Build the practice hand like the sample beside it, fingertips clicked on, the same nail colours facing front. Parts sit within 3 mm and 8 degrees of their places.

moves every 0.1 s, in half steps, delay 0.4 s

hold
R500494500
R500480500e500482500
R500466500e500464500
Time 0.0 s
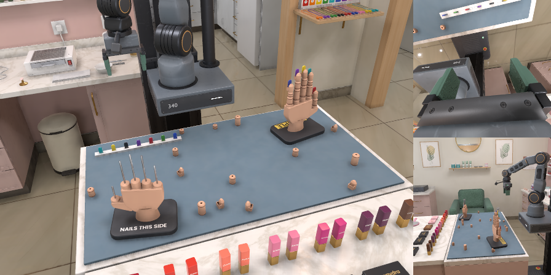C534 R435603498500600500404500474094e470524569

R500460500e500456498
R500464500e498458498
R500476500e498472498
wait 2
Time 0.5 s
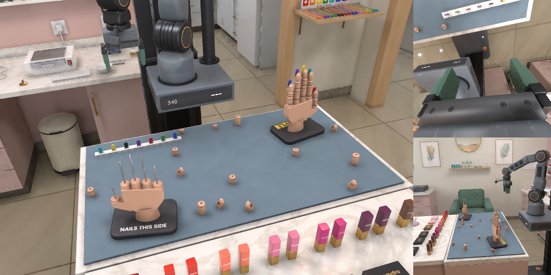C534 R435597498500600500404500474094e470518569

hold
hold
hold
R504492482498500500500
R509486459496502499500
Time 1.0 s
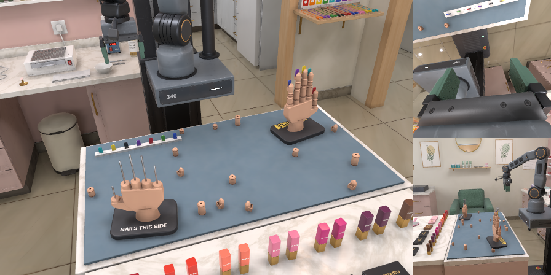C534 R435594498500600500404500474094e470515569

R514490431494504499500
R518498412492504498500
R521504400490504498500
R524508395488504497500
R525510393486506497500
R523512392486506497500
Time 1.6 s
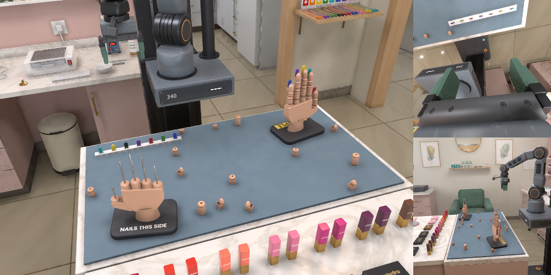C534 R437592487500600497403499476094e466514561

R523514392486506497500
R523518390484506496500
R523518392484506496500
R523520392484508496500
R522522394484508498500
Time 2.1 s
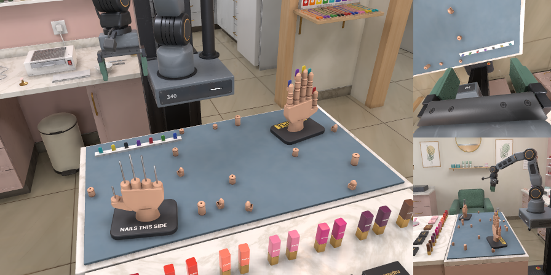C534 R443594459502599487402500480094e461518540

R520524394484506498500
R522526394484506498500
R522528396486506499500
R520532402486504499500
R517538407488504497500
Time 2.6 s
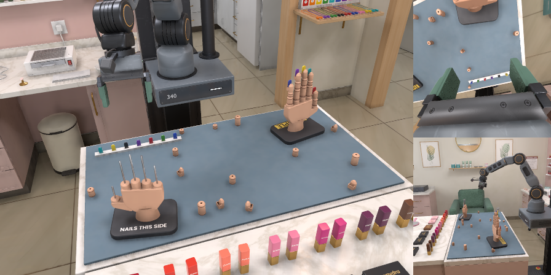C534 R450599429503596473401500486094e460527520

R513540425490504498500
R511540445492504500500
R505534468
R501530486
R501516496498500500500
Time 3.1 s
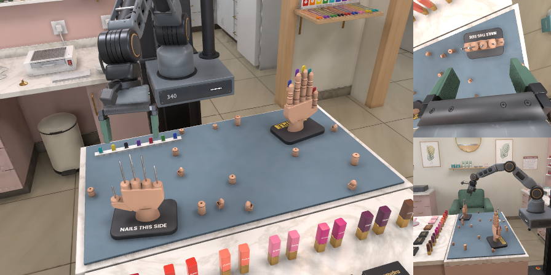C534 R455608403504593463400500491094e461544502

R500504500
hold
hold
R503502505
R506504510
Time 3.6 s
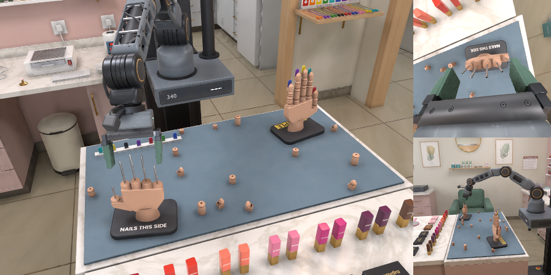C534 R456615397503592460400500492094e462549498

R505510507
R502518502
R500528502
R500530500
R500528500
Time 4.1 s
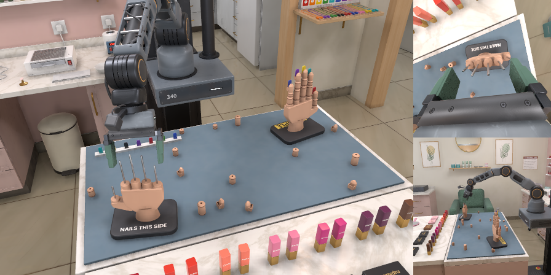C534 R457616398503591460400500492094e462547499

R500528500
R500522500
R500516500
R500510502
R500506500
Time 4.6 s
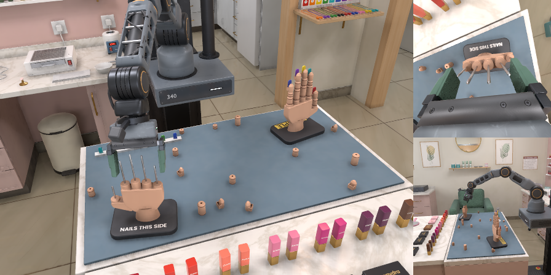C534 R457623398503592460400500492094e462549497

hold
hold
R500500502500500500470
hold
hold
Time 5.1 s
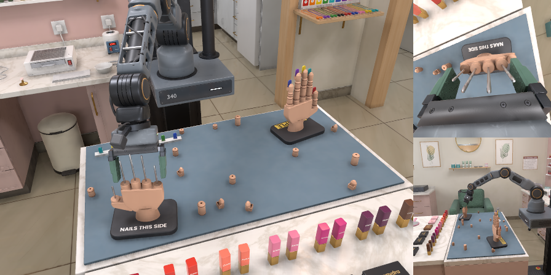C534 R457627398503592460400500492094e462551496

hold
hold
hold
hold
hold
hold
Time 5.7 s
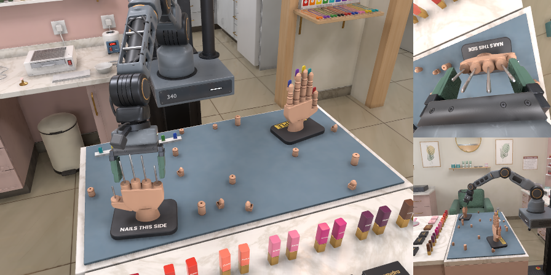C534 R457627398503592460400500492080e462551497

hold
R500496498
R500492498
R500486498
R500478500
R497472503
R495468511
R487470528
R479468546
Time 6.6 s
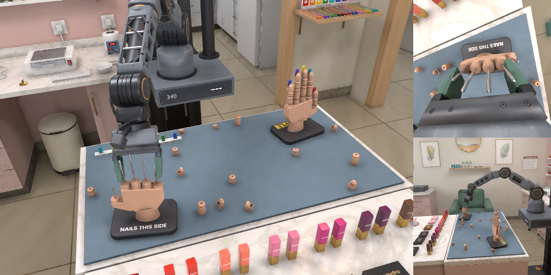C534 R457627398503592461400500492076e462551497

R474474558498502502500
R474480560
R476490558
R477490554
R479492546
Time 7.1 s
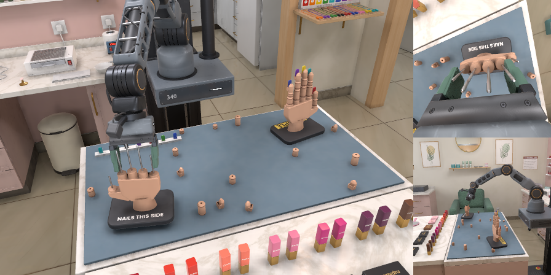C534 R453623407503592460400500493076e460542503

R485494538
R491498521
R496500509
R499500504
R501498504
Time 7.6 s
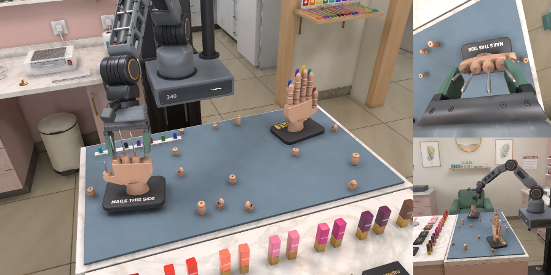C534 R448624419503592460400500493076e458535511

R502494502
R500492502
R500492502
R499492504
hold
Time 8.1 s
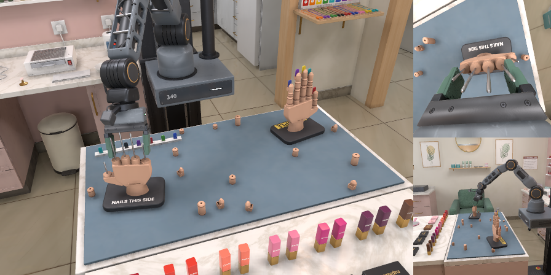C534 R447627420503592460400500493076e458535510

hold
R500502500500500500516
hold
hold
hold
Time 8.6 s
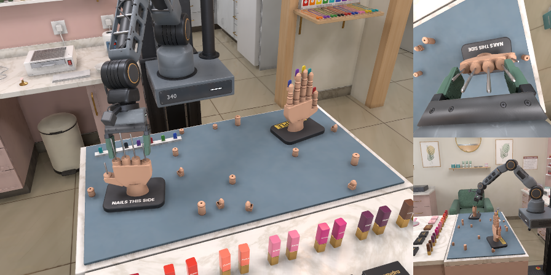C534 R447627420503592460400500493076e458535510

hold
hold
R500500502
R500480502
R500460500
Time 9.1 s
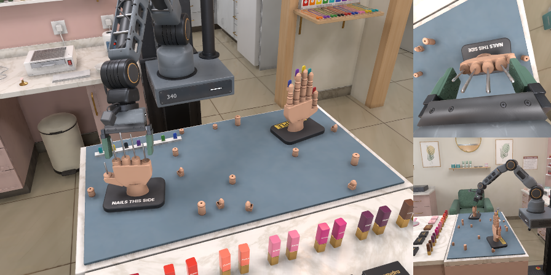C534 R447627420503591460400500493092e458535510

R500452500
R499456506502502500460
R494466525504508501460
R489478549508516500460
R474490570515528499500
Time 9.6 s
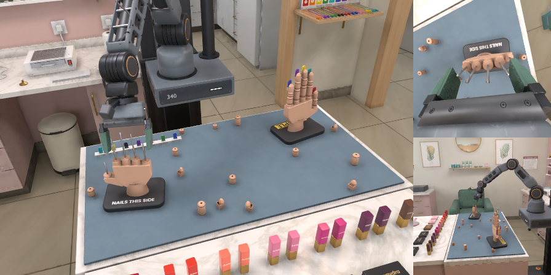C534 R447621420503591460400500493092e458534511

R456502576519538498460
R438514554519542496460
R425522524522544495462
R417528485524548493500
R416530456525552491500
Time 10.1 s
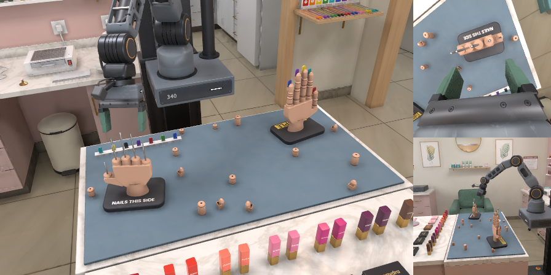C534 R441615434496595469401500513070e458526521

R426530438521550488500
R439528435517544489500
R454526442512534492500
R468526452508524494500
R481528467503514495500
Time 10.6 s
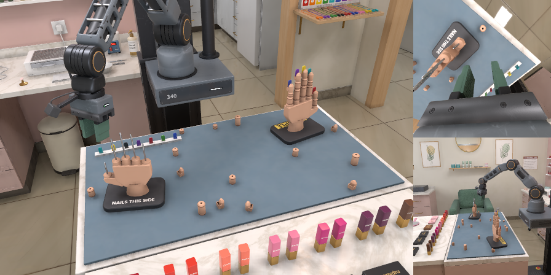C534 R420622429495600492417500556032e448541507

R491538484500506498500
R497558493500502500500
R500576498
R500578498
R502570500
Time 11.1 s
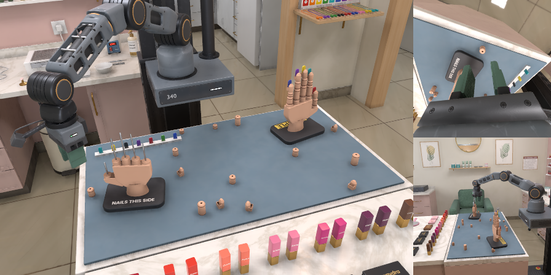C534 R412629419500600500430500572032e442560496

R502552500
R500534500
R500516500
hold
R500500500
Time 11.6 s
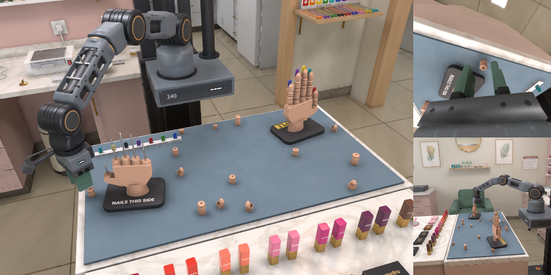C534 R412648418500600501431499572032e440569493

hold
R500502500
R502508502
R503518505
R503522503
R502520500
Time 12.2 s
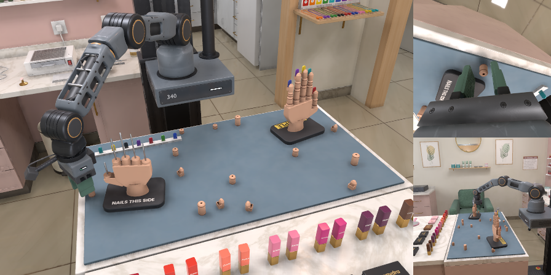C534 R412651418500600500430500572032e440572492

R500514500500502500500
R500510500
R500506500
hold
hold
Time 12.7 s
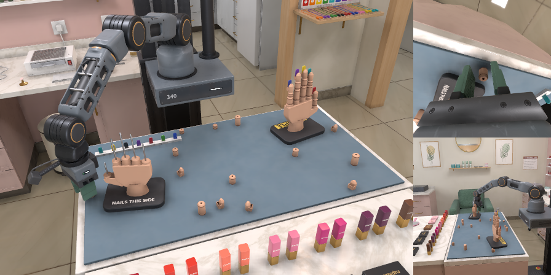C534 R413656419500600500431500572032e440574491

R500500500500500500481
hold
hold
hold
hold
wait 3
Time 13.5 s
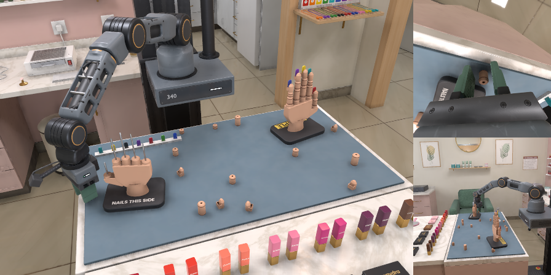C534 R413657419500600500431500573027e440574491

R500500500500500500495
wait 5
R500480500
R500456500
R500432500
R500416500
R500406500502504500500
R502406500502512500500
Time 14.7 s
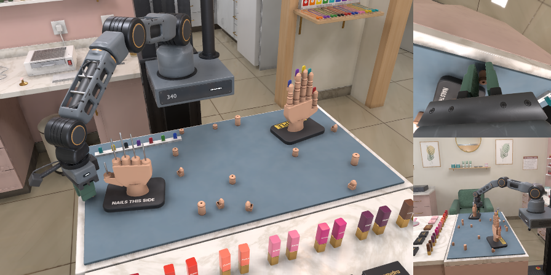C534 R413654419500600500431500573016e440572492

R511424498500534500500
R519446498500556500500
R525462498500564500500
R529470498500564500500
R533474499500564500500
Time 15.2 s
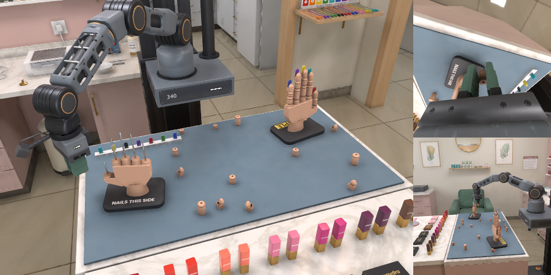C534 R413631419500600501437499578016e442560495

R535478500500564500500
R535482498500558500500
R533490497500548500500
R527506500500536500500
R516522502500522500500
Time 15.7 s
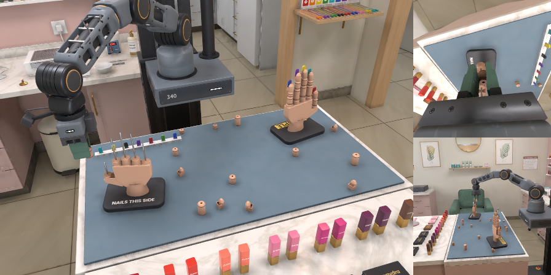C534 R420622419500600501486499599016e446556497

R508530500500510500500
R502528498500504500500
R500516500
hold
hold
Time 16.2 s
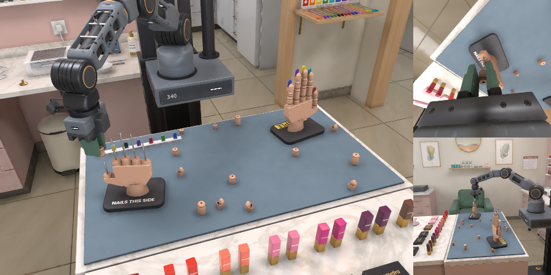C534 R428622418499600500526500597016e449553497

R500500500
hold
R498502502500498500500
R497504503500496500500
R498504502500496500500
R500504500
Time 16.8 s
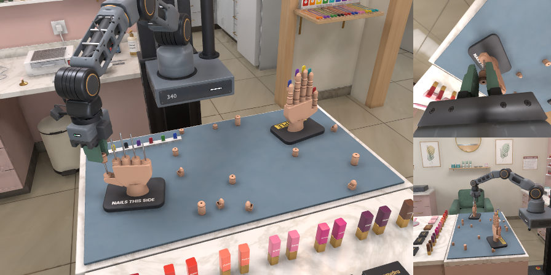C534 R428626418499600500528500596016e449554497

R500506500
R500506500
R500508500
R500512500
R500518500
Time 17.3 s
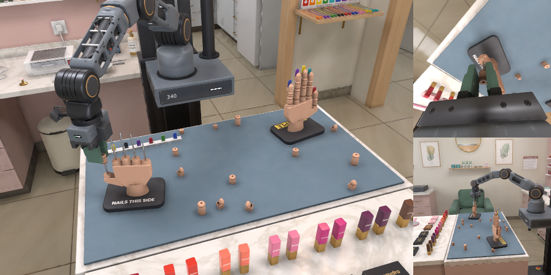C534 R428627419499600501525500597016e449554497

R500524500
R502528500
R502528500
R500520500
R500512500
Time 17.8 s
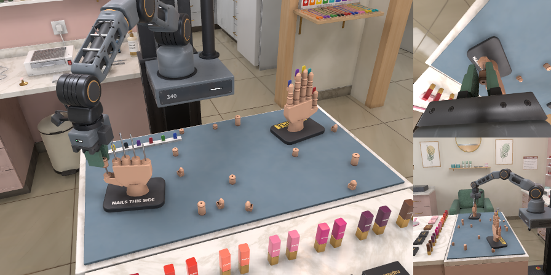C534 R427630419499600500525500597016e449555496

R500506500
hold
hold
R500500500500500500510
R500500500500500500508
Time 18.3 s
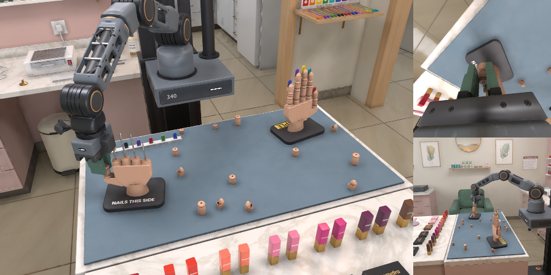C534 R428636419499600500525500597016e449558495

hold
hold
R500496500
R500478500
R500452500
R500424500
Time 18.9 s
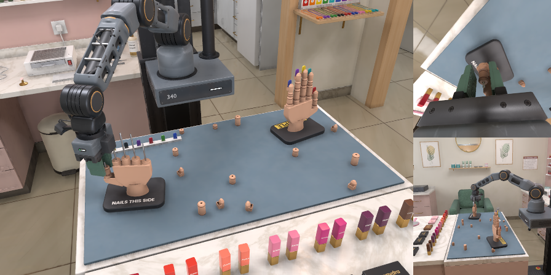C534 R428636419499600500525500597026e449558495

R500406500
R506402501502498500500
R519408506502494502500
R543422518500490502500
R567432528500488502500
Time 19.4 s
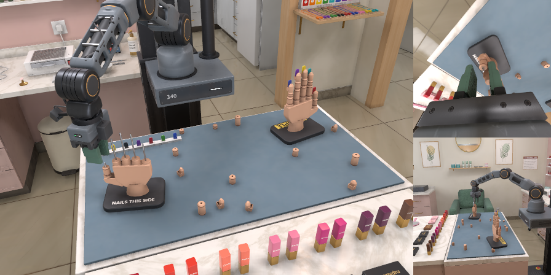C534 R428624419499600500525500597024e449554497

R584446536502486502500
R592458538502484502500
R595468540502482502500
R597474541502482502500
R600478539502482502500
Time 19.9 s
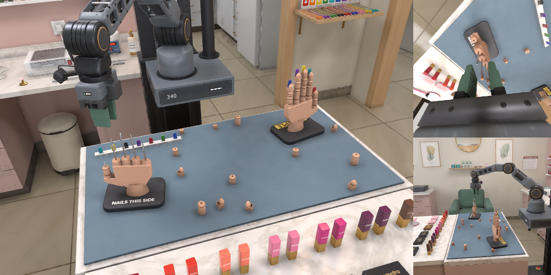C534 R439601423498600500518500598024e455542504

R597482541502482502500
R599486541502480502500
R599488541500480502500
R599492541500478502500
R601494542502478502500
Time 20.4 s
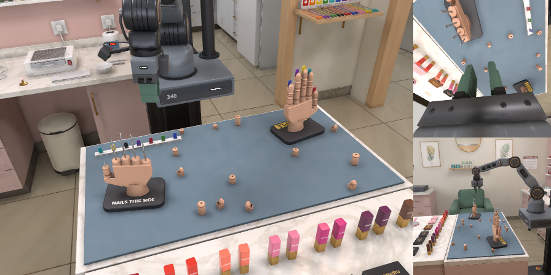C534 R468593436494600500499500600024e468528518

R599498541501478504500
R600498539499478504500
R601500542500478502500
R601502542500478502500
R597506541500478502500
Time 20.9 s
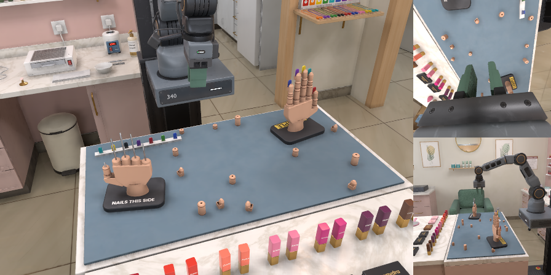C534 R493591446491600499481499598024e476524525

R597508541500478502500
R600508539500478502500
R600510539500478502500
R599514541499478504500
R597516541497478503500
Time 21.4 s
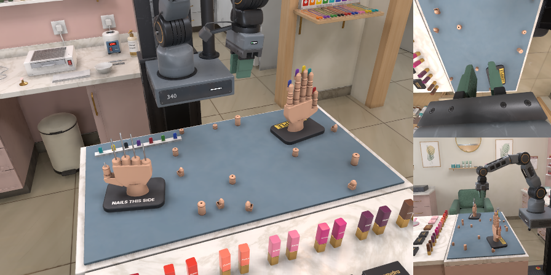C534 R521592457488599496460499592024e485524530

R598518539498478502500
R598520539500480502500
R598524539500480502500
R595528540498480502509
R595534540498480502500
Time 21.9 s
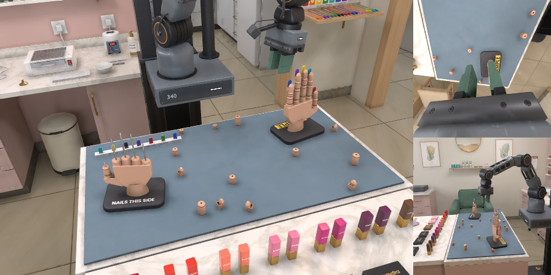C534 R551596469486599491440499580024e499529531

R594538538498482500500
R592544536498484500500
R588550537498484502500
R581560533498484502500
R571570529498484500500
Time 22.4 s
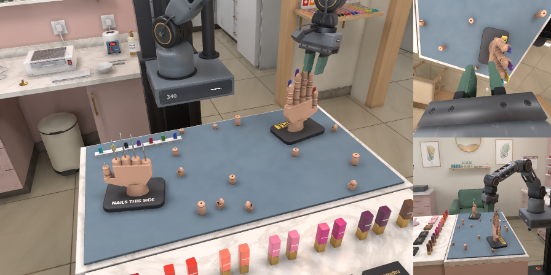C534 R577604480486598487427499568032e515539532

R551586520498486500500
R532600512500490500500
R513604505
R502600500
R498586500
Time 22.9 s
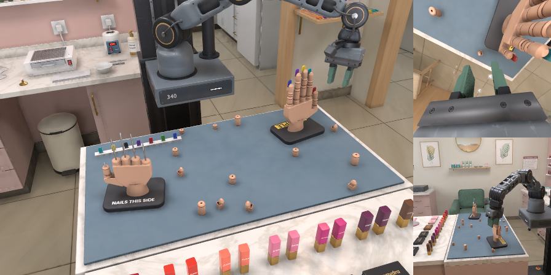C534 R598622488487598483418499557033e530557533

R498572500
R498552500
R498536500
R500518500
hold
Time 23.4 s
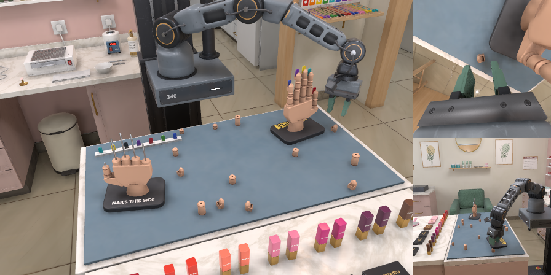C534 R600647489487598483416498555033e535570531

hold
hold
hold
R503510497498502500500
R503522495498504498500
R503526497500504498500
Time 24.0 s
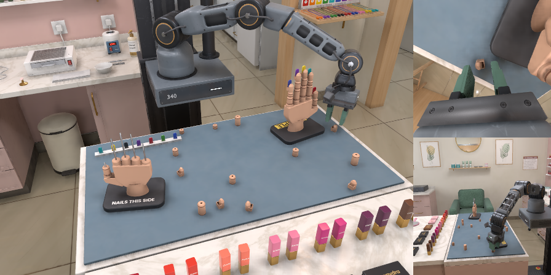C534 R600652489487598483416499555033e535572531

R500522498
R500516500
R500510500
R500506500
hold
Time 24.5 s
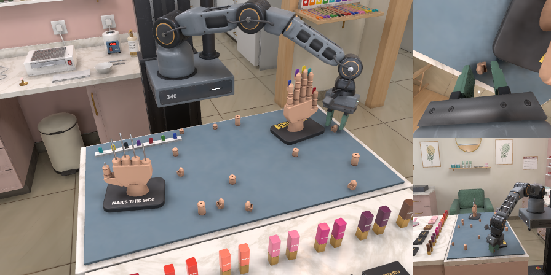C534 R601657488488598483418499557033e536576530

hold
R500500500500500500476
hold
hold
hold
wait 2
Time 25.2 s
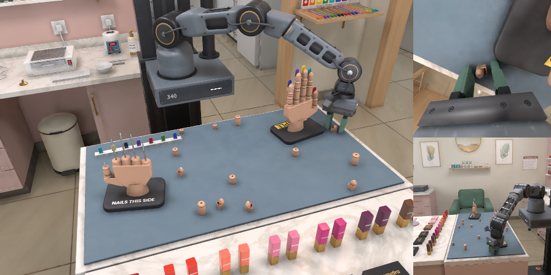C534 R601659488488598483418500557033e536577530

hold
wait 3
R500476500
R500450500
R500422500
R500404500
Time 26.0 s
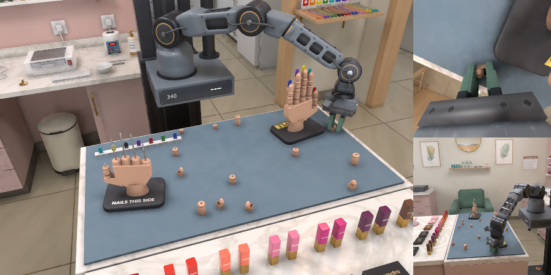C534 R601659488488598483418500557017e536577530

R500392498
R500394500
R500398500
R498408500500498502500
R481424492500492502500
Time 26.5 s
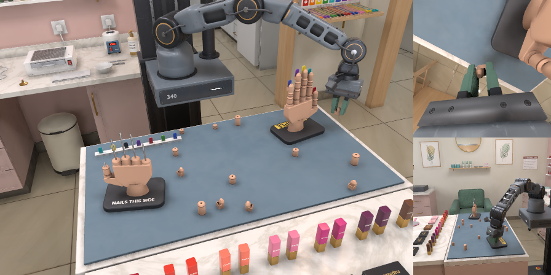C534 R601637488488598483418500557017e533565532

R463436481500486500500
R435446471500480500500
R416456464500474500500
R407464460500470500500
R403470457500468500500
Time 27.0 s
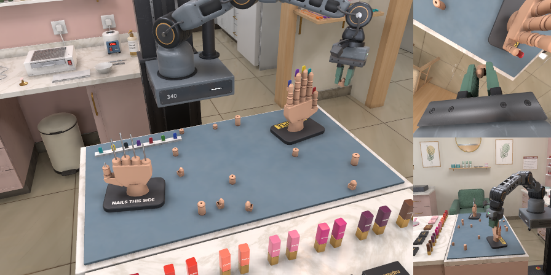C534 R596614486489598482415500552017e527553533

R401476457500466500500
R401478457500464500500
R403482457500464500500
R401484457500462500500
R401486457500460500500
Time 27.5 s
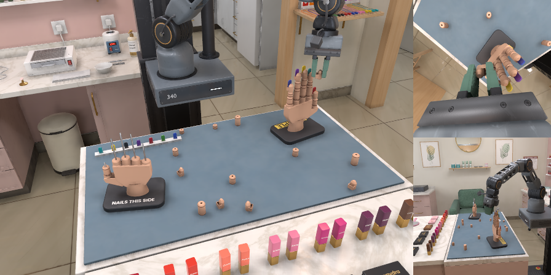C534 R571604476495598480403500525017e508533533

R399486456500460502500
R401490457500458502500
R401492457500456500500
R401492459498456500500
R399492458498456502500
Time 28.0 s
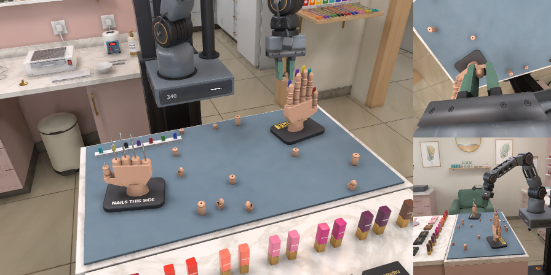C534 R544600464503598479401500489017e491524535

R401492459500456502500
R401496457500456502500
R399496456500456500500
R399498458500456500500
R399498458500456502500
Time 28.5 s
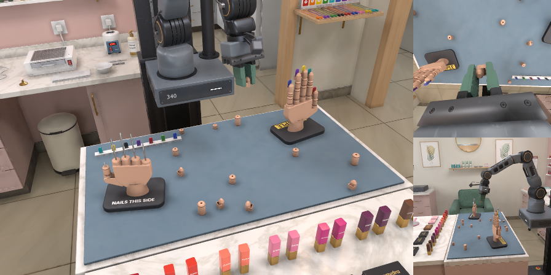C534 R516598453511598482414500450017e479521534

R401500459500456502500
R399502456500458502500
R399502456500458500500
R399504458500460500500
R397506458500462502500
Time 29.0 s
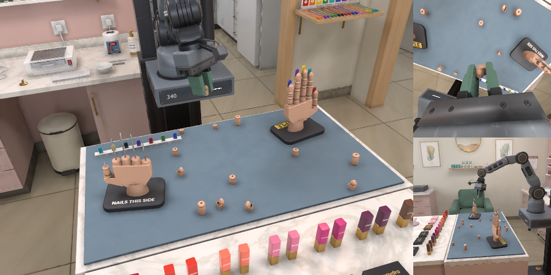C534 R491597442517598488438501422017e473522529

R399506458500462502500
R401508459498464500500
R400512461498466500500
R400514461500470502500
R407518460500472502500
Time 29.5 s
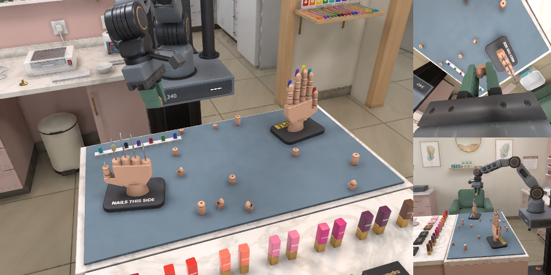C534 R461598430520598496475501403017e461532513

R418524465500476500500
R436528473500482500500
R457536482498488502500
R479552491498494502500
R495568497
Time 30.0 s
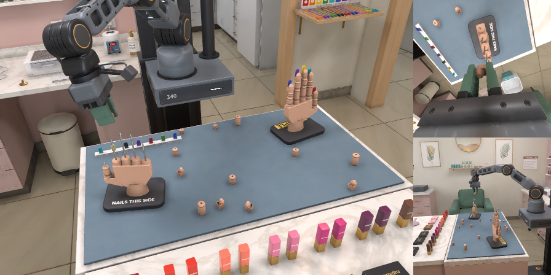C534 R437602420521598501501501400017e451546502

R500576500
R500570500500500500500
R500552500
R500536500
R502518502
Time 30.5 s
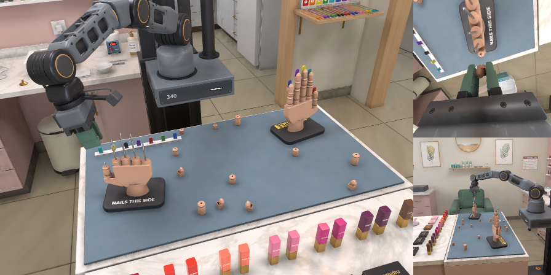C534 R429616417520598502509501400017e445559495

hold
hold
hold
R500502500
R500504500498500498500
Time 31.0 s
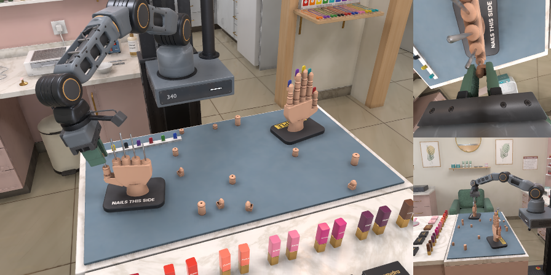C534 R429627417520598502509500400017e444561494

R502506500
R500506500
R500504500
R500506500
R500510500
R500514500
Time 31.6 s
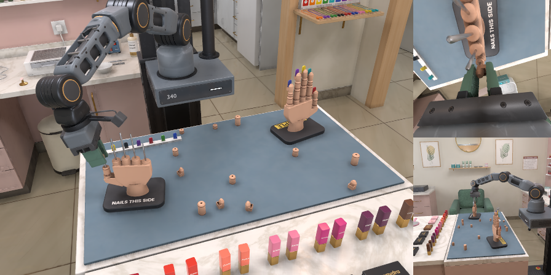C534 R429628417522598502509500400017e444561494

R500522500
R500530500
R500536500
R500540500
R504534501
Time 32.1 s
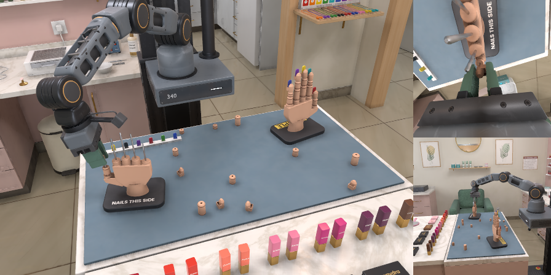C534 R429628417522598501509499400017e444562494

hold
R503528503
R503526503
R503520503
R503512503
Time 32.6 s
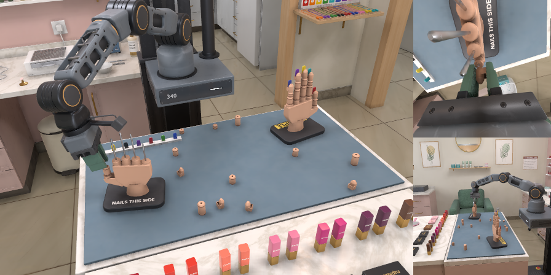C534 R428631417522598501509499400017e444563494

R503506503
R503500503
hold
R504500501
hold
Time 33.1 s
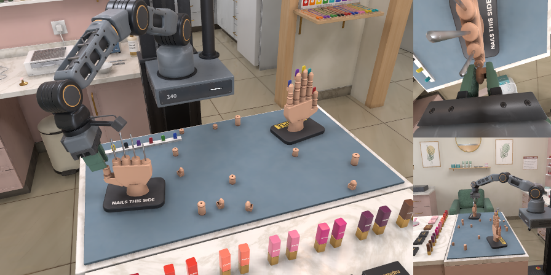C534 R428631417522598501509499400017e444563494

hold
R500496500
R500492500
R500492500
R500492500
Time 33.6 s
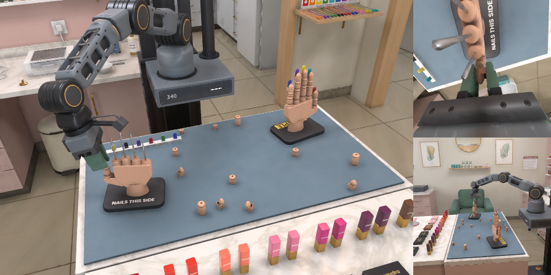C534 R429631417521598502509500400017e444563494

hold
hold
hold
R499488504500500502500
R497476514
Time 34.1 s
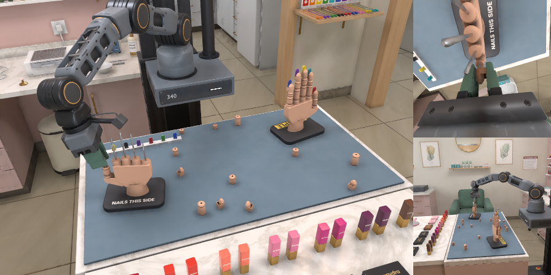C534 R429629417521598502509500400017e444562494

R493482537501500506500
R488502561500500508500
R486524577499500512500
R485542583500500516500
R486558581500500518500
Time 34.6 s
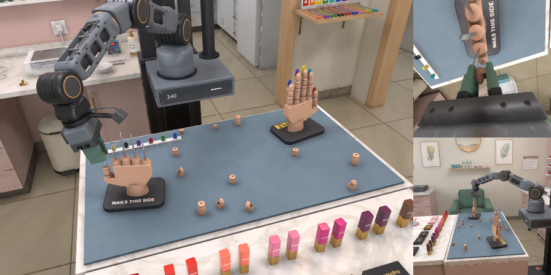C534 R429626419520598501509500400017e445559495

R487570573500500518500
R489578557500500516500
R493578541499500514500
R494570527499500512500
R496560516500500510500
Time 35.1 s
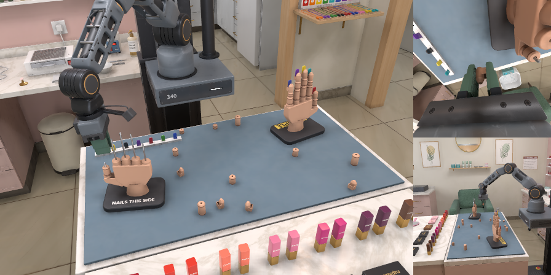C534 R424638441505600501509500400017e446542507

R499548506
R500532502
R500518500
R500512500
R500508500
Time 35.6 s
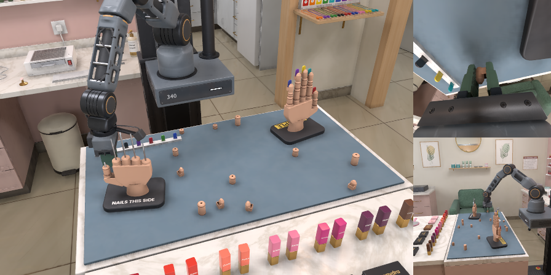C534 R423655448495600500509501400017e446545504

R500504500
hold
hold
R500500500500500500513
hold
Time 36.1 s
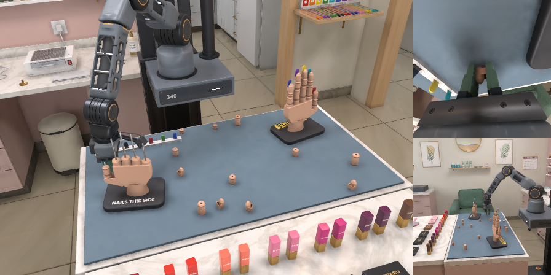C534 R423660448495600500509501400017e445548502

hold
hold
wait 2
R500476500
R500456500501500496500
R506458501504500474500
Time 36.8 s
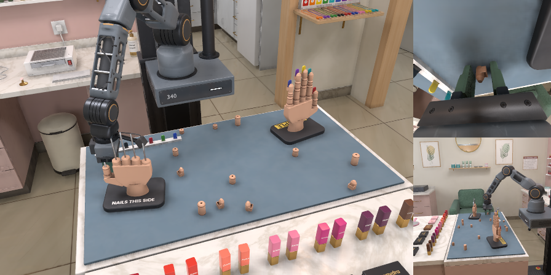C534 R423660448495600500509501400030e445548502

R510470500505500450500
R513478499504500437500
R515480499504500437500
R515484499504500446500
R511488498504500458500
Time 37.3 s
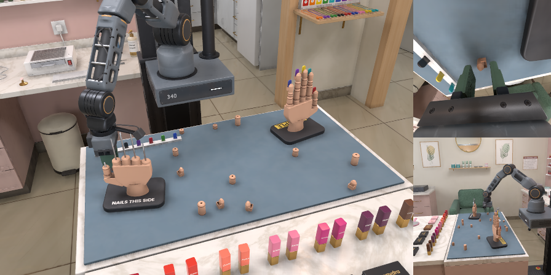C534 R424652448508600502509501400030e442546505

R506498499502500474500
R504504501501500486500
R504504501
R502502500500500498500
hold
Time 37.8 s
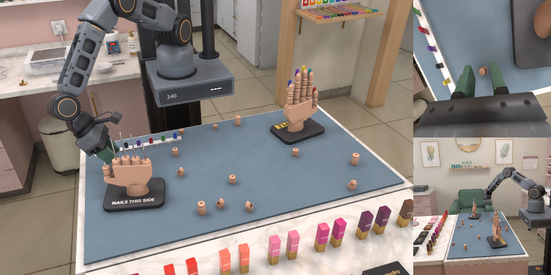C534 R427648448551586505510500400030e434553503

hold
R498516502
R497530503
R498532502
R500526502
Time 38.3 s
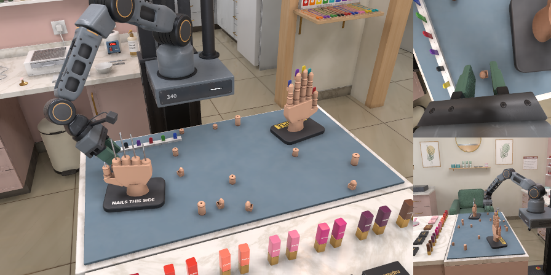C534 R428648448557582506510500400030e432556503

R500520502
R500514500
R500508500
R500504500
hold
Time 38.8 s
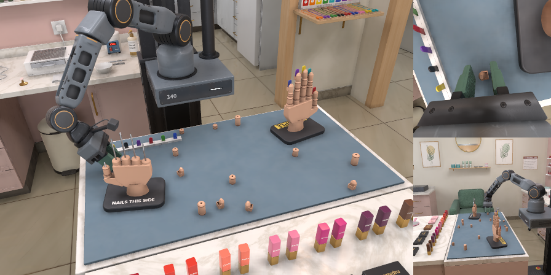C534 R427655449557582506510500400030e431560501

hold
R500500498500500500479
hold
R500500500
hold
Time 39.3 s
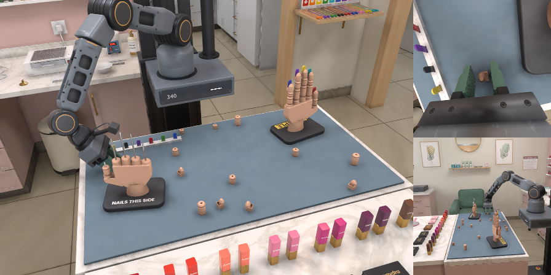C534 R427657449557582506510500400030e431561501

hold
hold
hold
hold
R500478500
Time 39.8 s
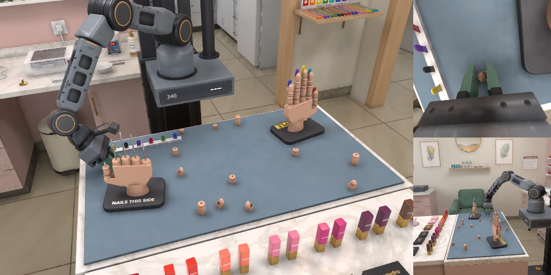C534 R427657449557582506510500400017e431561501

R500452500
R501426496
R502410492
R503400486
R505398479
R505398468500502498500
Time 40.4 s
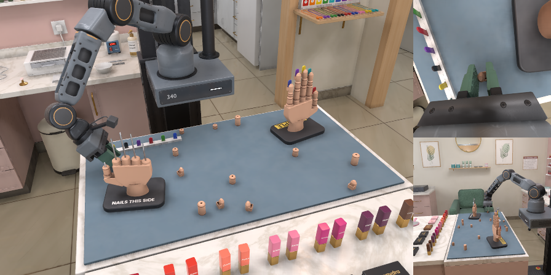C534 R427650449557582506510500400017e431557502

R507406461
R510414447
R513424433
R516450424500502500500
R516482422
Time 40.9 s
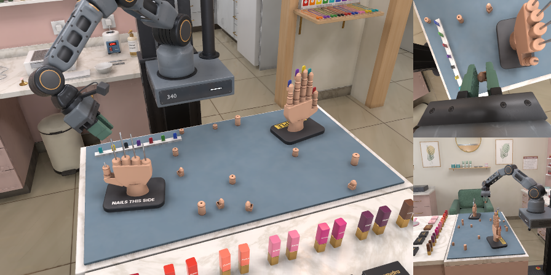C534 R428622443557582505509500400017e436547507

R515520427
R511552443
R508566465
R504566482
R502552492
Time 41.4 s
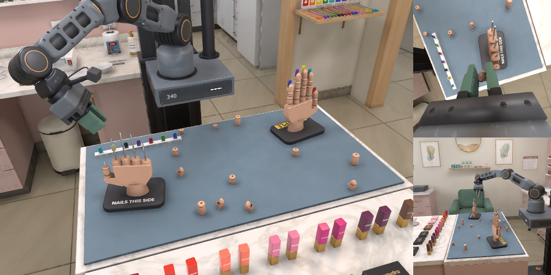C534 R432610423556582505508501400017e438561497

R500536498
R500518500
hold
hold
hold
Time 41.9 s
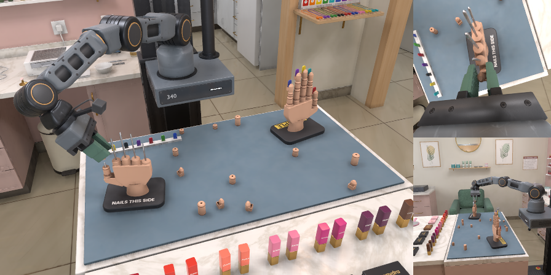C534 R433624417557582505508500400017e437573492

R500502500
R502504500502500500500
R502504500
R500504500
R500504500
R500506500
R500510500
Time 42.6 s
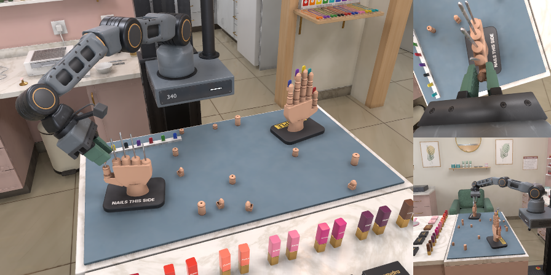C534 R433626418557582505508501400017e437575492

R500514500
R500520500
R500522500
R500524500
R500526500
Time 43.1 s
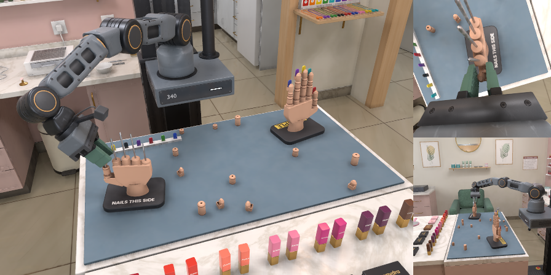C534 R433627418557582505508501400017e437576492

R500522500
R500524500
hold
hold
R500516498
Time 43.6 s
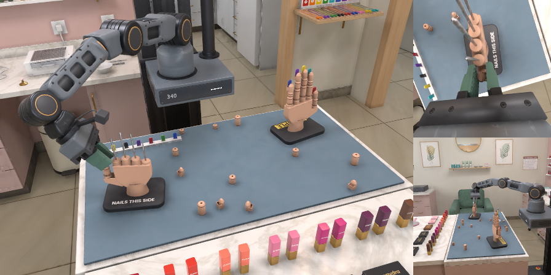C534 R433629418557582505508501400017e437576492

R500508498
R500502498
R500498500
hold
hold
R500496500500500500510
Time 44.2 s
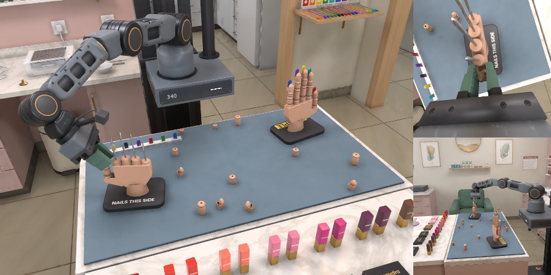C534 R433629418557582506508501400017e437577492

R500496500500500500508
hold
hold
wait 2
R500500500
R500482500
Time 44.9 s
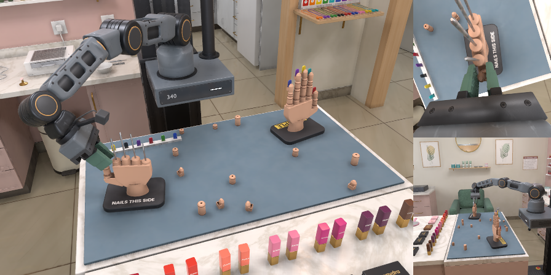C534 R433629417557582505508501400024e437576492

R500458500
R500440500
R500432500
R503438507500500502500
R505448515499498504500
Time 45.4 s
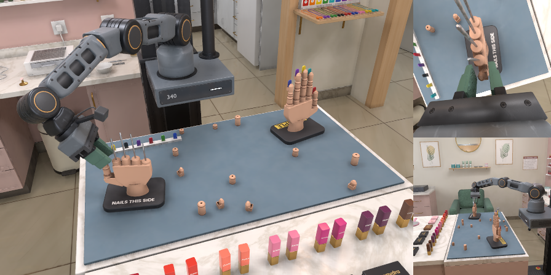C534 R433624418557582506508501400025e437574492

R510464535500496508500
R515478553499496512500
R519482568498496516500
R524488583497492520500
R527496597499490524500
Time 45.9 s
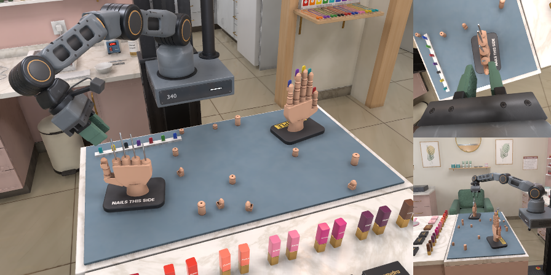C534 R434610420555584506509501400025e439566494

R526504600498490528500
R527510598495490530490
R527514598496490528500
R527520597496490528500
R527528597496490528500
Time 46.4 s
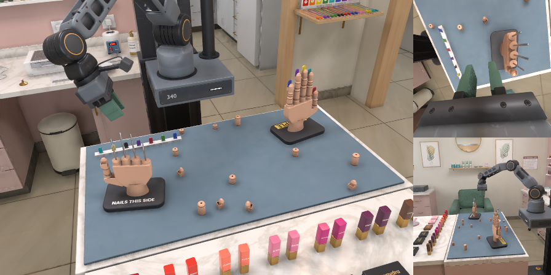C534 R441608444535593506515500401025e450532516

R526536590496492526500
R523548579497492522500
R516560563496494516500
R508572537498496510500
R503580515501498506500
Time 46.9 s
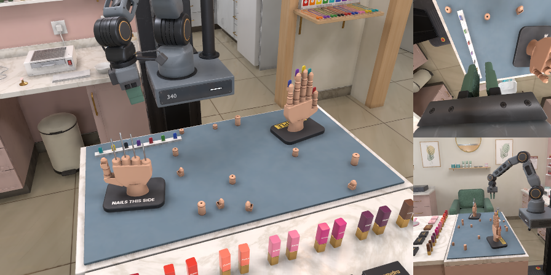C534 R448613468512599503523500403015e459520534

R501588504
R500588502500500502500
R500576500
R500560500
R500542500
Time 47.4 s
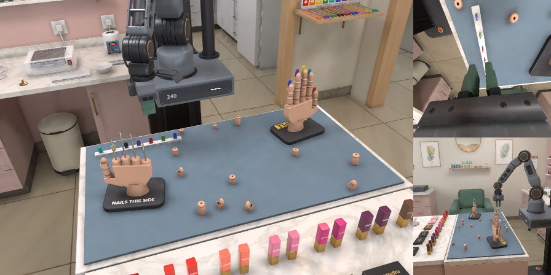C534 R451632479500600501527501404015e462519536

R500528502
R500512500
hold
hold
R500508500
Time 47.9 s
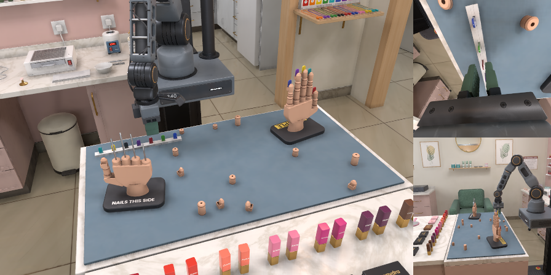C534 R451650479499600501527501404015e459527520

R500518500
R500520500
R500516500
R500512500
R500508500
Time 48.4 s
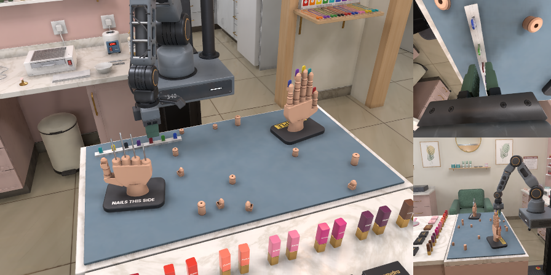C534 R451652479499600501527501404015e459528519

R498504500
R498502500
hold
hold
R500500500500500500497
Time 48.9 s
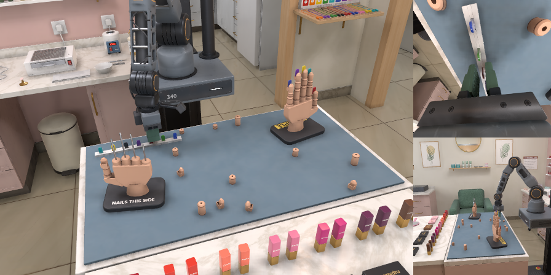C534 R451655479499600501527501404015e458530516

hold
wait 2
R500500500500500500497
hold
R500500500500500500497
hold
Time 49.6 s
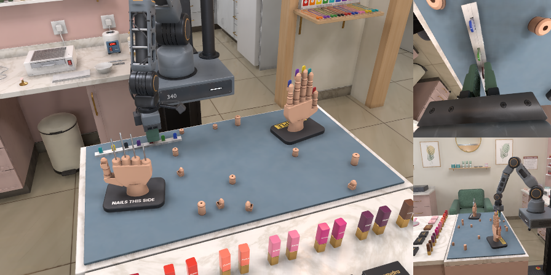C534 R450655479499600501527501404012e458530516

hold
hold
hold
hold
R500476500
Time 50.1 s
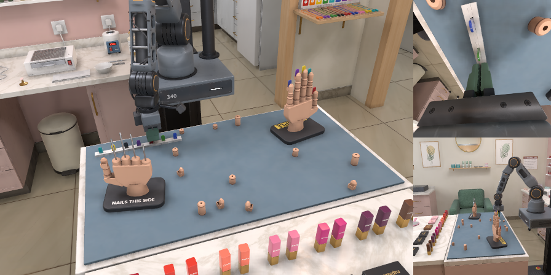C534 R450655479499600500527501404002e458530516

R500450500
R500424500
R500408498500502500500
R497404493500518498500
R495410485500538498500
R491428469500556500500
R487448458500568500500
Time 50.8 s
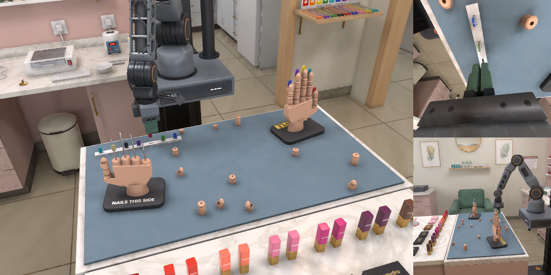C534 R450643479499600500527500404002e460523528

R484460453500572498500
R484468453500572498500
R486472454500572500500
R486476454502572500500
R484480453500574500500
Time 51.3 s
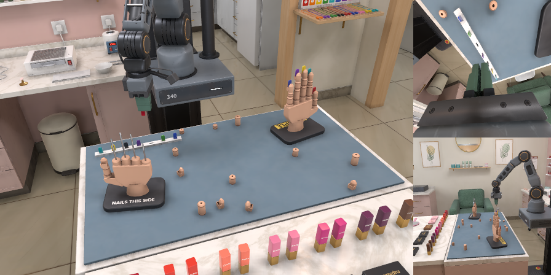C534 R448624473500600500488500401002e461519536

R484482455500572500500
R486482456500572500500
R485484458500572500500
R485486458500574500500
R486488456500574500500
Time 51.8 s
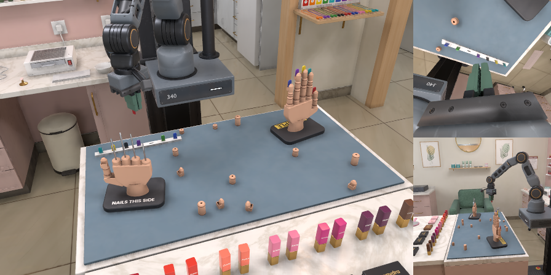C534 R444615459500600500423500436002e459522529

R486488456500572502500
R486488456500570502500
R486490456500572500500
R484492453500574500500
R483492451500572500500
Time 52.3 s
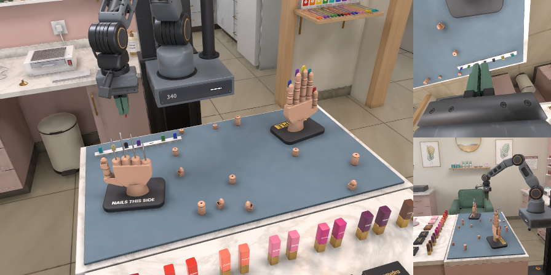C534 R440611447500600500400500500002e457527521

R483492449498572500500
R483494449498572500500
R482496446500572500500
R480500442502570500500
R482506443500566500500
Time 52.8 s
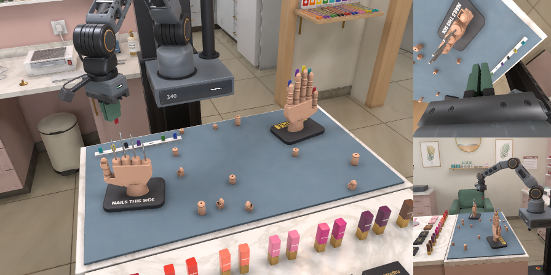C534 R435608434500600501423499564002e454535511

R485518451500558502500
R488528464500544502500
R492546480500524500500
R497556495500508500500
R500552500
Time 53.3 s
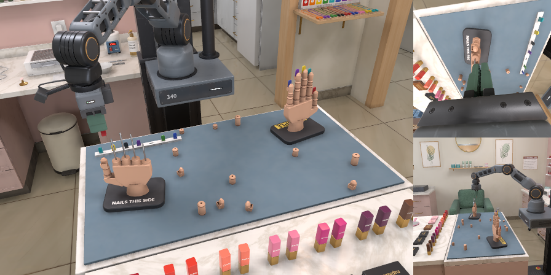C534 R431608421500600501473499596002e451546501

R502536500
R500518500
R500504500
hold
hold
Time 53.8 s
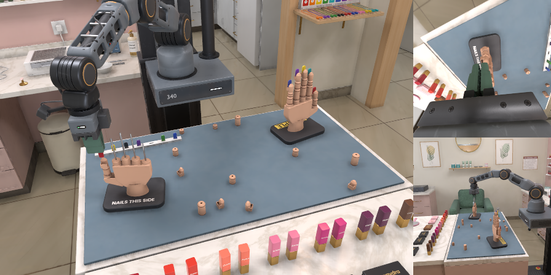C534 R429621416499600501494499600002e450556495

R500502500
R500504502498500500500
R500504502
R500504500
R500506500
R500506500
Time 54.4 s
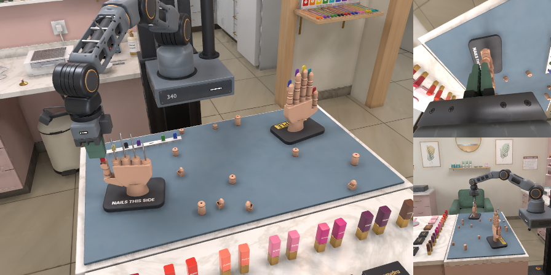C534 R429622416499600501493499600002e450556496

R500506500
R500508500
R500508500
R500506500
hold
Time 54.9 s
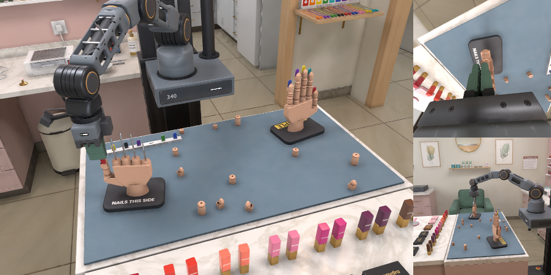C534 R429624416500600500493500600002e450556495

hold
hold
R500500500500500500511
hold
hold
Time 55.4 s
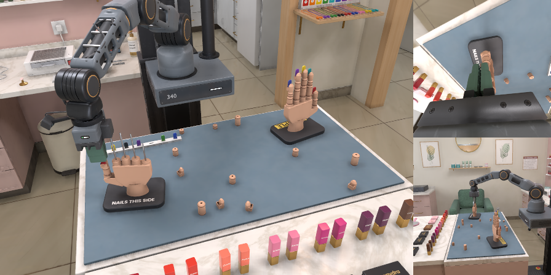C534 R429625416500600500493500600002e450556495

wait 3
R500488500
R500466500
R502442500
R504422499500500498500
R522416503501502496500
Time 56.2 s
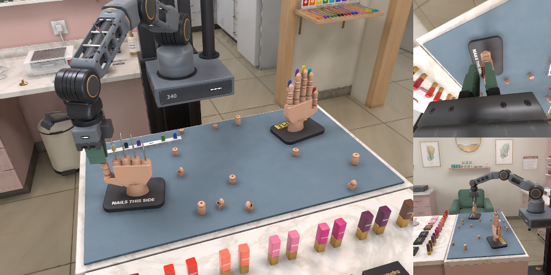C534 R429625416500600500493500600013e450557495

R548420507501502494500
R573430511501502494500
R590446512501504494500
R597458516500504492500
R603466517500504490500
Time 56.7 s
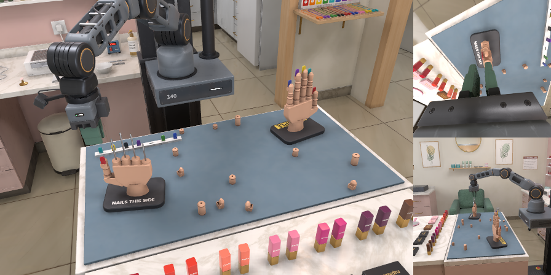C534 R431609416501600501494500600013e451552498

R605472516500504490500
R605478516500504490500
R605482516500504490500
R607484516500504490500
R607488516501504488500
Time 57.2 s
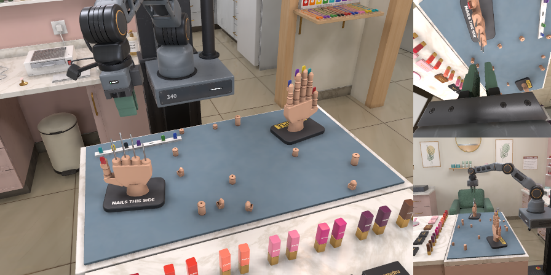C534 R455595420508600501497500600013e460542503

R607492516501504488500
R605494516501504488500
R607496516501504488500
R609500517499506487500
R609502517499506487500
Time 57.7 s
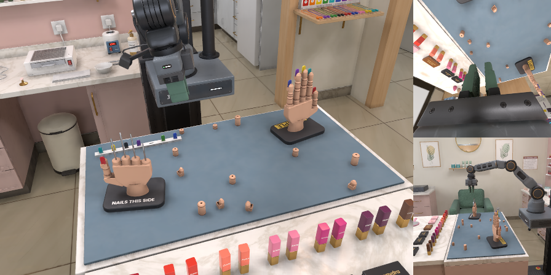C534 R487590425519598500501500600013e472536509

R607504516499504487500
R605506516499504487500
R607510516499504487500
R605512516498506489500
R605516516498506489500
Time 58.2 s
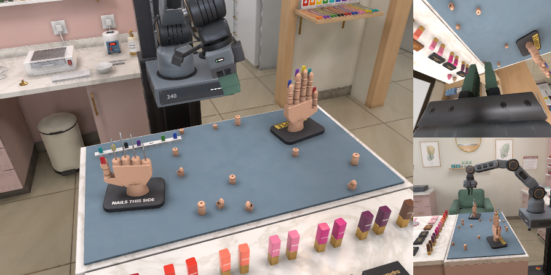C534 R514589429528596499506500600013e480535511

R605518516499504487500
R603522516499504487500
R603526516498504489500
R603530516498504489521
R603536516498504489500
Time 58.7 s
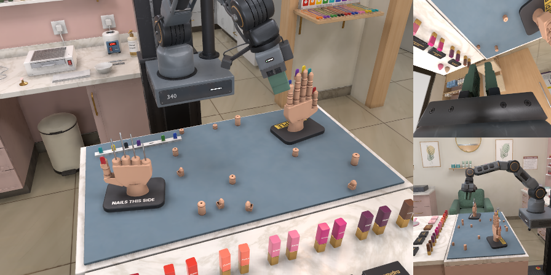C534 R547593434539592496510500599013e492539511

R597542514498504489500
R593548515498504489500
R589556514498504489500
R579566512498504491500
R566578509497504493500
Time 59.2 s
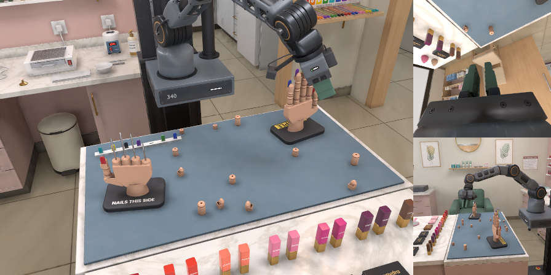C534 R575601438548588494514500599013e505549510

R552590506497504493500
R534596504499502494500
R514600501499502496500
R502592498
R498580500
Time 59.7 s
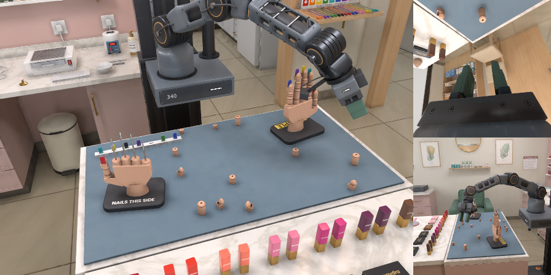C534 R595617441554584491517500598034e514561509

R498560500
R498542500
R498526500
hold
R498502500
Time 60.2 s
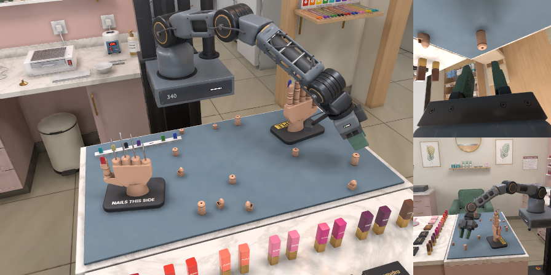C534 R600643442556582490519500598034e519576506

hold
hold
R501496504
R502492511
R502498509
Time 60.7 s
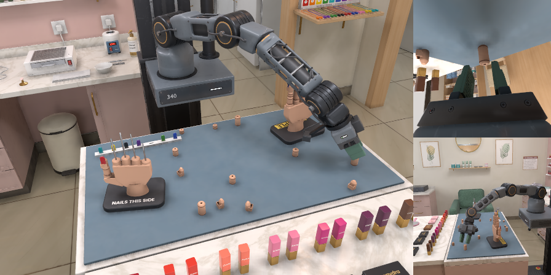C534 R600648442556582489519500598034e519579506

R501506504
hold
hold
hold
R498512498
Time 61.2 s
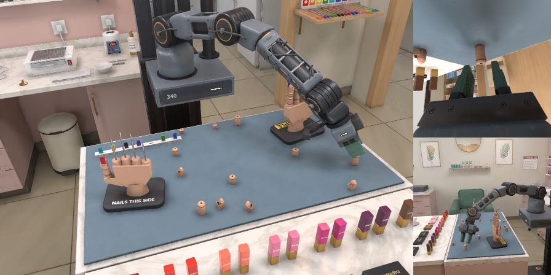C534 R601648443556582489519500598034e519577506

R498524498500500498500
R500526500
R500522502
R500516500
R500512500
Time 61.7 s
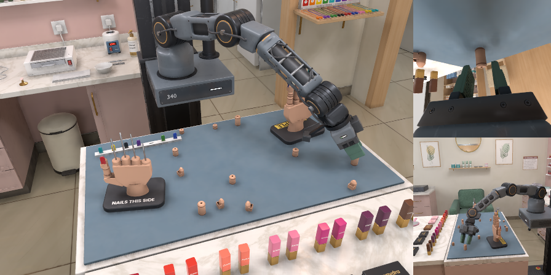C534 R601651443557582490519500598034e519579506

hold
R500502500
R500500500500500500480
hold
hold
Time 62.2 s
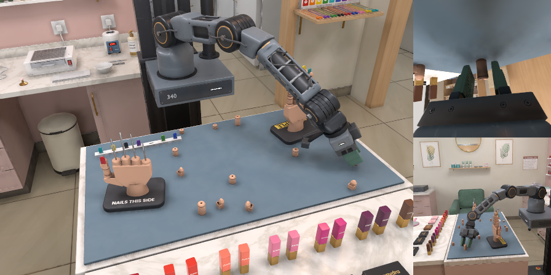C534 R601655443557582490519499598034e519582506

hold
hold
hold
hold
hold
R500500500500500500494
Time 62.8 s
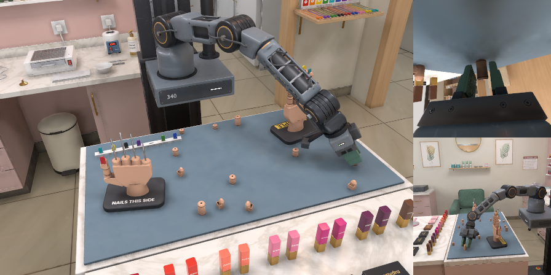C534 R601655443557582490519499598019e520582506

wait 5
R498478500
R496452499
R484428498500498500500
R472414496
R455410492500496500500
R437416490
R425426489500496502500
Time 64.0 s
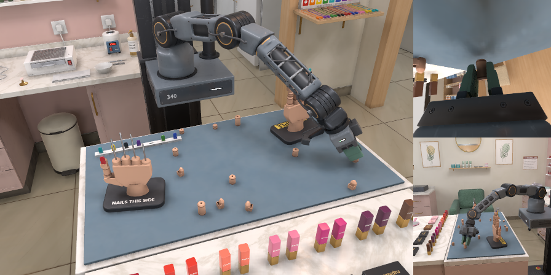C534 R600648443557582490519500598019e518574506

R417434487502496502500
R411444486502494500500
R407448485
R405454486500496500500
R403458484500494502500
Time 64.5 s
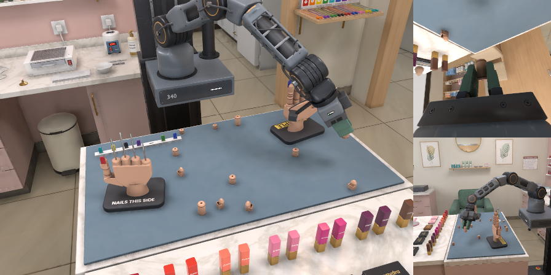C534 R584625441557582491515500599019e507553508

R401462483502494500500
R399466483502496500500
R399470483500496500500
R399472483500494502500
R395474482500494502500
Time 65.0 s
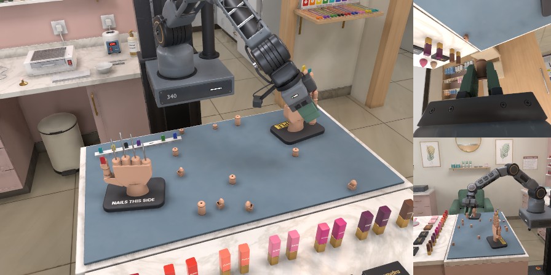C534 R561613437557582493511500599019e495542510

R397476484500494500500
R397480484502494500500
R395480482502496500500
R395482482500496500500
R397484484500494500500
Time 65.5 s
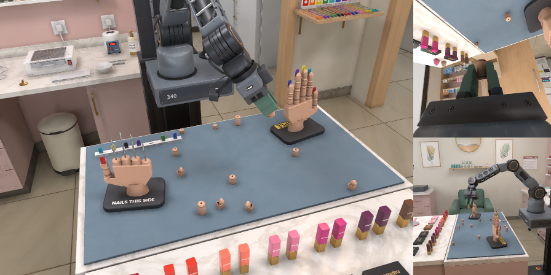C534 R530604433557582496506500600019e479535511

R395486484500494502500
R397490483500496502500
R395490482500496500500
R395494482500494500500
R393496484
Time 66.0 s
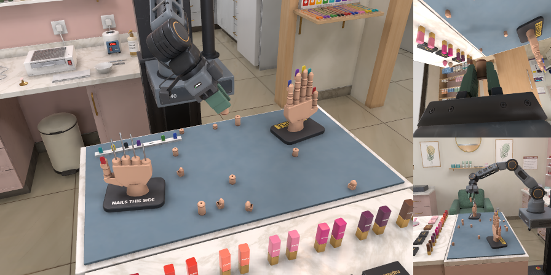C534 R501599428558582500501500600019e468535509

R395498484500496500500
R397500484500496500500
R395506482500496500500
R399510483500496500500
R405516484
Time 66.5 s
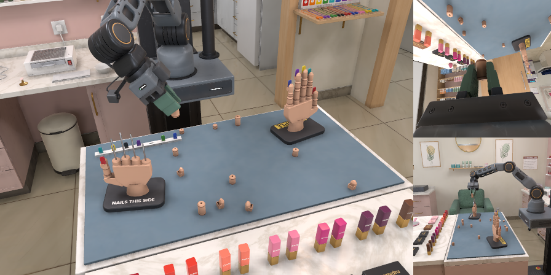C534 R472597424557582502497500600019e456542504

R423524488500498500500
R441530490
R466532494
R488530497
R500518500
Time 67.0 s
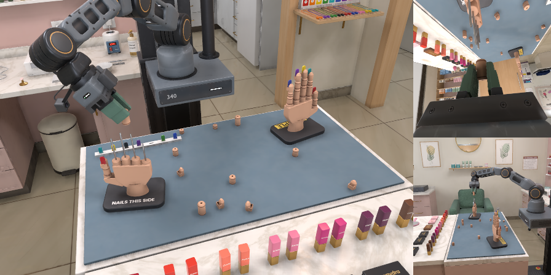C534 R444599420557582504494500600019e443558497

hold
hold
R500500500500498502500
R502502500
R502504500
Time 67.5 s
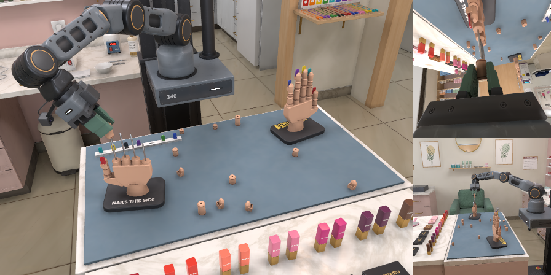C534 R438606419557582504493500600019e440563495

R500504500
R500506500
R500506500
R500506500
R500512500
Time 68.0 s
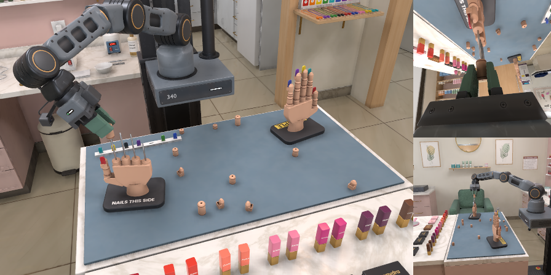C534 R438606419557582504492500600019e441562495

R500524500
R500534500
R500538500
R500540500
R502540500
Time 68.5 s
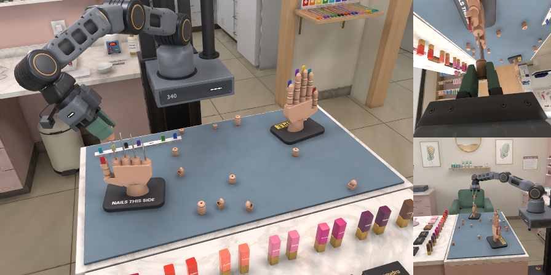C534 R438609419557582504492500600019e441563495

R502538500
R500526500
R500514500
R500504500
hold
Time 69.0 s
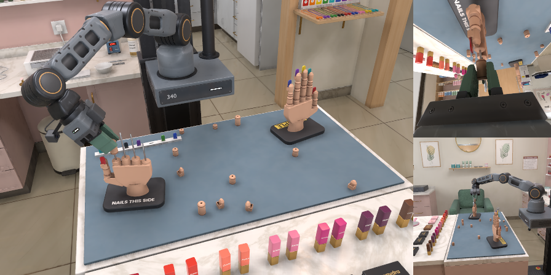C534 R438619419557582505492500600019e440565494

hold
R500500500500500500510
R500500500500500500508
hold
hold
R500496500
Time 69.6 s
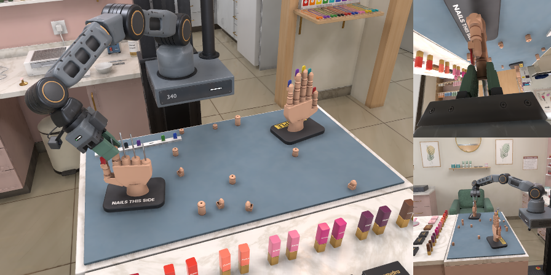C534 R438622419557582504492500600019e440566494

R500478500
R500456500
R500438500
R500434500
R503444505
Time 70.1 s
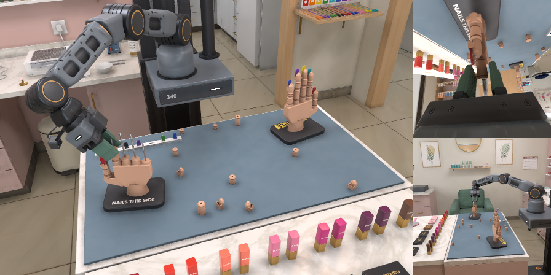C534 R438622419557582505492500600027e440566494

R509456512500500502500
R526470531500500508500
R543484553499500512500
R557494573498500516500
R561500582499500520500
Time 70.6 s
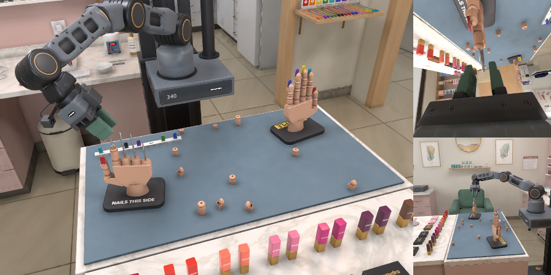C534 R439607419556583504492500600027e441561495

R563506584499500522500
R563512582499500522500
R561516582501500523500
R561518582500500525500
R561518582499500524500
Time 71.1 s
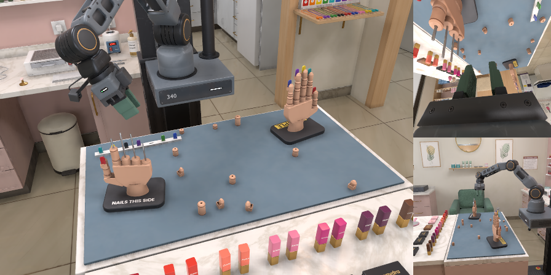C534 R453604436544590503493500600027e451537510

R561520582498500526500
R559522581500500527500
R560524579500500525505
R562526580499500524500
R560528577499500524500
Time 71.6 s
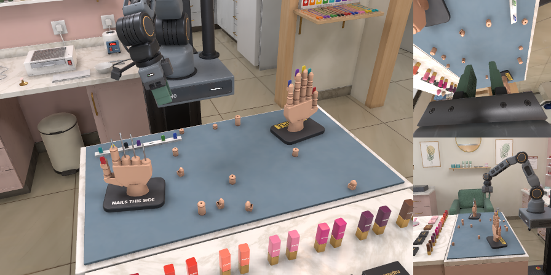C534 R471609461519598500493501600027e465520534

R558532577499500522500
R556538577499500522500
R555544574499500520500
R552550567500500516500
R539558552501502515500
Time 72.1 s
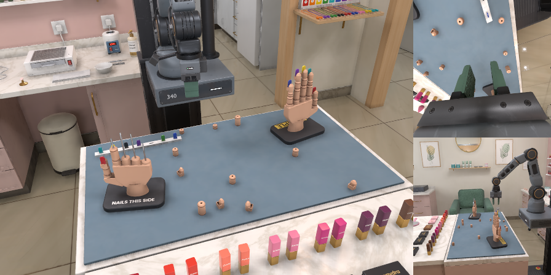C534 R486616480497600499493501600032e470516545

R525566534502502511500
R512576517
R505584505500500500500
R500580502500500500500
R500566500
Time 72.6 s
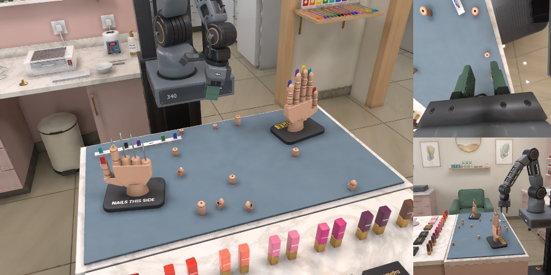C534 R500632498479598498493501600032e480518543

R500548500
R500534500
R500516500
hold
hold
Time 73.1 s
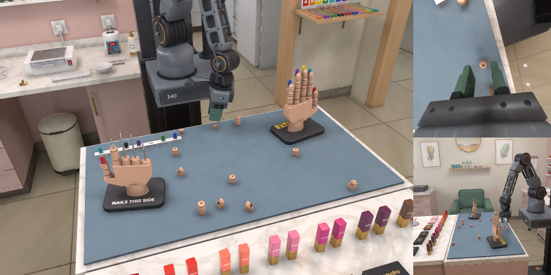C534 R500650499478598498493500600032e490525530

hold
R498510500
R496520501
R496522501
R498518500
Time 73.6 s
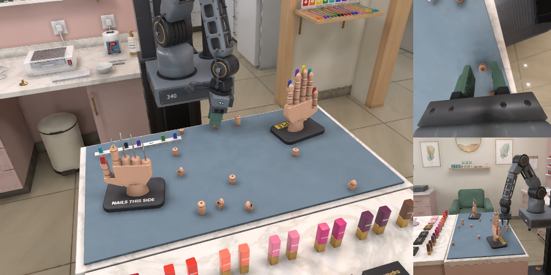C534 R500654499479598498493501600032e492528527

R500514500
R500508500
R500504500
hold
R500502500
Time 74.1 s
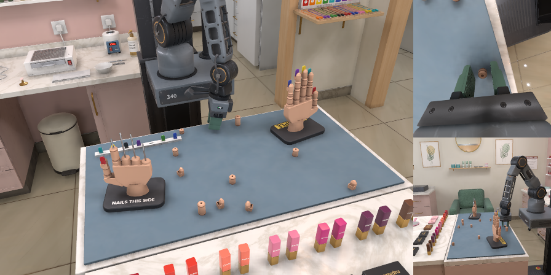C534 R500658499479598498493500600032e494530524

R500502500500500500480
R500500500
hold
hold
hold
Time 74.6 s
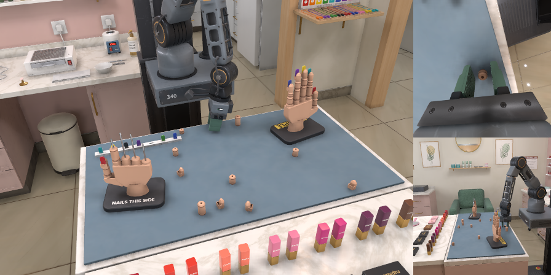C534 R500659499479598498493501600032e495531523

hold
hold
hold
R500500500500500500495
hold
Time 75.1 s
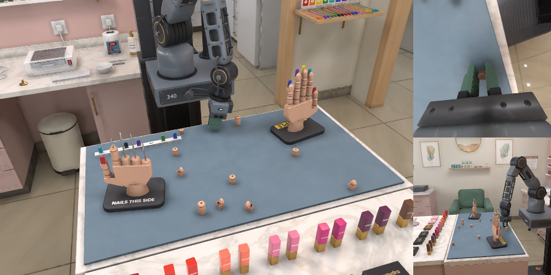C534 R500659499479598498493501600015e495531523

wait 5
R500478500
R498454498
R492428490
R484412480
R475408466
R466412453
R458422443
R451430435
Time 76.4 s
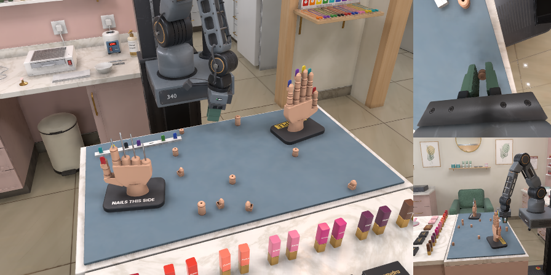C534 R499647497479598498493501600015e489525529

R446438430
R445444428
R443452425
R440456421
R438462420
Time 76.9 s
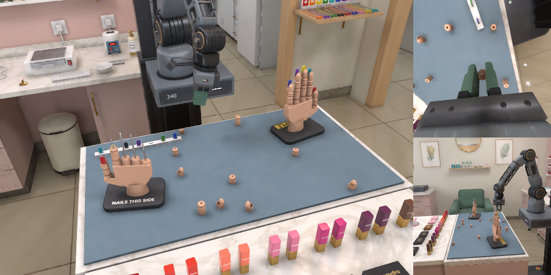C534 R488625483479598498493500600015e476518540

R437464418
R437468418
R437472416
R437478416
R437482418
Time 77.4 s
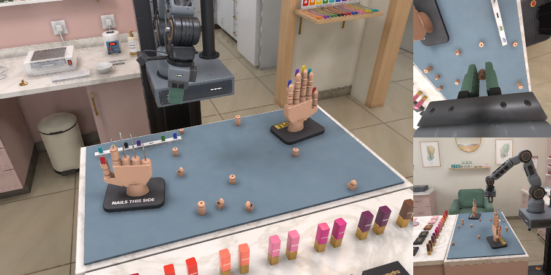C534 R470611461479598499493500600015e471520533

R435484415
R435488417
R438496420
R443502425
R455510438
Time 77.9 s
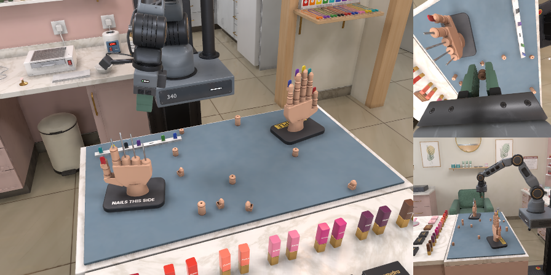C534 R454605440479598499493500600015e467526521

R466516453
R482522473
R492524490
R498516498
R500506500
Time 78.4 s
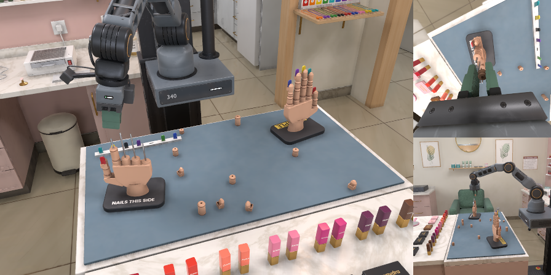C534 R439605421479598499494499600015e460540505

hold
hold
R502502500
R502504500
R500506500
R500506502
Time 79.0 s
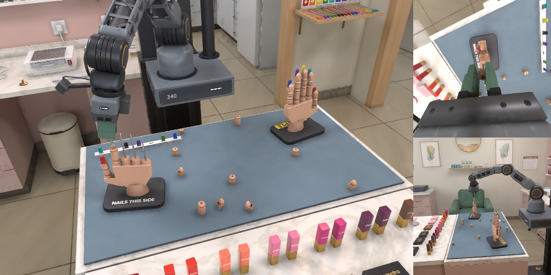C534 R437609418479598499493500600015e459545501

R500506502
R500504500
R500508500
R500512500
R500524500
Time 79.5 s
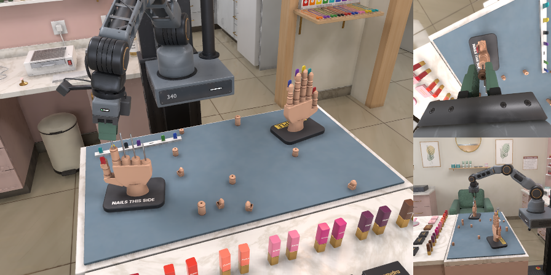C534 R437610419479598499493500600015e459545501

R500530500
R500524500
R500512500
hold
R500502500
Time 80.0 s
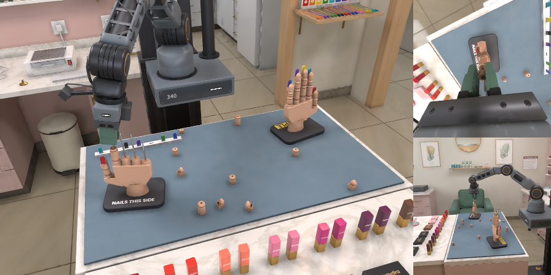C534 R437616419479598499494500600015e459546500

hold
hold
R500500500500500500510
R500500500500500500508
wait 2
R500496500
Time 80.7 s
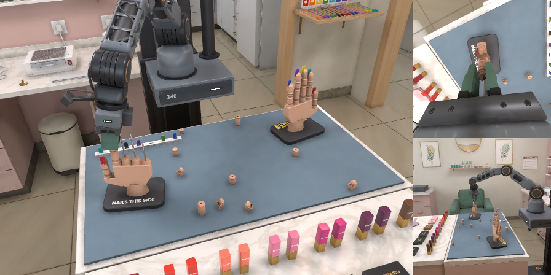C534 R437617419479598499493500600015e458547500

R500478500
R502460500
R507446497
R514442493500496500500
R540452487500490500500
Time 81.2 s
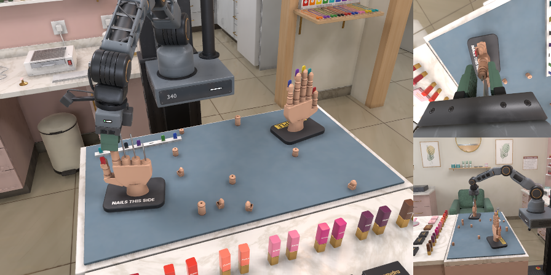C534 R437617419479598499493500600023e458546500

R568466479500486500500
R588484473500482500500
R595500471500478500511
R595514469500478500500
R597524469500476500500
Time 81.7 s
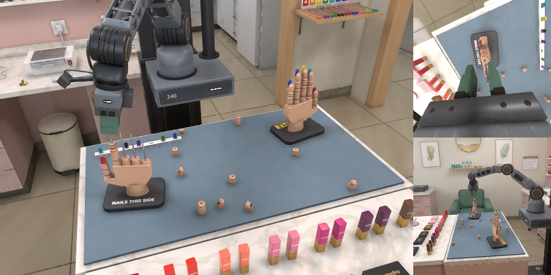C534 R441604417479598498490500600023e461544501

R593536472500476500500
R588544473500476500500
R582556474500476500500
R573566476500478500500
R557578482498480500500
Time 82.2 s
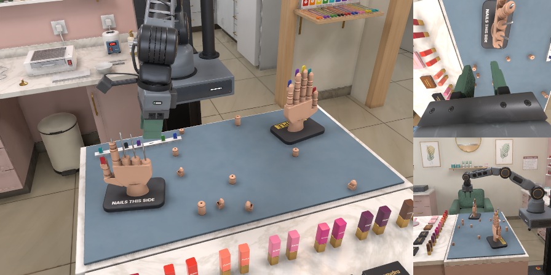C534 R469605408480598493468500595034e474554495

R544588488498482498500
R524592493500486498500
R509592496500492500500
R502580500
R500564502
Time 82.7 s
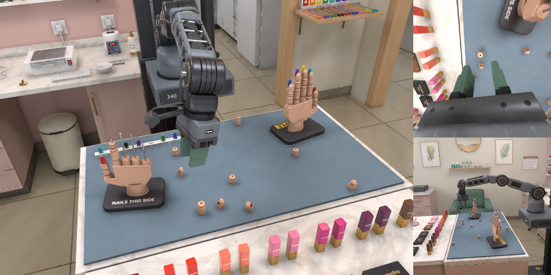C534 R489623402481598489449500586034e482569490

R500546500
R498532500
R500516500
hold
R500500500
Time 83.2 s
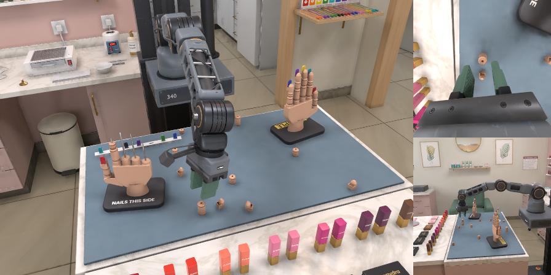C534 R491645401482598488445500583034e483578487

hold
R500502500
R500510500
R498522502
R498524502
R500522500
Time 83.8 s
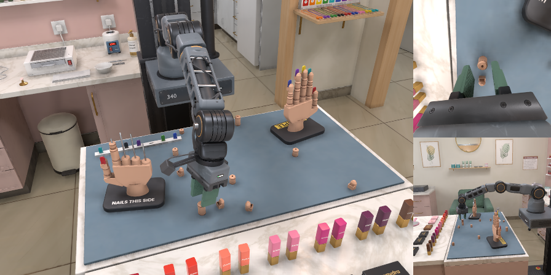C534 R491648401482598488445500583034e483579487

R500516500
R500512500
R500506500
hold
R500500500500500500481
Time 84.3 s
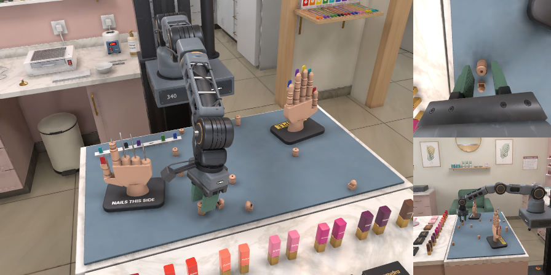C534 R491653401482598488445500583034e483581487

R500500500
hold
hold
hold
hold
R500500500500500500494
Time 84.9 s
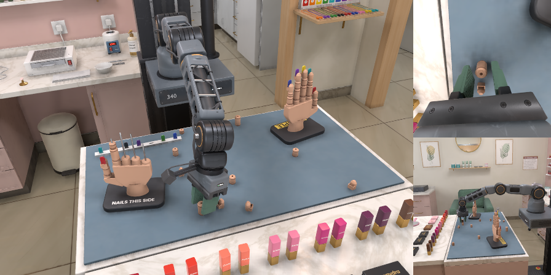C534 R491655401482598488445500583031e483583487

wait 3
R500476500
R498450500500502500500
R493422503500508500500
R484408507500514500500
R473400510500518500500
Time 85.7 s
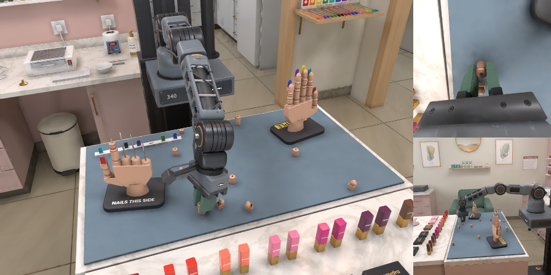C534 R491653401482598488445500583018e483581487

R462398514500522500500
R451404517502524500500
R442412521502524500500
R433416526500524500500
R423422530500524500500
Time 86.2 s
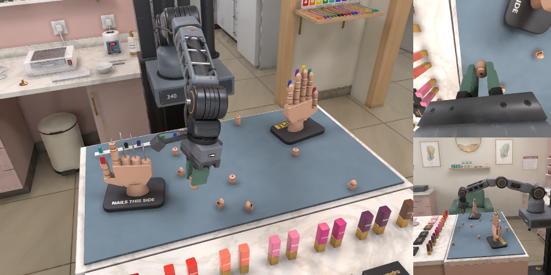C534 R487631403481598490455500589018e481569489

R417432530502524500500
R415442532502524500500
R417454532500520500500
R421466531500516500500
R433482526500512500500
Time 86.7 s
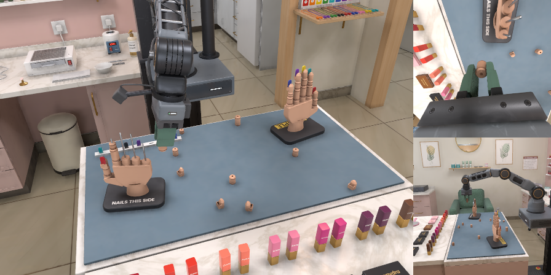C534 R466606411479598495479500598018e471550497

R449498517500508500500
R471514510500504502500
R488522506500502502500
hold
R500504500
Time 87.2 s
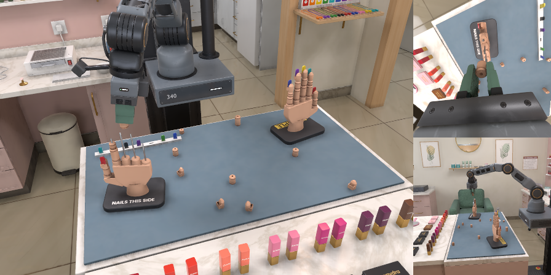C534 R448599418479598498492500600018e464542503

hold
hold
R502504498
R502506498
R502506500
R500504500
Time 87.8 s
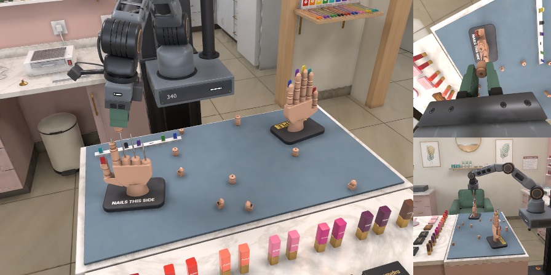C534 R445602419479598498493500600018e462542503

R500504500
R500506500
R500508500
R500512500
R500526500
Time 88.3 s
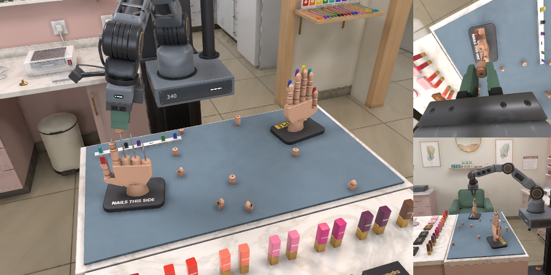C534 R445603419479598498493500600018e462542503

R500540500
R500546500
R500546502
R502546502
R502544500
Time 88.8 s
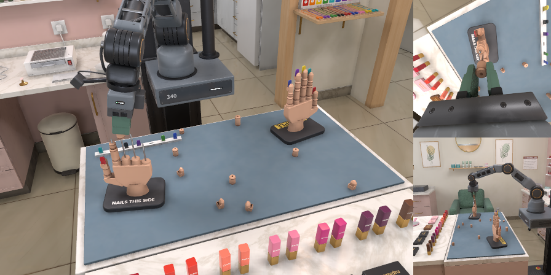C534 R445609419479598498493500600018e462543502

R500530500
R500514500
R500504500
R500502500
hold
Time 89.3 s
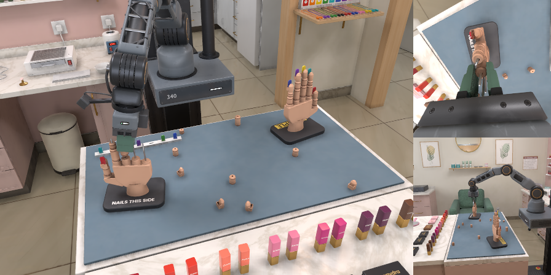C534 R446621419479598498493500600018e462546500

hold
R500500500500502500510
R500500500500502500508
hold
hold
hold
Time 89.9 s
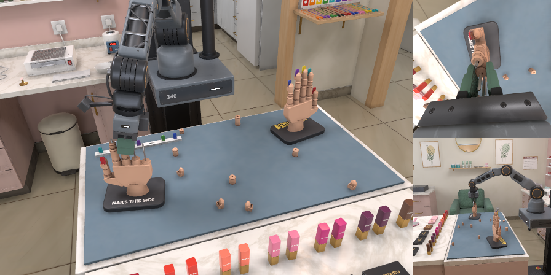C534 R445622419479598498493500600018e462546500

hold
R500496500
R500478500
R500456500
R500440500
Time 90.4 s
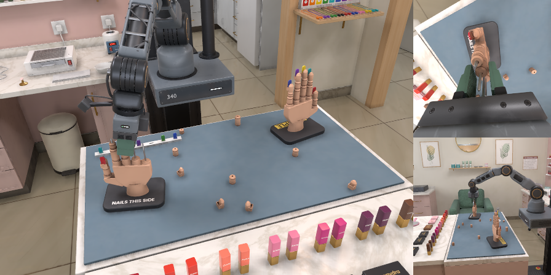C534 R445622419479598498494500600026e462546500

R500434500
R506442510
R513458525
R525478551
R537498572502500500507
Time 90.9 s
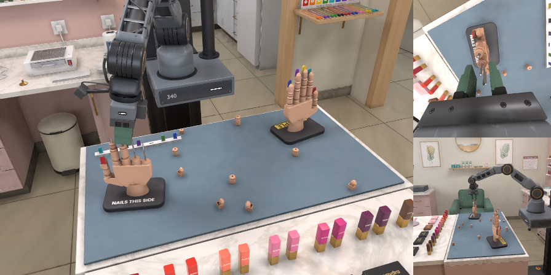C534 R445610419479598498494501600026e462543502

R546514586
R547526589
R545536588
R544544586
R541554581
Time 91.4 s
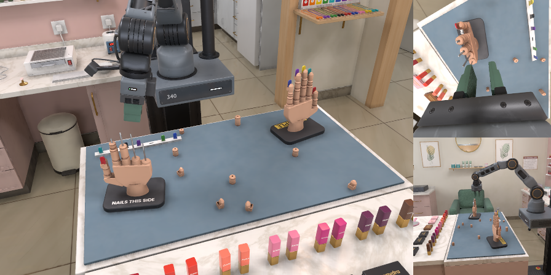C534 R453605434478598499494500600030e466531515

R537562572
R529574560
R521584542
R511592523
R504592509
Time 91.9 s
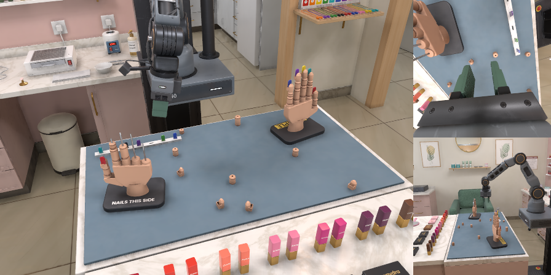C534 R464617455478598498494500600033e469524526

R500582502
R500568500
R500548500
R500534500
R500518500
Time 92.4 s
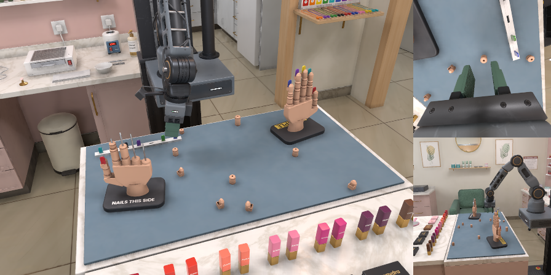C534 R468643463478598499494500600033e473530516

hold
hold
R500510500
R500520500
R500522500
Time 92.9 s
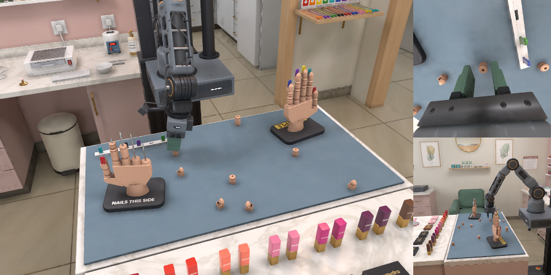C534 R468651462478598499494500600033e473534511

R500518500
R500514502
R500510500
R498506500
hold
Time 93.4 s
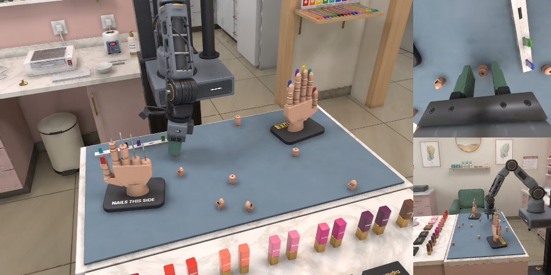C534 R468655463478598499494500600033e474536509

R500500500
R500500500500498500480
hold
R500500500
hold
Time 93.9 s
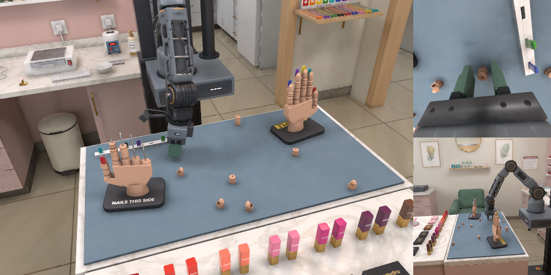C534 R468657463478598499494500600033e473537508

hold
hold
hold
R500500500500500500494
hold
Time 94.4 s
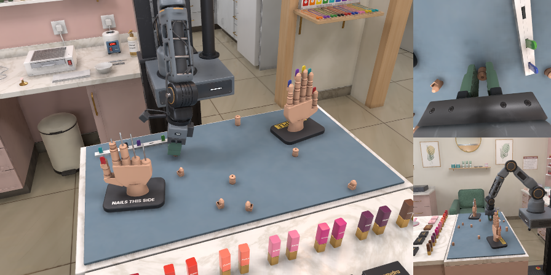C534 R468657463478598498493500600017e474537508

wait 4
R500480500
R500456500
R497432495
R495416487
R493408476
R491406467
R488410456
R484416445
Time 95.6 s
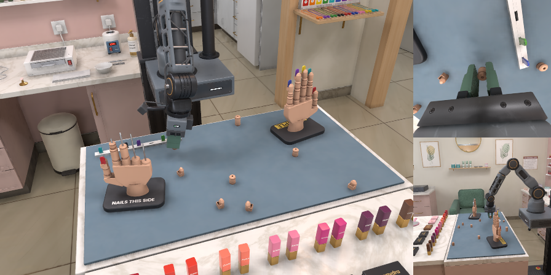C534 R468648462478598498493500600017e473532513

R480424436
R478432427
R476442418
R474454416
R476468417
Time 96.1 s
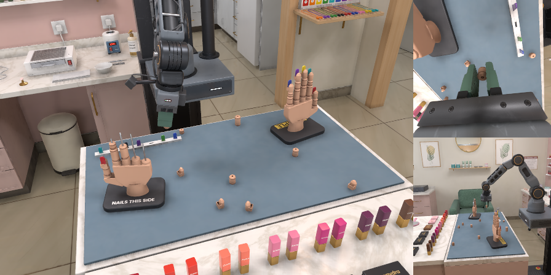C534 R464621451479598499493500600017e470526521

R476480418
R481500432
R485516451498500500500
R492524473
R498524491
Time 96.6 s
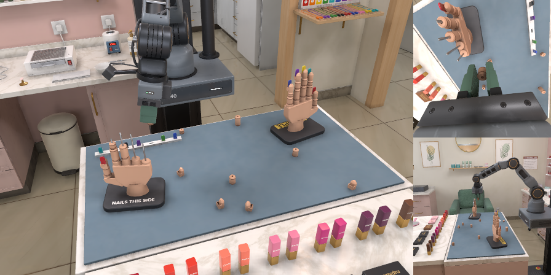C534 R458608429479598499493499600017e467536508

R500516498
hold
hold
hold
R500502500
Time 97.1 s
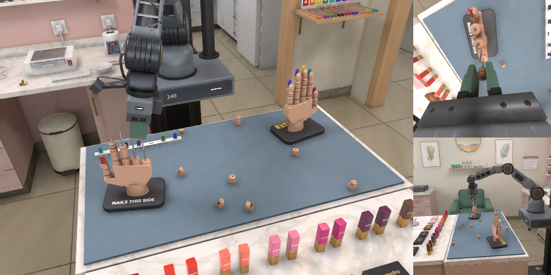C534 R455612420479598499493500600017e466543502

R500506500
R500506500
R500504500
R500504500
R500506500
R500508500
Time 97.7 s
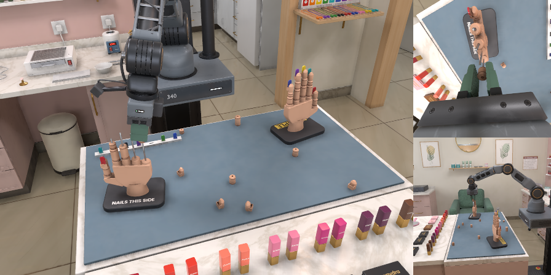C534 R455613420479598499493500600017e466543502

R500512500
R500526500
R500540502
R500546502
R500544500
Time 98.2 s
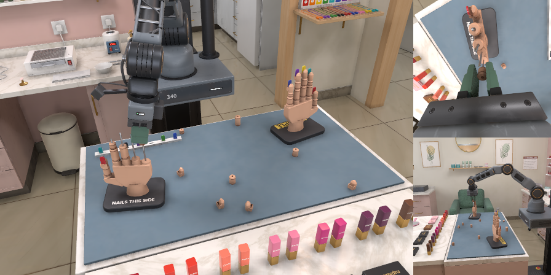C534 R455615420479598499493500600017e466544502

R500530500
R500514500
R500506500
hold
hold
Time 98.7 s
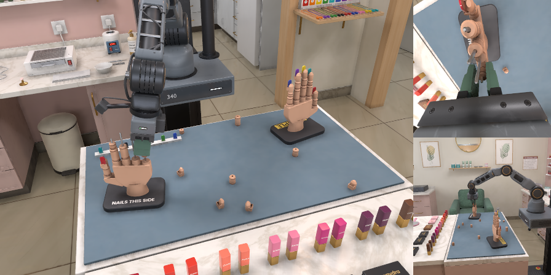C534 R455626420479598499493500600017e466547499

hold
R500498502500500500510
R500500500500500500508
R500500500
hold
hold
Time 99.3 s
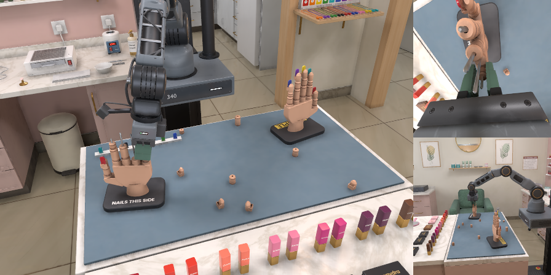C534 R455627420479598498493500600017e466547499

hold
hold
hold
R500488500
R500466500
R500448500
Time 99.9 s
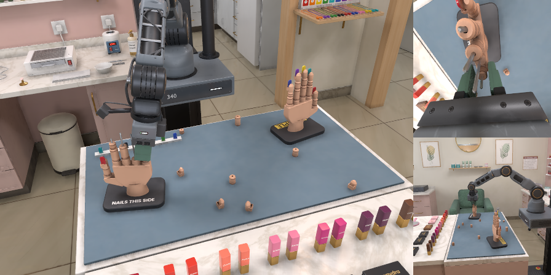C534 R455627420479598498493500600025e466547499

R500438500
R507444506
R516458518
R534472541500500498500
R551480563501500496500
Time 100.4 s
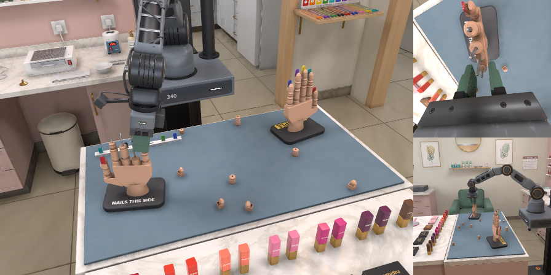C534 R455617420479598498493500600025e466544501

R564488580501500494500
R569496586501502494500
R571502586501502494500
R570506588501500494500
R570508588502500492500
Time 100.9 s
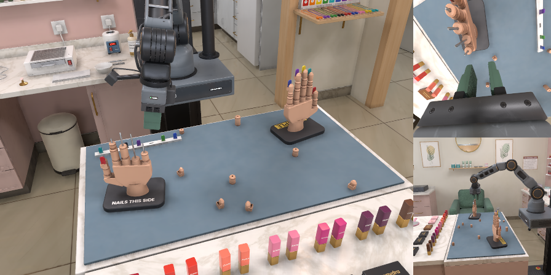C534 R464609431481598498493500600025e469535509

R571510586502500492500
R570512586502500492500
R571514586502500492500
R571516586502500492510
R571520586502500492500
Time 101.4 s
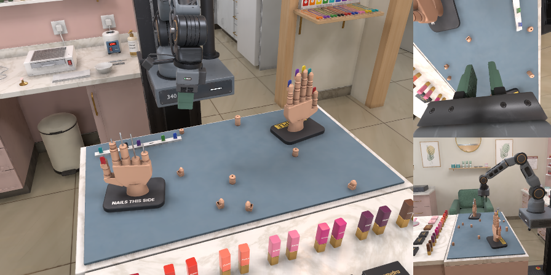C534 R485611456487599499493500600025e475522529

R569522584500500492500
R569524584500500492500
R567530583501500494500
R568536581501500494500
R561540574501500494500
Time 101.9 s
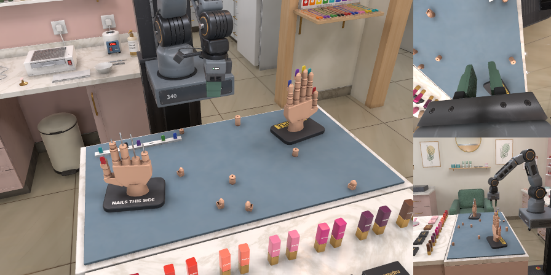C534 R502615478493600499493500600029e477518540

R551546563501500494500
R536558541
R518570519
R505574505
R500572502500500498500
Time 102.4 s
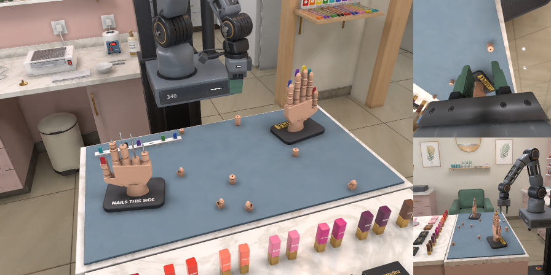C534 R521626501498600499493501600035e482517546

R500562500
R500544500
R500526500
R500510500
hold
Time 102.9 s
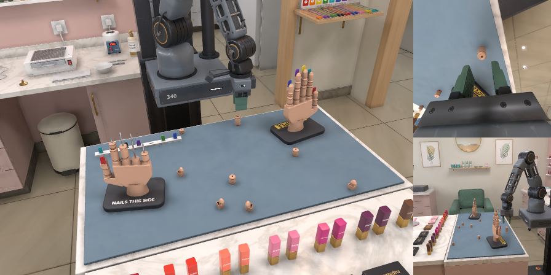C534 R523645503499600500493500600035e493524536

hold
R498512502
R496522501
R496524499
R498522500
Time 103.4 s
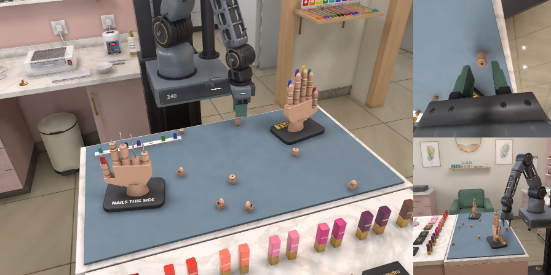C534 R523649503500600500493500600035e495526533

R500516500
R500510500
R500506500
R500504500
hold
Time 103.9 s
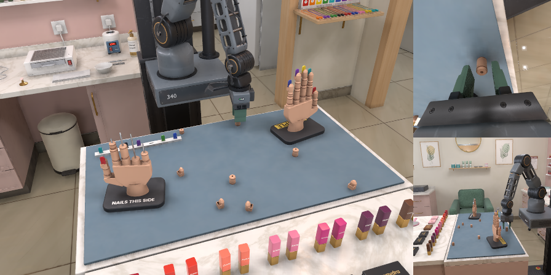C534 R523654503500600500493500600035e498529530

hold
R500500500500500500480
hold
hold
hold
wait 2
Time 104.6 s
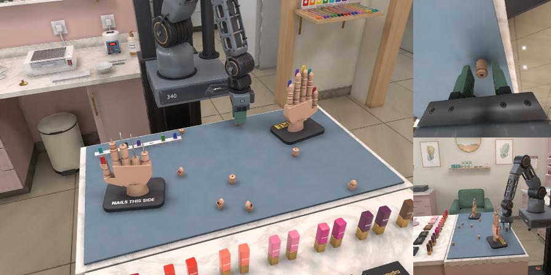C534 R523655503500600500493500600035e498529529

hold
R500500500500500500494
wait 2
R498480500
R497456497
R491432488
R481420475
R468418462
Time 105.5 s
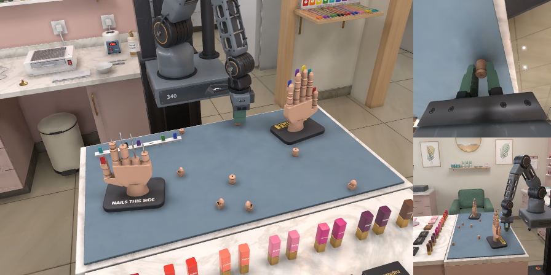C534 R523655503500600500493500600019e498529529

R458424449
R452434442
R447438436
R444446432
R442450429
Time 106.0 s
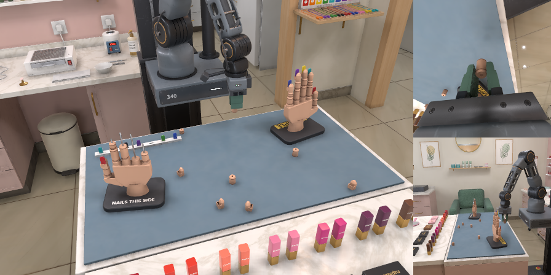C534 R517635497500600500493500600019e483520540

R441456427
R441460427
R439462426
R437464424
R435468424
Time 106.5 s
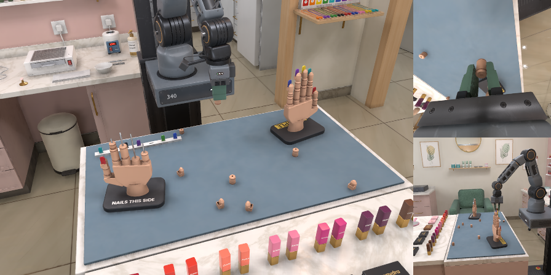C534 R502619479500600500493500600019e476518540

R435470424
R435472424
R435474424
R437476424
R436478422
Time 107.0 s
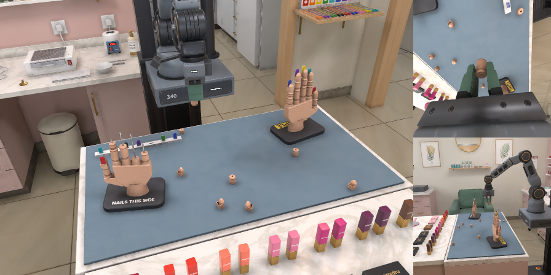C534 R485609459500600500493500600019e472521531

R436482422
R435484424
R440488429
R448494439
R462502452
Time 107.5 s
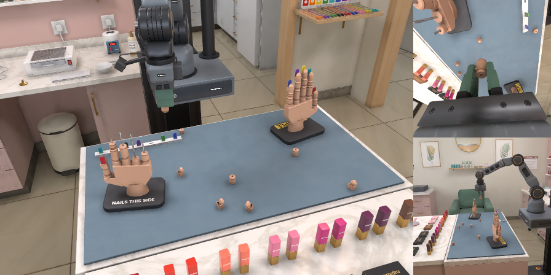C534 R469602440500600500493500600019e467527520

R471506465
R482514479
R494518492
R500512498
hold
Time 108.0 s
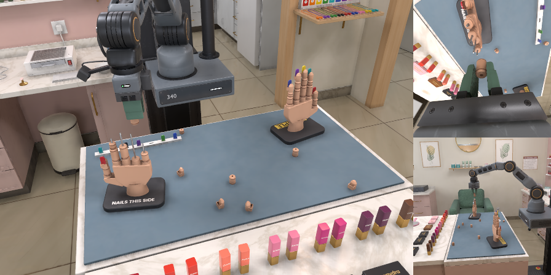C534 R453600421500600500493500600019e461541504

hold
hold
R502502500
R502506500
R500506500
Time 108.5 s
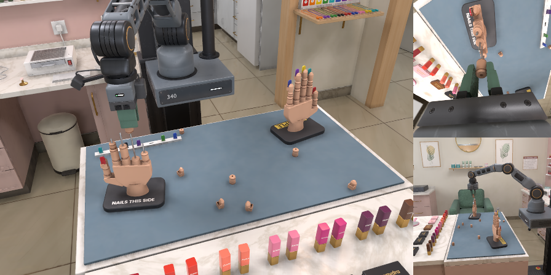C534 R451603420500600500493500600019e460543503

R500506502
R500506502
R500506500
R500508500
R500512500
R500524500
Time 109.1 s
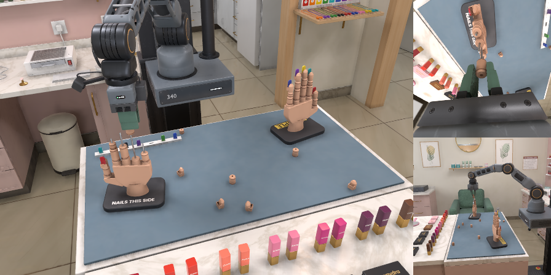C534 R452604420500600500493500600019e461542503

R500540500
R500546500
R500546500
R500544500
R502544500
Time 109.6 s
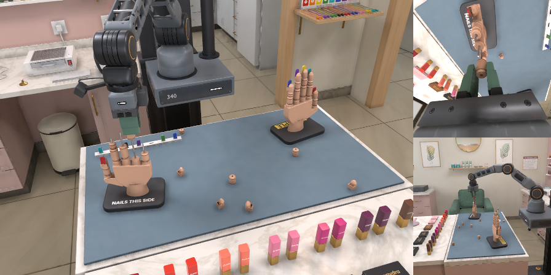C534 R452609420500600500493500600019e461543502

R500530500
R500514502
R500506502
hold
hold
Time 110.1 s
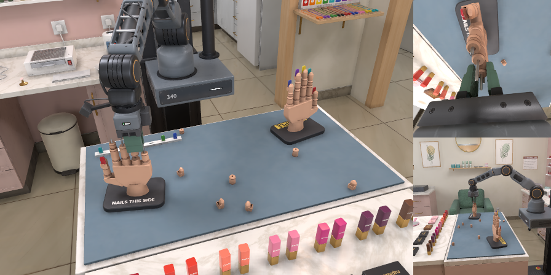C534 R452622420499600500493500600019e460547499

hold
R500498500500502500510
R500498500500502500508
R500500500500500500500
hold
hold
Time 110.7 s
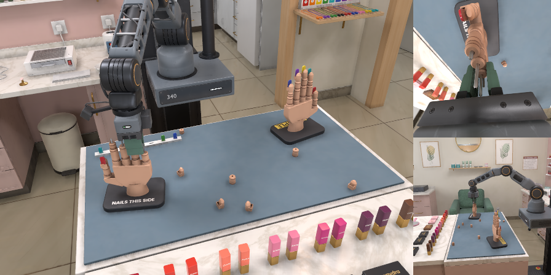C534 R452622420500600500493500600019e460547499

hold
R500486500
R500464500
R500446500
R500438500
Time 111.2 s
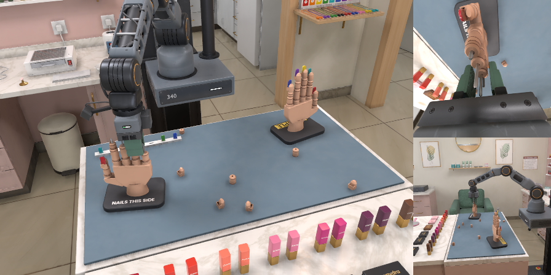C534 R452622420500600500494500600027e460547499

R511442496500496502500
R528458492501490504500
R555474484500482508500
R581490478497472512500
R598502473497464514500
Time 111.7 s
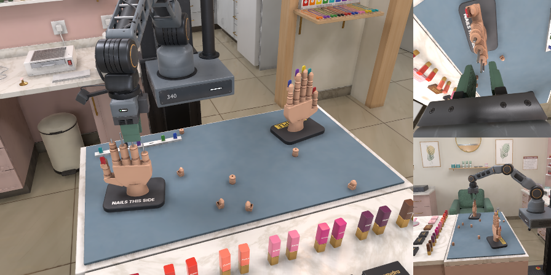C534 R452610420499600500493500600027e460544502

R603510470496458516500
R601518470494456517506
R603524470490454516500
R601528470488454516500
R601532470488452516500
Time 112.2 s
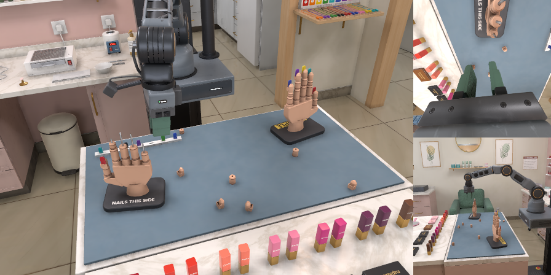C534 R474606413488599496465500594027e473548499

R599540470487454513500
R595546471485458511500
R586554473488462509500
R575566476488466508500
R551578483490474506500
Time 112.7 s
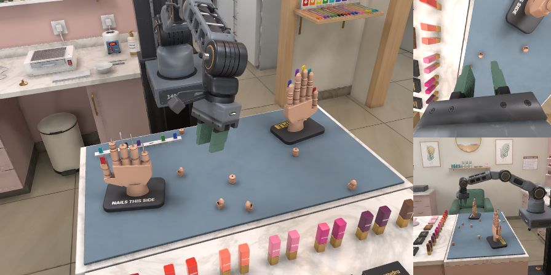C534 R499614406479596481431499573033e485556496

R522584493493486503500
R504586499
R498578500
R498564500
R500546500
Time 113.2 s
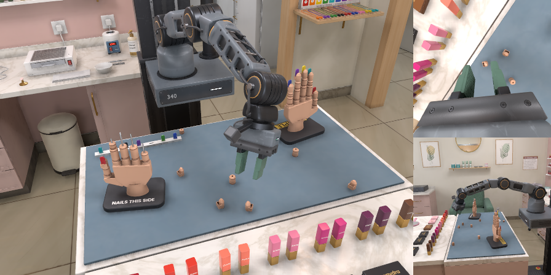C534 R519634400480591464412499548033e497571493

R500528502
hold
hold
hold
hold
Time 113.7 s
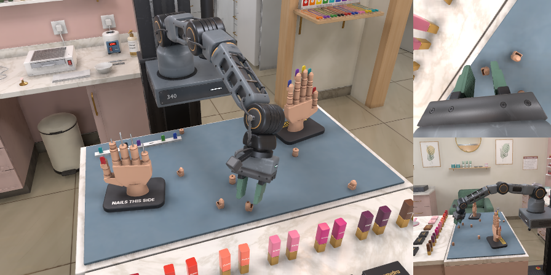C534 R519649399480591464412500548033e497579492

R499504504500486500500
R498508508500474500500
R499514506500482500500
R500522502
R502526500
R500524500
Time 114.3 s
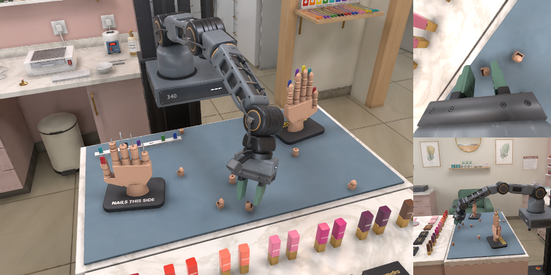C534 R519650400481591463410500544033e497577492

R500518500
R500514500
R500508500
R500504500
hold
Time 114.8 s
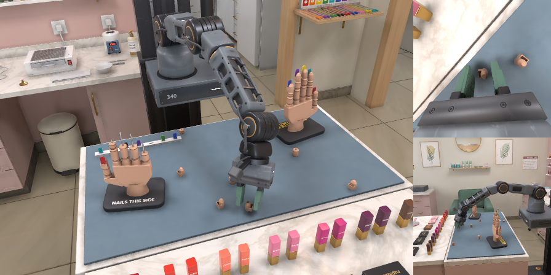C534 R519656400484591462407500537033e497578492

R500500500500498500477
hold
hold
hold
hold
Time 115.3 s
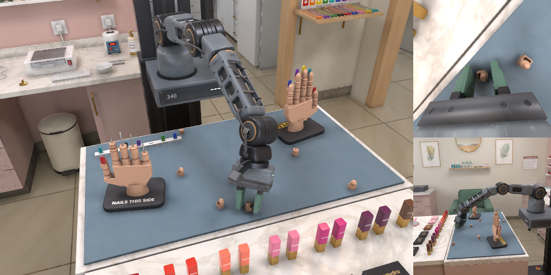C534 R519657400484591462407500537033e497579491

hold
hold
hold
hold
hold
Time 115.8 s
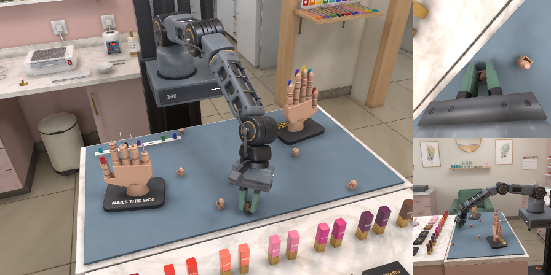C534 R519657400485591462407500536017e497579491

R500478500500502500500
R498454500500504500500
R491426502500512500500
R483412502500520500500
R470404503500524500500
R459406509502526500500
R446410510502530500500
R436416512500532500500
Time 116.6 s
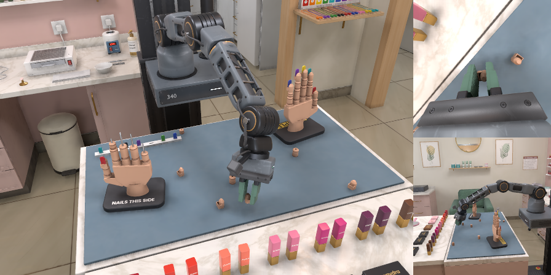C534 R518645401482591462409500542017e496570493

R425424514500534500500
R418432516502534500500
R414438515502536500500
R410444516500536500500
R407452520500536500500
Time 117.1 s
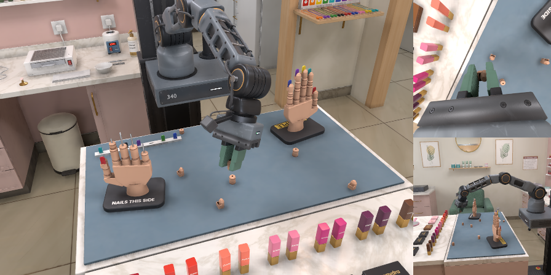C534 R504621404473591468424500565017e489555497

R403458521500536502500
R401466520500536502500
R399472520500534500500
R397478521502532500500
R397486519502530500500
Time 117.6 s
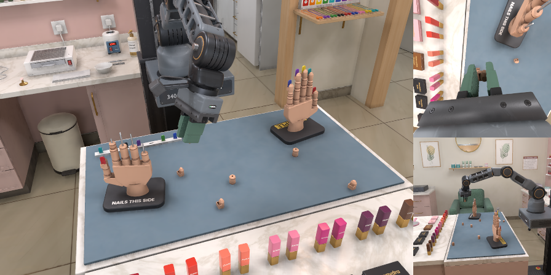C534 R479605409465591480451501587017e479546501

R399498520500528500500
R407510520500524500500
R427524516500520502500
R448534511500514502500
R474536504500508500500
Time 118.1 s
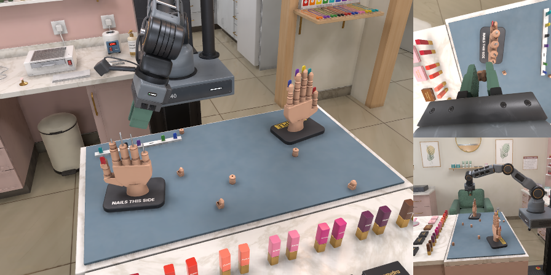C534 R454599414460591491477500597017e470543502

R491532502500504500500
R500518502
hold
R500498500
hold
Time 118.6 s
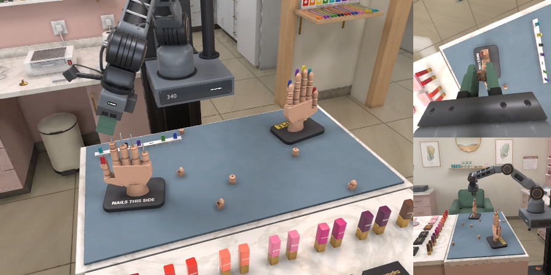C534 R436606418459591497493500600017e463544502

hold
R500502500
R500504498
R500504498500500502500
R502504500
R502506502
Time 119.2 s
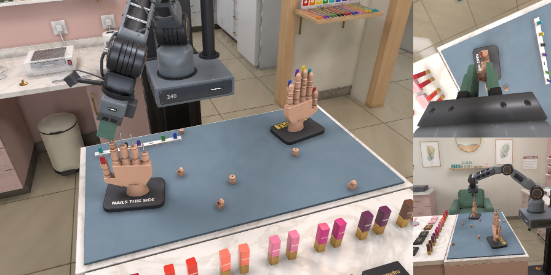C534 R436608418459591497494500600017e463544501

R500506500
R498510500
R500514500
R500520500
R500526500
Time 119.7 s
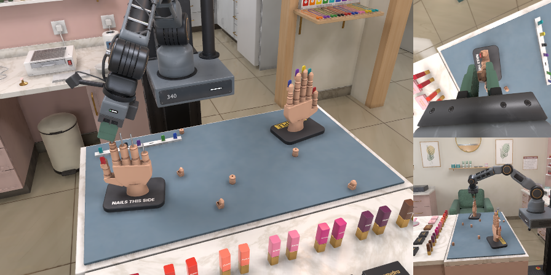C534 R436609418458591497494500600017e463544501

R500526500
R500528500
R500530500
R500526500
R500524500
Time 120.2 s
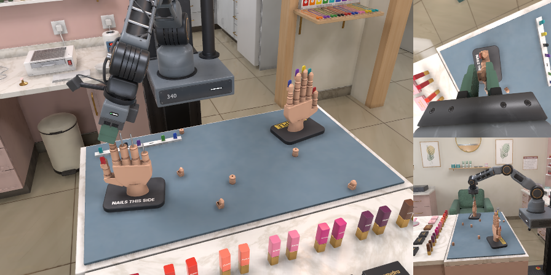C534 R436611418458590497494501600017e463545500

R500522500
R500516500
R500508500
R500502500
R500498500
R500496500
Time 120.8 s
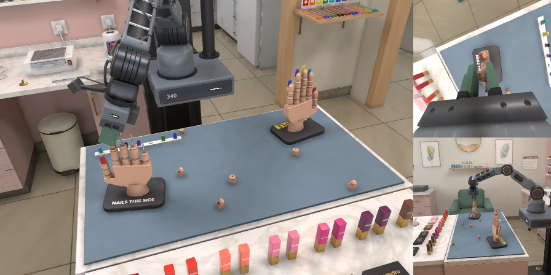C534 R436612418457590496494501600017e463545500

hold
hold
R500496500500500500510
R500496500500500500508
hold
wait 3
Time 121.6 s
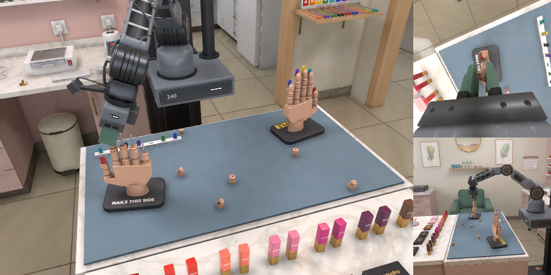C534 R436612418458591497494500600017e463545500

R500492500
R500474500
R499460504
R493460511500500498500
R482464527501498496500
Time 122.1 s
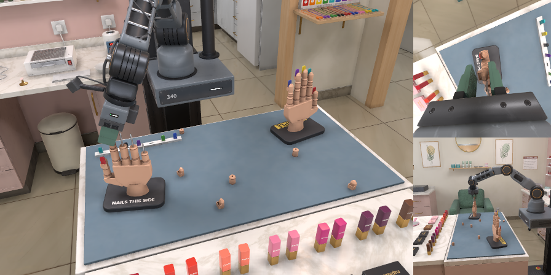C534 R436611418458591497494500600025e463545501

R468474552502496492500
R457484572501496488500
R450496583501496488500
R448510584501494486490
R448522582504492484500
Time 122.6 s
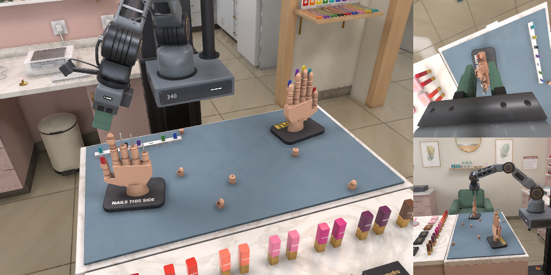C534 R432602424461592497492500600025e461537507

R451534579504492484500
R455548578504494482500
R459558573504494482500
R463568563504492484500
R469578552504492484500
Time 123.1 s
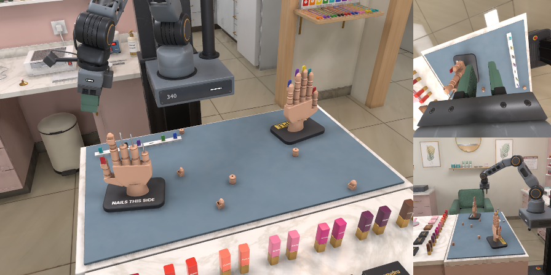C534 R419606447474597496486500599020e454526523

R475588546504494484500
R482590535503494486500
R488592526503494488500
R492582517502494490500
R498570510502496492500
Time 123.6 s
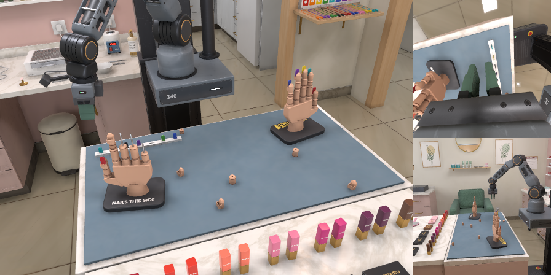C534 R410623462489599498479500598015e448526525

R499556504501498494500
R500540502
R500524500
R502510500500500500500
hold
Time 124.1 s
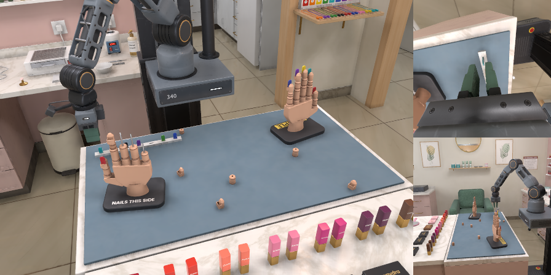C534 R407647467500600500474500597015e438536516

hold
hold
R500506500
R498516500
R498518500500498500500
R500516500
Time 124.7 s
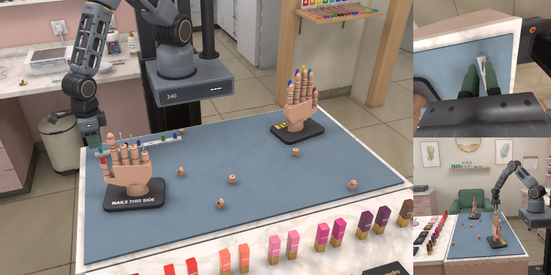C534 R407650467500600500474500597015e437538515

R502512500
R500508500
hold
R500502500
R500502500500500500497
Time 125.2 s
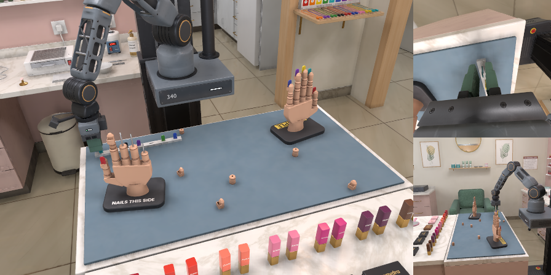C534 R407654467500600500473500596015e436540513

hold
hold
hold
R500500500500500500497
hold
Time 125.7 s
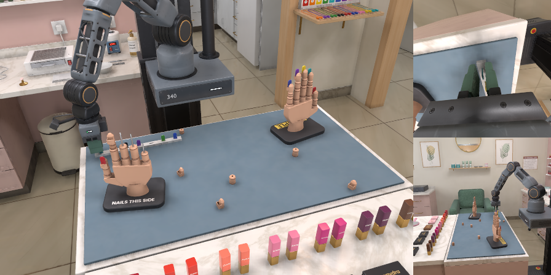C534 R407655467500600500473500596015e436541513

R500500500500500500497
hold
hold
hold
R500476498500496500500
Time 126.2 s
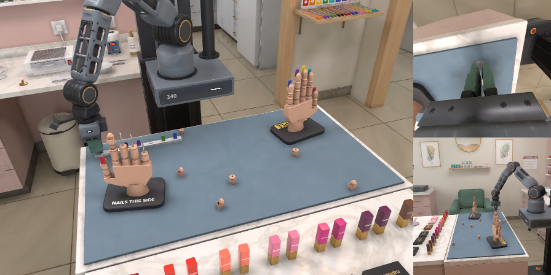C534 R407655467500600500473500596003e436541513

R500452498500486500500
R505430495500464500500
R507416489500442500500
R510416482500432500500
R514426476500430500500
R517432471500426500500
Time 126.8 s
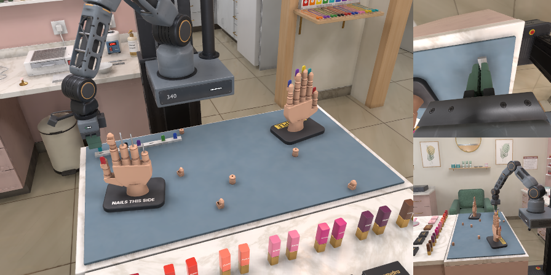C534 R407648467500600500465500594002e439536517

R519440470500428498500
R522446468500430498500
R523450464500428500500
R525452463500428500500
R525456461500428500500
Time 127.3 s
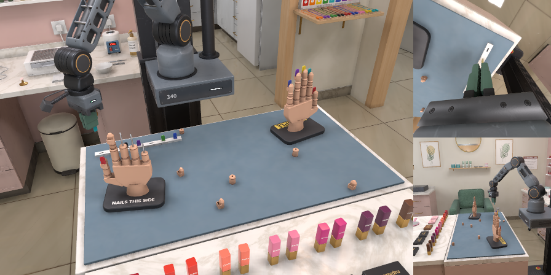C534 R411627461500600500415500553002e445529522

R528460459500428500500
R528464457500428500500
R529466455500428500500
R531468454500428500500
R534470450498428500500
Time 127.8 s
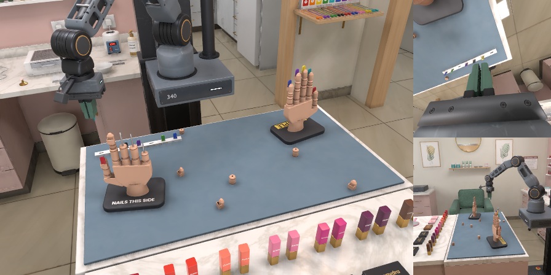C534 R418613451500600500401500487002e449529521

R534472448498428500500
R535476445500428500500
R538478441500430500500
R541484440500432500500
R543490438500436500500
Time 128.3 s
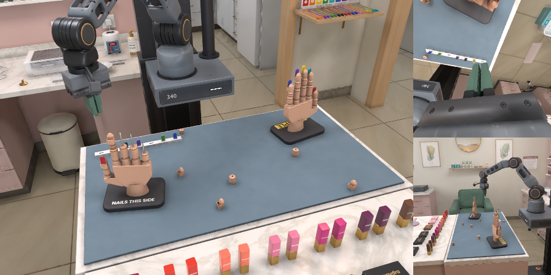C534 R427604438500600500432500427002e452533514

R538504443500446500500
R531514454500456500500
R518522473498472500500
R507526489498486500500
R500518498
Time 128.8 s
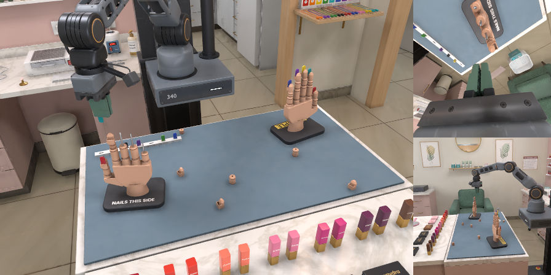C534 R437599422499600501488501401002e455544502

hold
hold
hold
R500500500
hold
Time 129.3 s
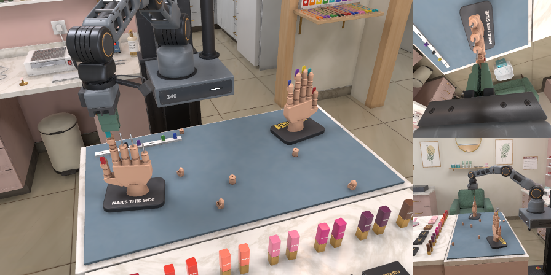C534 R441605417499600501507501400002e456548499

R502502500
R502504500
hold
R500504500
R500506500
R500506500
R500508500
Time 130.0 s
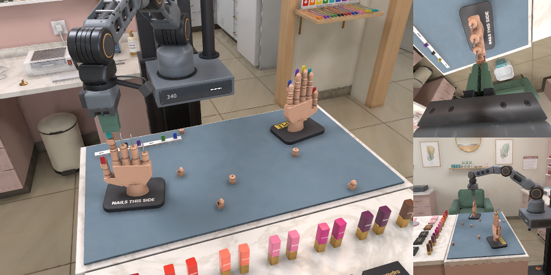C534 R441605417499600500507500400002e456548499

R500510500
R500508500
R500504500
R500502500
hold
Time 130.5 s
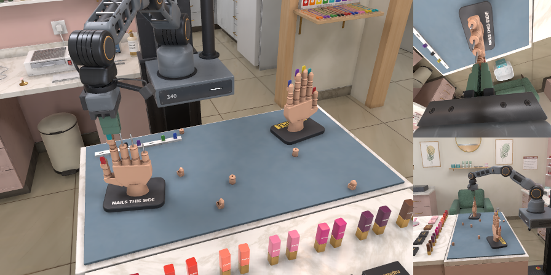C534 R441607417499600500506500400002e456548499

hold
R500500500500500500511
hold
hold
hold
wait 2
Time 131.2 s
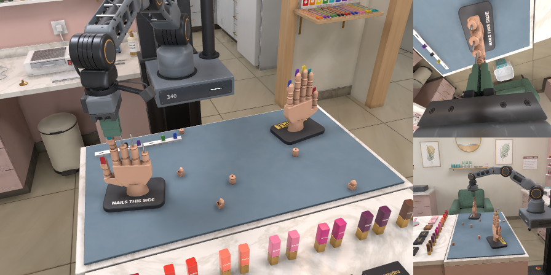C534 R441608417500600500506500400002e456548499

R500496500
R500484500
R502472502
R507472514500498498500
R514482530500496498500
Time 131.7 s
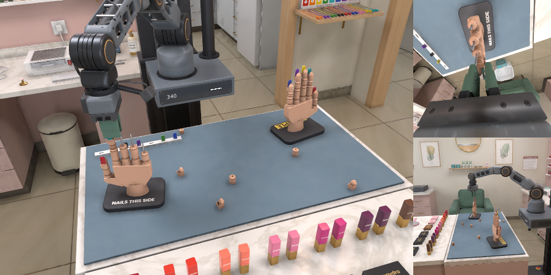C534 R441608417500600501506501400013e456548499

R524496557501492496500
R533506577501490496500
R537512589499486494500
R540520593502484492500
R540524593502484492500
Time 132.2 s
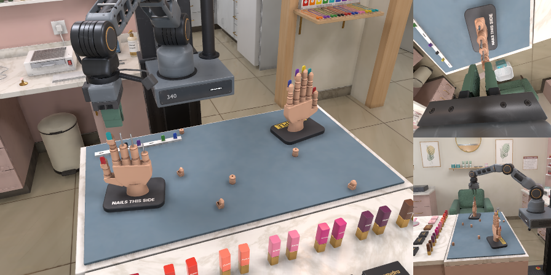C534 R444603424501600501510501400013e457540505

R540526593502482492500
R540530593504480493500
R540532593504480493518
R540534593504480493500
R540536593504480493500
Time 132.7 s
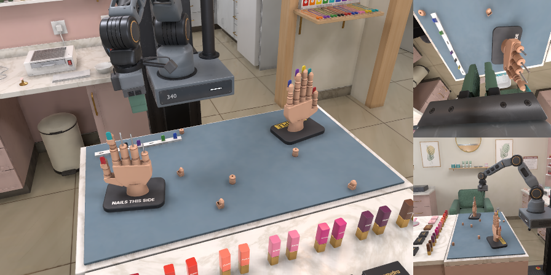C534 R454608446507600501523499403013e461527521

R539538589504482493500
R538542587504482493500
R536546586506482493500
R535550582505484495500
R529556568503488497500
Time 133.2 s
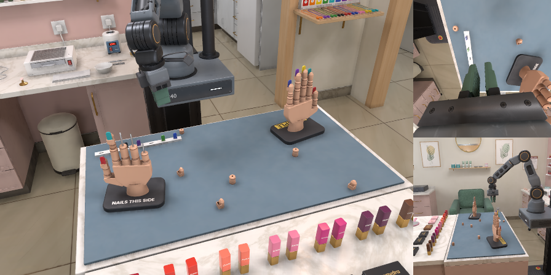C534 R465617471513599505541499409016e464519535

R522560554503490497500
R511566531503494497500
R503572513500496498500
R499570504
R500562500
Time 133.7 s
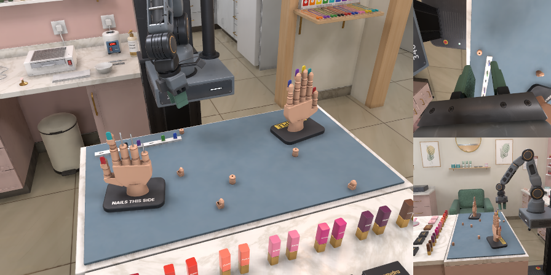C534 R475633494517598511555500416031e467518539

R500548500
R500532500
R500516500
hold
hold
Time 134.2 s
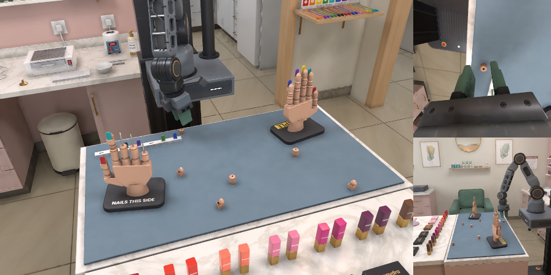C534 R475651495518598512556500417031e467525523

hold
R498510500
R498520502
R498522500502500500500
R500518500
R500514500
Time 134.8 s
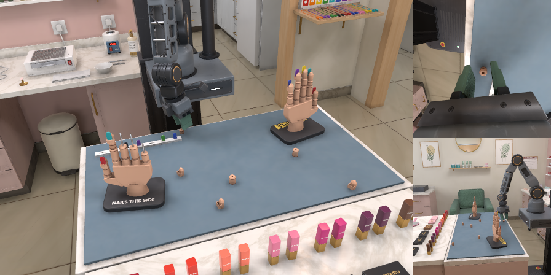C534 R476653495518598511556499417031e467526521

R500510500
hold
R500502500
hold
R500500500500500500481
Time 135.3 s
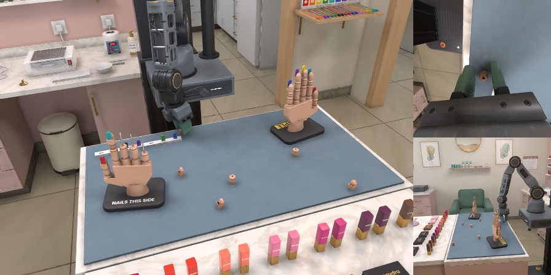C534 R475658495518598512556500417031e467530516

hold
hold
hold
hold
R500500500500500500495
hold
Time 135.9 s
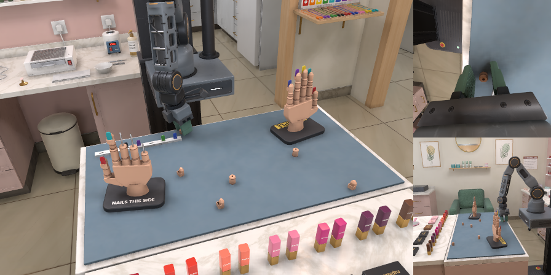C534 R475659495518598512556500417022e467530515

hold
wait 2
R500480500
R499456496500502500500
R497432485500506500500
R495420470500510500500
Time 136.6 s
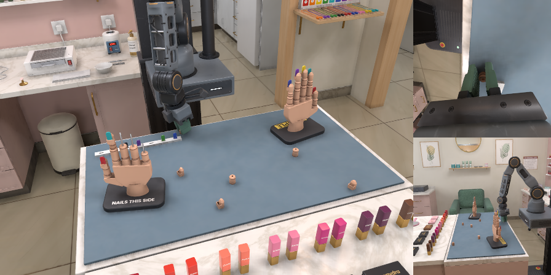C534 R475659495518598512556500417015e467530515

R491420451500514500500
R488422436500516500500
R485432425500516500500
R484440418500518500500
R483446414500518500500
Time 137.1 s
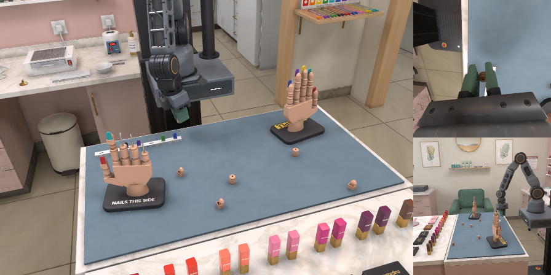C534 R474643491518598511551500414015e466523527

R481450412500518500500
R480454407500520500500
R481460405500520500500
R481464403500518500500
R479468403500518500500
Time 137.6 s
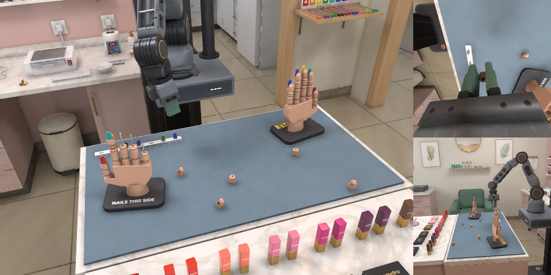C534 R469624467519598507534500406015e464522528

R479472403498518500500
R479474403498516500500
R482482410498514500500
R483490420498512500500
R488496438500508500500
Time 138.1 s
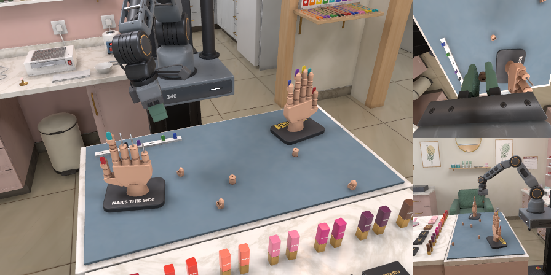C534 R463614441520598504517501401015e462531515

R490504455500506502500
R494516472
R498520489
R500514498
hold
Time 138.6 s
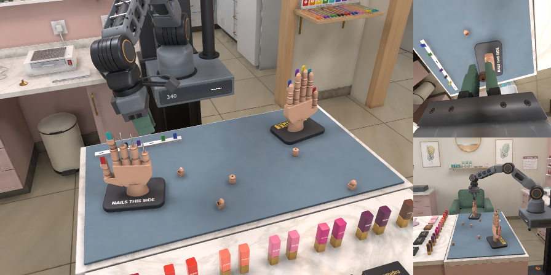C534 R459611422520598502507501400015e459544502

hold
hold
R500500500500500498500
R500502500
R500504500500500498500
R500506500
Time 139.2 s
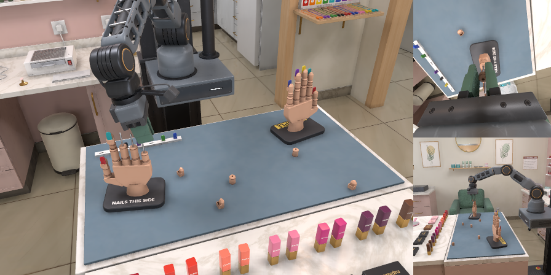C534 R459614420520598502507501400015e459546500

R500506500
R500506500
R500508502
R500512502
R500522500
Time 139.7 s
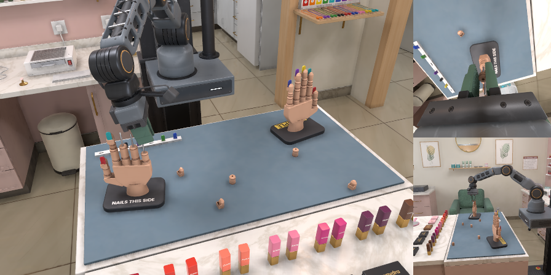C534 R459615420521598502507501400015e459546500

R500530500
R500524500
R500512500
R500504500
R500502500
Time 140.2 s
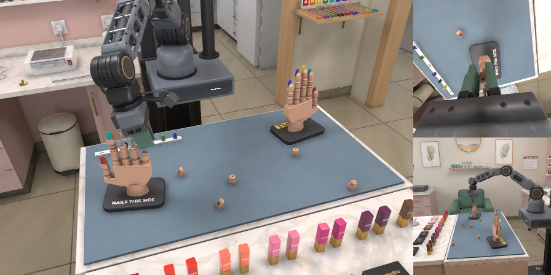C534 R459620420521598502507501400015e459548499

hold
hold
R500500500500500500510
R500500500500500500509
hold
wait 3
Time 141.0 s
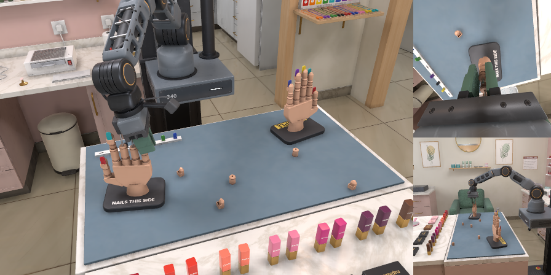C534 R459622420521598502507501400015e459548499

R500492500
R500476500
R510470500
R530478505500500502500
R554494508499500504509
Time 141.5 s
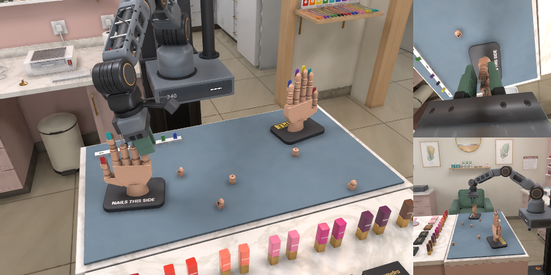C534 R459622420521598502507501400024e459548499

R577506512499500506500
R591520515500500508500
R595528516500500510500
R593536515500500510500
R593540515500500510500
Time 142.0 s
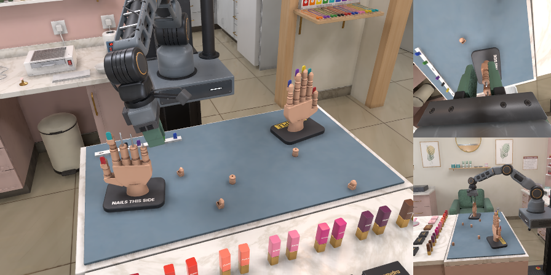C534 R467617421519598502507500400024e462545501

R589546514500500510500
R585552513498500510500
R577560512498500510500
R570564510500500510500
R555566509500500508500
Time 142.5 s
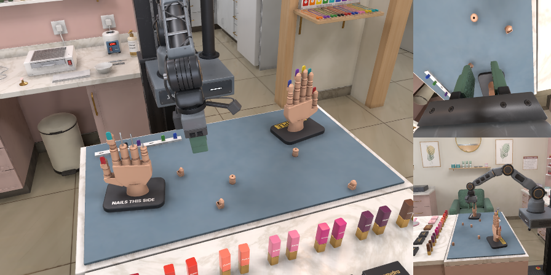C534 R496628425509600501507501400033e478545501

R536560506499500504500
R519552504500500502500
R508538502
R502524500
R500510500
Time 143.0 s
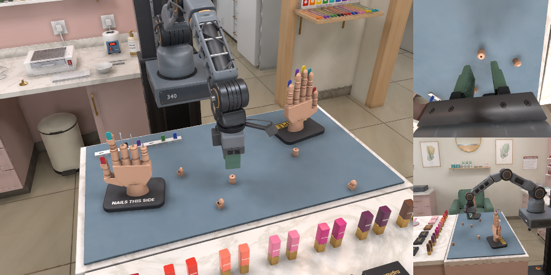C534 R512643428501600501507500400033e487553498

hold
hold
R500498500500500502500
hold
hold
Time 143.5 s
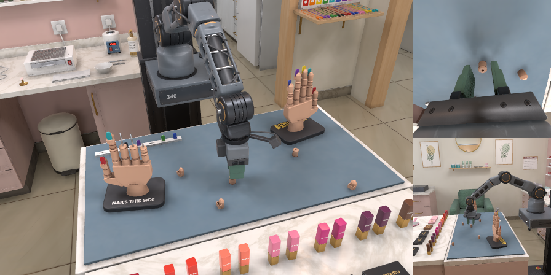C534 R513651428500600500507500400033e490558496

R498512500
R498522502
R500524502
R500520500
R500514500
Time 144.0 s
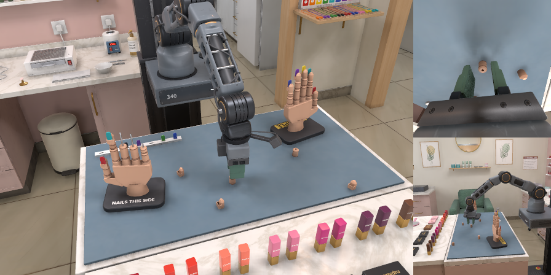C534 R513651428499600500507500400033e490558496

R500510500
R500506500
hold
hold
R500500500500500500480
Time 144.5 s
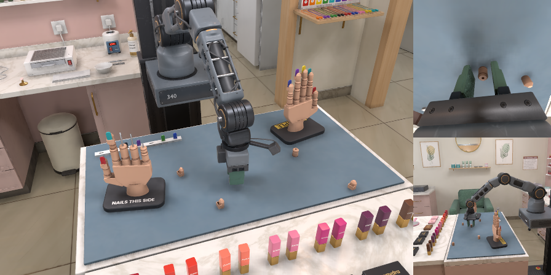C534 R513656428499600500507500400033e490561495

hold
hold
hold
hold
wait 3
R500500500500500500494
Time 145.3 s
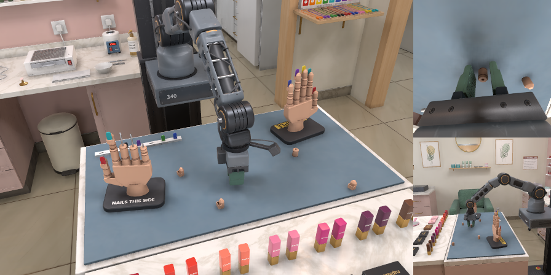C534 R513657428499600500507500400019e491561495

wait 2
R498480500
R498456500
R490432500
R480418497
R466410494
R452412493
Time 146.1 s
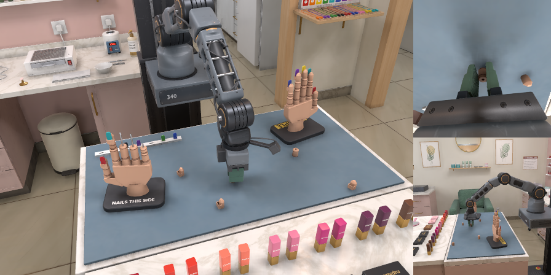C534 R513654428499600500507500400017e490560495

R443420491
R435426489
R427430489
R421436488
R417442487500500500500
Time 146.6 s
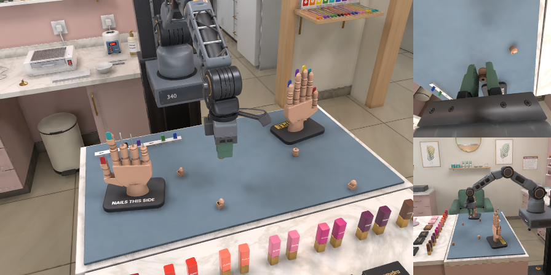C534 R503629427500600500506500400017e483546502

R414446489
R412452488
R411456486
R411462486
R409466487
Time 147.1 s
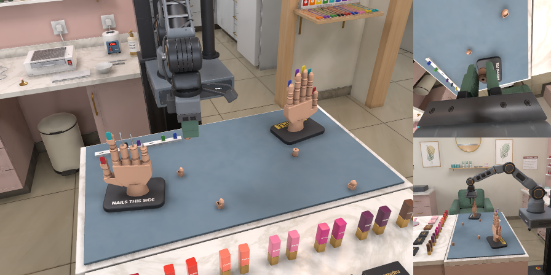C534 R483613424500600500506500400017e475541504

R414474489
R425482489
R440494492
R456504494
R476514497
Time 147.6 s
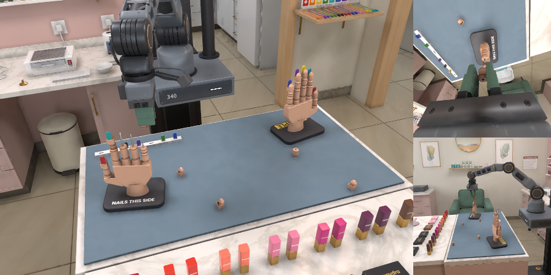C534 R456602421500600500506500400017e463541504

R492520498
R500514500
hold
hold
R500502500
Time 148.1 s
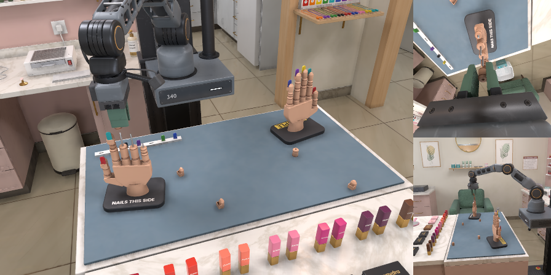C534 R446603419500600500506500400017e458544502

R502504500
R502504500
R500504500
R500506500
R500506500
R500508500
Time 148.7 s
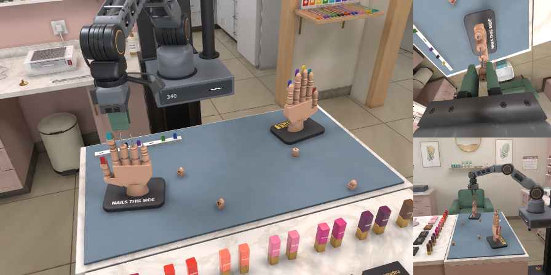C534 R446604419500600500506500400017e458544502

R500510500
R500518500
R500526500
R500528500
R500526500
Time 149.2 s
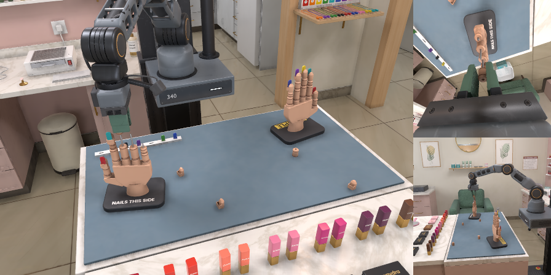C534 R446606419500600500506500400017e458544502

R500520500
R500514500
hold
hold
hold
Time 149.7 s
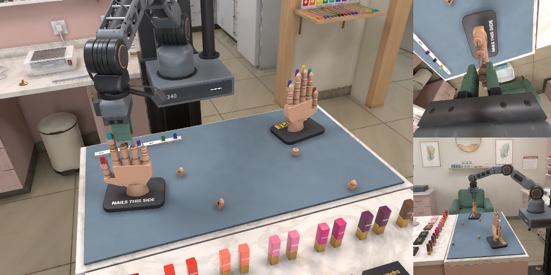C534 R446613419500600500506500400017e458546501

R500500500500500500510
R500500500500500500508
hold
hold
hold
hold
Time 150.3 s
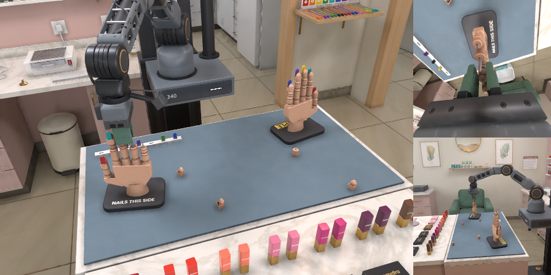C534 R446614419500600500506500400017e458546500

R500490500
R502472500
R515458506
R538456513
R563464519
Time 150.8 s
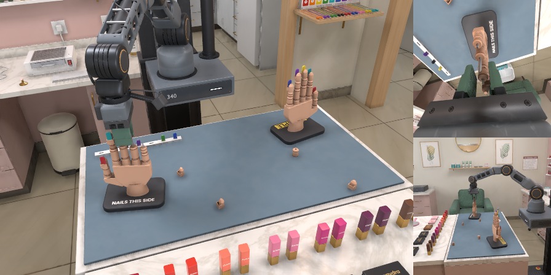C534 R446614419500600500506500400025e458546501

R584476526
R596486530
R600492531
R600498531
R598504531
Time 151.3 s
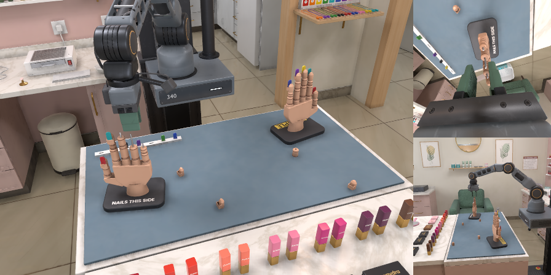C534 R456604422499600500506500400025e464539506

R597508533
R599510533
R598512531
R598518531
R598522531
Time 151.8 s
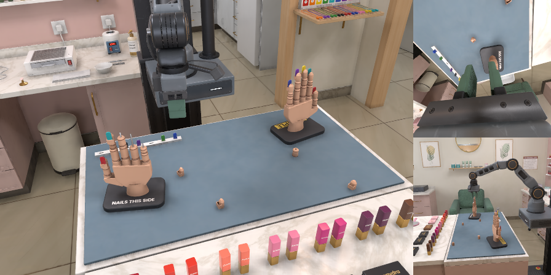C534 R484604431499600500506500400025e475533512

R598524531
R594526530500500498508
R594530530
R592534529
R592540529
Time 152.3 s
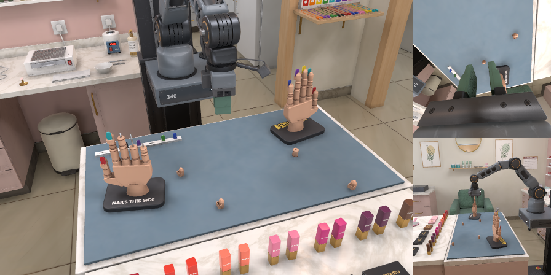C534 R508608439499600500506500400025e483533515

R590544529
R586548528
R582554525
R577562524
R567570522
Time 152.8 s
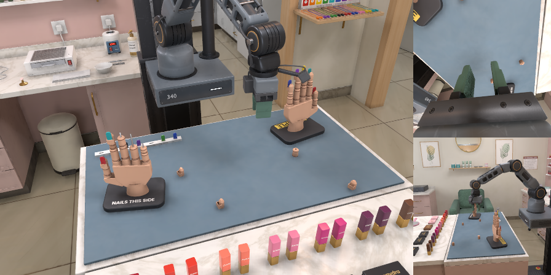C534 R537618447500600500506500400033e497539515

R555576519
R540574513
R525566508
R511554505
R504540501
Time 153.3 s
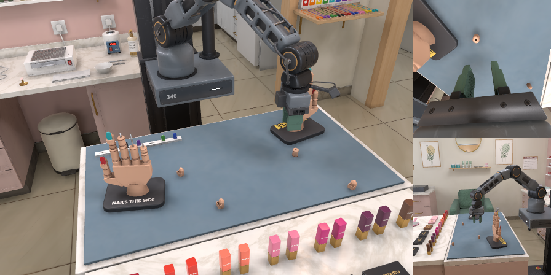C534 R558635454500600500506500400033e510551512

R500524500
hold
R500500500
hold
R500500500
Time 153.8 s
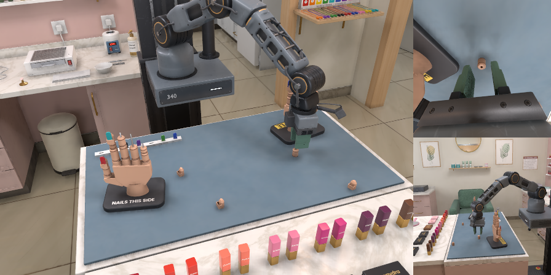C534 R563649455500600500506500400033e514558510

R498506502
R495516503
R495522503
R498524502
R500520500
R500514500
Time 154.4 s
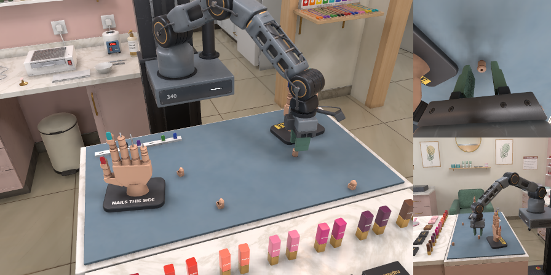C534 R562651456500600500506500400033e514559510

R500506500
hold
R500502500
R500502500500500502480
hold
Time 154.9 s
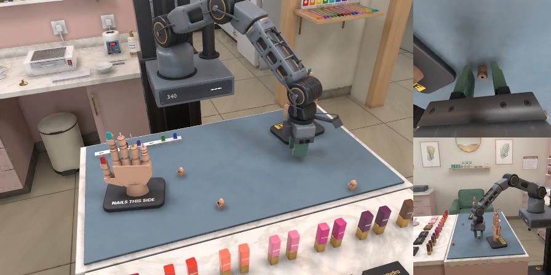C534 R562656456500600500506500400033e515561509

hold
hold
hold
hold
hold
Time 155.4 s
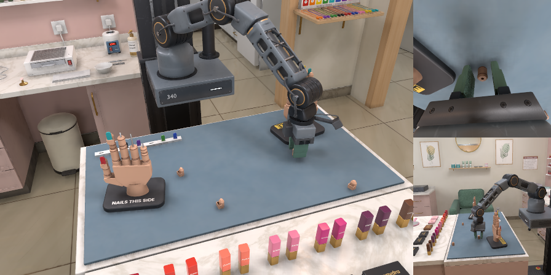C534 R562657456499600500506500400033e515562509

hold
R500500500500500500495
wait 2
R498478500
R496452499
R483428494
R466418488
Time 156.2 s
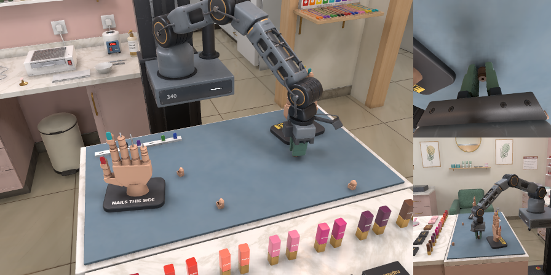C534 R562657456499600500506500400016e515562509

R447418480
R432422476
R422434474
R414440472
R412448472
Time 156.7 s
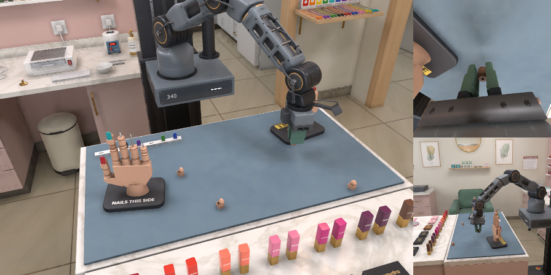C534 R558643455500600499507499400016e511553511

R411452469
R409456469500500500500
R405458468
R405462468
R407464468
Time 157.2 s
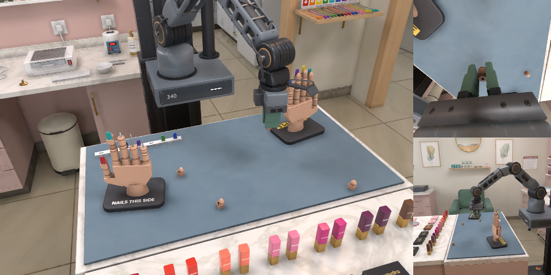C534 R534624447500600500506500400016e494538513

R405466468
R403468465
R403472465
R401474467
R401476467
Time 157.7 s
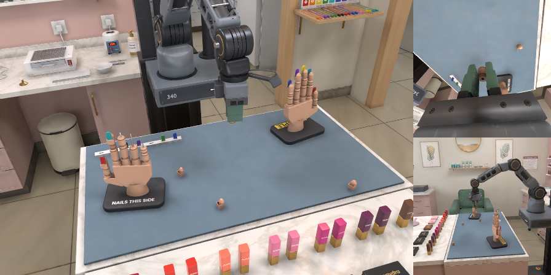C534 R508613438500600500506500400016e482534513

R401480467
R403482465
R401484465
R408488471
R420494473
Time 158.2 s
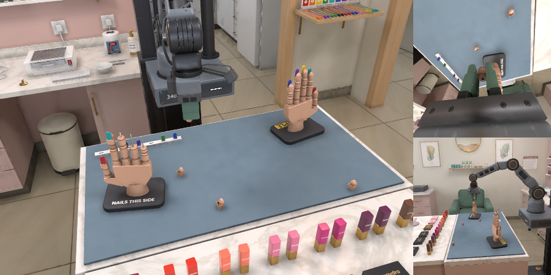C534 R481605429500600500506500400016e471535510

R437500479
R453506483
R473514492
R490520498
R498514500
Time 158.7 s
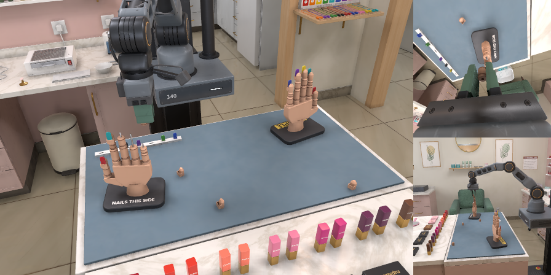C534 R456602421500600500506500400016e462541504

hold
hold
hold
R502502500
R504504501502500502500
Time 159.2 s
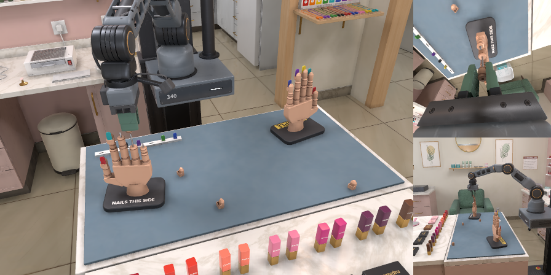C534 R451605420500600500506500400016e460543502

R502504500
R500504498
R500506500
R500506500
R500506500
R500510500
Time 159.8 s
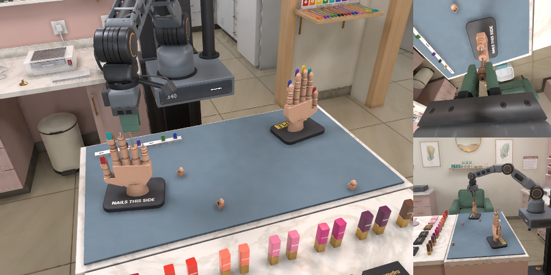C534 R452606420498600501506501400016e461543502

R500520502
R500526500
R500528500
R500526500
R500518500
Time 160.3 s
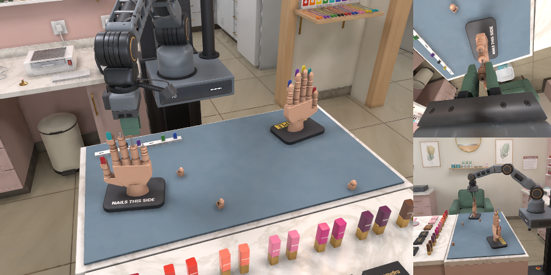C534 R452610420499600501506501400016e461544502

R500512500
hold
hold
hold
R500500500500500500510
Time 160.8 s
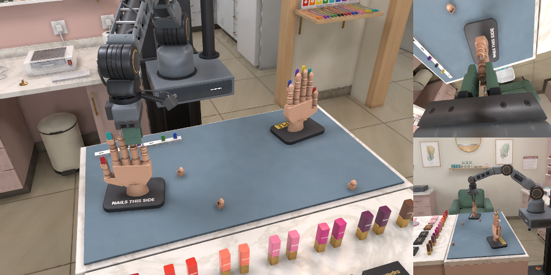C534 R452615420498600501506501400016e461545501

R500500500500500500509
hold
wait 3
R500488500
R500466500500504500500
R509450506500510500500
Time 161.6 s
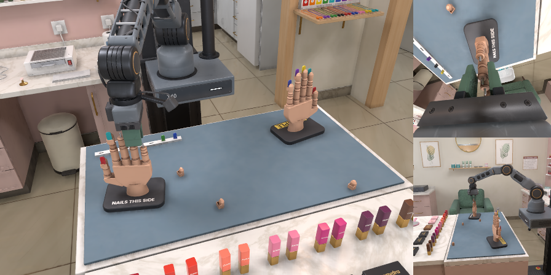C534 R452616420498600501506501400025e461545500

R525446518500518500500
R542468530500528500508
R560502543500536500500
R567538546500544498500
R563564545500552498500
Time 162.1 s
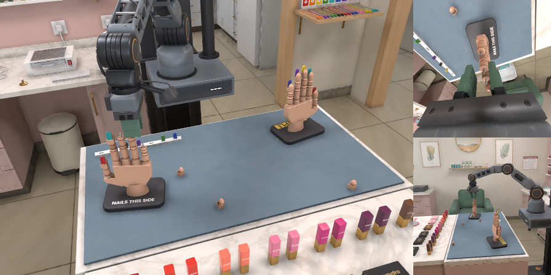C534 R453608421499600501501501400025e461543502

R553584539500556500500
R542596530500558500500
R531600524500556500500
R521600517500550500500
R514594511498542500500
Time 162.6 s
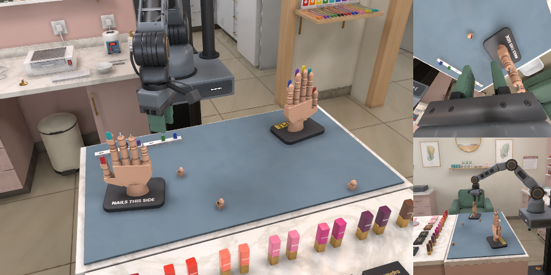C534 R470618433499600500456500410033e468535510

R509580506498532498500
R505562503500522498500
R502544500500514500500
R500526500
R500510502
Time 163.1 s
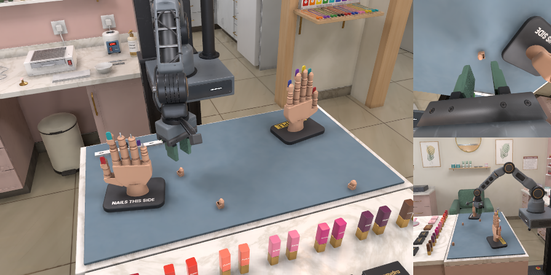C534 R476642437499600500424500435033e471541504

hold
hold
hold
R498514498
R498526498
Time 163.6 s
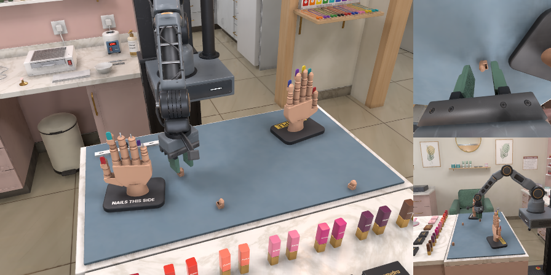C534 R476651437500600500419500442033e472546500

R500530500
R500526502
R500518502
R500514500
R500508500
R500504500
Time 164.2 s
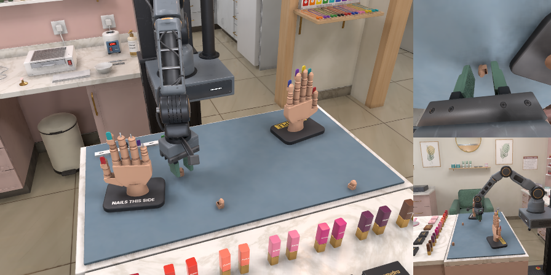C534 R476656437500600500419500442033e472549498

hold
R500500500500500500476
hold
hold
hold
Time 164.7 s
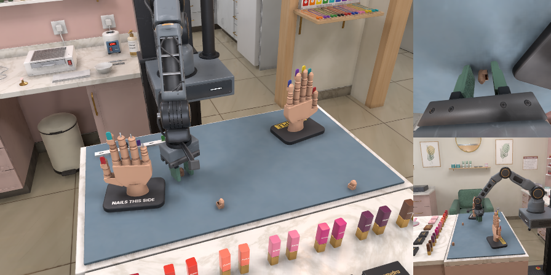C534 R476659437500600500419500442033e472550497

hold
hold
hold
hold
hold
hold
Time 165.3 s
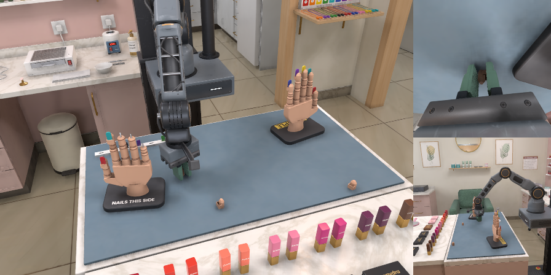C534 R476659437500600500419500442017e472550497

R500480500
R500458500500494500500
R497434497500480500500
R494418492500466500500
R489408487500454500500
R483408484500448500500
R477408476500442500500
R472412469500440500500
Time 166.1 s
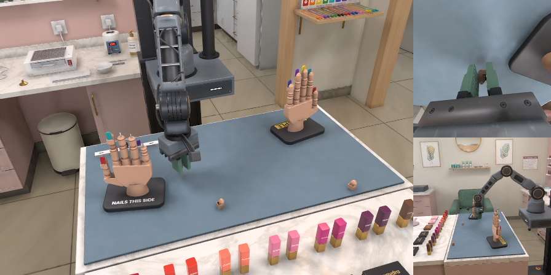C534 R476650437500600500423500436017e471546500

R465418463500442500500
R460428460500446500500
R458444460500454500500
R460460462500464502500
R467480466500474502500
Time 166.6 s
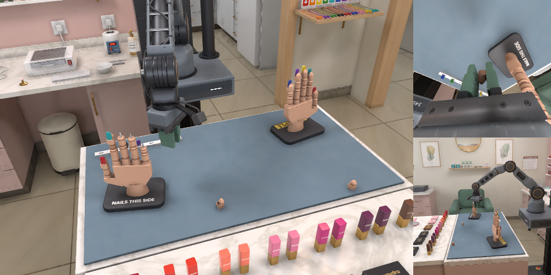C534 R471625431500600500463500407017e469538507

R475498474500482500500
R485514484500490500500
R495522495500496500500
R500516500
hold
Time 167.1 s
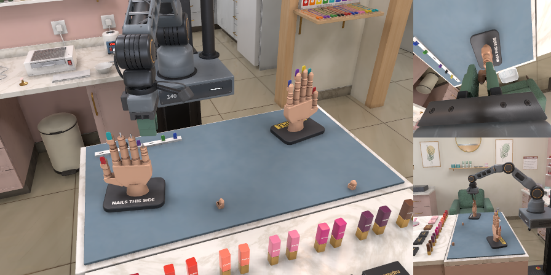C534 R459611421499600500503500400017e464543502

hold
R500502500
R500504500
R500506500
R500506500
R500506500
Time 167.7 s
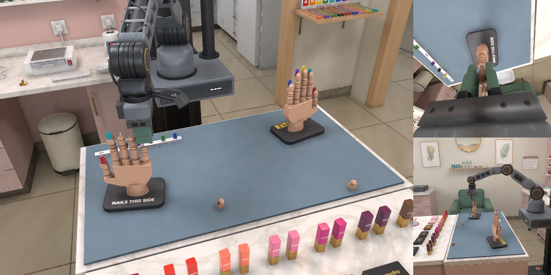C534 R458614419500600500507500400017e463545501

R500506500
R500508500
R500514500
R500520500
R500524500
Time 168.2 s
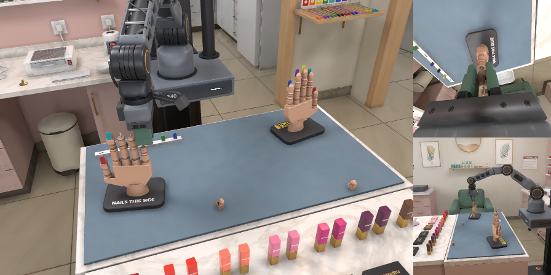C534 R458616419500600500506500400017e463545501

R500524500
R500528500
R500530500
R500530500
R500524500
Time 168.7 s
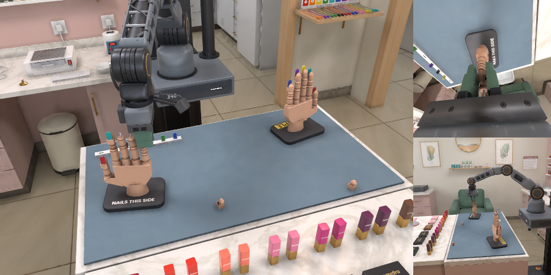C534 R458617419499600500506500400017e463545500

R500522500
R500516500
R500508500
R500502500
R500498500
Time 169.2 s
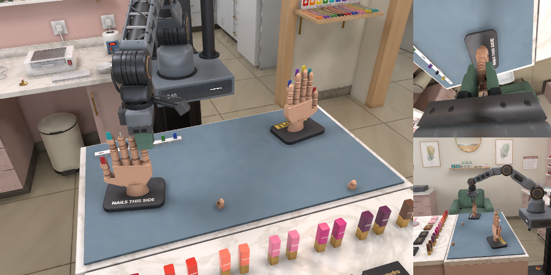C534 R458619419499600499506499400017e463546500

R500496500
hold
hold
R500496500500500500510
R500496500500500500508
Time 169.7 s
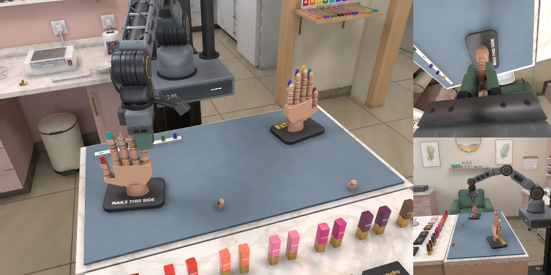C534 R458619419500600500506500400017e463546500

hold
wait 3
R500488500
R500466500
R501450513500514500500
R503446531500534500500
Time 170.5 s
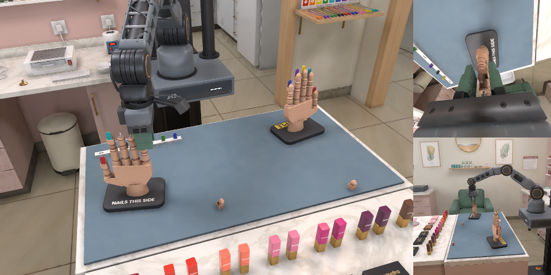C534 R458618419500600500506500400025e463546500

R506454553500552500500
R508472572500564498500
R510490580500570498500
R508500580502574500500
R509508576502574500500
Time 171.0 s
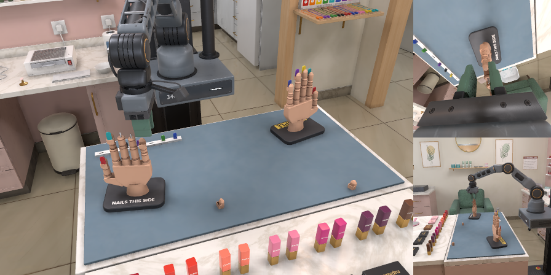C534 R459609422500600500494500400025e464540504

R509514570502572500500
R507520567502574500500
R508522563500574500500
R508526561500574500491
R507528559500572498500
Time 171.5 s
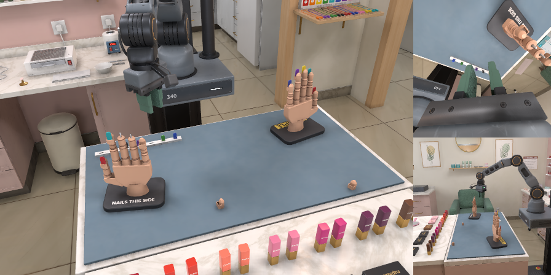C534 R461606443500600500434500425025e465526521

R506532555500572498500
R504536554502574500500
R506540553502574500500
R507546551500574500500
R505552548500574500500
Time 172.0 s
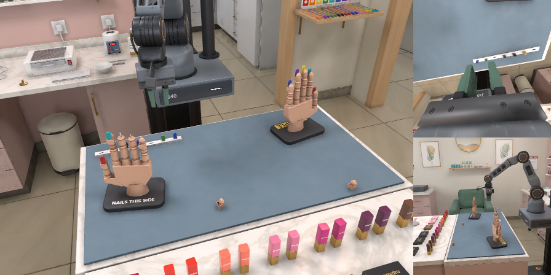C534 R463614462501600499400500492025e466519535

R504556544500572500500
R505564540502572500500
R505570534502570500500
R502572525500564500500
R500568516500554500500
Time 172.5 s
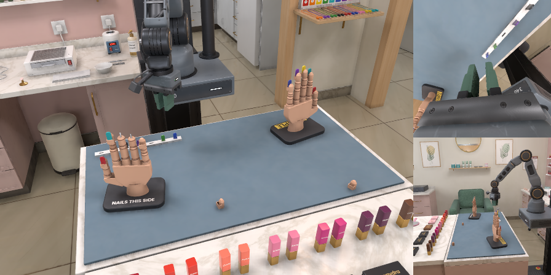C534 R465627476500600499419500558016e466519537

R502558511500540500500
R501542504500524500500
R500526502500512500500
hold
R500502500
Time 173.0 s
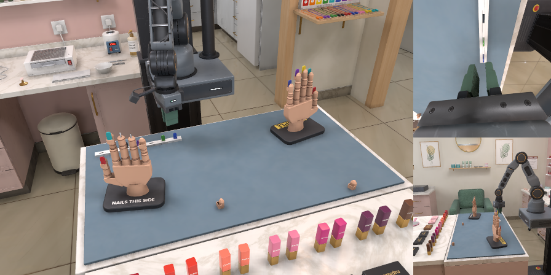C534 R466644483500600500461500592016e466523527

hold
hold
R500508498
R498516498
R498520498
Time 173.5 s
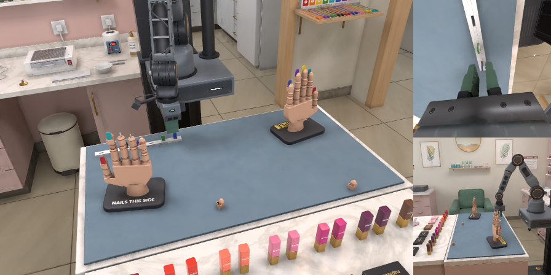C534 R466650483500600500472500596016e467526522

R500516500
R500512502
R500508500
R500506500
hold
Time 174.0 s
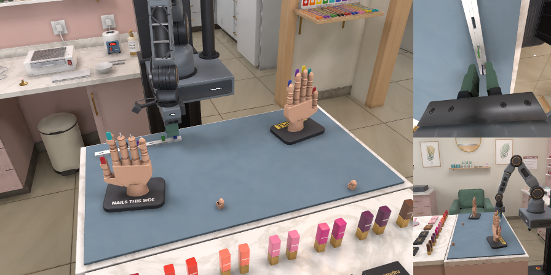C534 R466654483500600500472499596016e466528518

hold
R500500500500500500497
hold
hold
R500500500500500500497
R500500500500500500497
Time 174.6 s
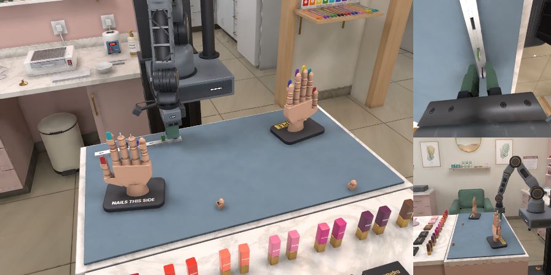C534 R466656483500600500472500596016e466529517

R500500500500500500497
hold
R500500500500500500497
hold
hold
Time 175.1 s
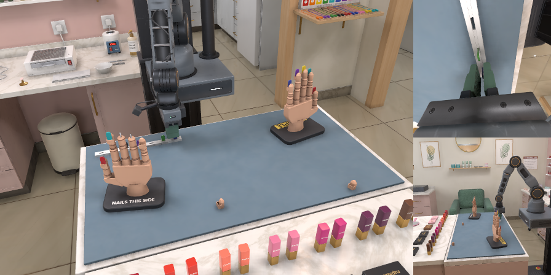C534 R466656483500600500472500596007e466529517

hold
hold
R500476500500496500500
R500452498500486500500
R500430492498464500500
R498418483500444500500
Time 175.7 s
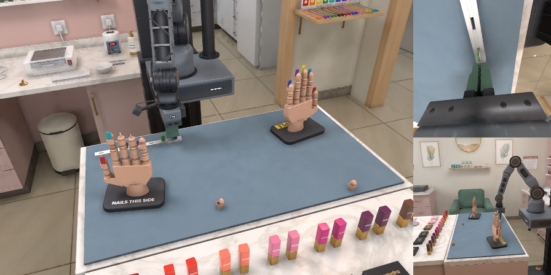C534 R466656483500600500472500596002e466529517

R496420474500434500500
R495428466500430498500
R495436458500428498500
R496442456500426500500
R494448454500426502500
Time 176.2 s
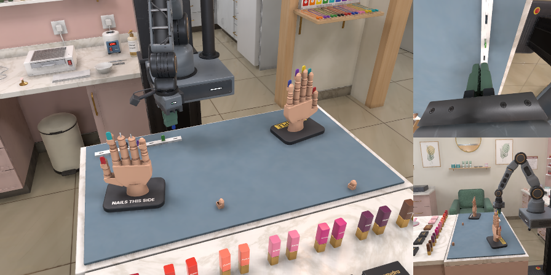C534 R466639481500600500443500582002e466521532

R495454452500428500500
R494460447500428500500
R494462447500428500500
R494466445500428500500
R495468443500428500500
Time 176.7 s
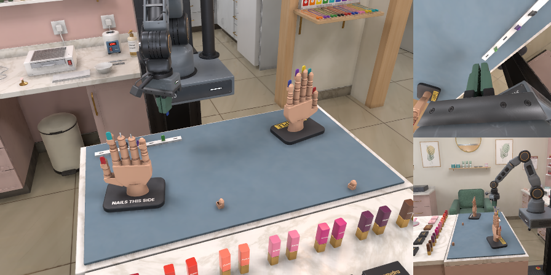C534 R464622469500600500404500527002e466520534

R493472441500428500500
R493474441498428500500
R494476439498428500500
R492478435500428500500
R491480430500428500500
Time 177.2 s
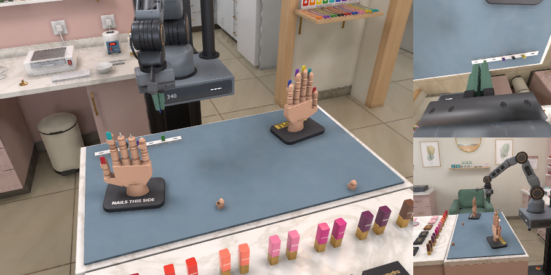C534 R463613456500600501406501467002e465522529

R492484428500430500500
R492490426498432502500
R493496424498436502500
R493506431500444500500
R493516443500456500500
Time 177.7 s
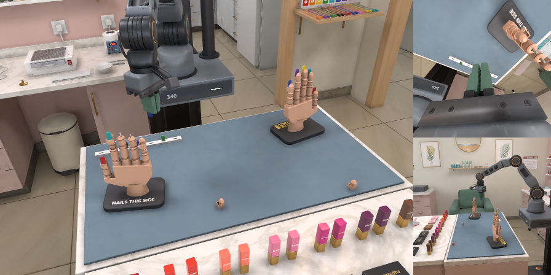C534 R461606438501600501448501415002e464529517

R495524466498472500500
R499524487498488500500
R500514498
R500506500
hold
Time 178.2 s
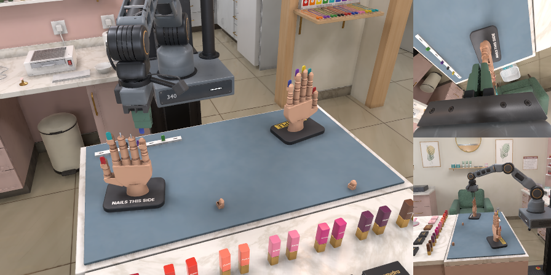C534 R458607419500600501503501400002e463544501

hold
R500502500
R500504500
R500504500
R500504500
R500506500
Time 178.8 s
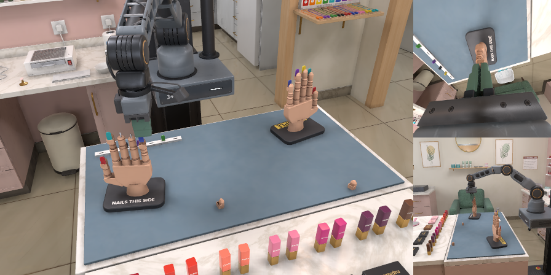C534 R458610418500600501506501400002e463545500

R500506500
R500508500
R500508500
R500506500
R500504500
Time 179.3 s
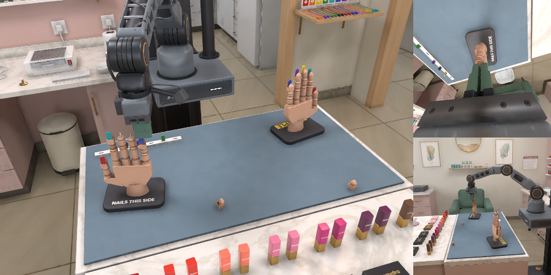C534 R458611418500600501506501400002e463545500

hold
hold
R500500500
hold
R500500500500500500511
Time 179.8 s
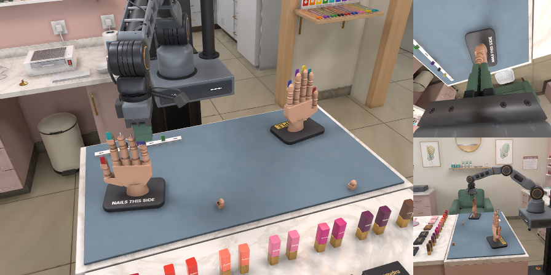C534 R458613418500600501506501400002e463546500

hold
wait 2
R500498500
R500486500
R505474497500502500500
R522476493500510498500
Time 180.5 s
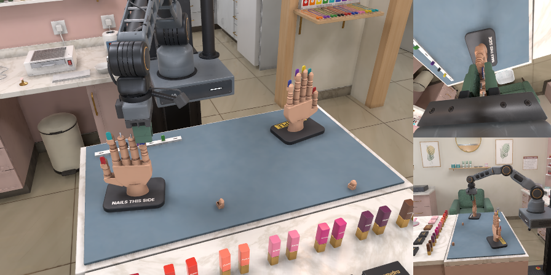C534 R458613418500600501506501400013e463546500

R546490488501520496520
R568508481499532494500
R582522476497542493500
R588534475498550491500
R588542475498556491500
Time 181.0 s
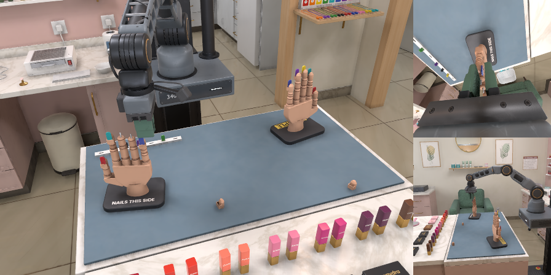C534 R462609417501600501501501400013e464546500

R582552476496560491500
R575560476494560490500
R568568479492560490500
R560574481492558492500
R549580485493552494500
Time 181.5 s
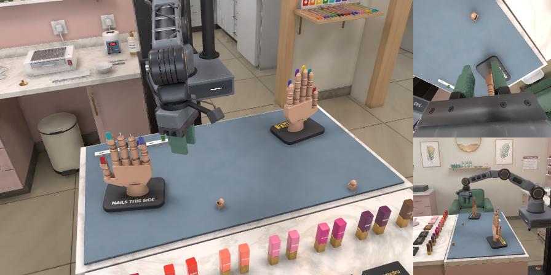C534 R486619410508600496452500412033e474555494

R534580487493546494500
R520570492495536497500
R509558496496526499500
R504544499496516499500
R502532500498508500500
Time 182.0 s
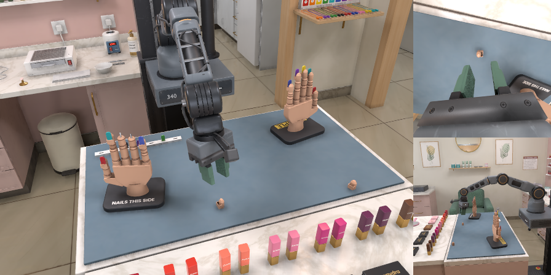C534 R501639404510598484415500447033e481564491

R500514500
hold
hold
R498512500
R498526500
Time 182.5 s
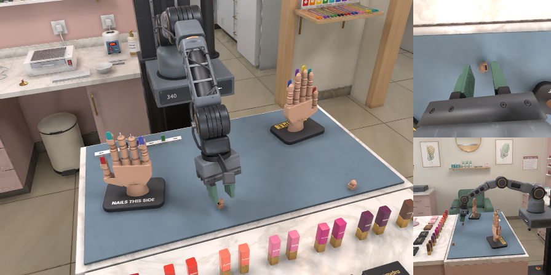C534 R503650404508598481408499460033e483569490

R498530500
R500526500
R500520502
R500512500
R500508500
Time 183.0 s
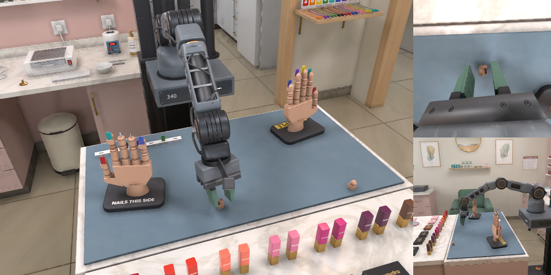C534 R503654404508598481408499460033e483572489

hold
hold
R500500500500500498476
hold
R500500500500500500500
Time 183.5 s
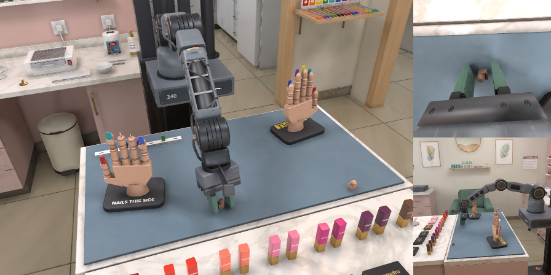C534 R503658404508598481408499460033e483574488

hold
hold
hold
hold
hold
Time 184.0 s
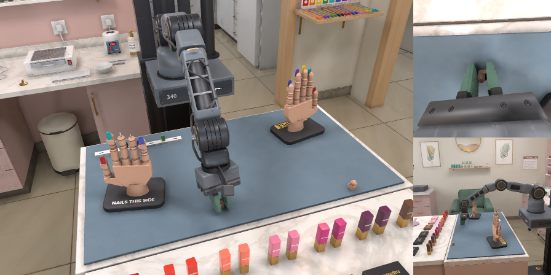C534 R503658404508598481408500460017e483574488

R498478500500498500500
R498454502500494500500
R493426503500484500500
R485410503500474500500
R472404506500464500500
R459404509500458500500
R447410515500454500500
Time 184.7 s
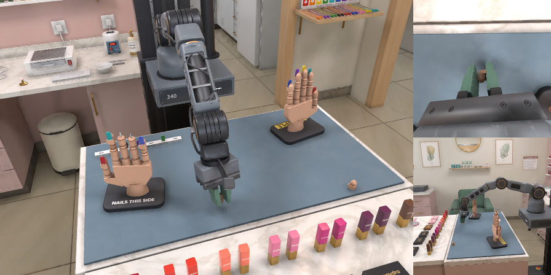C534 R502651404509598481410500456017e482571489

R439416515502452500500
R432426517502450500500
R424432517500450500500
R417438520500450500500
R413444521500450500500
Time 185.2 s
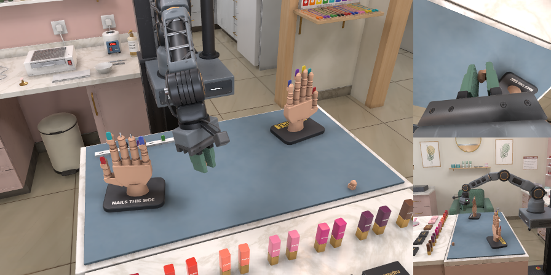C534 R492625407515598486432500426017e476555494

R411452523500452500500
R408458524500456500500
R413468523500462500500
R420478518502468502500
R433492515502476502500
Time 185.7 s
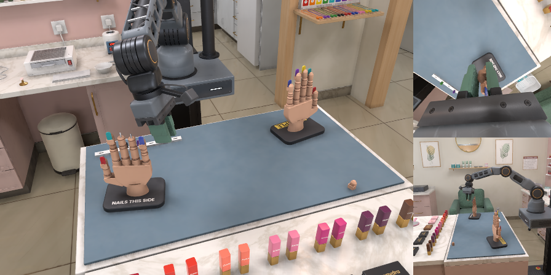C534 R467607413521598495478500402017e463547499

R450504513500484500500
R472516508500490500500
R489520502
R498516500
hold
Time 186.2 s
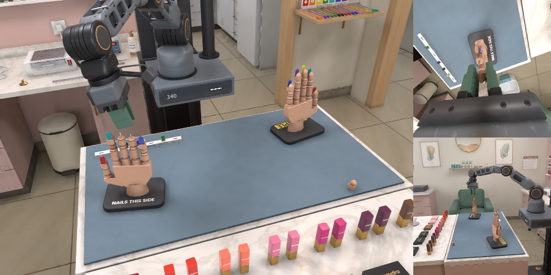C534 R448602418521598501504500400017e455547500

hold
hold
R502502498
R502504498500500498500
R502506500
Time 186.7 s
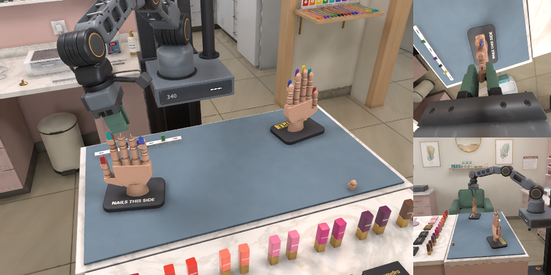C534 R446605419521598502507500400017e453548500

R500506500
R500504500
R500506500
R502510500
R502514500
R500518500
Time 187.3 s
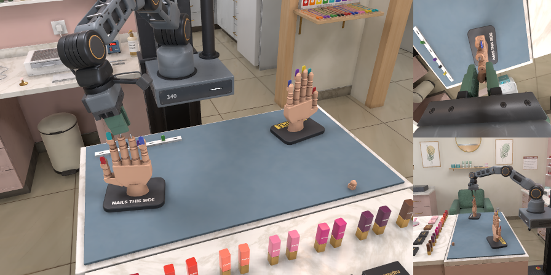C534 R446606419521598502507501400017e453548499

R500522500
R500524500
R500526500
R500522500
hold
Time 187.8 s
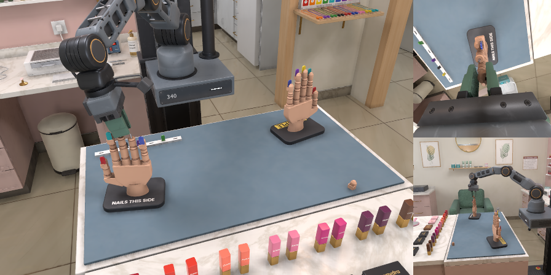C534 R446608419521598502507500400017e453548499

R500524500
R500522500
R500516500
R500508500
R500502500
R500498500
R500496500
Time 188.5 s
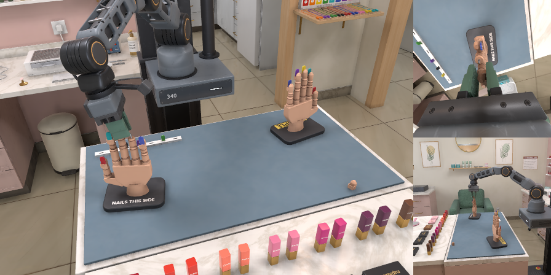C534 R446609419521598501507500400017e453549499

hold
hold
R500496500498500500510
R500496500498500500508
hold
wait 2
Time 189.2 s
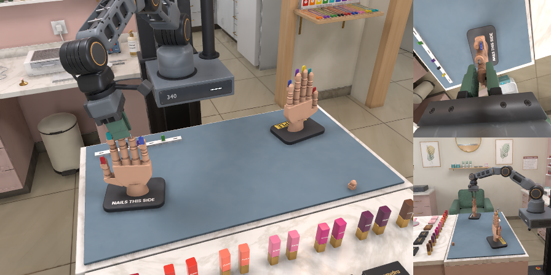C534 R446609419521598502507501400017e453549499

hold
R500492500
R500474500
R504466501500498500500
R512470501500496502500
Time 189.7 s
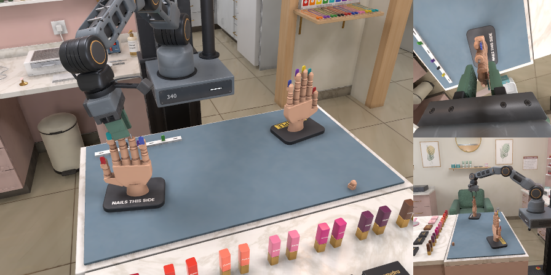C534 R446609419522598501507500400025e453548499

R533480501501490504500
R559490501500484508500
R580500500497478512500
R594504501497470514500
R600510502496466516500
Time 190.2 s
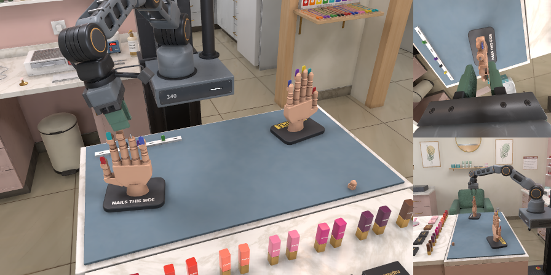C534 R448602419521598502509500400025e454547500

R600512501494462517500
R602514501492460517500
R600514501490460516500
R601516499490458516500
R601518499488456516500
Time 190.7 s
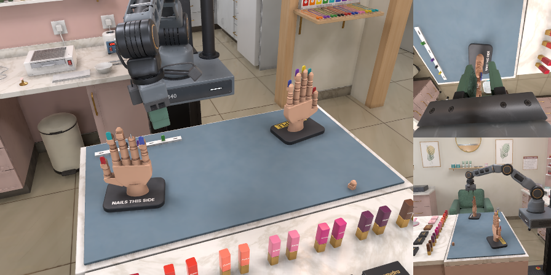C534 R475603419506600503538500408025e469544501

R601520497484454515500
R599520498482452514500
R601520499482452514500
R601522497481452512500
R604524495479452510500
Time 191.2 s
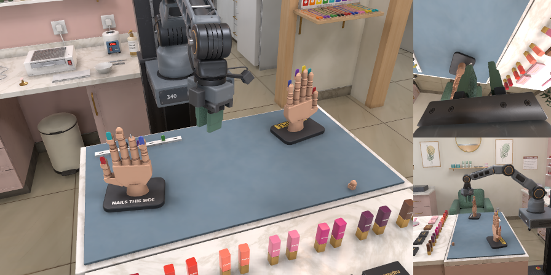C534 R500608418492599493569500427025e481545502

R601524497478452507500
R601526497478452505508
R601528497479454503500
R601530497477454501500
R603532497478454499500
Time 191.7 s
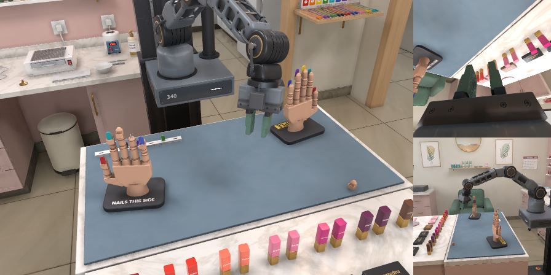C534 R530614417489594467595500470025e497548506

R601534499478456497500
R601538497479458495500
R599542498481460494500
R597546498481462494500
R589552498483464492500
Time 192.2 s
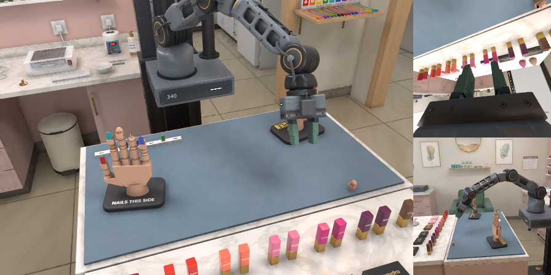C534 R559623416507585448599500513033e508555507

R578556499485468493500
R564558500489474493500
R544558498491480494500
R523550497493486494500
R509538498497492495500
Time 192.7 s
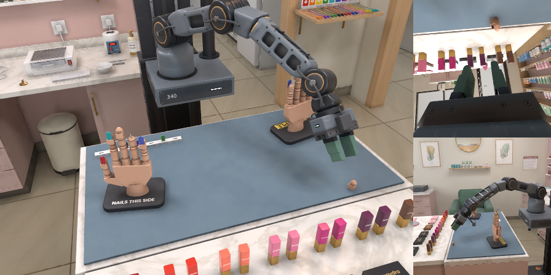C534 R584636416530575441588501547033e517572506

R500524498498496498500
hold
R498502500
hold
hold
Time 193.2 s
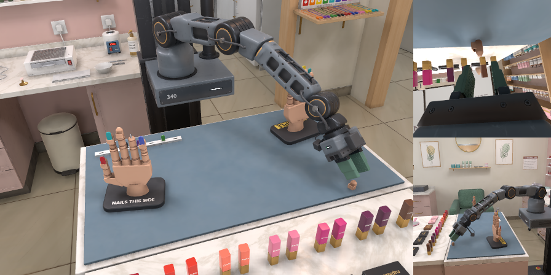C534 R591648416540571442582501557033e519583505

R500512498
R498524498
R498528500
R500524500500500498500
R500518500
R498514500
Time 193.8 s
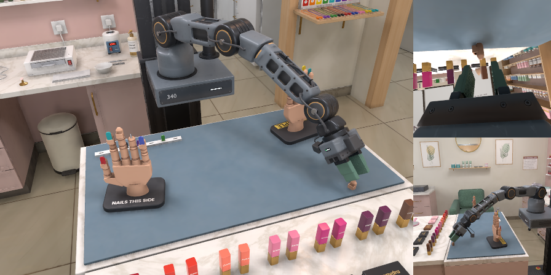C534 R591649416540571442582501558033e519585504

hold
R500502500
R500500500500500500476
hold
R500500500
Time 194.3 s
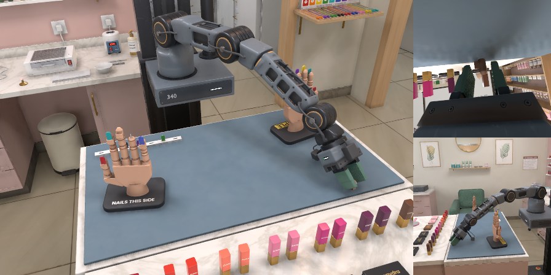C534 R591655416541571442582500558033e519590504

hold
hold
hold
hold
hold
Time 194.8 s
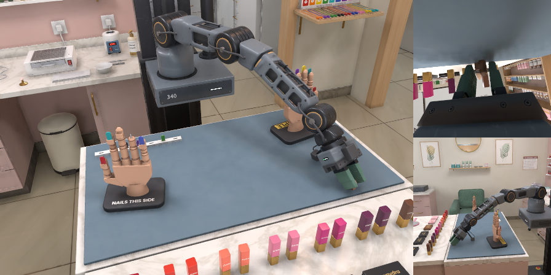C534 R591656416541571442582500558018e519590504

R500480500
R500456500
R500428500
R500414500
R498412502
R491418502500504500500
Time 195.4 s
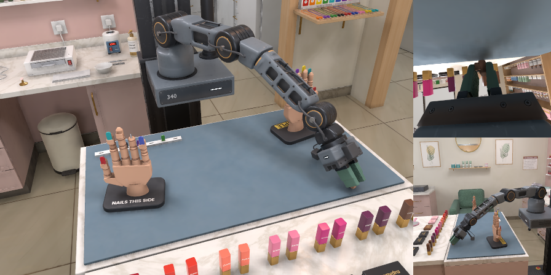C534 R591653416541570442582500558017e519589504

R469430509500510500500
R444442520500516500500
R423456530498520500500
R410474535498522500500
R405492538500520500500
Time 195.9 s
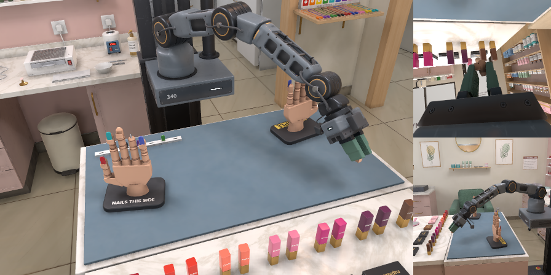C534 R588629417539570441584500555017e516567507

R405504540500520500500
R410518535502514500500
R419530533502508500500
R434546528
R452560522
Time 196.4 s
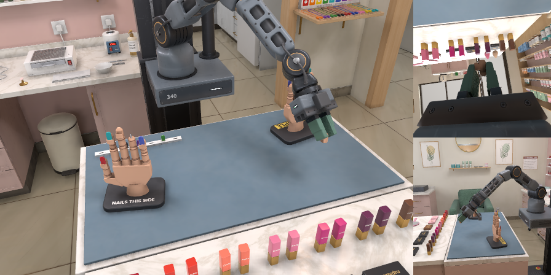C534 R564623426527569433593500538017e506544515

R473574512502500500500
R487584505
R496580501
R500568500
R500552500500502500500
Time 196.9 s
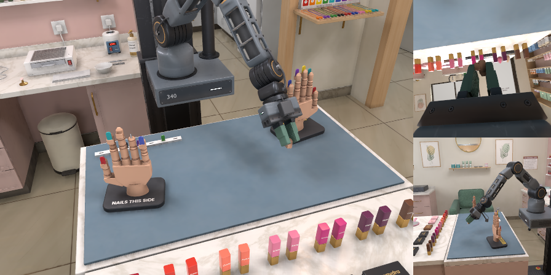C534 R549636432526569432594500535017e502542514

R500536500
R500524502
R500514500
R500508500
R500504500
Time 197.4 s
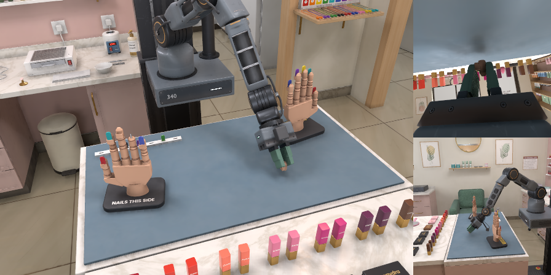C534 R549653432525569432594499534017e506552508

R500502500
hold
hold
R500500500500500500513
hold
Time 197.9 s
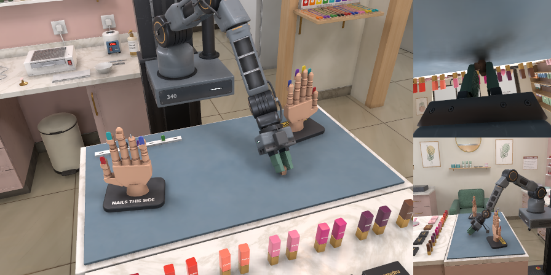C534 R549655432525569432594499534017e507554508

hold
hold
hold
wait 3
R500482500
R498466500
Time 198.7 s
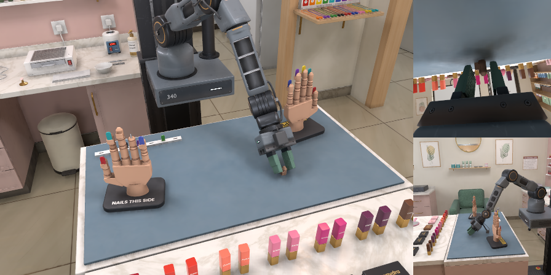C534 R549655432525569432594499534030e507554508

R495468505502504500500
R491480514504510501500
R479490530507524504500
R465496545512540503500
R458498556516554502500
R456500560520560503500
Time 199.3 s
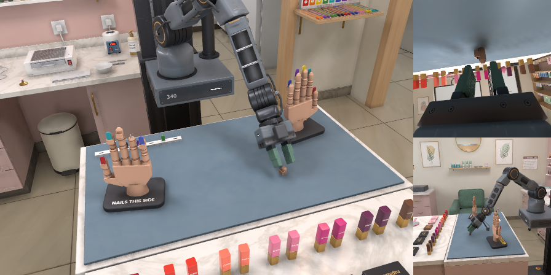C534 R548649433524569432595499532030e505550509

R457502562520564501500
R457502560521566497500
R458500558522568495500
R460500557520568492500
R465500555519568488500
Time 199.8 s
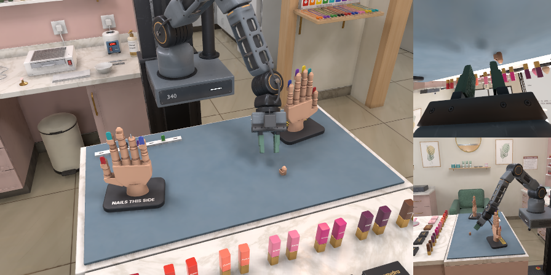C534 R538649447493579439599499488030e507544516

R467500554517566488500
R471500547513560487500
R477500538511552488500
R481500530509542490500
R487498522506532491500
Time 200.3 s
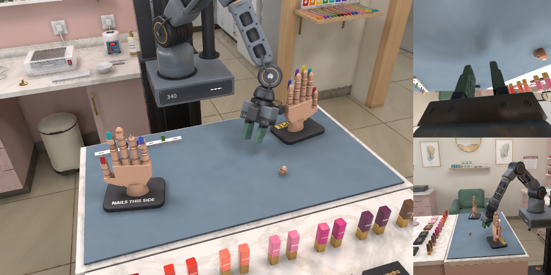C534 R527649464470591471569499428030e505540520

R494498507504526493500
R503500495503526495500
R515500479502536490500
R524500469504548484503
R528500459503558480500
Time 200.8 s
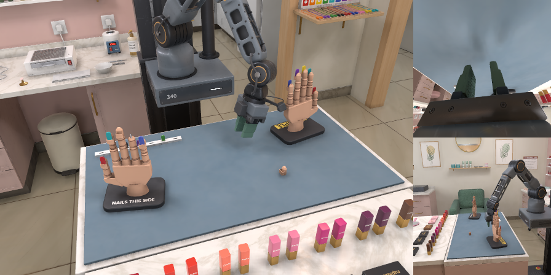C534 R522649471472595488538499408030e502537520

R531500456501564480500
R533500454499564479500
R536500451495564478500
R537500447492566480500
R537500447490566481500
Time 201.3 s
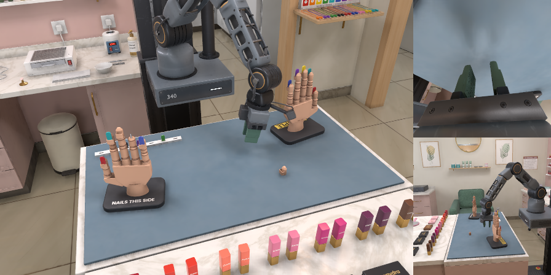C534 R529649463484599501491499400033e501543513

R538500443488566483500
R538500441485564484500
R536500441485560486500
R533500444486552489500
R530500451488542491500
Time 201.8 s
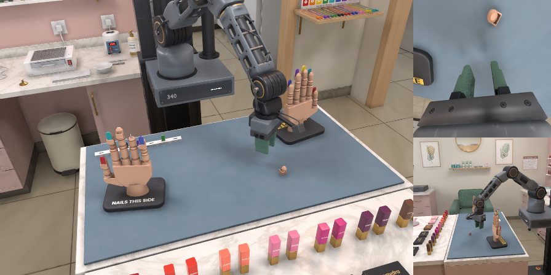C534 R539649448503600497435499424033e502549508

R524500460491532496500
R516504475492520498500
R509510486496510499500
hold
hold
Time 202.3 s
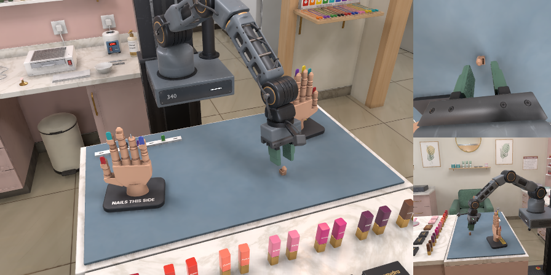C534 R547649434507598483408500461033e505557504

hold
R500514502
R500528500
R500530500
R500524500
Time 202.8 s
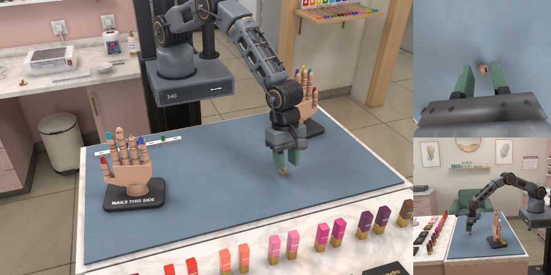C534 R549650432507598481406499465033e506559503

R500520502
R500514500
R500506500
R500502500
R500502500498500500476
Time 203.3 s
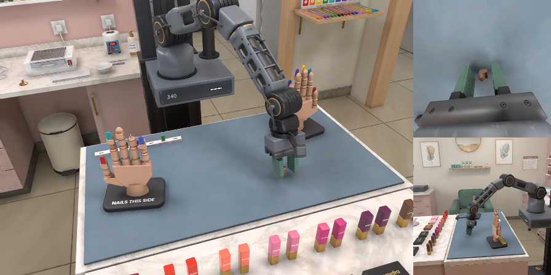C534 R549657433507598481406499465033e507563502

hold
hold
hold
hold
hold
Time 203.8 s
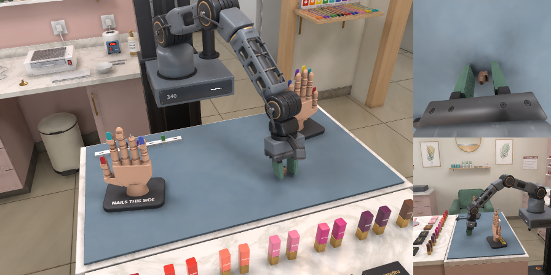C534 R549658432507598480406499465033e507564502

hold
hold
R500478500500498500500
R496456499500496500500
R484432498500488498500
R472418496502480500500
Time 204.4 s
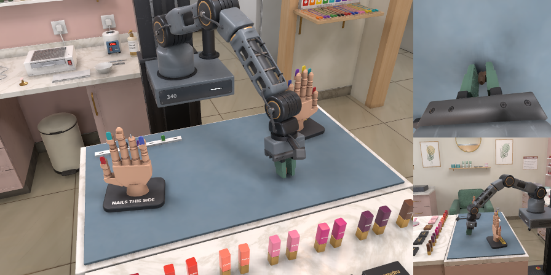C534 R549658432507598480406499465017e507563502

R455416492502476500500
R439420490500472500500
R427430489500468500500
R423436488500466500500
R419444486500466500500
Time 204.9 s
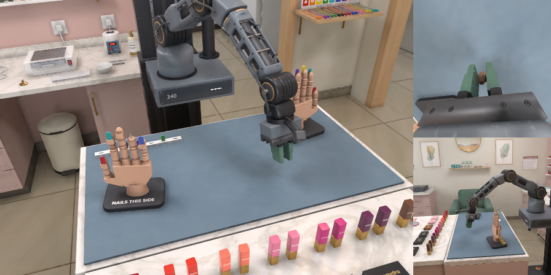C534 R544642432509598481411500455017e503554504

R413448486500464502500
R410452488500462502500
R409456487502462500500
R407460485502462500500
R407462485500462500500
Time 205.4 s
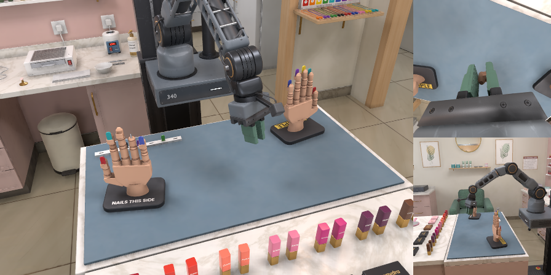C534 R521623429515598485432500427017e487540508

R405466486500462500500
R405468484500462502500
R403472484500464502500
R403474486500464500500
R403476486500466500500
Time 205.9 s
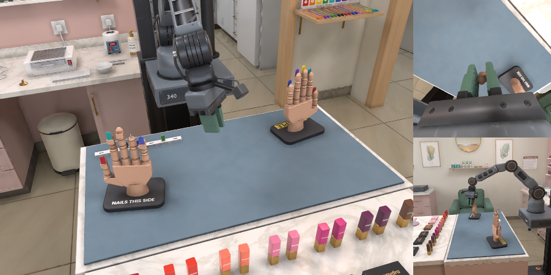C534 R498612426520598492459501409017e477537509

R403480486500470502500
R410486488500476502500
R423492488500480500500
R439500490500484500500
R455508492500490500500
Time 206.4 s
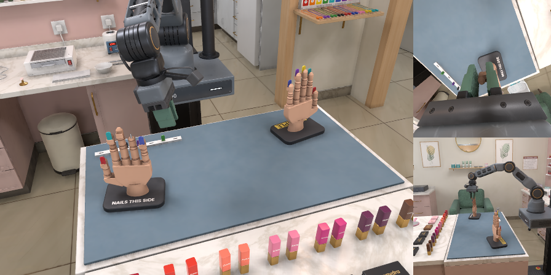C534 R468604421521598499493500400017e463540505

R474516496500494500500
R492518500
R500512500
hold
hold
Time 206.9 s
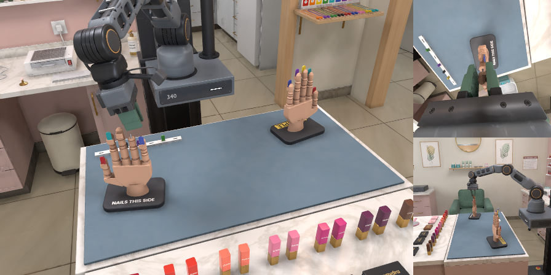C534 R453604419521598502506500400017e457545501

R500500500
hold
R500502500
R500504500
R500504500500500498500
R500504500
R500504500
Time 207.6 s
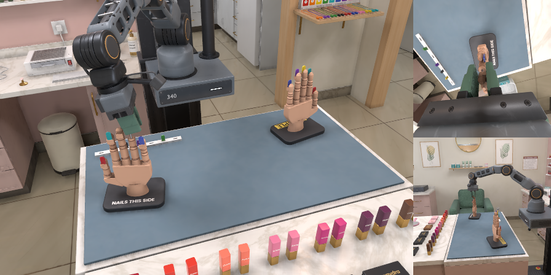C534 R453607419521598502507500400017e456546500

R500506500
R500510500
R500514500
R502520500
R502526500
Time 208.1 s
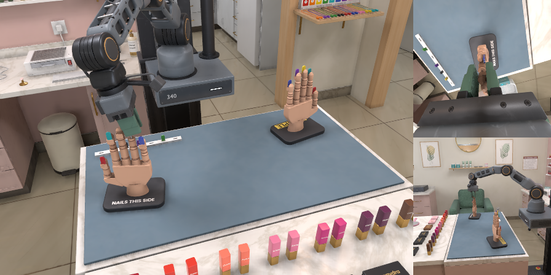C534 R453608419522598502507500400017e456546500

R500526502
R500530502
R500532500
R500532500
hold
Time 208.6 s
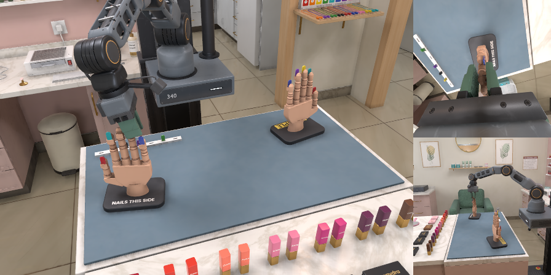C534 R453609419521598501507500400017e456547500

hold
R500516502
R500508502
R500502500
R500498500
hold
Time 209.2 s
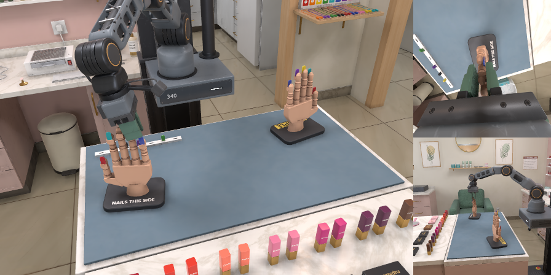C534 R453611419521598501507499400017e456547500

hold
R500496500500500500510
R500496502500500500508
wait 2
R500500500
hold
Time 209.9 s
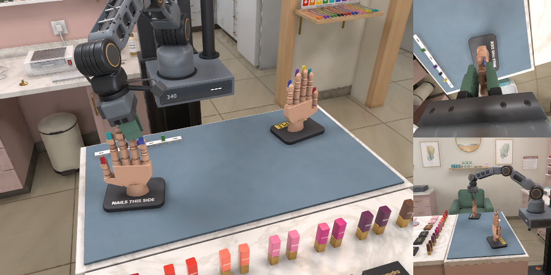C534 R453611419522598502507501400017e456547500

R500490500
R500470500
R498458508
R496460519500498500500
R490474545500496500500
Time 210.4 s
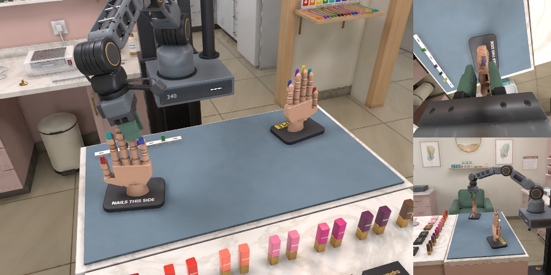C534 R453610419522598502507501400025e456547500

R483490574500496500500
R480506596500494500491
R479522602500492500500
R479536600500492502500
R480546598500492502500
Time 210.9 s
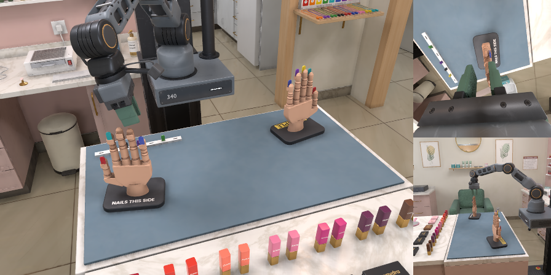C534 R452602426522598502509500400025e456537509

R481552592502490500500
R482562586502490500500
R484572578500492500500
R486578571500492500500
R486586560502492500500
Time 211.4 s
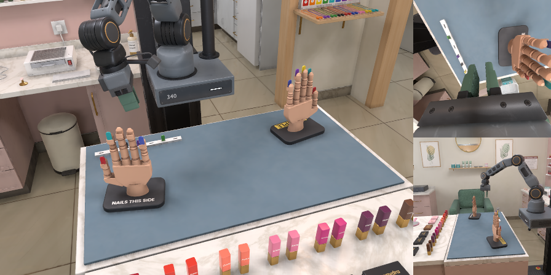C534 R446610453521598503516499401016e456524526

R489590547502492502500
R492588533500494502500
R497574520500496500500
R498560510500496500500
R499544504
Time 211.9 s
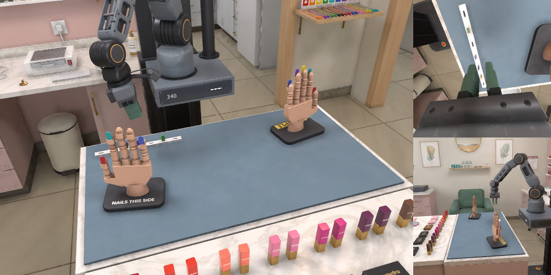C534 R442632473521598505524500403016e452525525

R500526500
R500510500
hold
hold
hold
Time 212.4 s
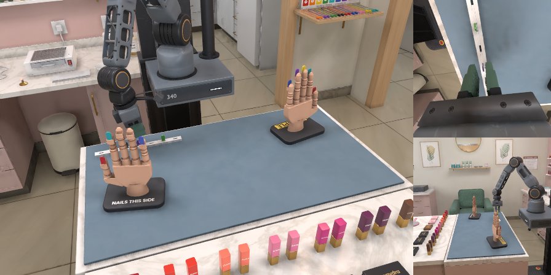C534 R441649476521598506527500404016e449531517

R500508500
R500516500
R500516500
R500514500
R500512500
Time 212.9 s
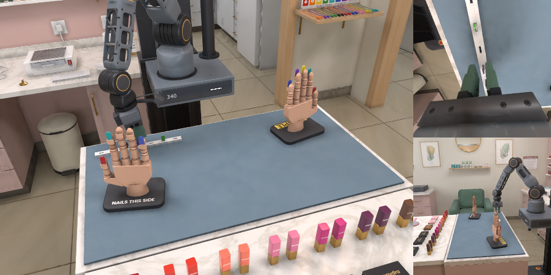C534 R441651476520598505527500404016e448532517

R500508498
hold
R500502500
R500502500500500500497
hold
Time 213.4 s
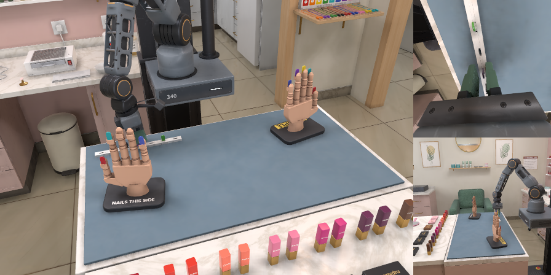C534 R441654476520598505527500404016e448534514

hold
hold
hold
R500500500500500500497
hold
R500500500500500500497
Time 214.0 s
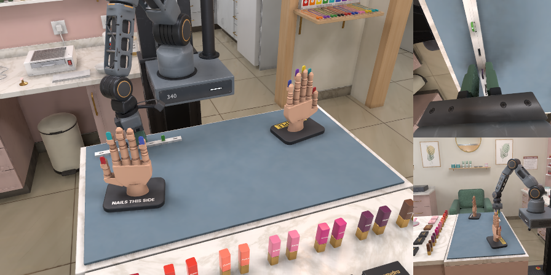C534 R441655476520598505527500404014e447534514

hold
R500500500500500500497
hold
hold
hold
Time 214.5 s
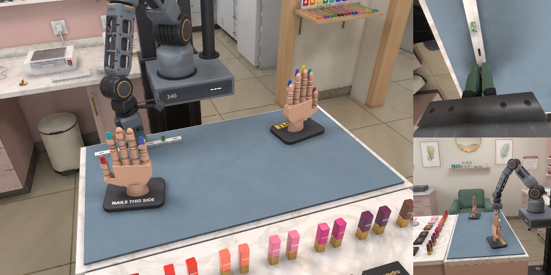C534 R441655476520598505527500404004e447534514

hold
R500478500500504500507
R500454500500514500500
R501434496500536500500
R500424490500556500500
R501424486500566500500
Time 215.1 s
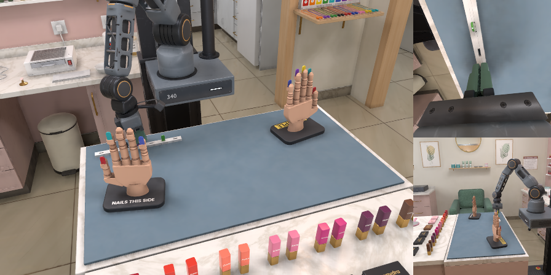C534 R441654476521598505527500404002e448533515

R502428482500568498500
R503434478500568498500
R502440474500568500500
R502444472500570500500
R503448470500570498500
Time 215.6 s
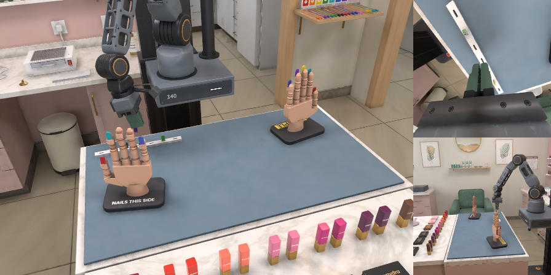C534 R442635474520598496482499402002e453523529

R502450466500570498500
R502454464500570500500
R505458462500570500500
R505458460500570500500
R503462460500570500500
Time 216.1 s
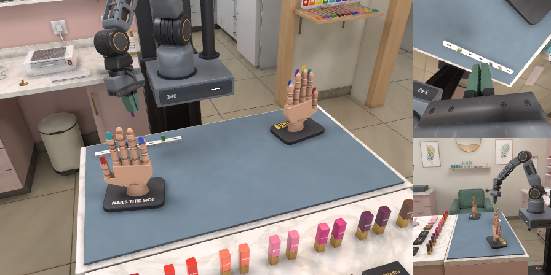C534 R442619467514598484426500433002e458519538

R502466457500572500500
R504470454500570498500
R507470452500570498500
R505472450500572500500
R506476448500570500500
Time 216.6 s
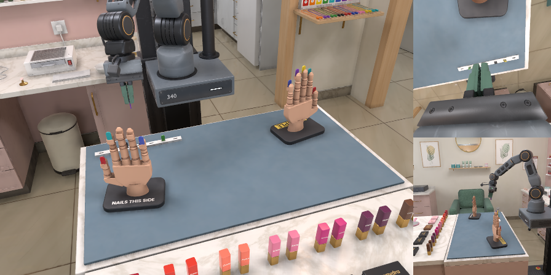C534 R443608456501598479400499493002e461519538

R506480446500570500500
R507482444500570500500
R508484440498570500500
R509490436498568500500
R509494434500566500500
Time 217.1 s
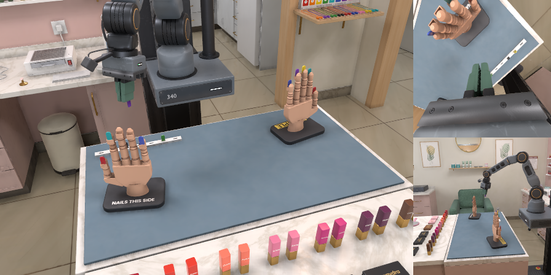C534 R444600443488598483417499556002e462523528

R510500437500562500500
R509508445500552500500
R506516454500538500500
R504522472500524500500
R503524488500512500500
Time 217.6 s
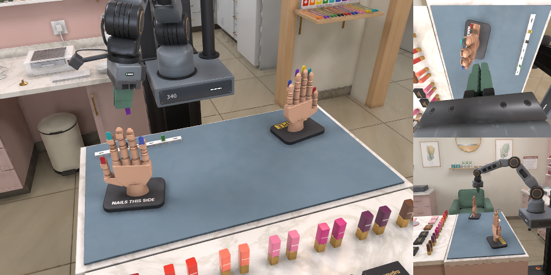C534 R446597426480598494468499595002e463535509

R500514498
hold
hold
hold
R500502500
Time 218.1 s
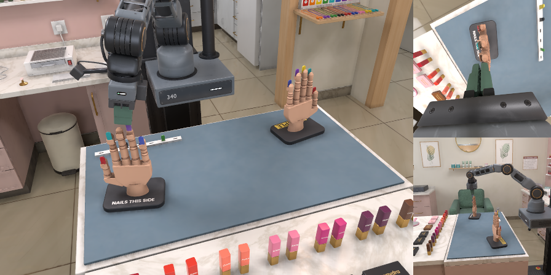C534 R448601417479598500494499600002e463544501

R498504500
R498504500
R500504502
R500506502
R500506500
R500506500
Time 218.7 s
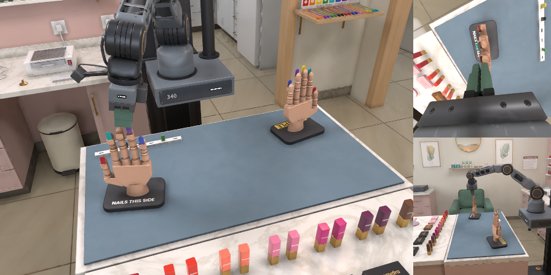C534 R448602417479598500494499600002e463544501

R500508500
R500508500
R500506500
hold
hold
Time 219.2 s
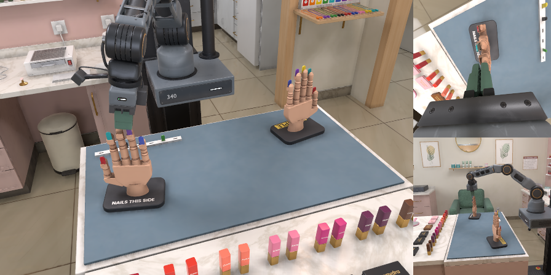C534 R448604417479598500493499600002e463544501

hold
R500500500500502502511
hold
R500500500500500500500
R500500500
hold
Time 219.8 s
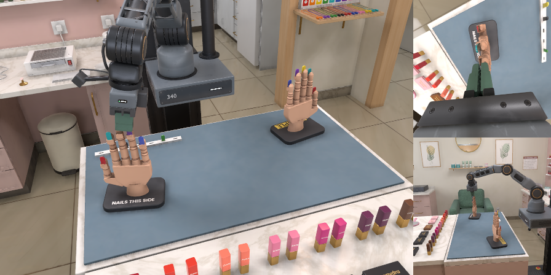C534 R448605417478598500494499600002e463544501

hold
R500490500
R500472502
R493466515498498500500
R480474534
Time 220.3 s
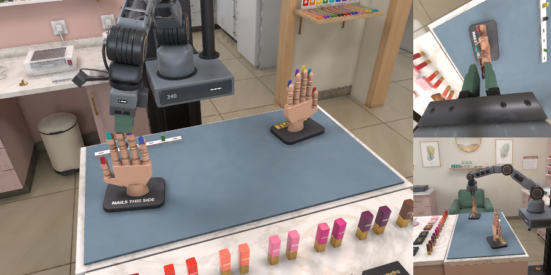C534 R448605417478598500494499600013e463544501

R467492556500496500500
R455512572500494500500
R451528581500494500500
R452540583500494500500
R453548581502492500500
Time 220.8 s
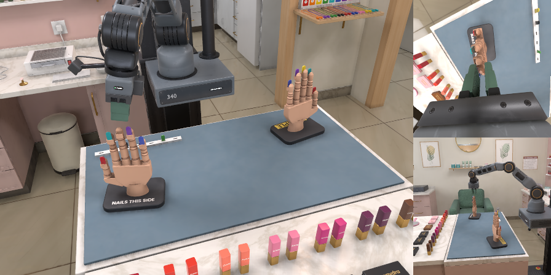C534 R444599424479598498492500600013e462537508

R453554578502492500500
R456560574500492500500
R459564571500492500500
R462568567500492500500
R463574563500492500500
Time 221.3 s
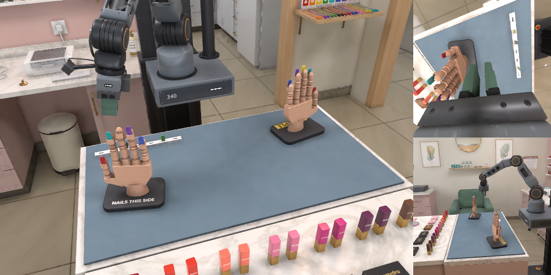C534 R432609444479598497486500599013e458527520

R469578556500494500500
R475582546500494500500
R480580534502494500500
R487570522
R495556511500498500500
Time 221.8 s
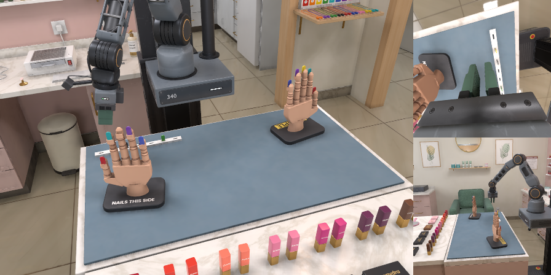C534 R421629463479598495478500598013e454525525

R499540506
R500524502
R500510500
hold
hold
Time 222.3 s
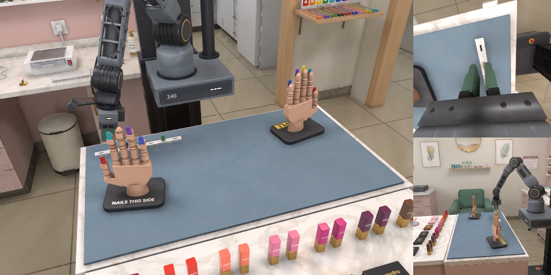C534 R417648470479598495474500597013e448531518

R500508500
R500516500
R500518500
R500514500
R500510500
R500508500
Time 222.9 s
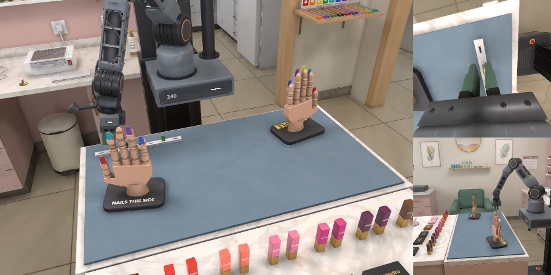C534 R417651470479598495475500597013e446533516

hold
R500502500
R500500500500498500497
hold
R500500500
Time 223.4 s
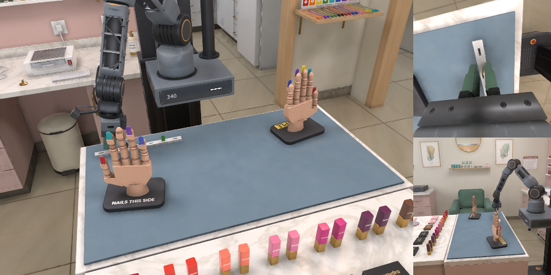C534 R417654470479598495474500597013e446535514

hold
R500500500500500500497
hold
R500500500500500500497
hold
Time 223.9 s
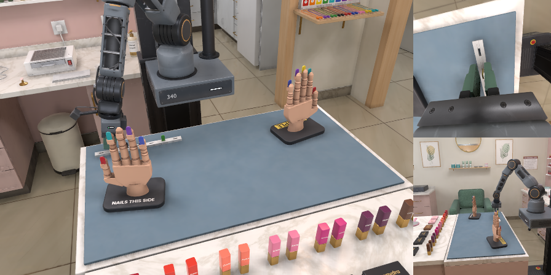C534 R417654470479598495474500596010e446535514

hold
hold
R500478500500496500500
R500450500500486500507
R501426496500466500500
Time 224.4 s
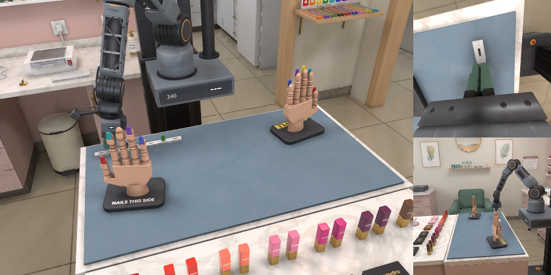C534 R417654470479598495474500596002e446535514

R504412491500444500500
R507410487500432500500
R508414483500428500500
R509420478500428502500
R512428474500428500500
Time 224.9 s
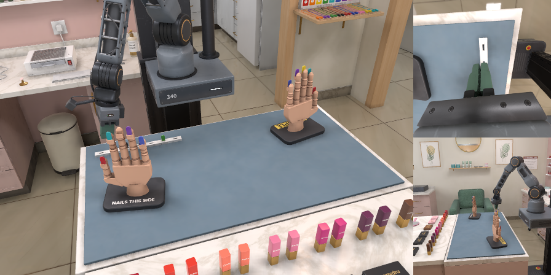C534 R417639469481598490450500587002e449527524

R517432471500426500500
R517436469500426500500
R520442466500428500500
R522444460500428500500
R524450456500426500500
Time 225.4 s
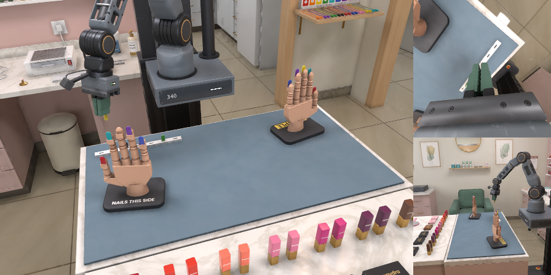C534 R420620464491598481409500542002e453521534

R527456455500426500500
R528460451500428500500
R530464449500428500500
R533470444500428500500
R534474440500428500500
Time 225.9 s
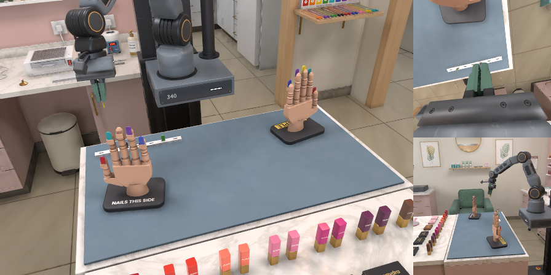C534 R427603452507598480405500468002e454521533

R535480436500428500500
R538486433498428500500
R541496429498432500500
R541504429500434500500
R535514436500444500500
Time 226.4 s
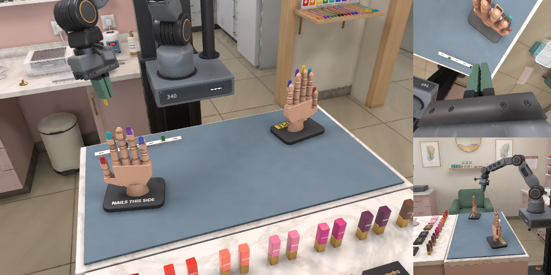C534 R435595438517598488441501419002e453526523

R526524449498458500500
R515528471498474500500
R507526487498488500500
R501514496
R500504500
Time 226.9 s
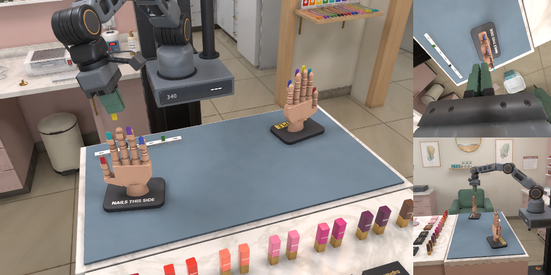C534 R446596419521598501500501400002e454546501

hold
hold
R500502500
R500504500502500502500
R500504500
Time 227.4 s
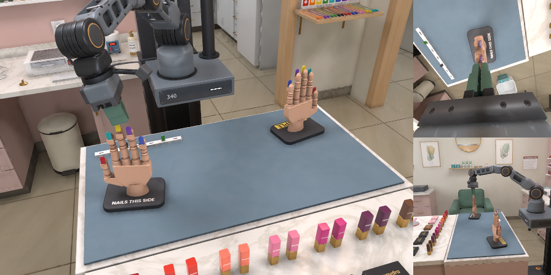C534 R447600418521598501506500400002e454548499

R500504500500500500500
R500506500
R500506500
R500508500
R500508500
R500508500
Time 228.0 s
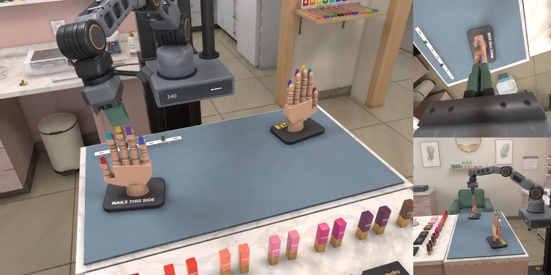C534 R447601417520598501506500400002e454548499

hold
R500502500
hold
hold
R500500500500500500511
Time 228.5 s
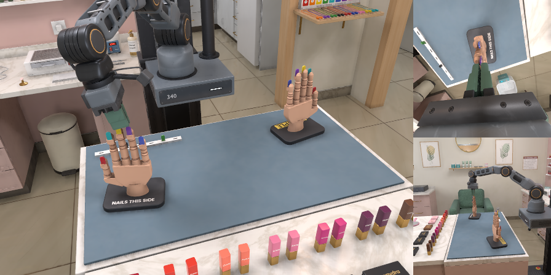C534 R447603417520598501506500400002e454549499

hold
hold
hold
hold
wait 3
R500492500500504500500
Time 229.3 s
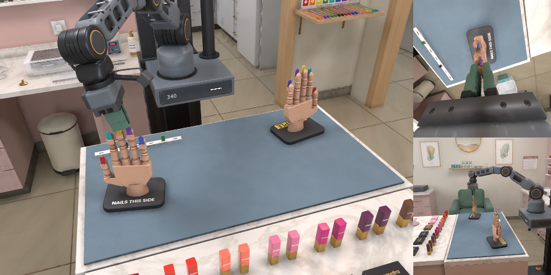C534 R447603417520598501506500400013e454549499

R500478500500510500500
R502472498500526500500
R509474496500548500500
R513480495500562500500
R516484493500568500500
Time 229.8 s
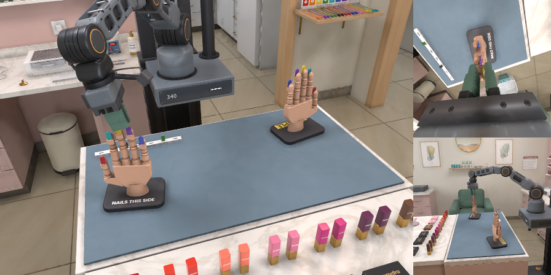C534 R447601417520598501502500400013e454548499

R516488493500570500500
R515490495502570500500
R515492495502570500500
R515494495500572500500
R513494495500570500500
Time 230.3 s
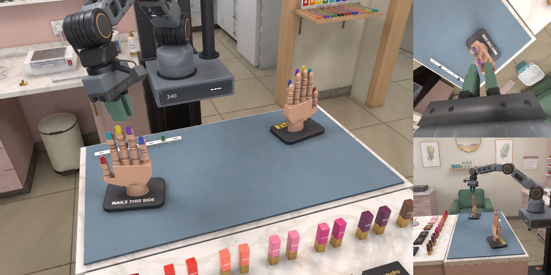C534 R450596416517598490448500414013e456542504

R515496495500570500500
R513496495500570500500
R513496497500572500500
R513498497502570500500
R515498497502570498500
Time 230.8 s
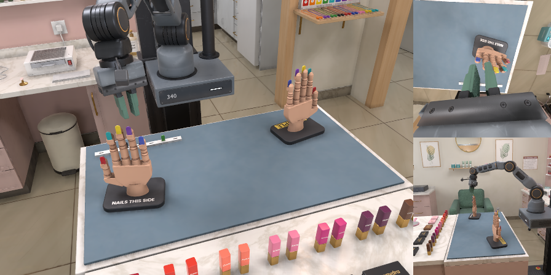C534 R454595415508598482409500459013e460538507

R515500497500570498540
R513500497500570500540
R515500497500572500540
R515500497500572500540
R516500500500570498540
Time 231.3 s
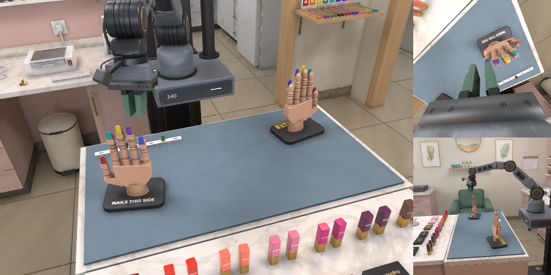C534 R458594414495598482405500530013e464538507

R516502500500570498540
R515504497500570500540
R517506498502570500540
R519506498502568498540
R519508498500566498538
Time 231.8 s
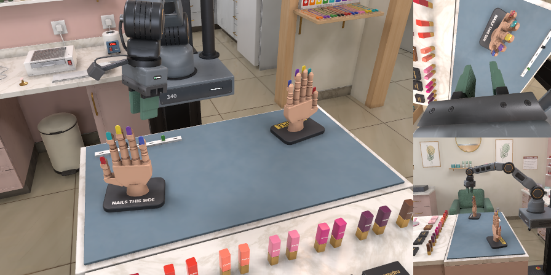C534 R462594413486598488439501579034e468541504

R516510500500562500500
R512512501500552500500
R506512499500538500500
R502510500500528500500
R502508500500518500500
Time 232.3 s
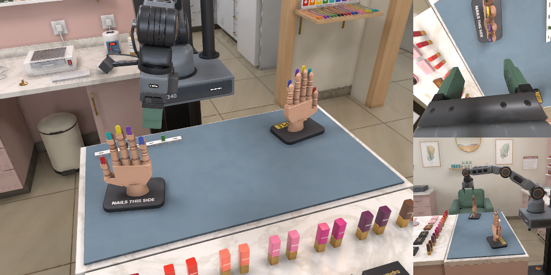C534 R467595413482598500500500600079e471549498

hold
hold
hold
hold
hold
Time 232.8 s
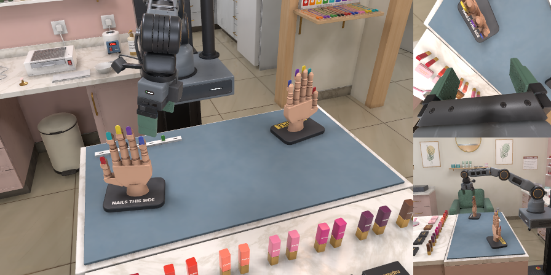C534 R468598413482598505528500596094e471554494

hold
hold
hold
hold
hold
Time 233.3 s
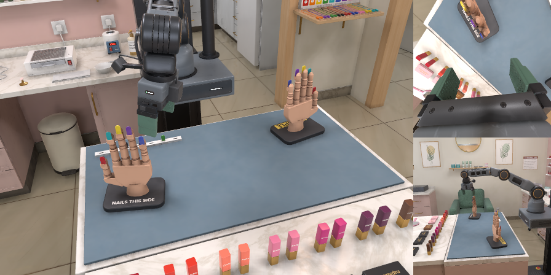C534 R468598413483598505528500596094e471554494

hold
hold
hold
hold
hold
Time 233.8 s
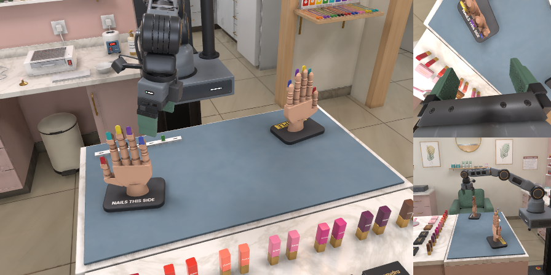C534 R468598413483598505528500596094e471554494

done
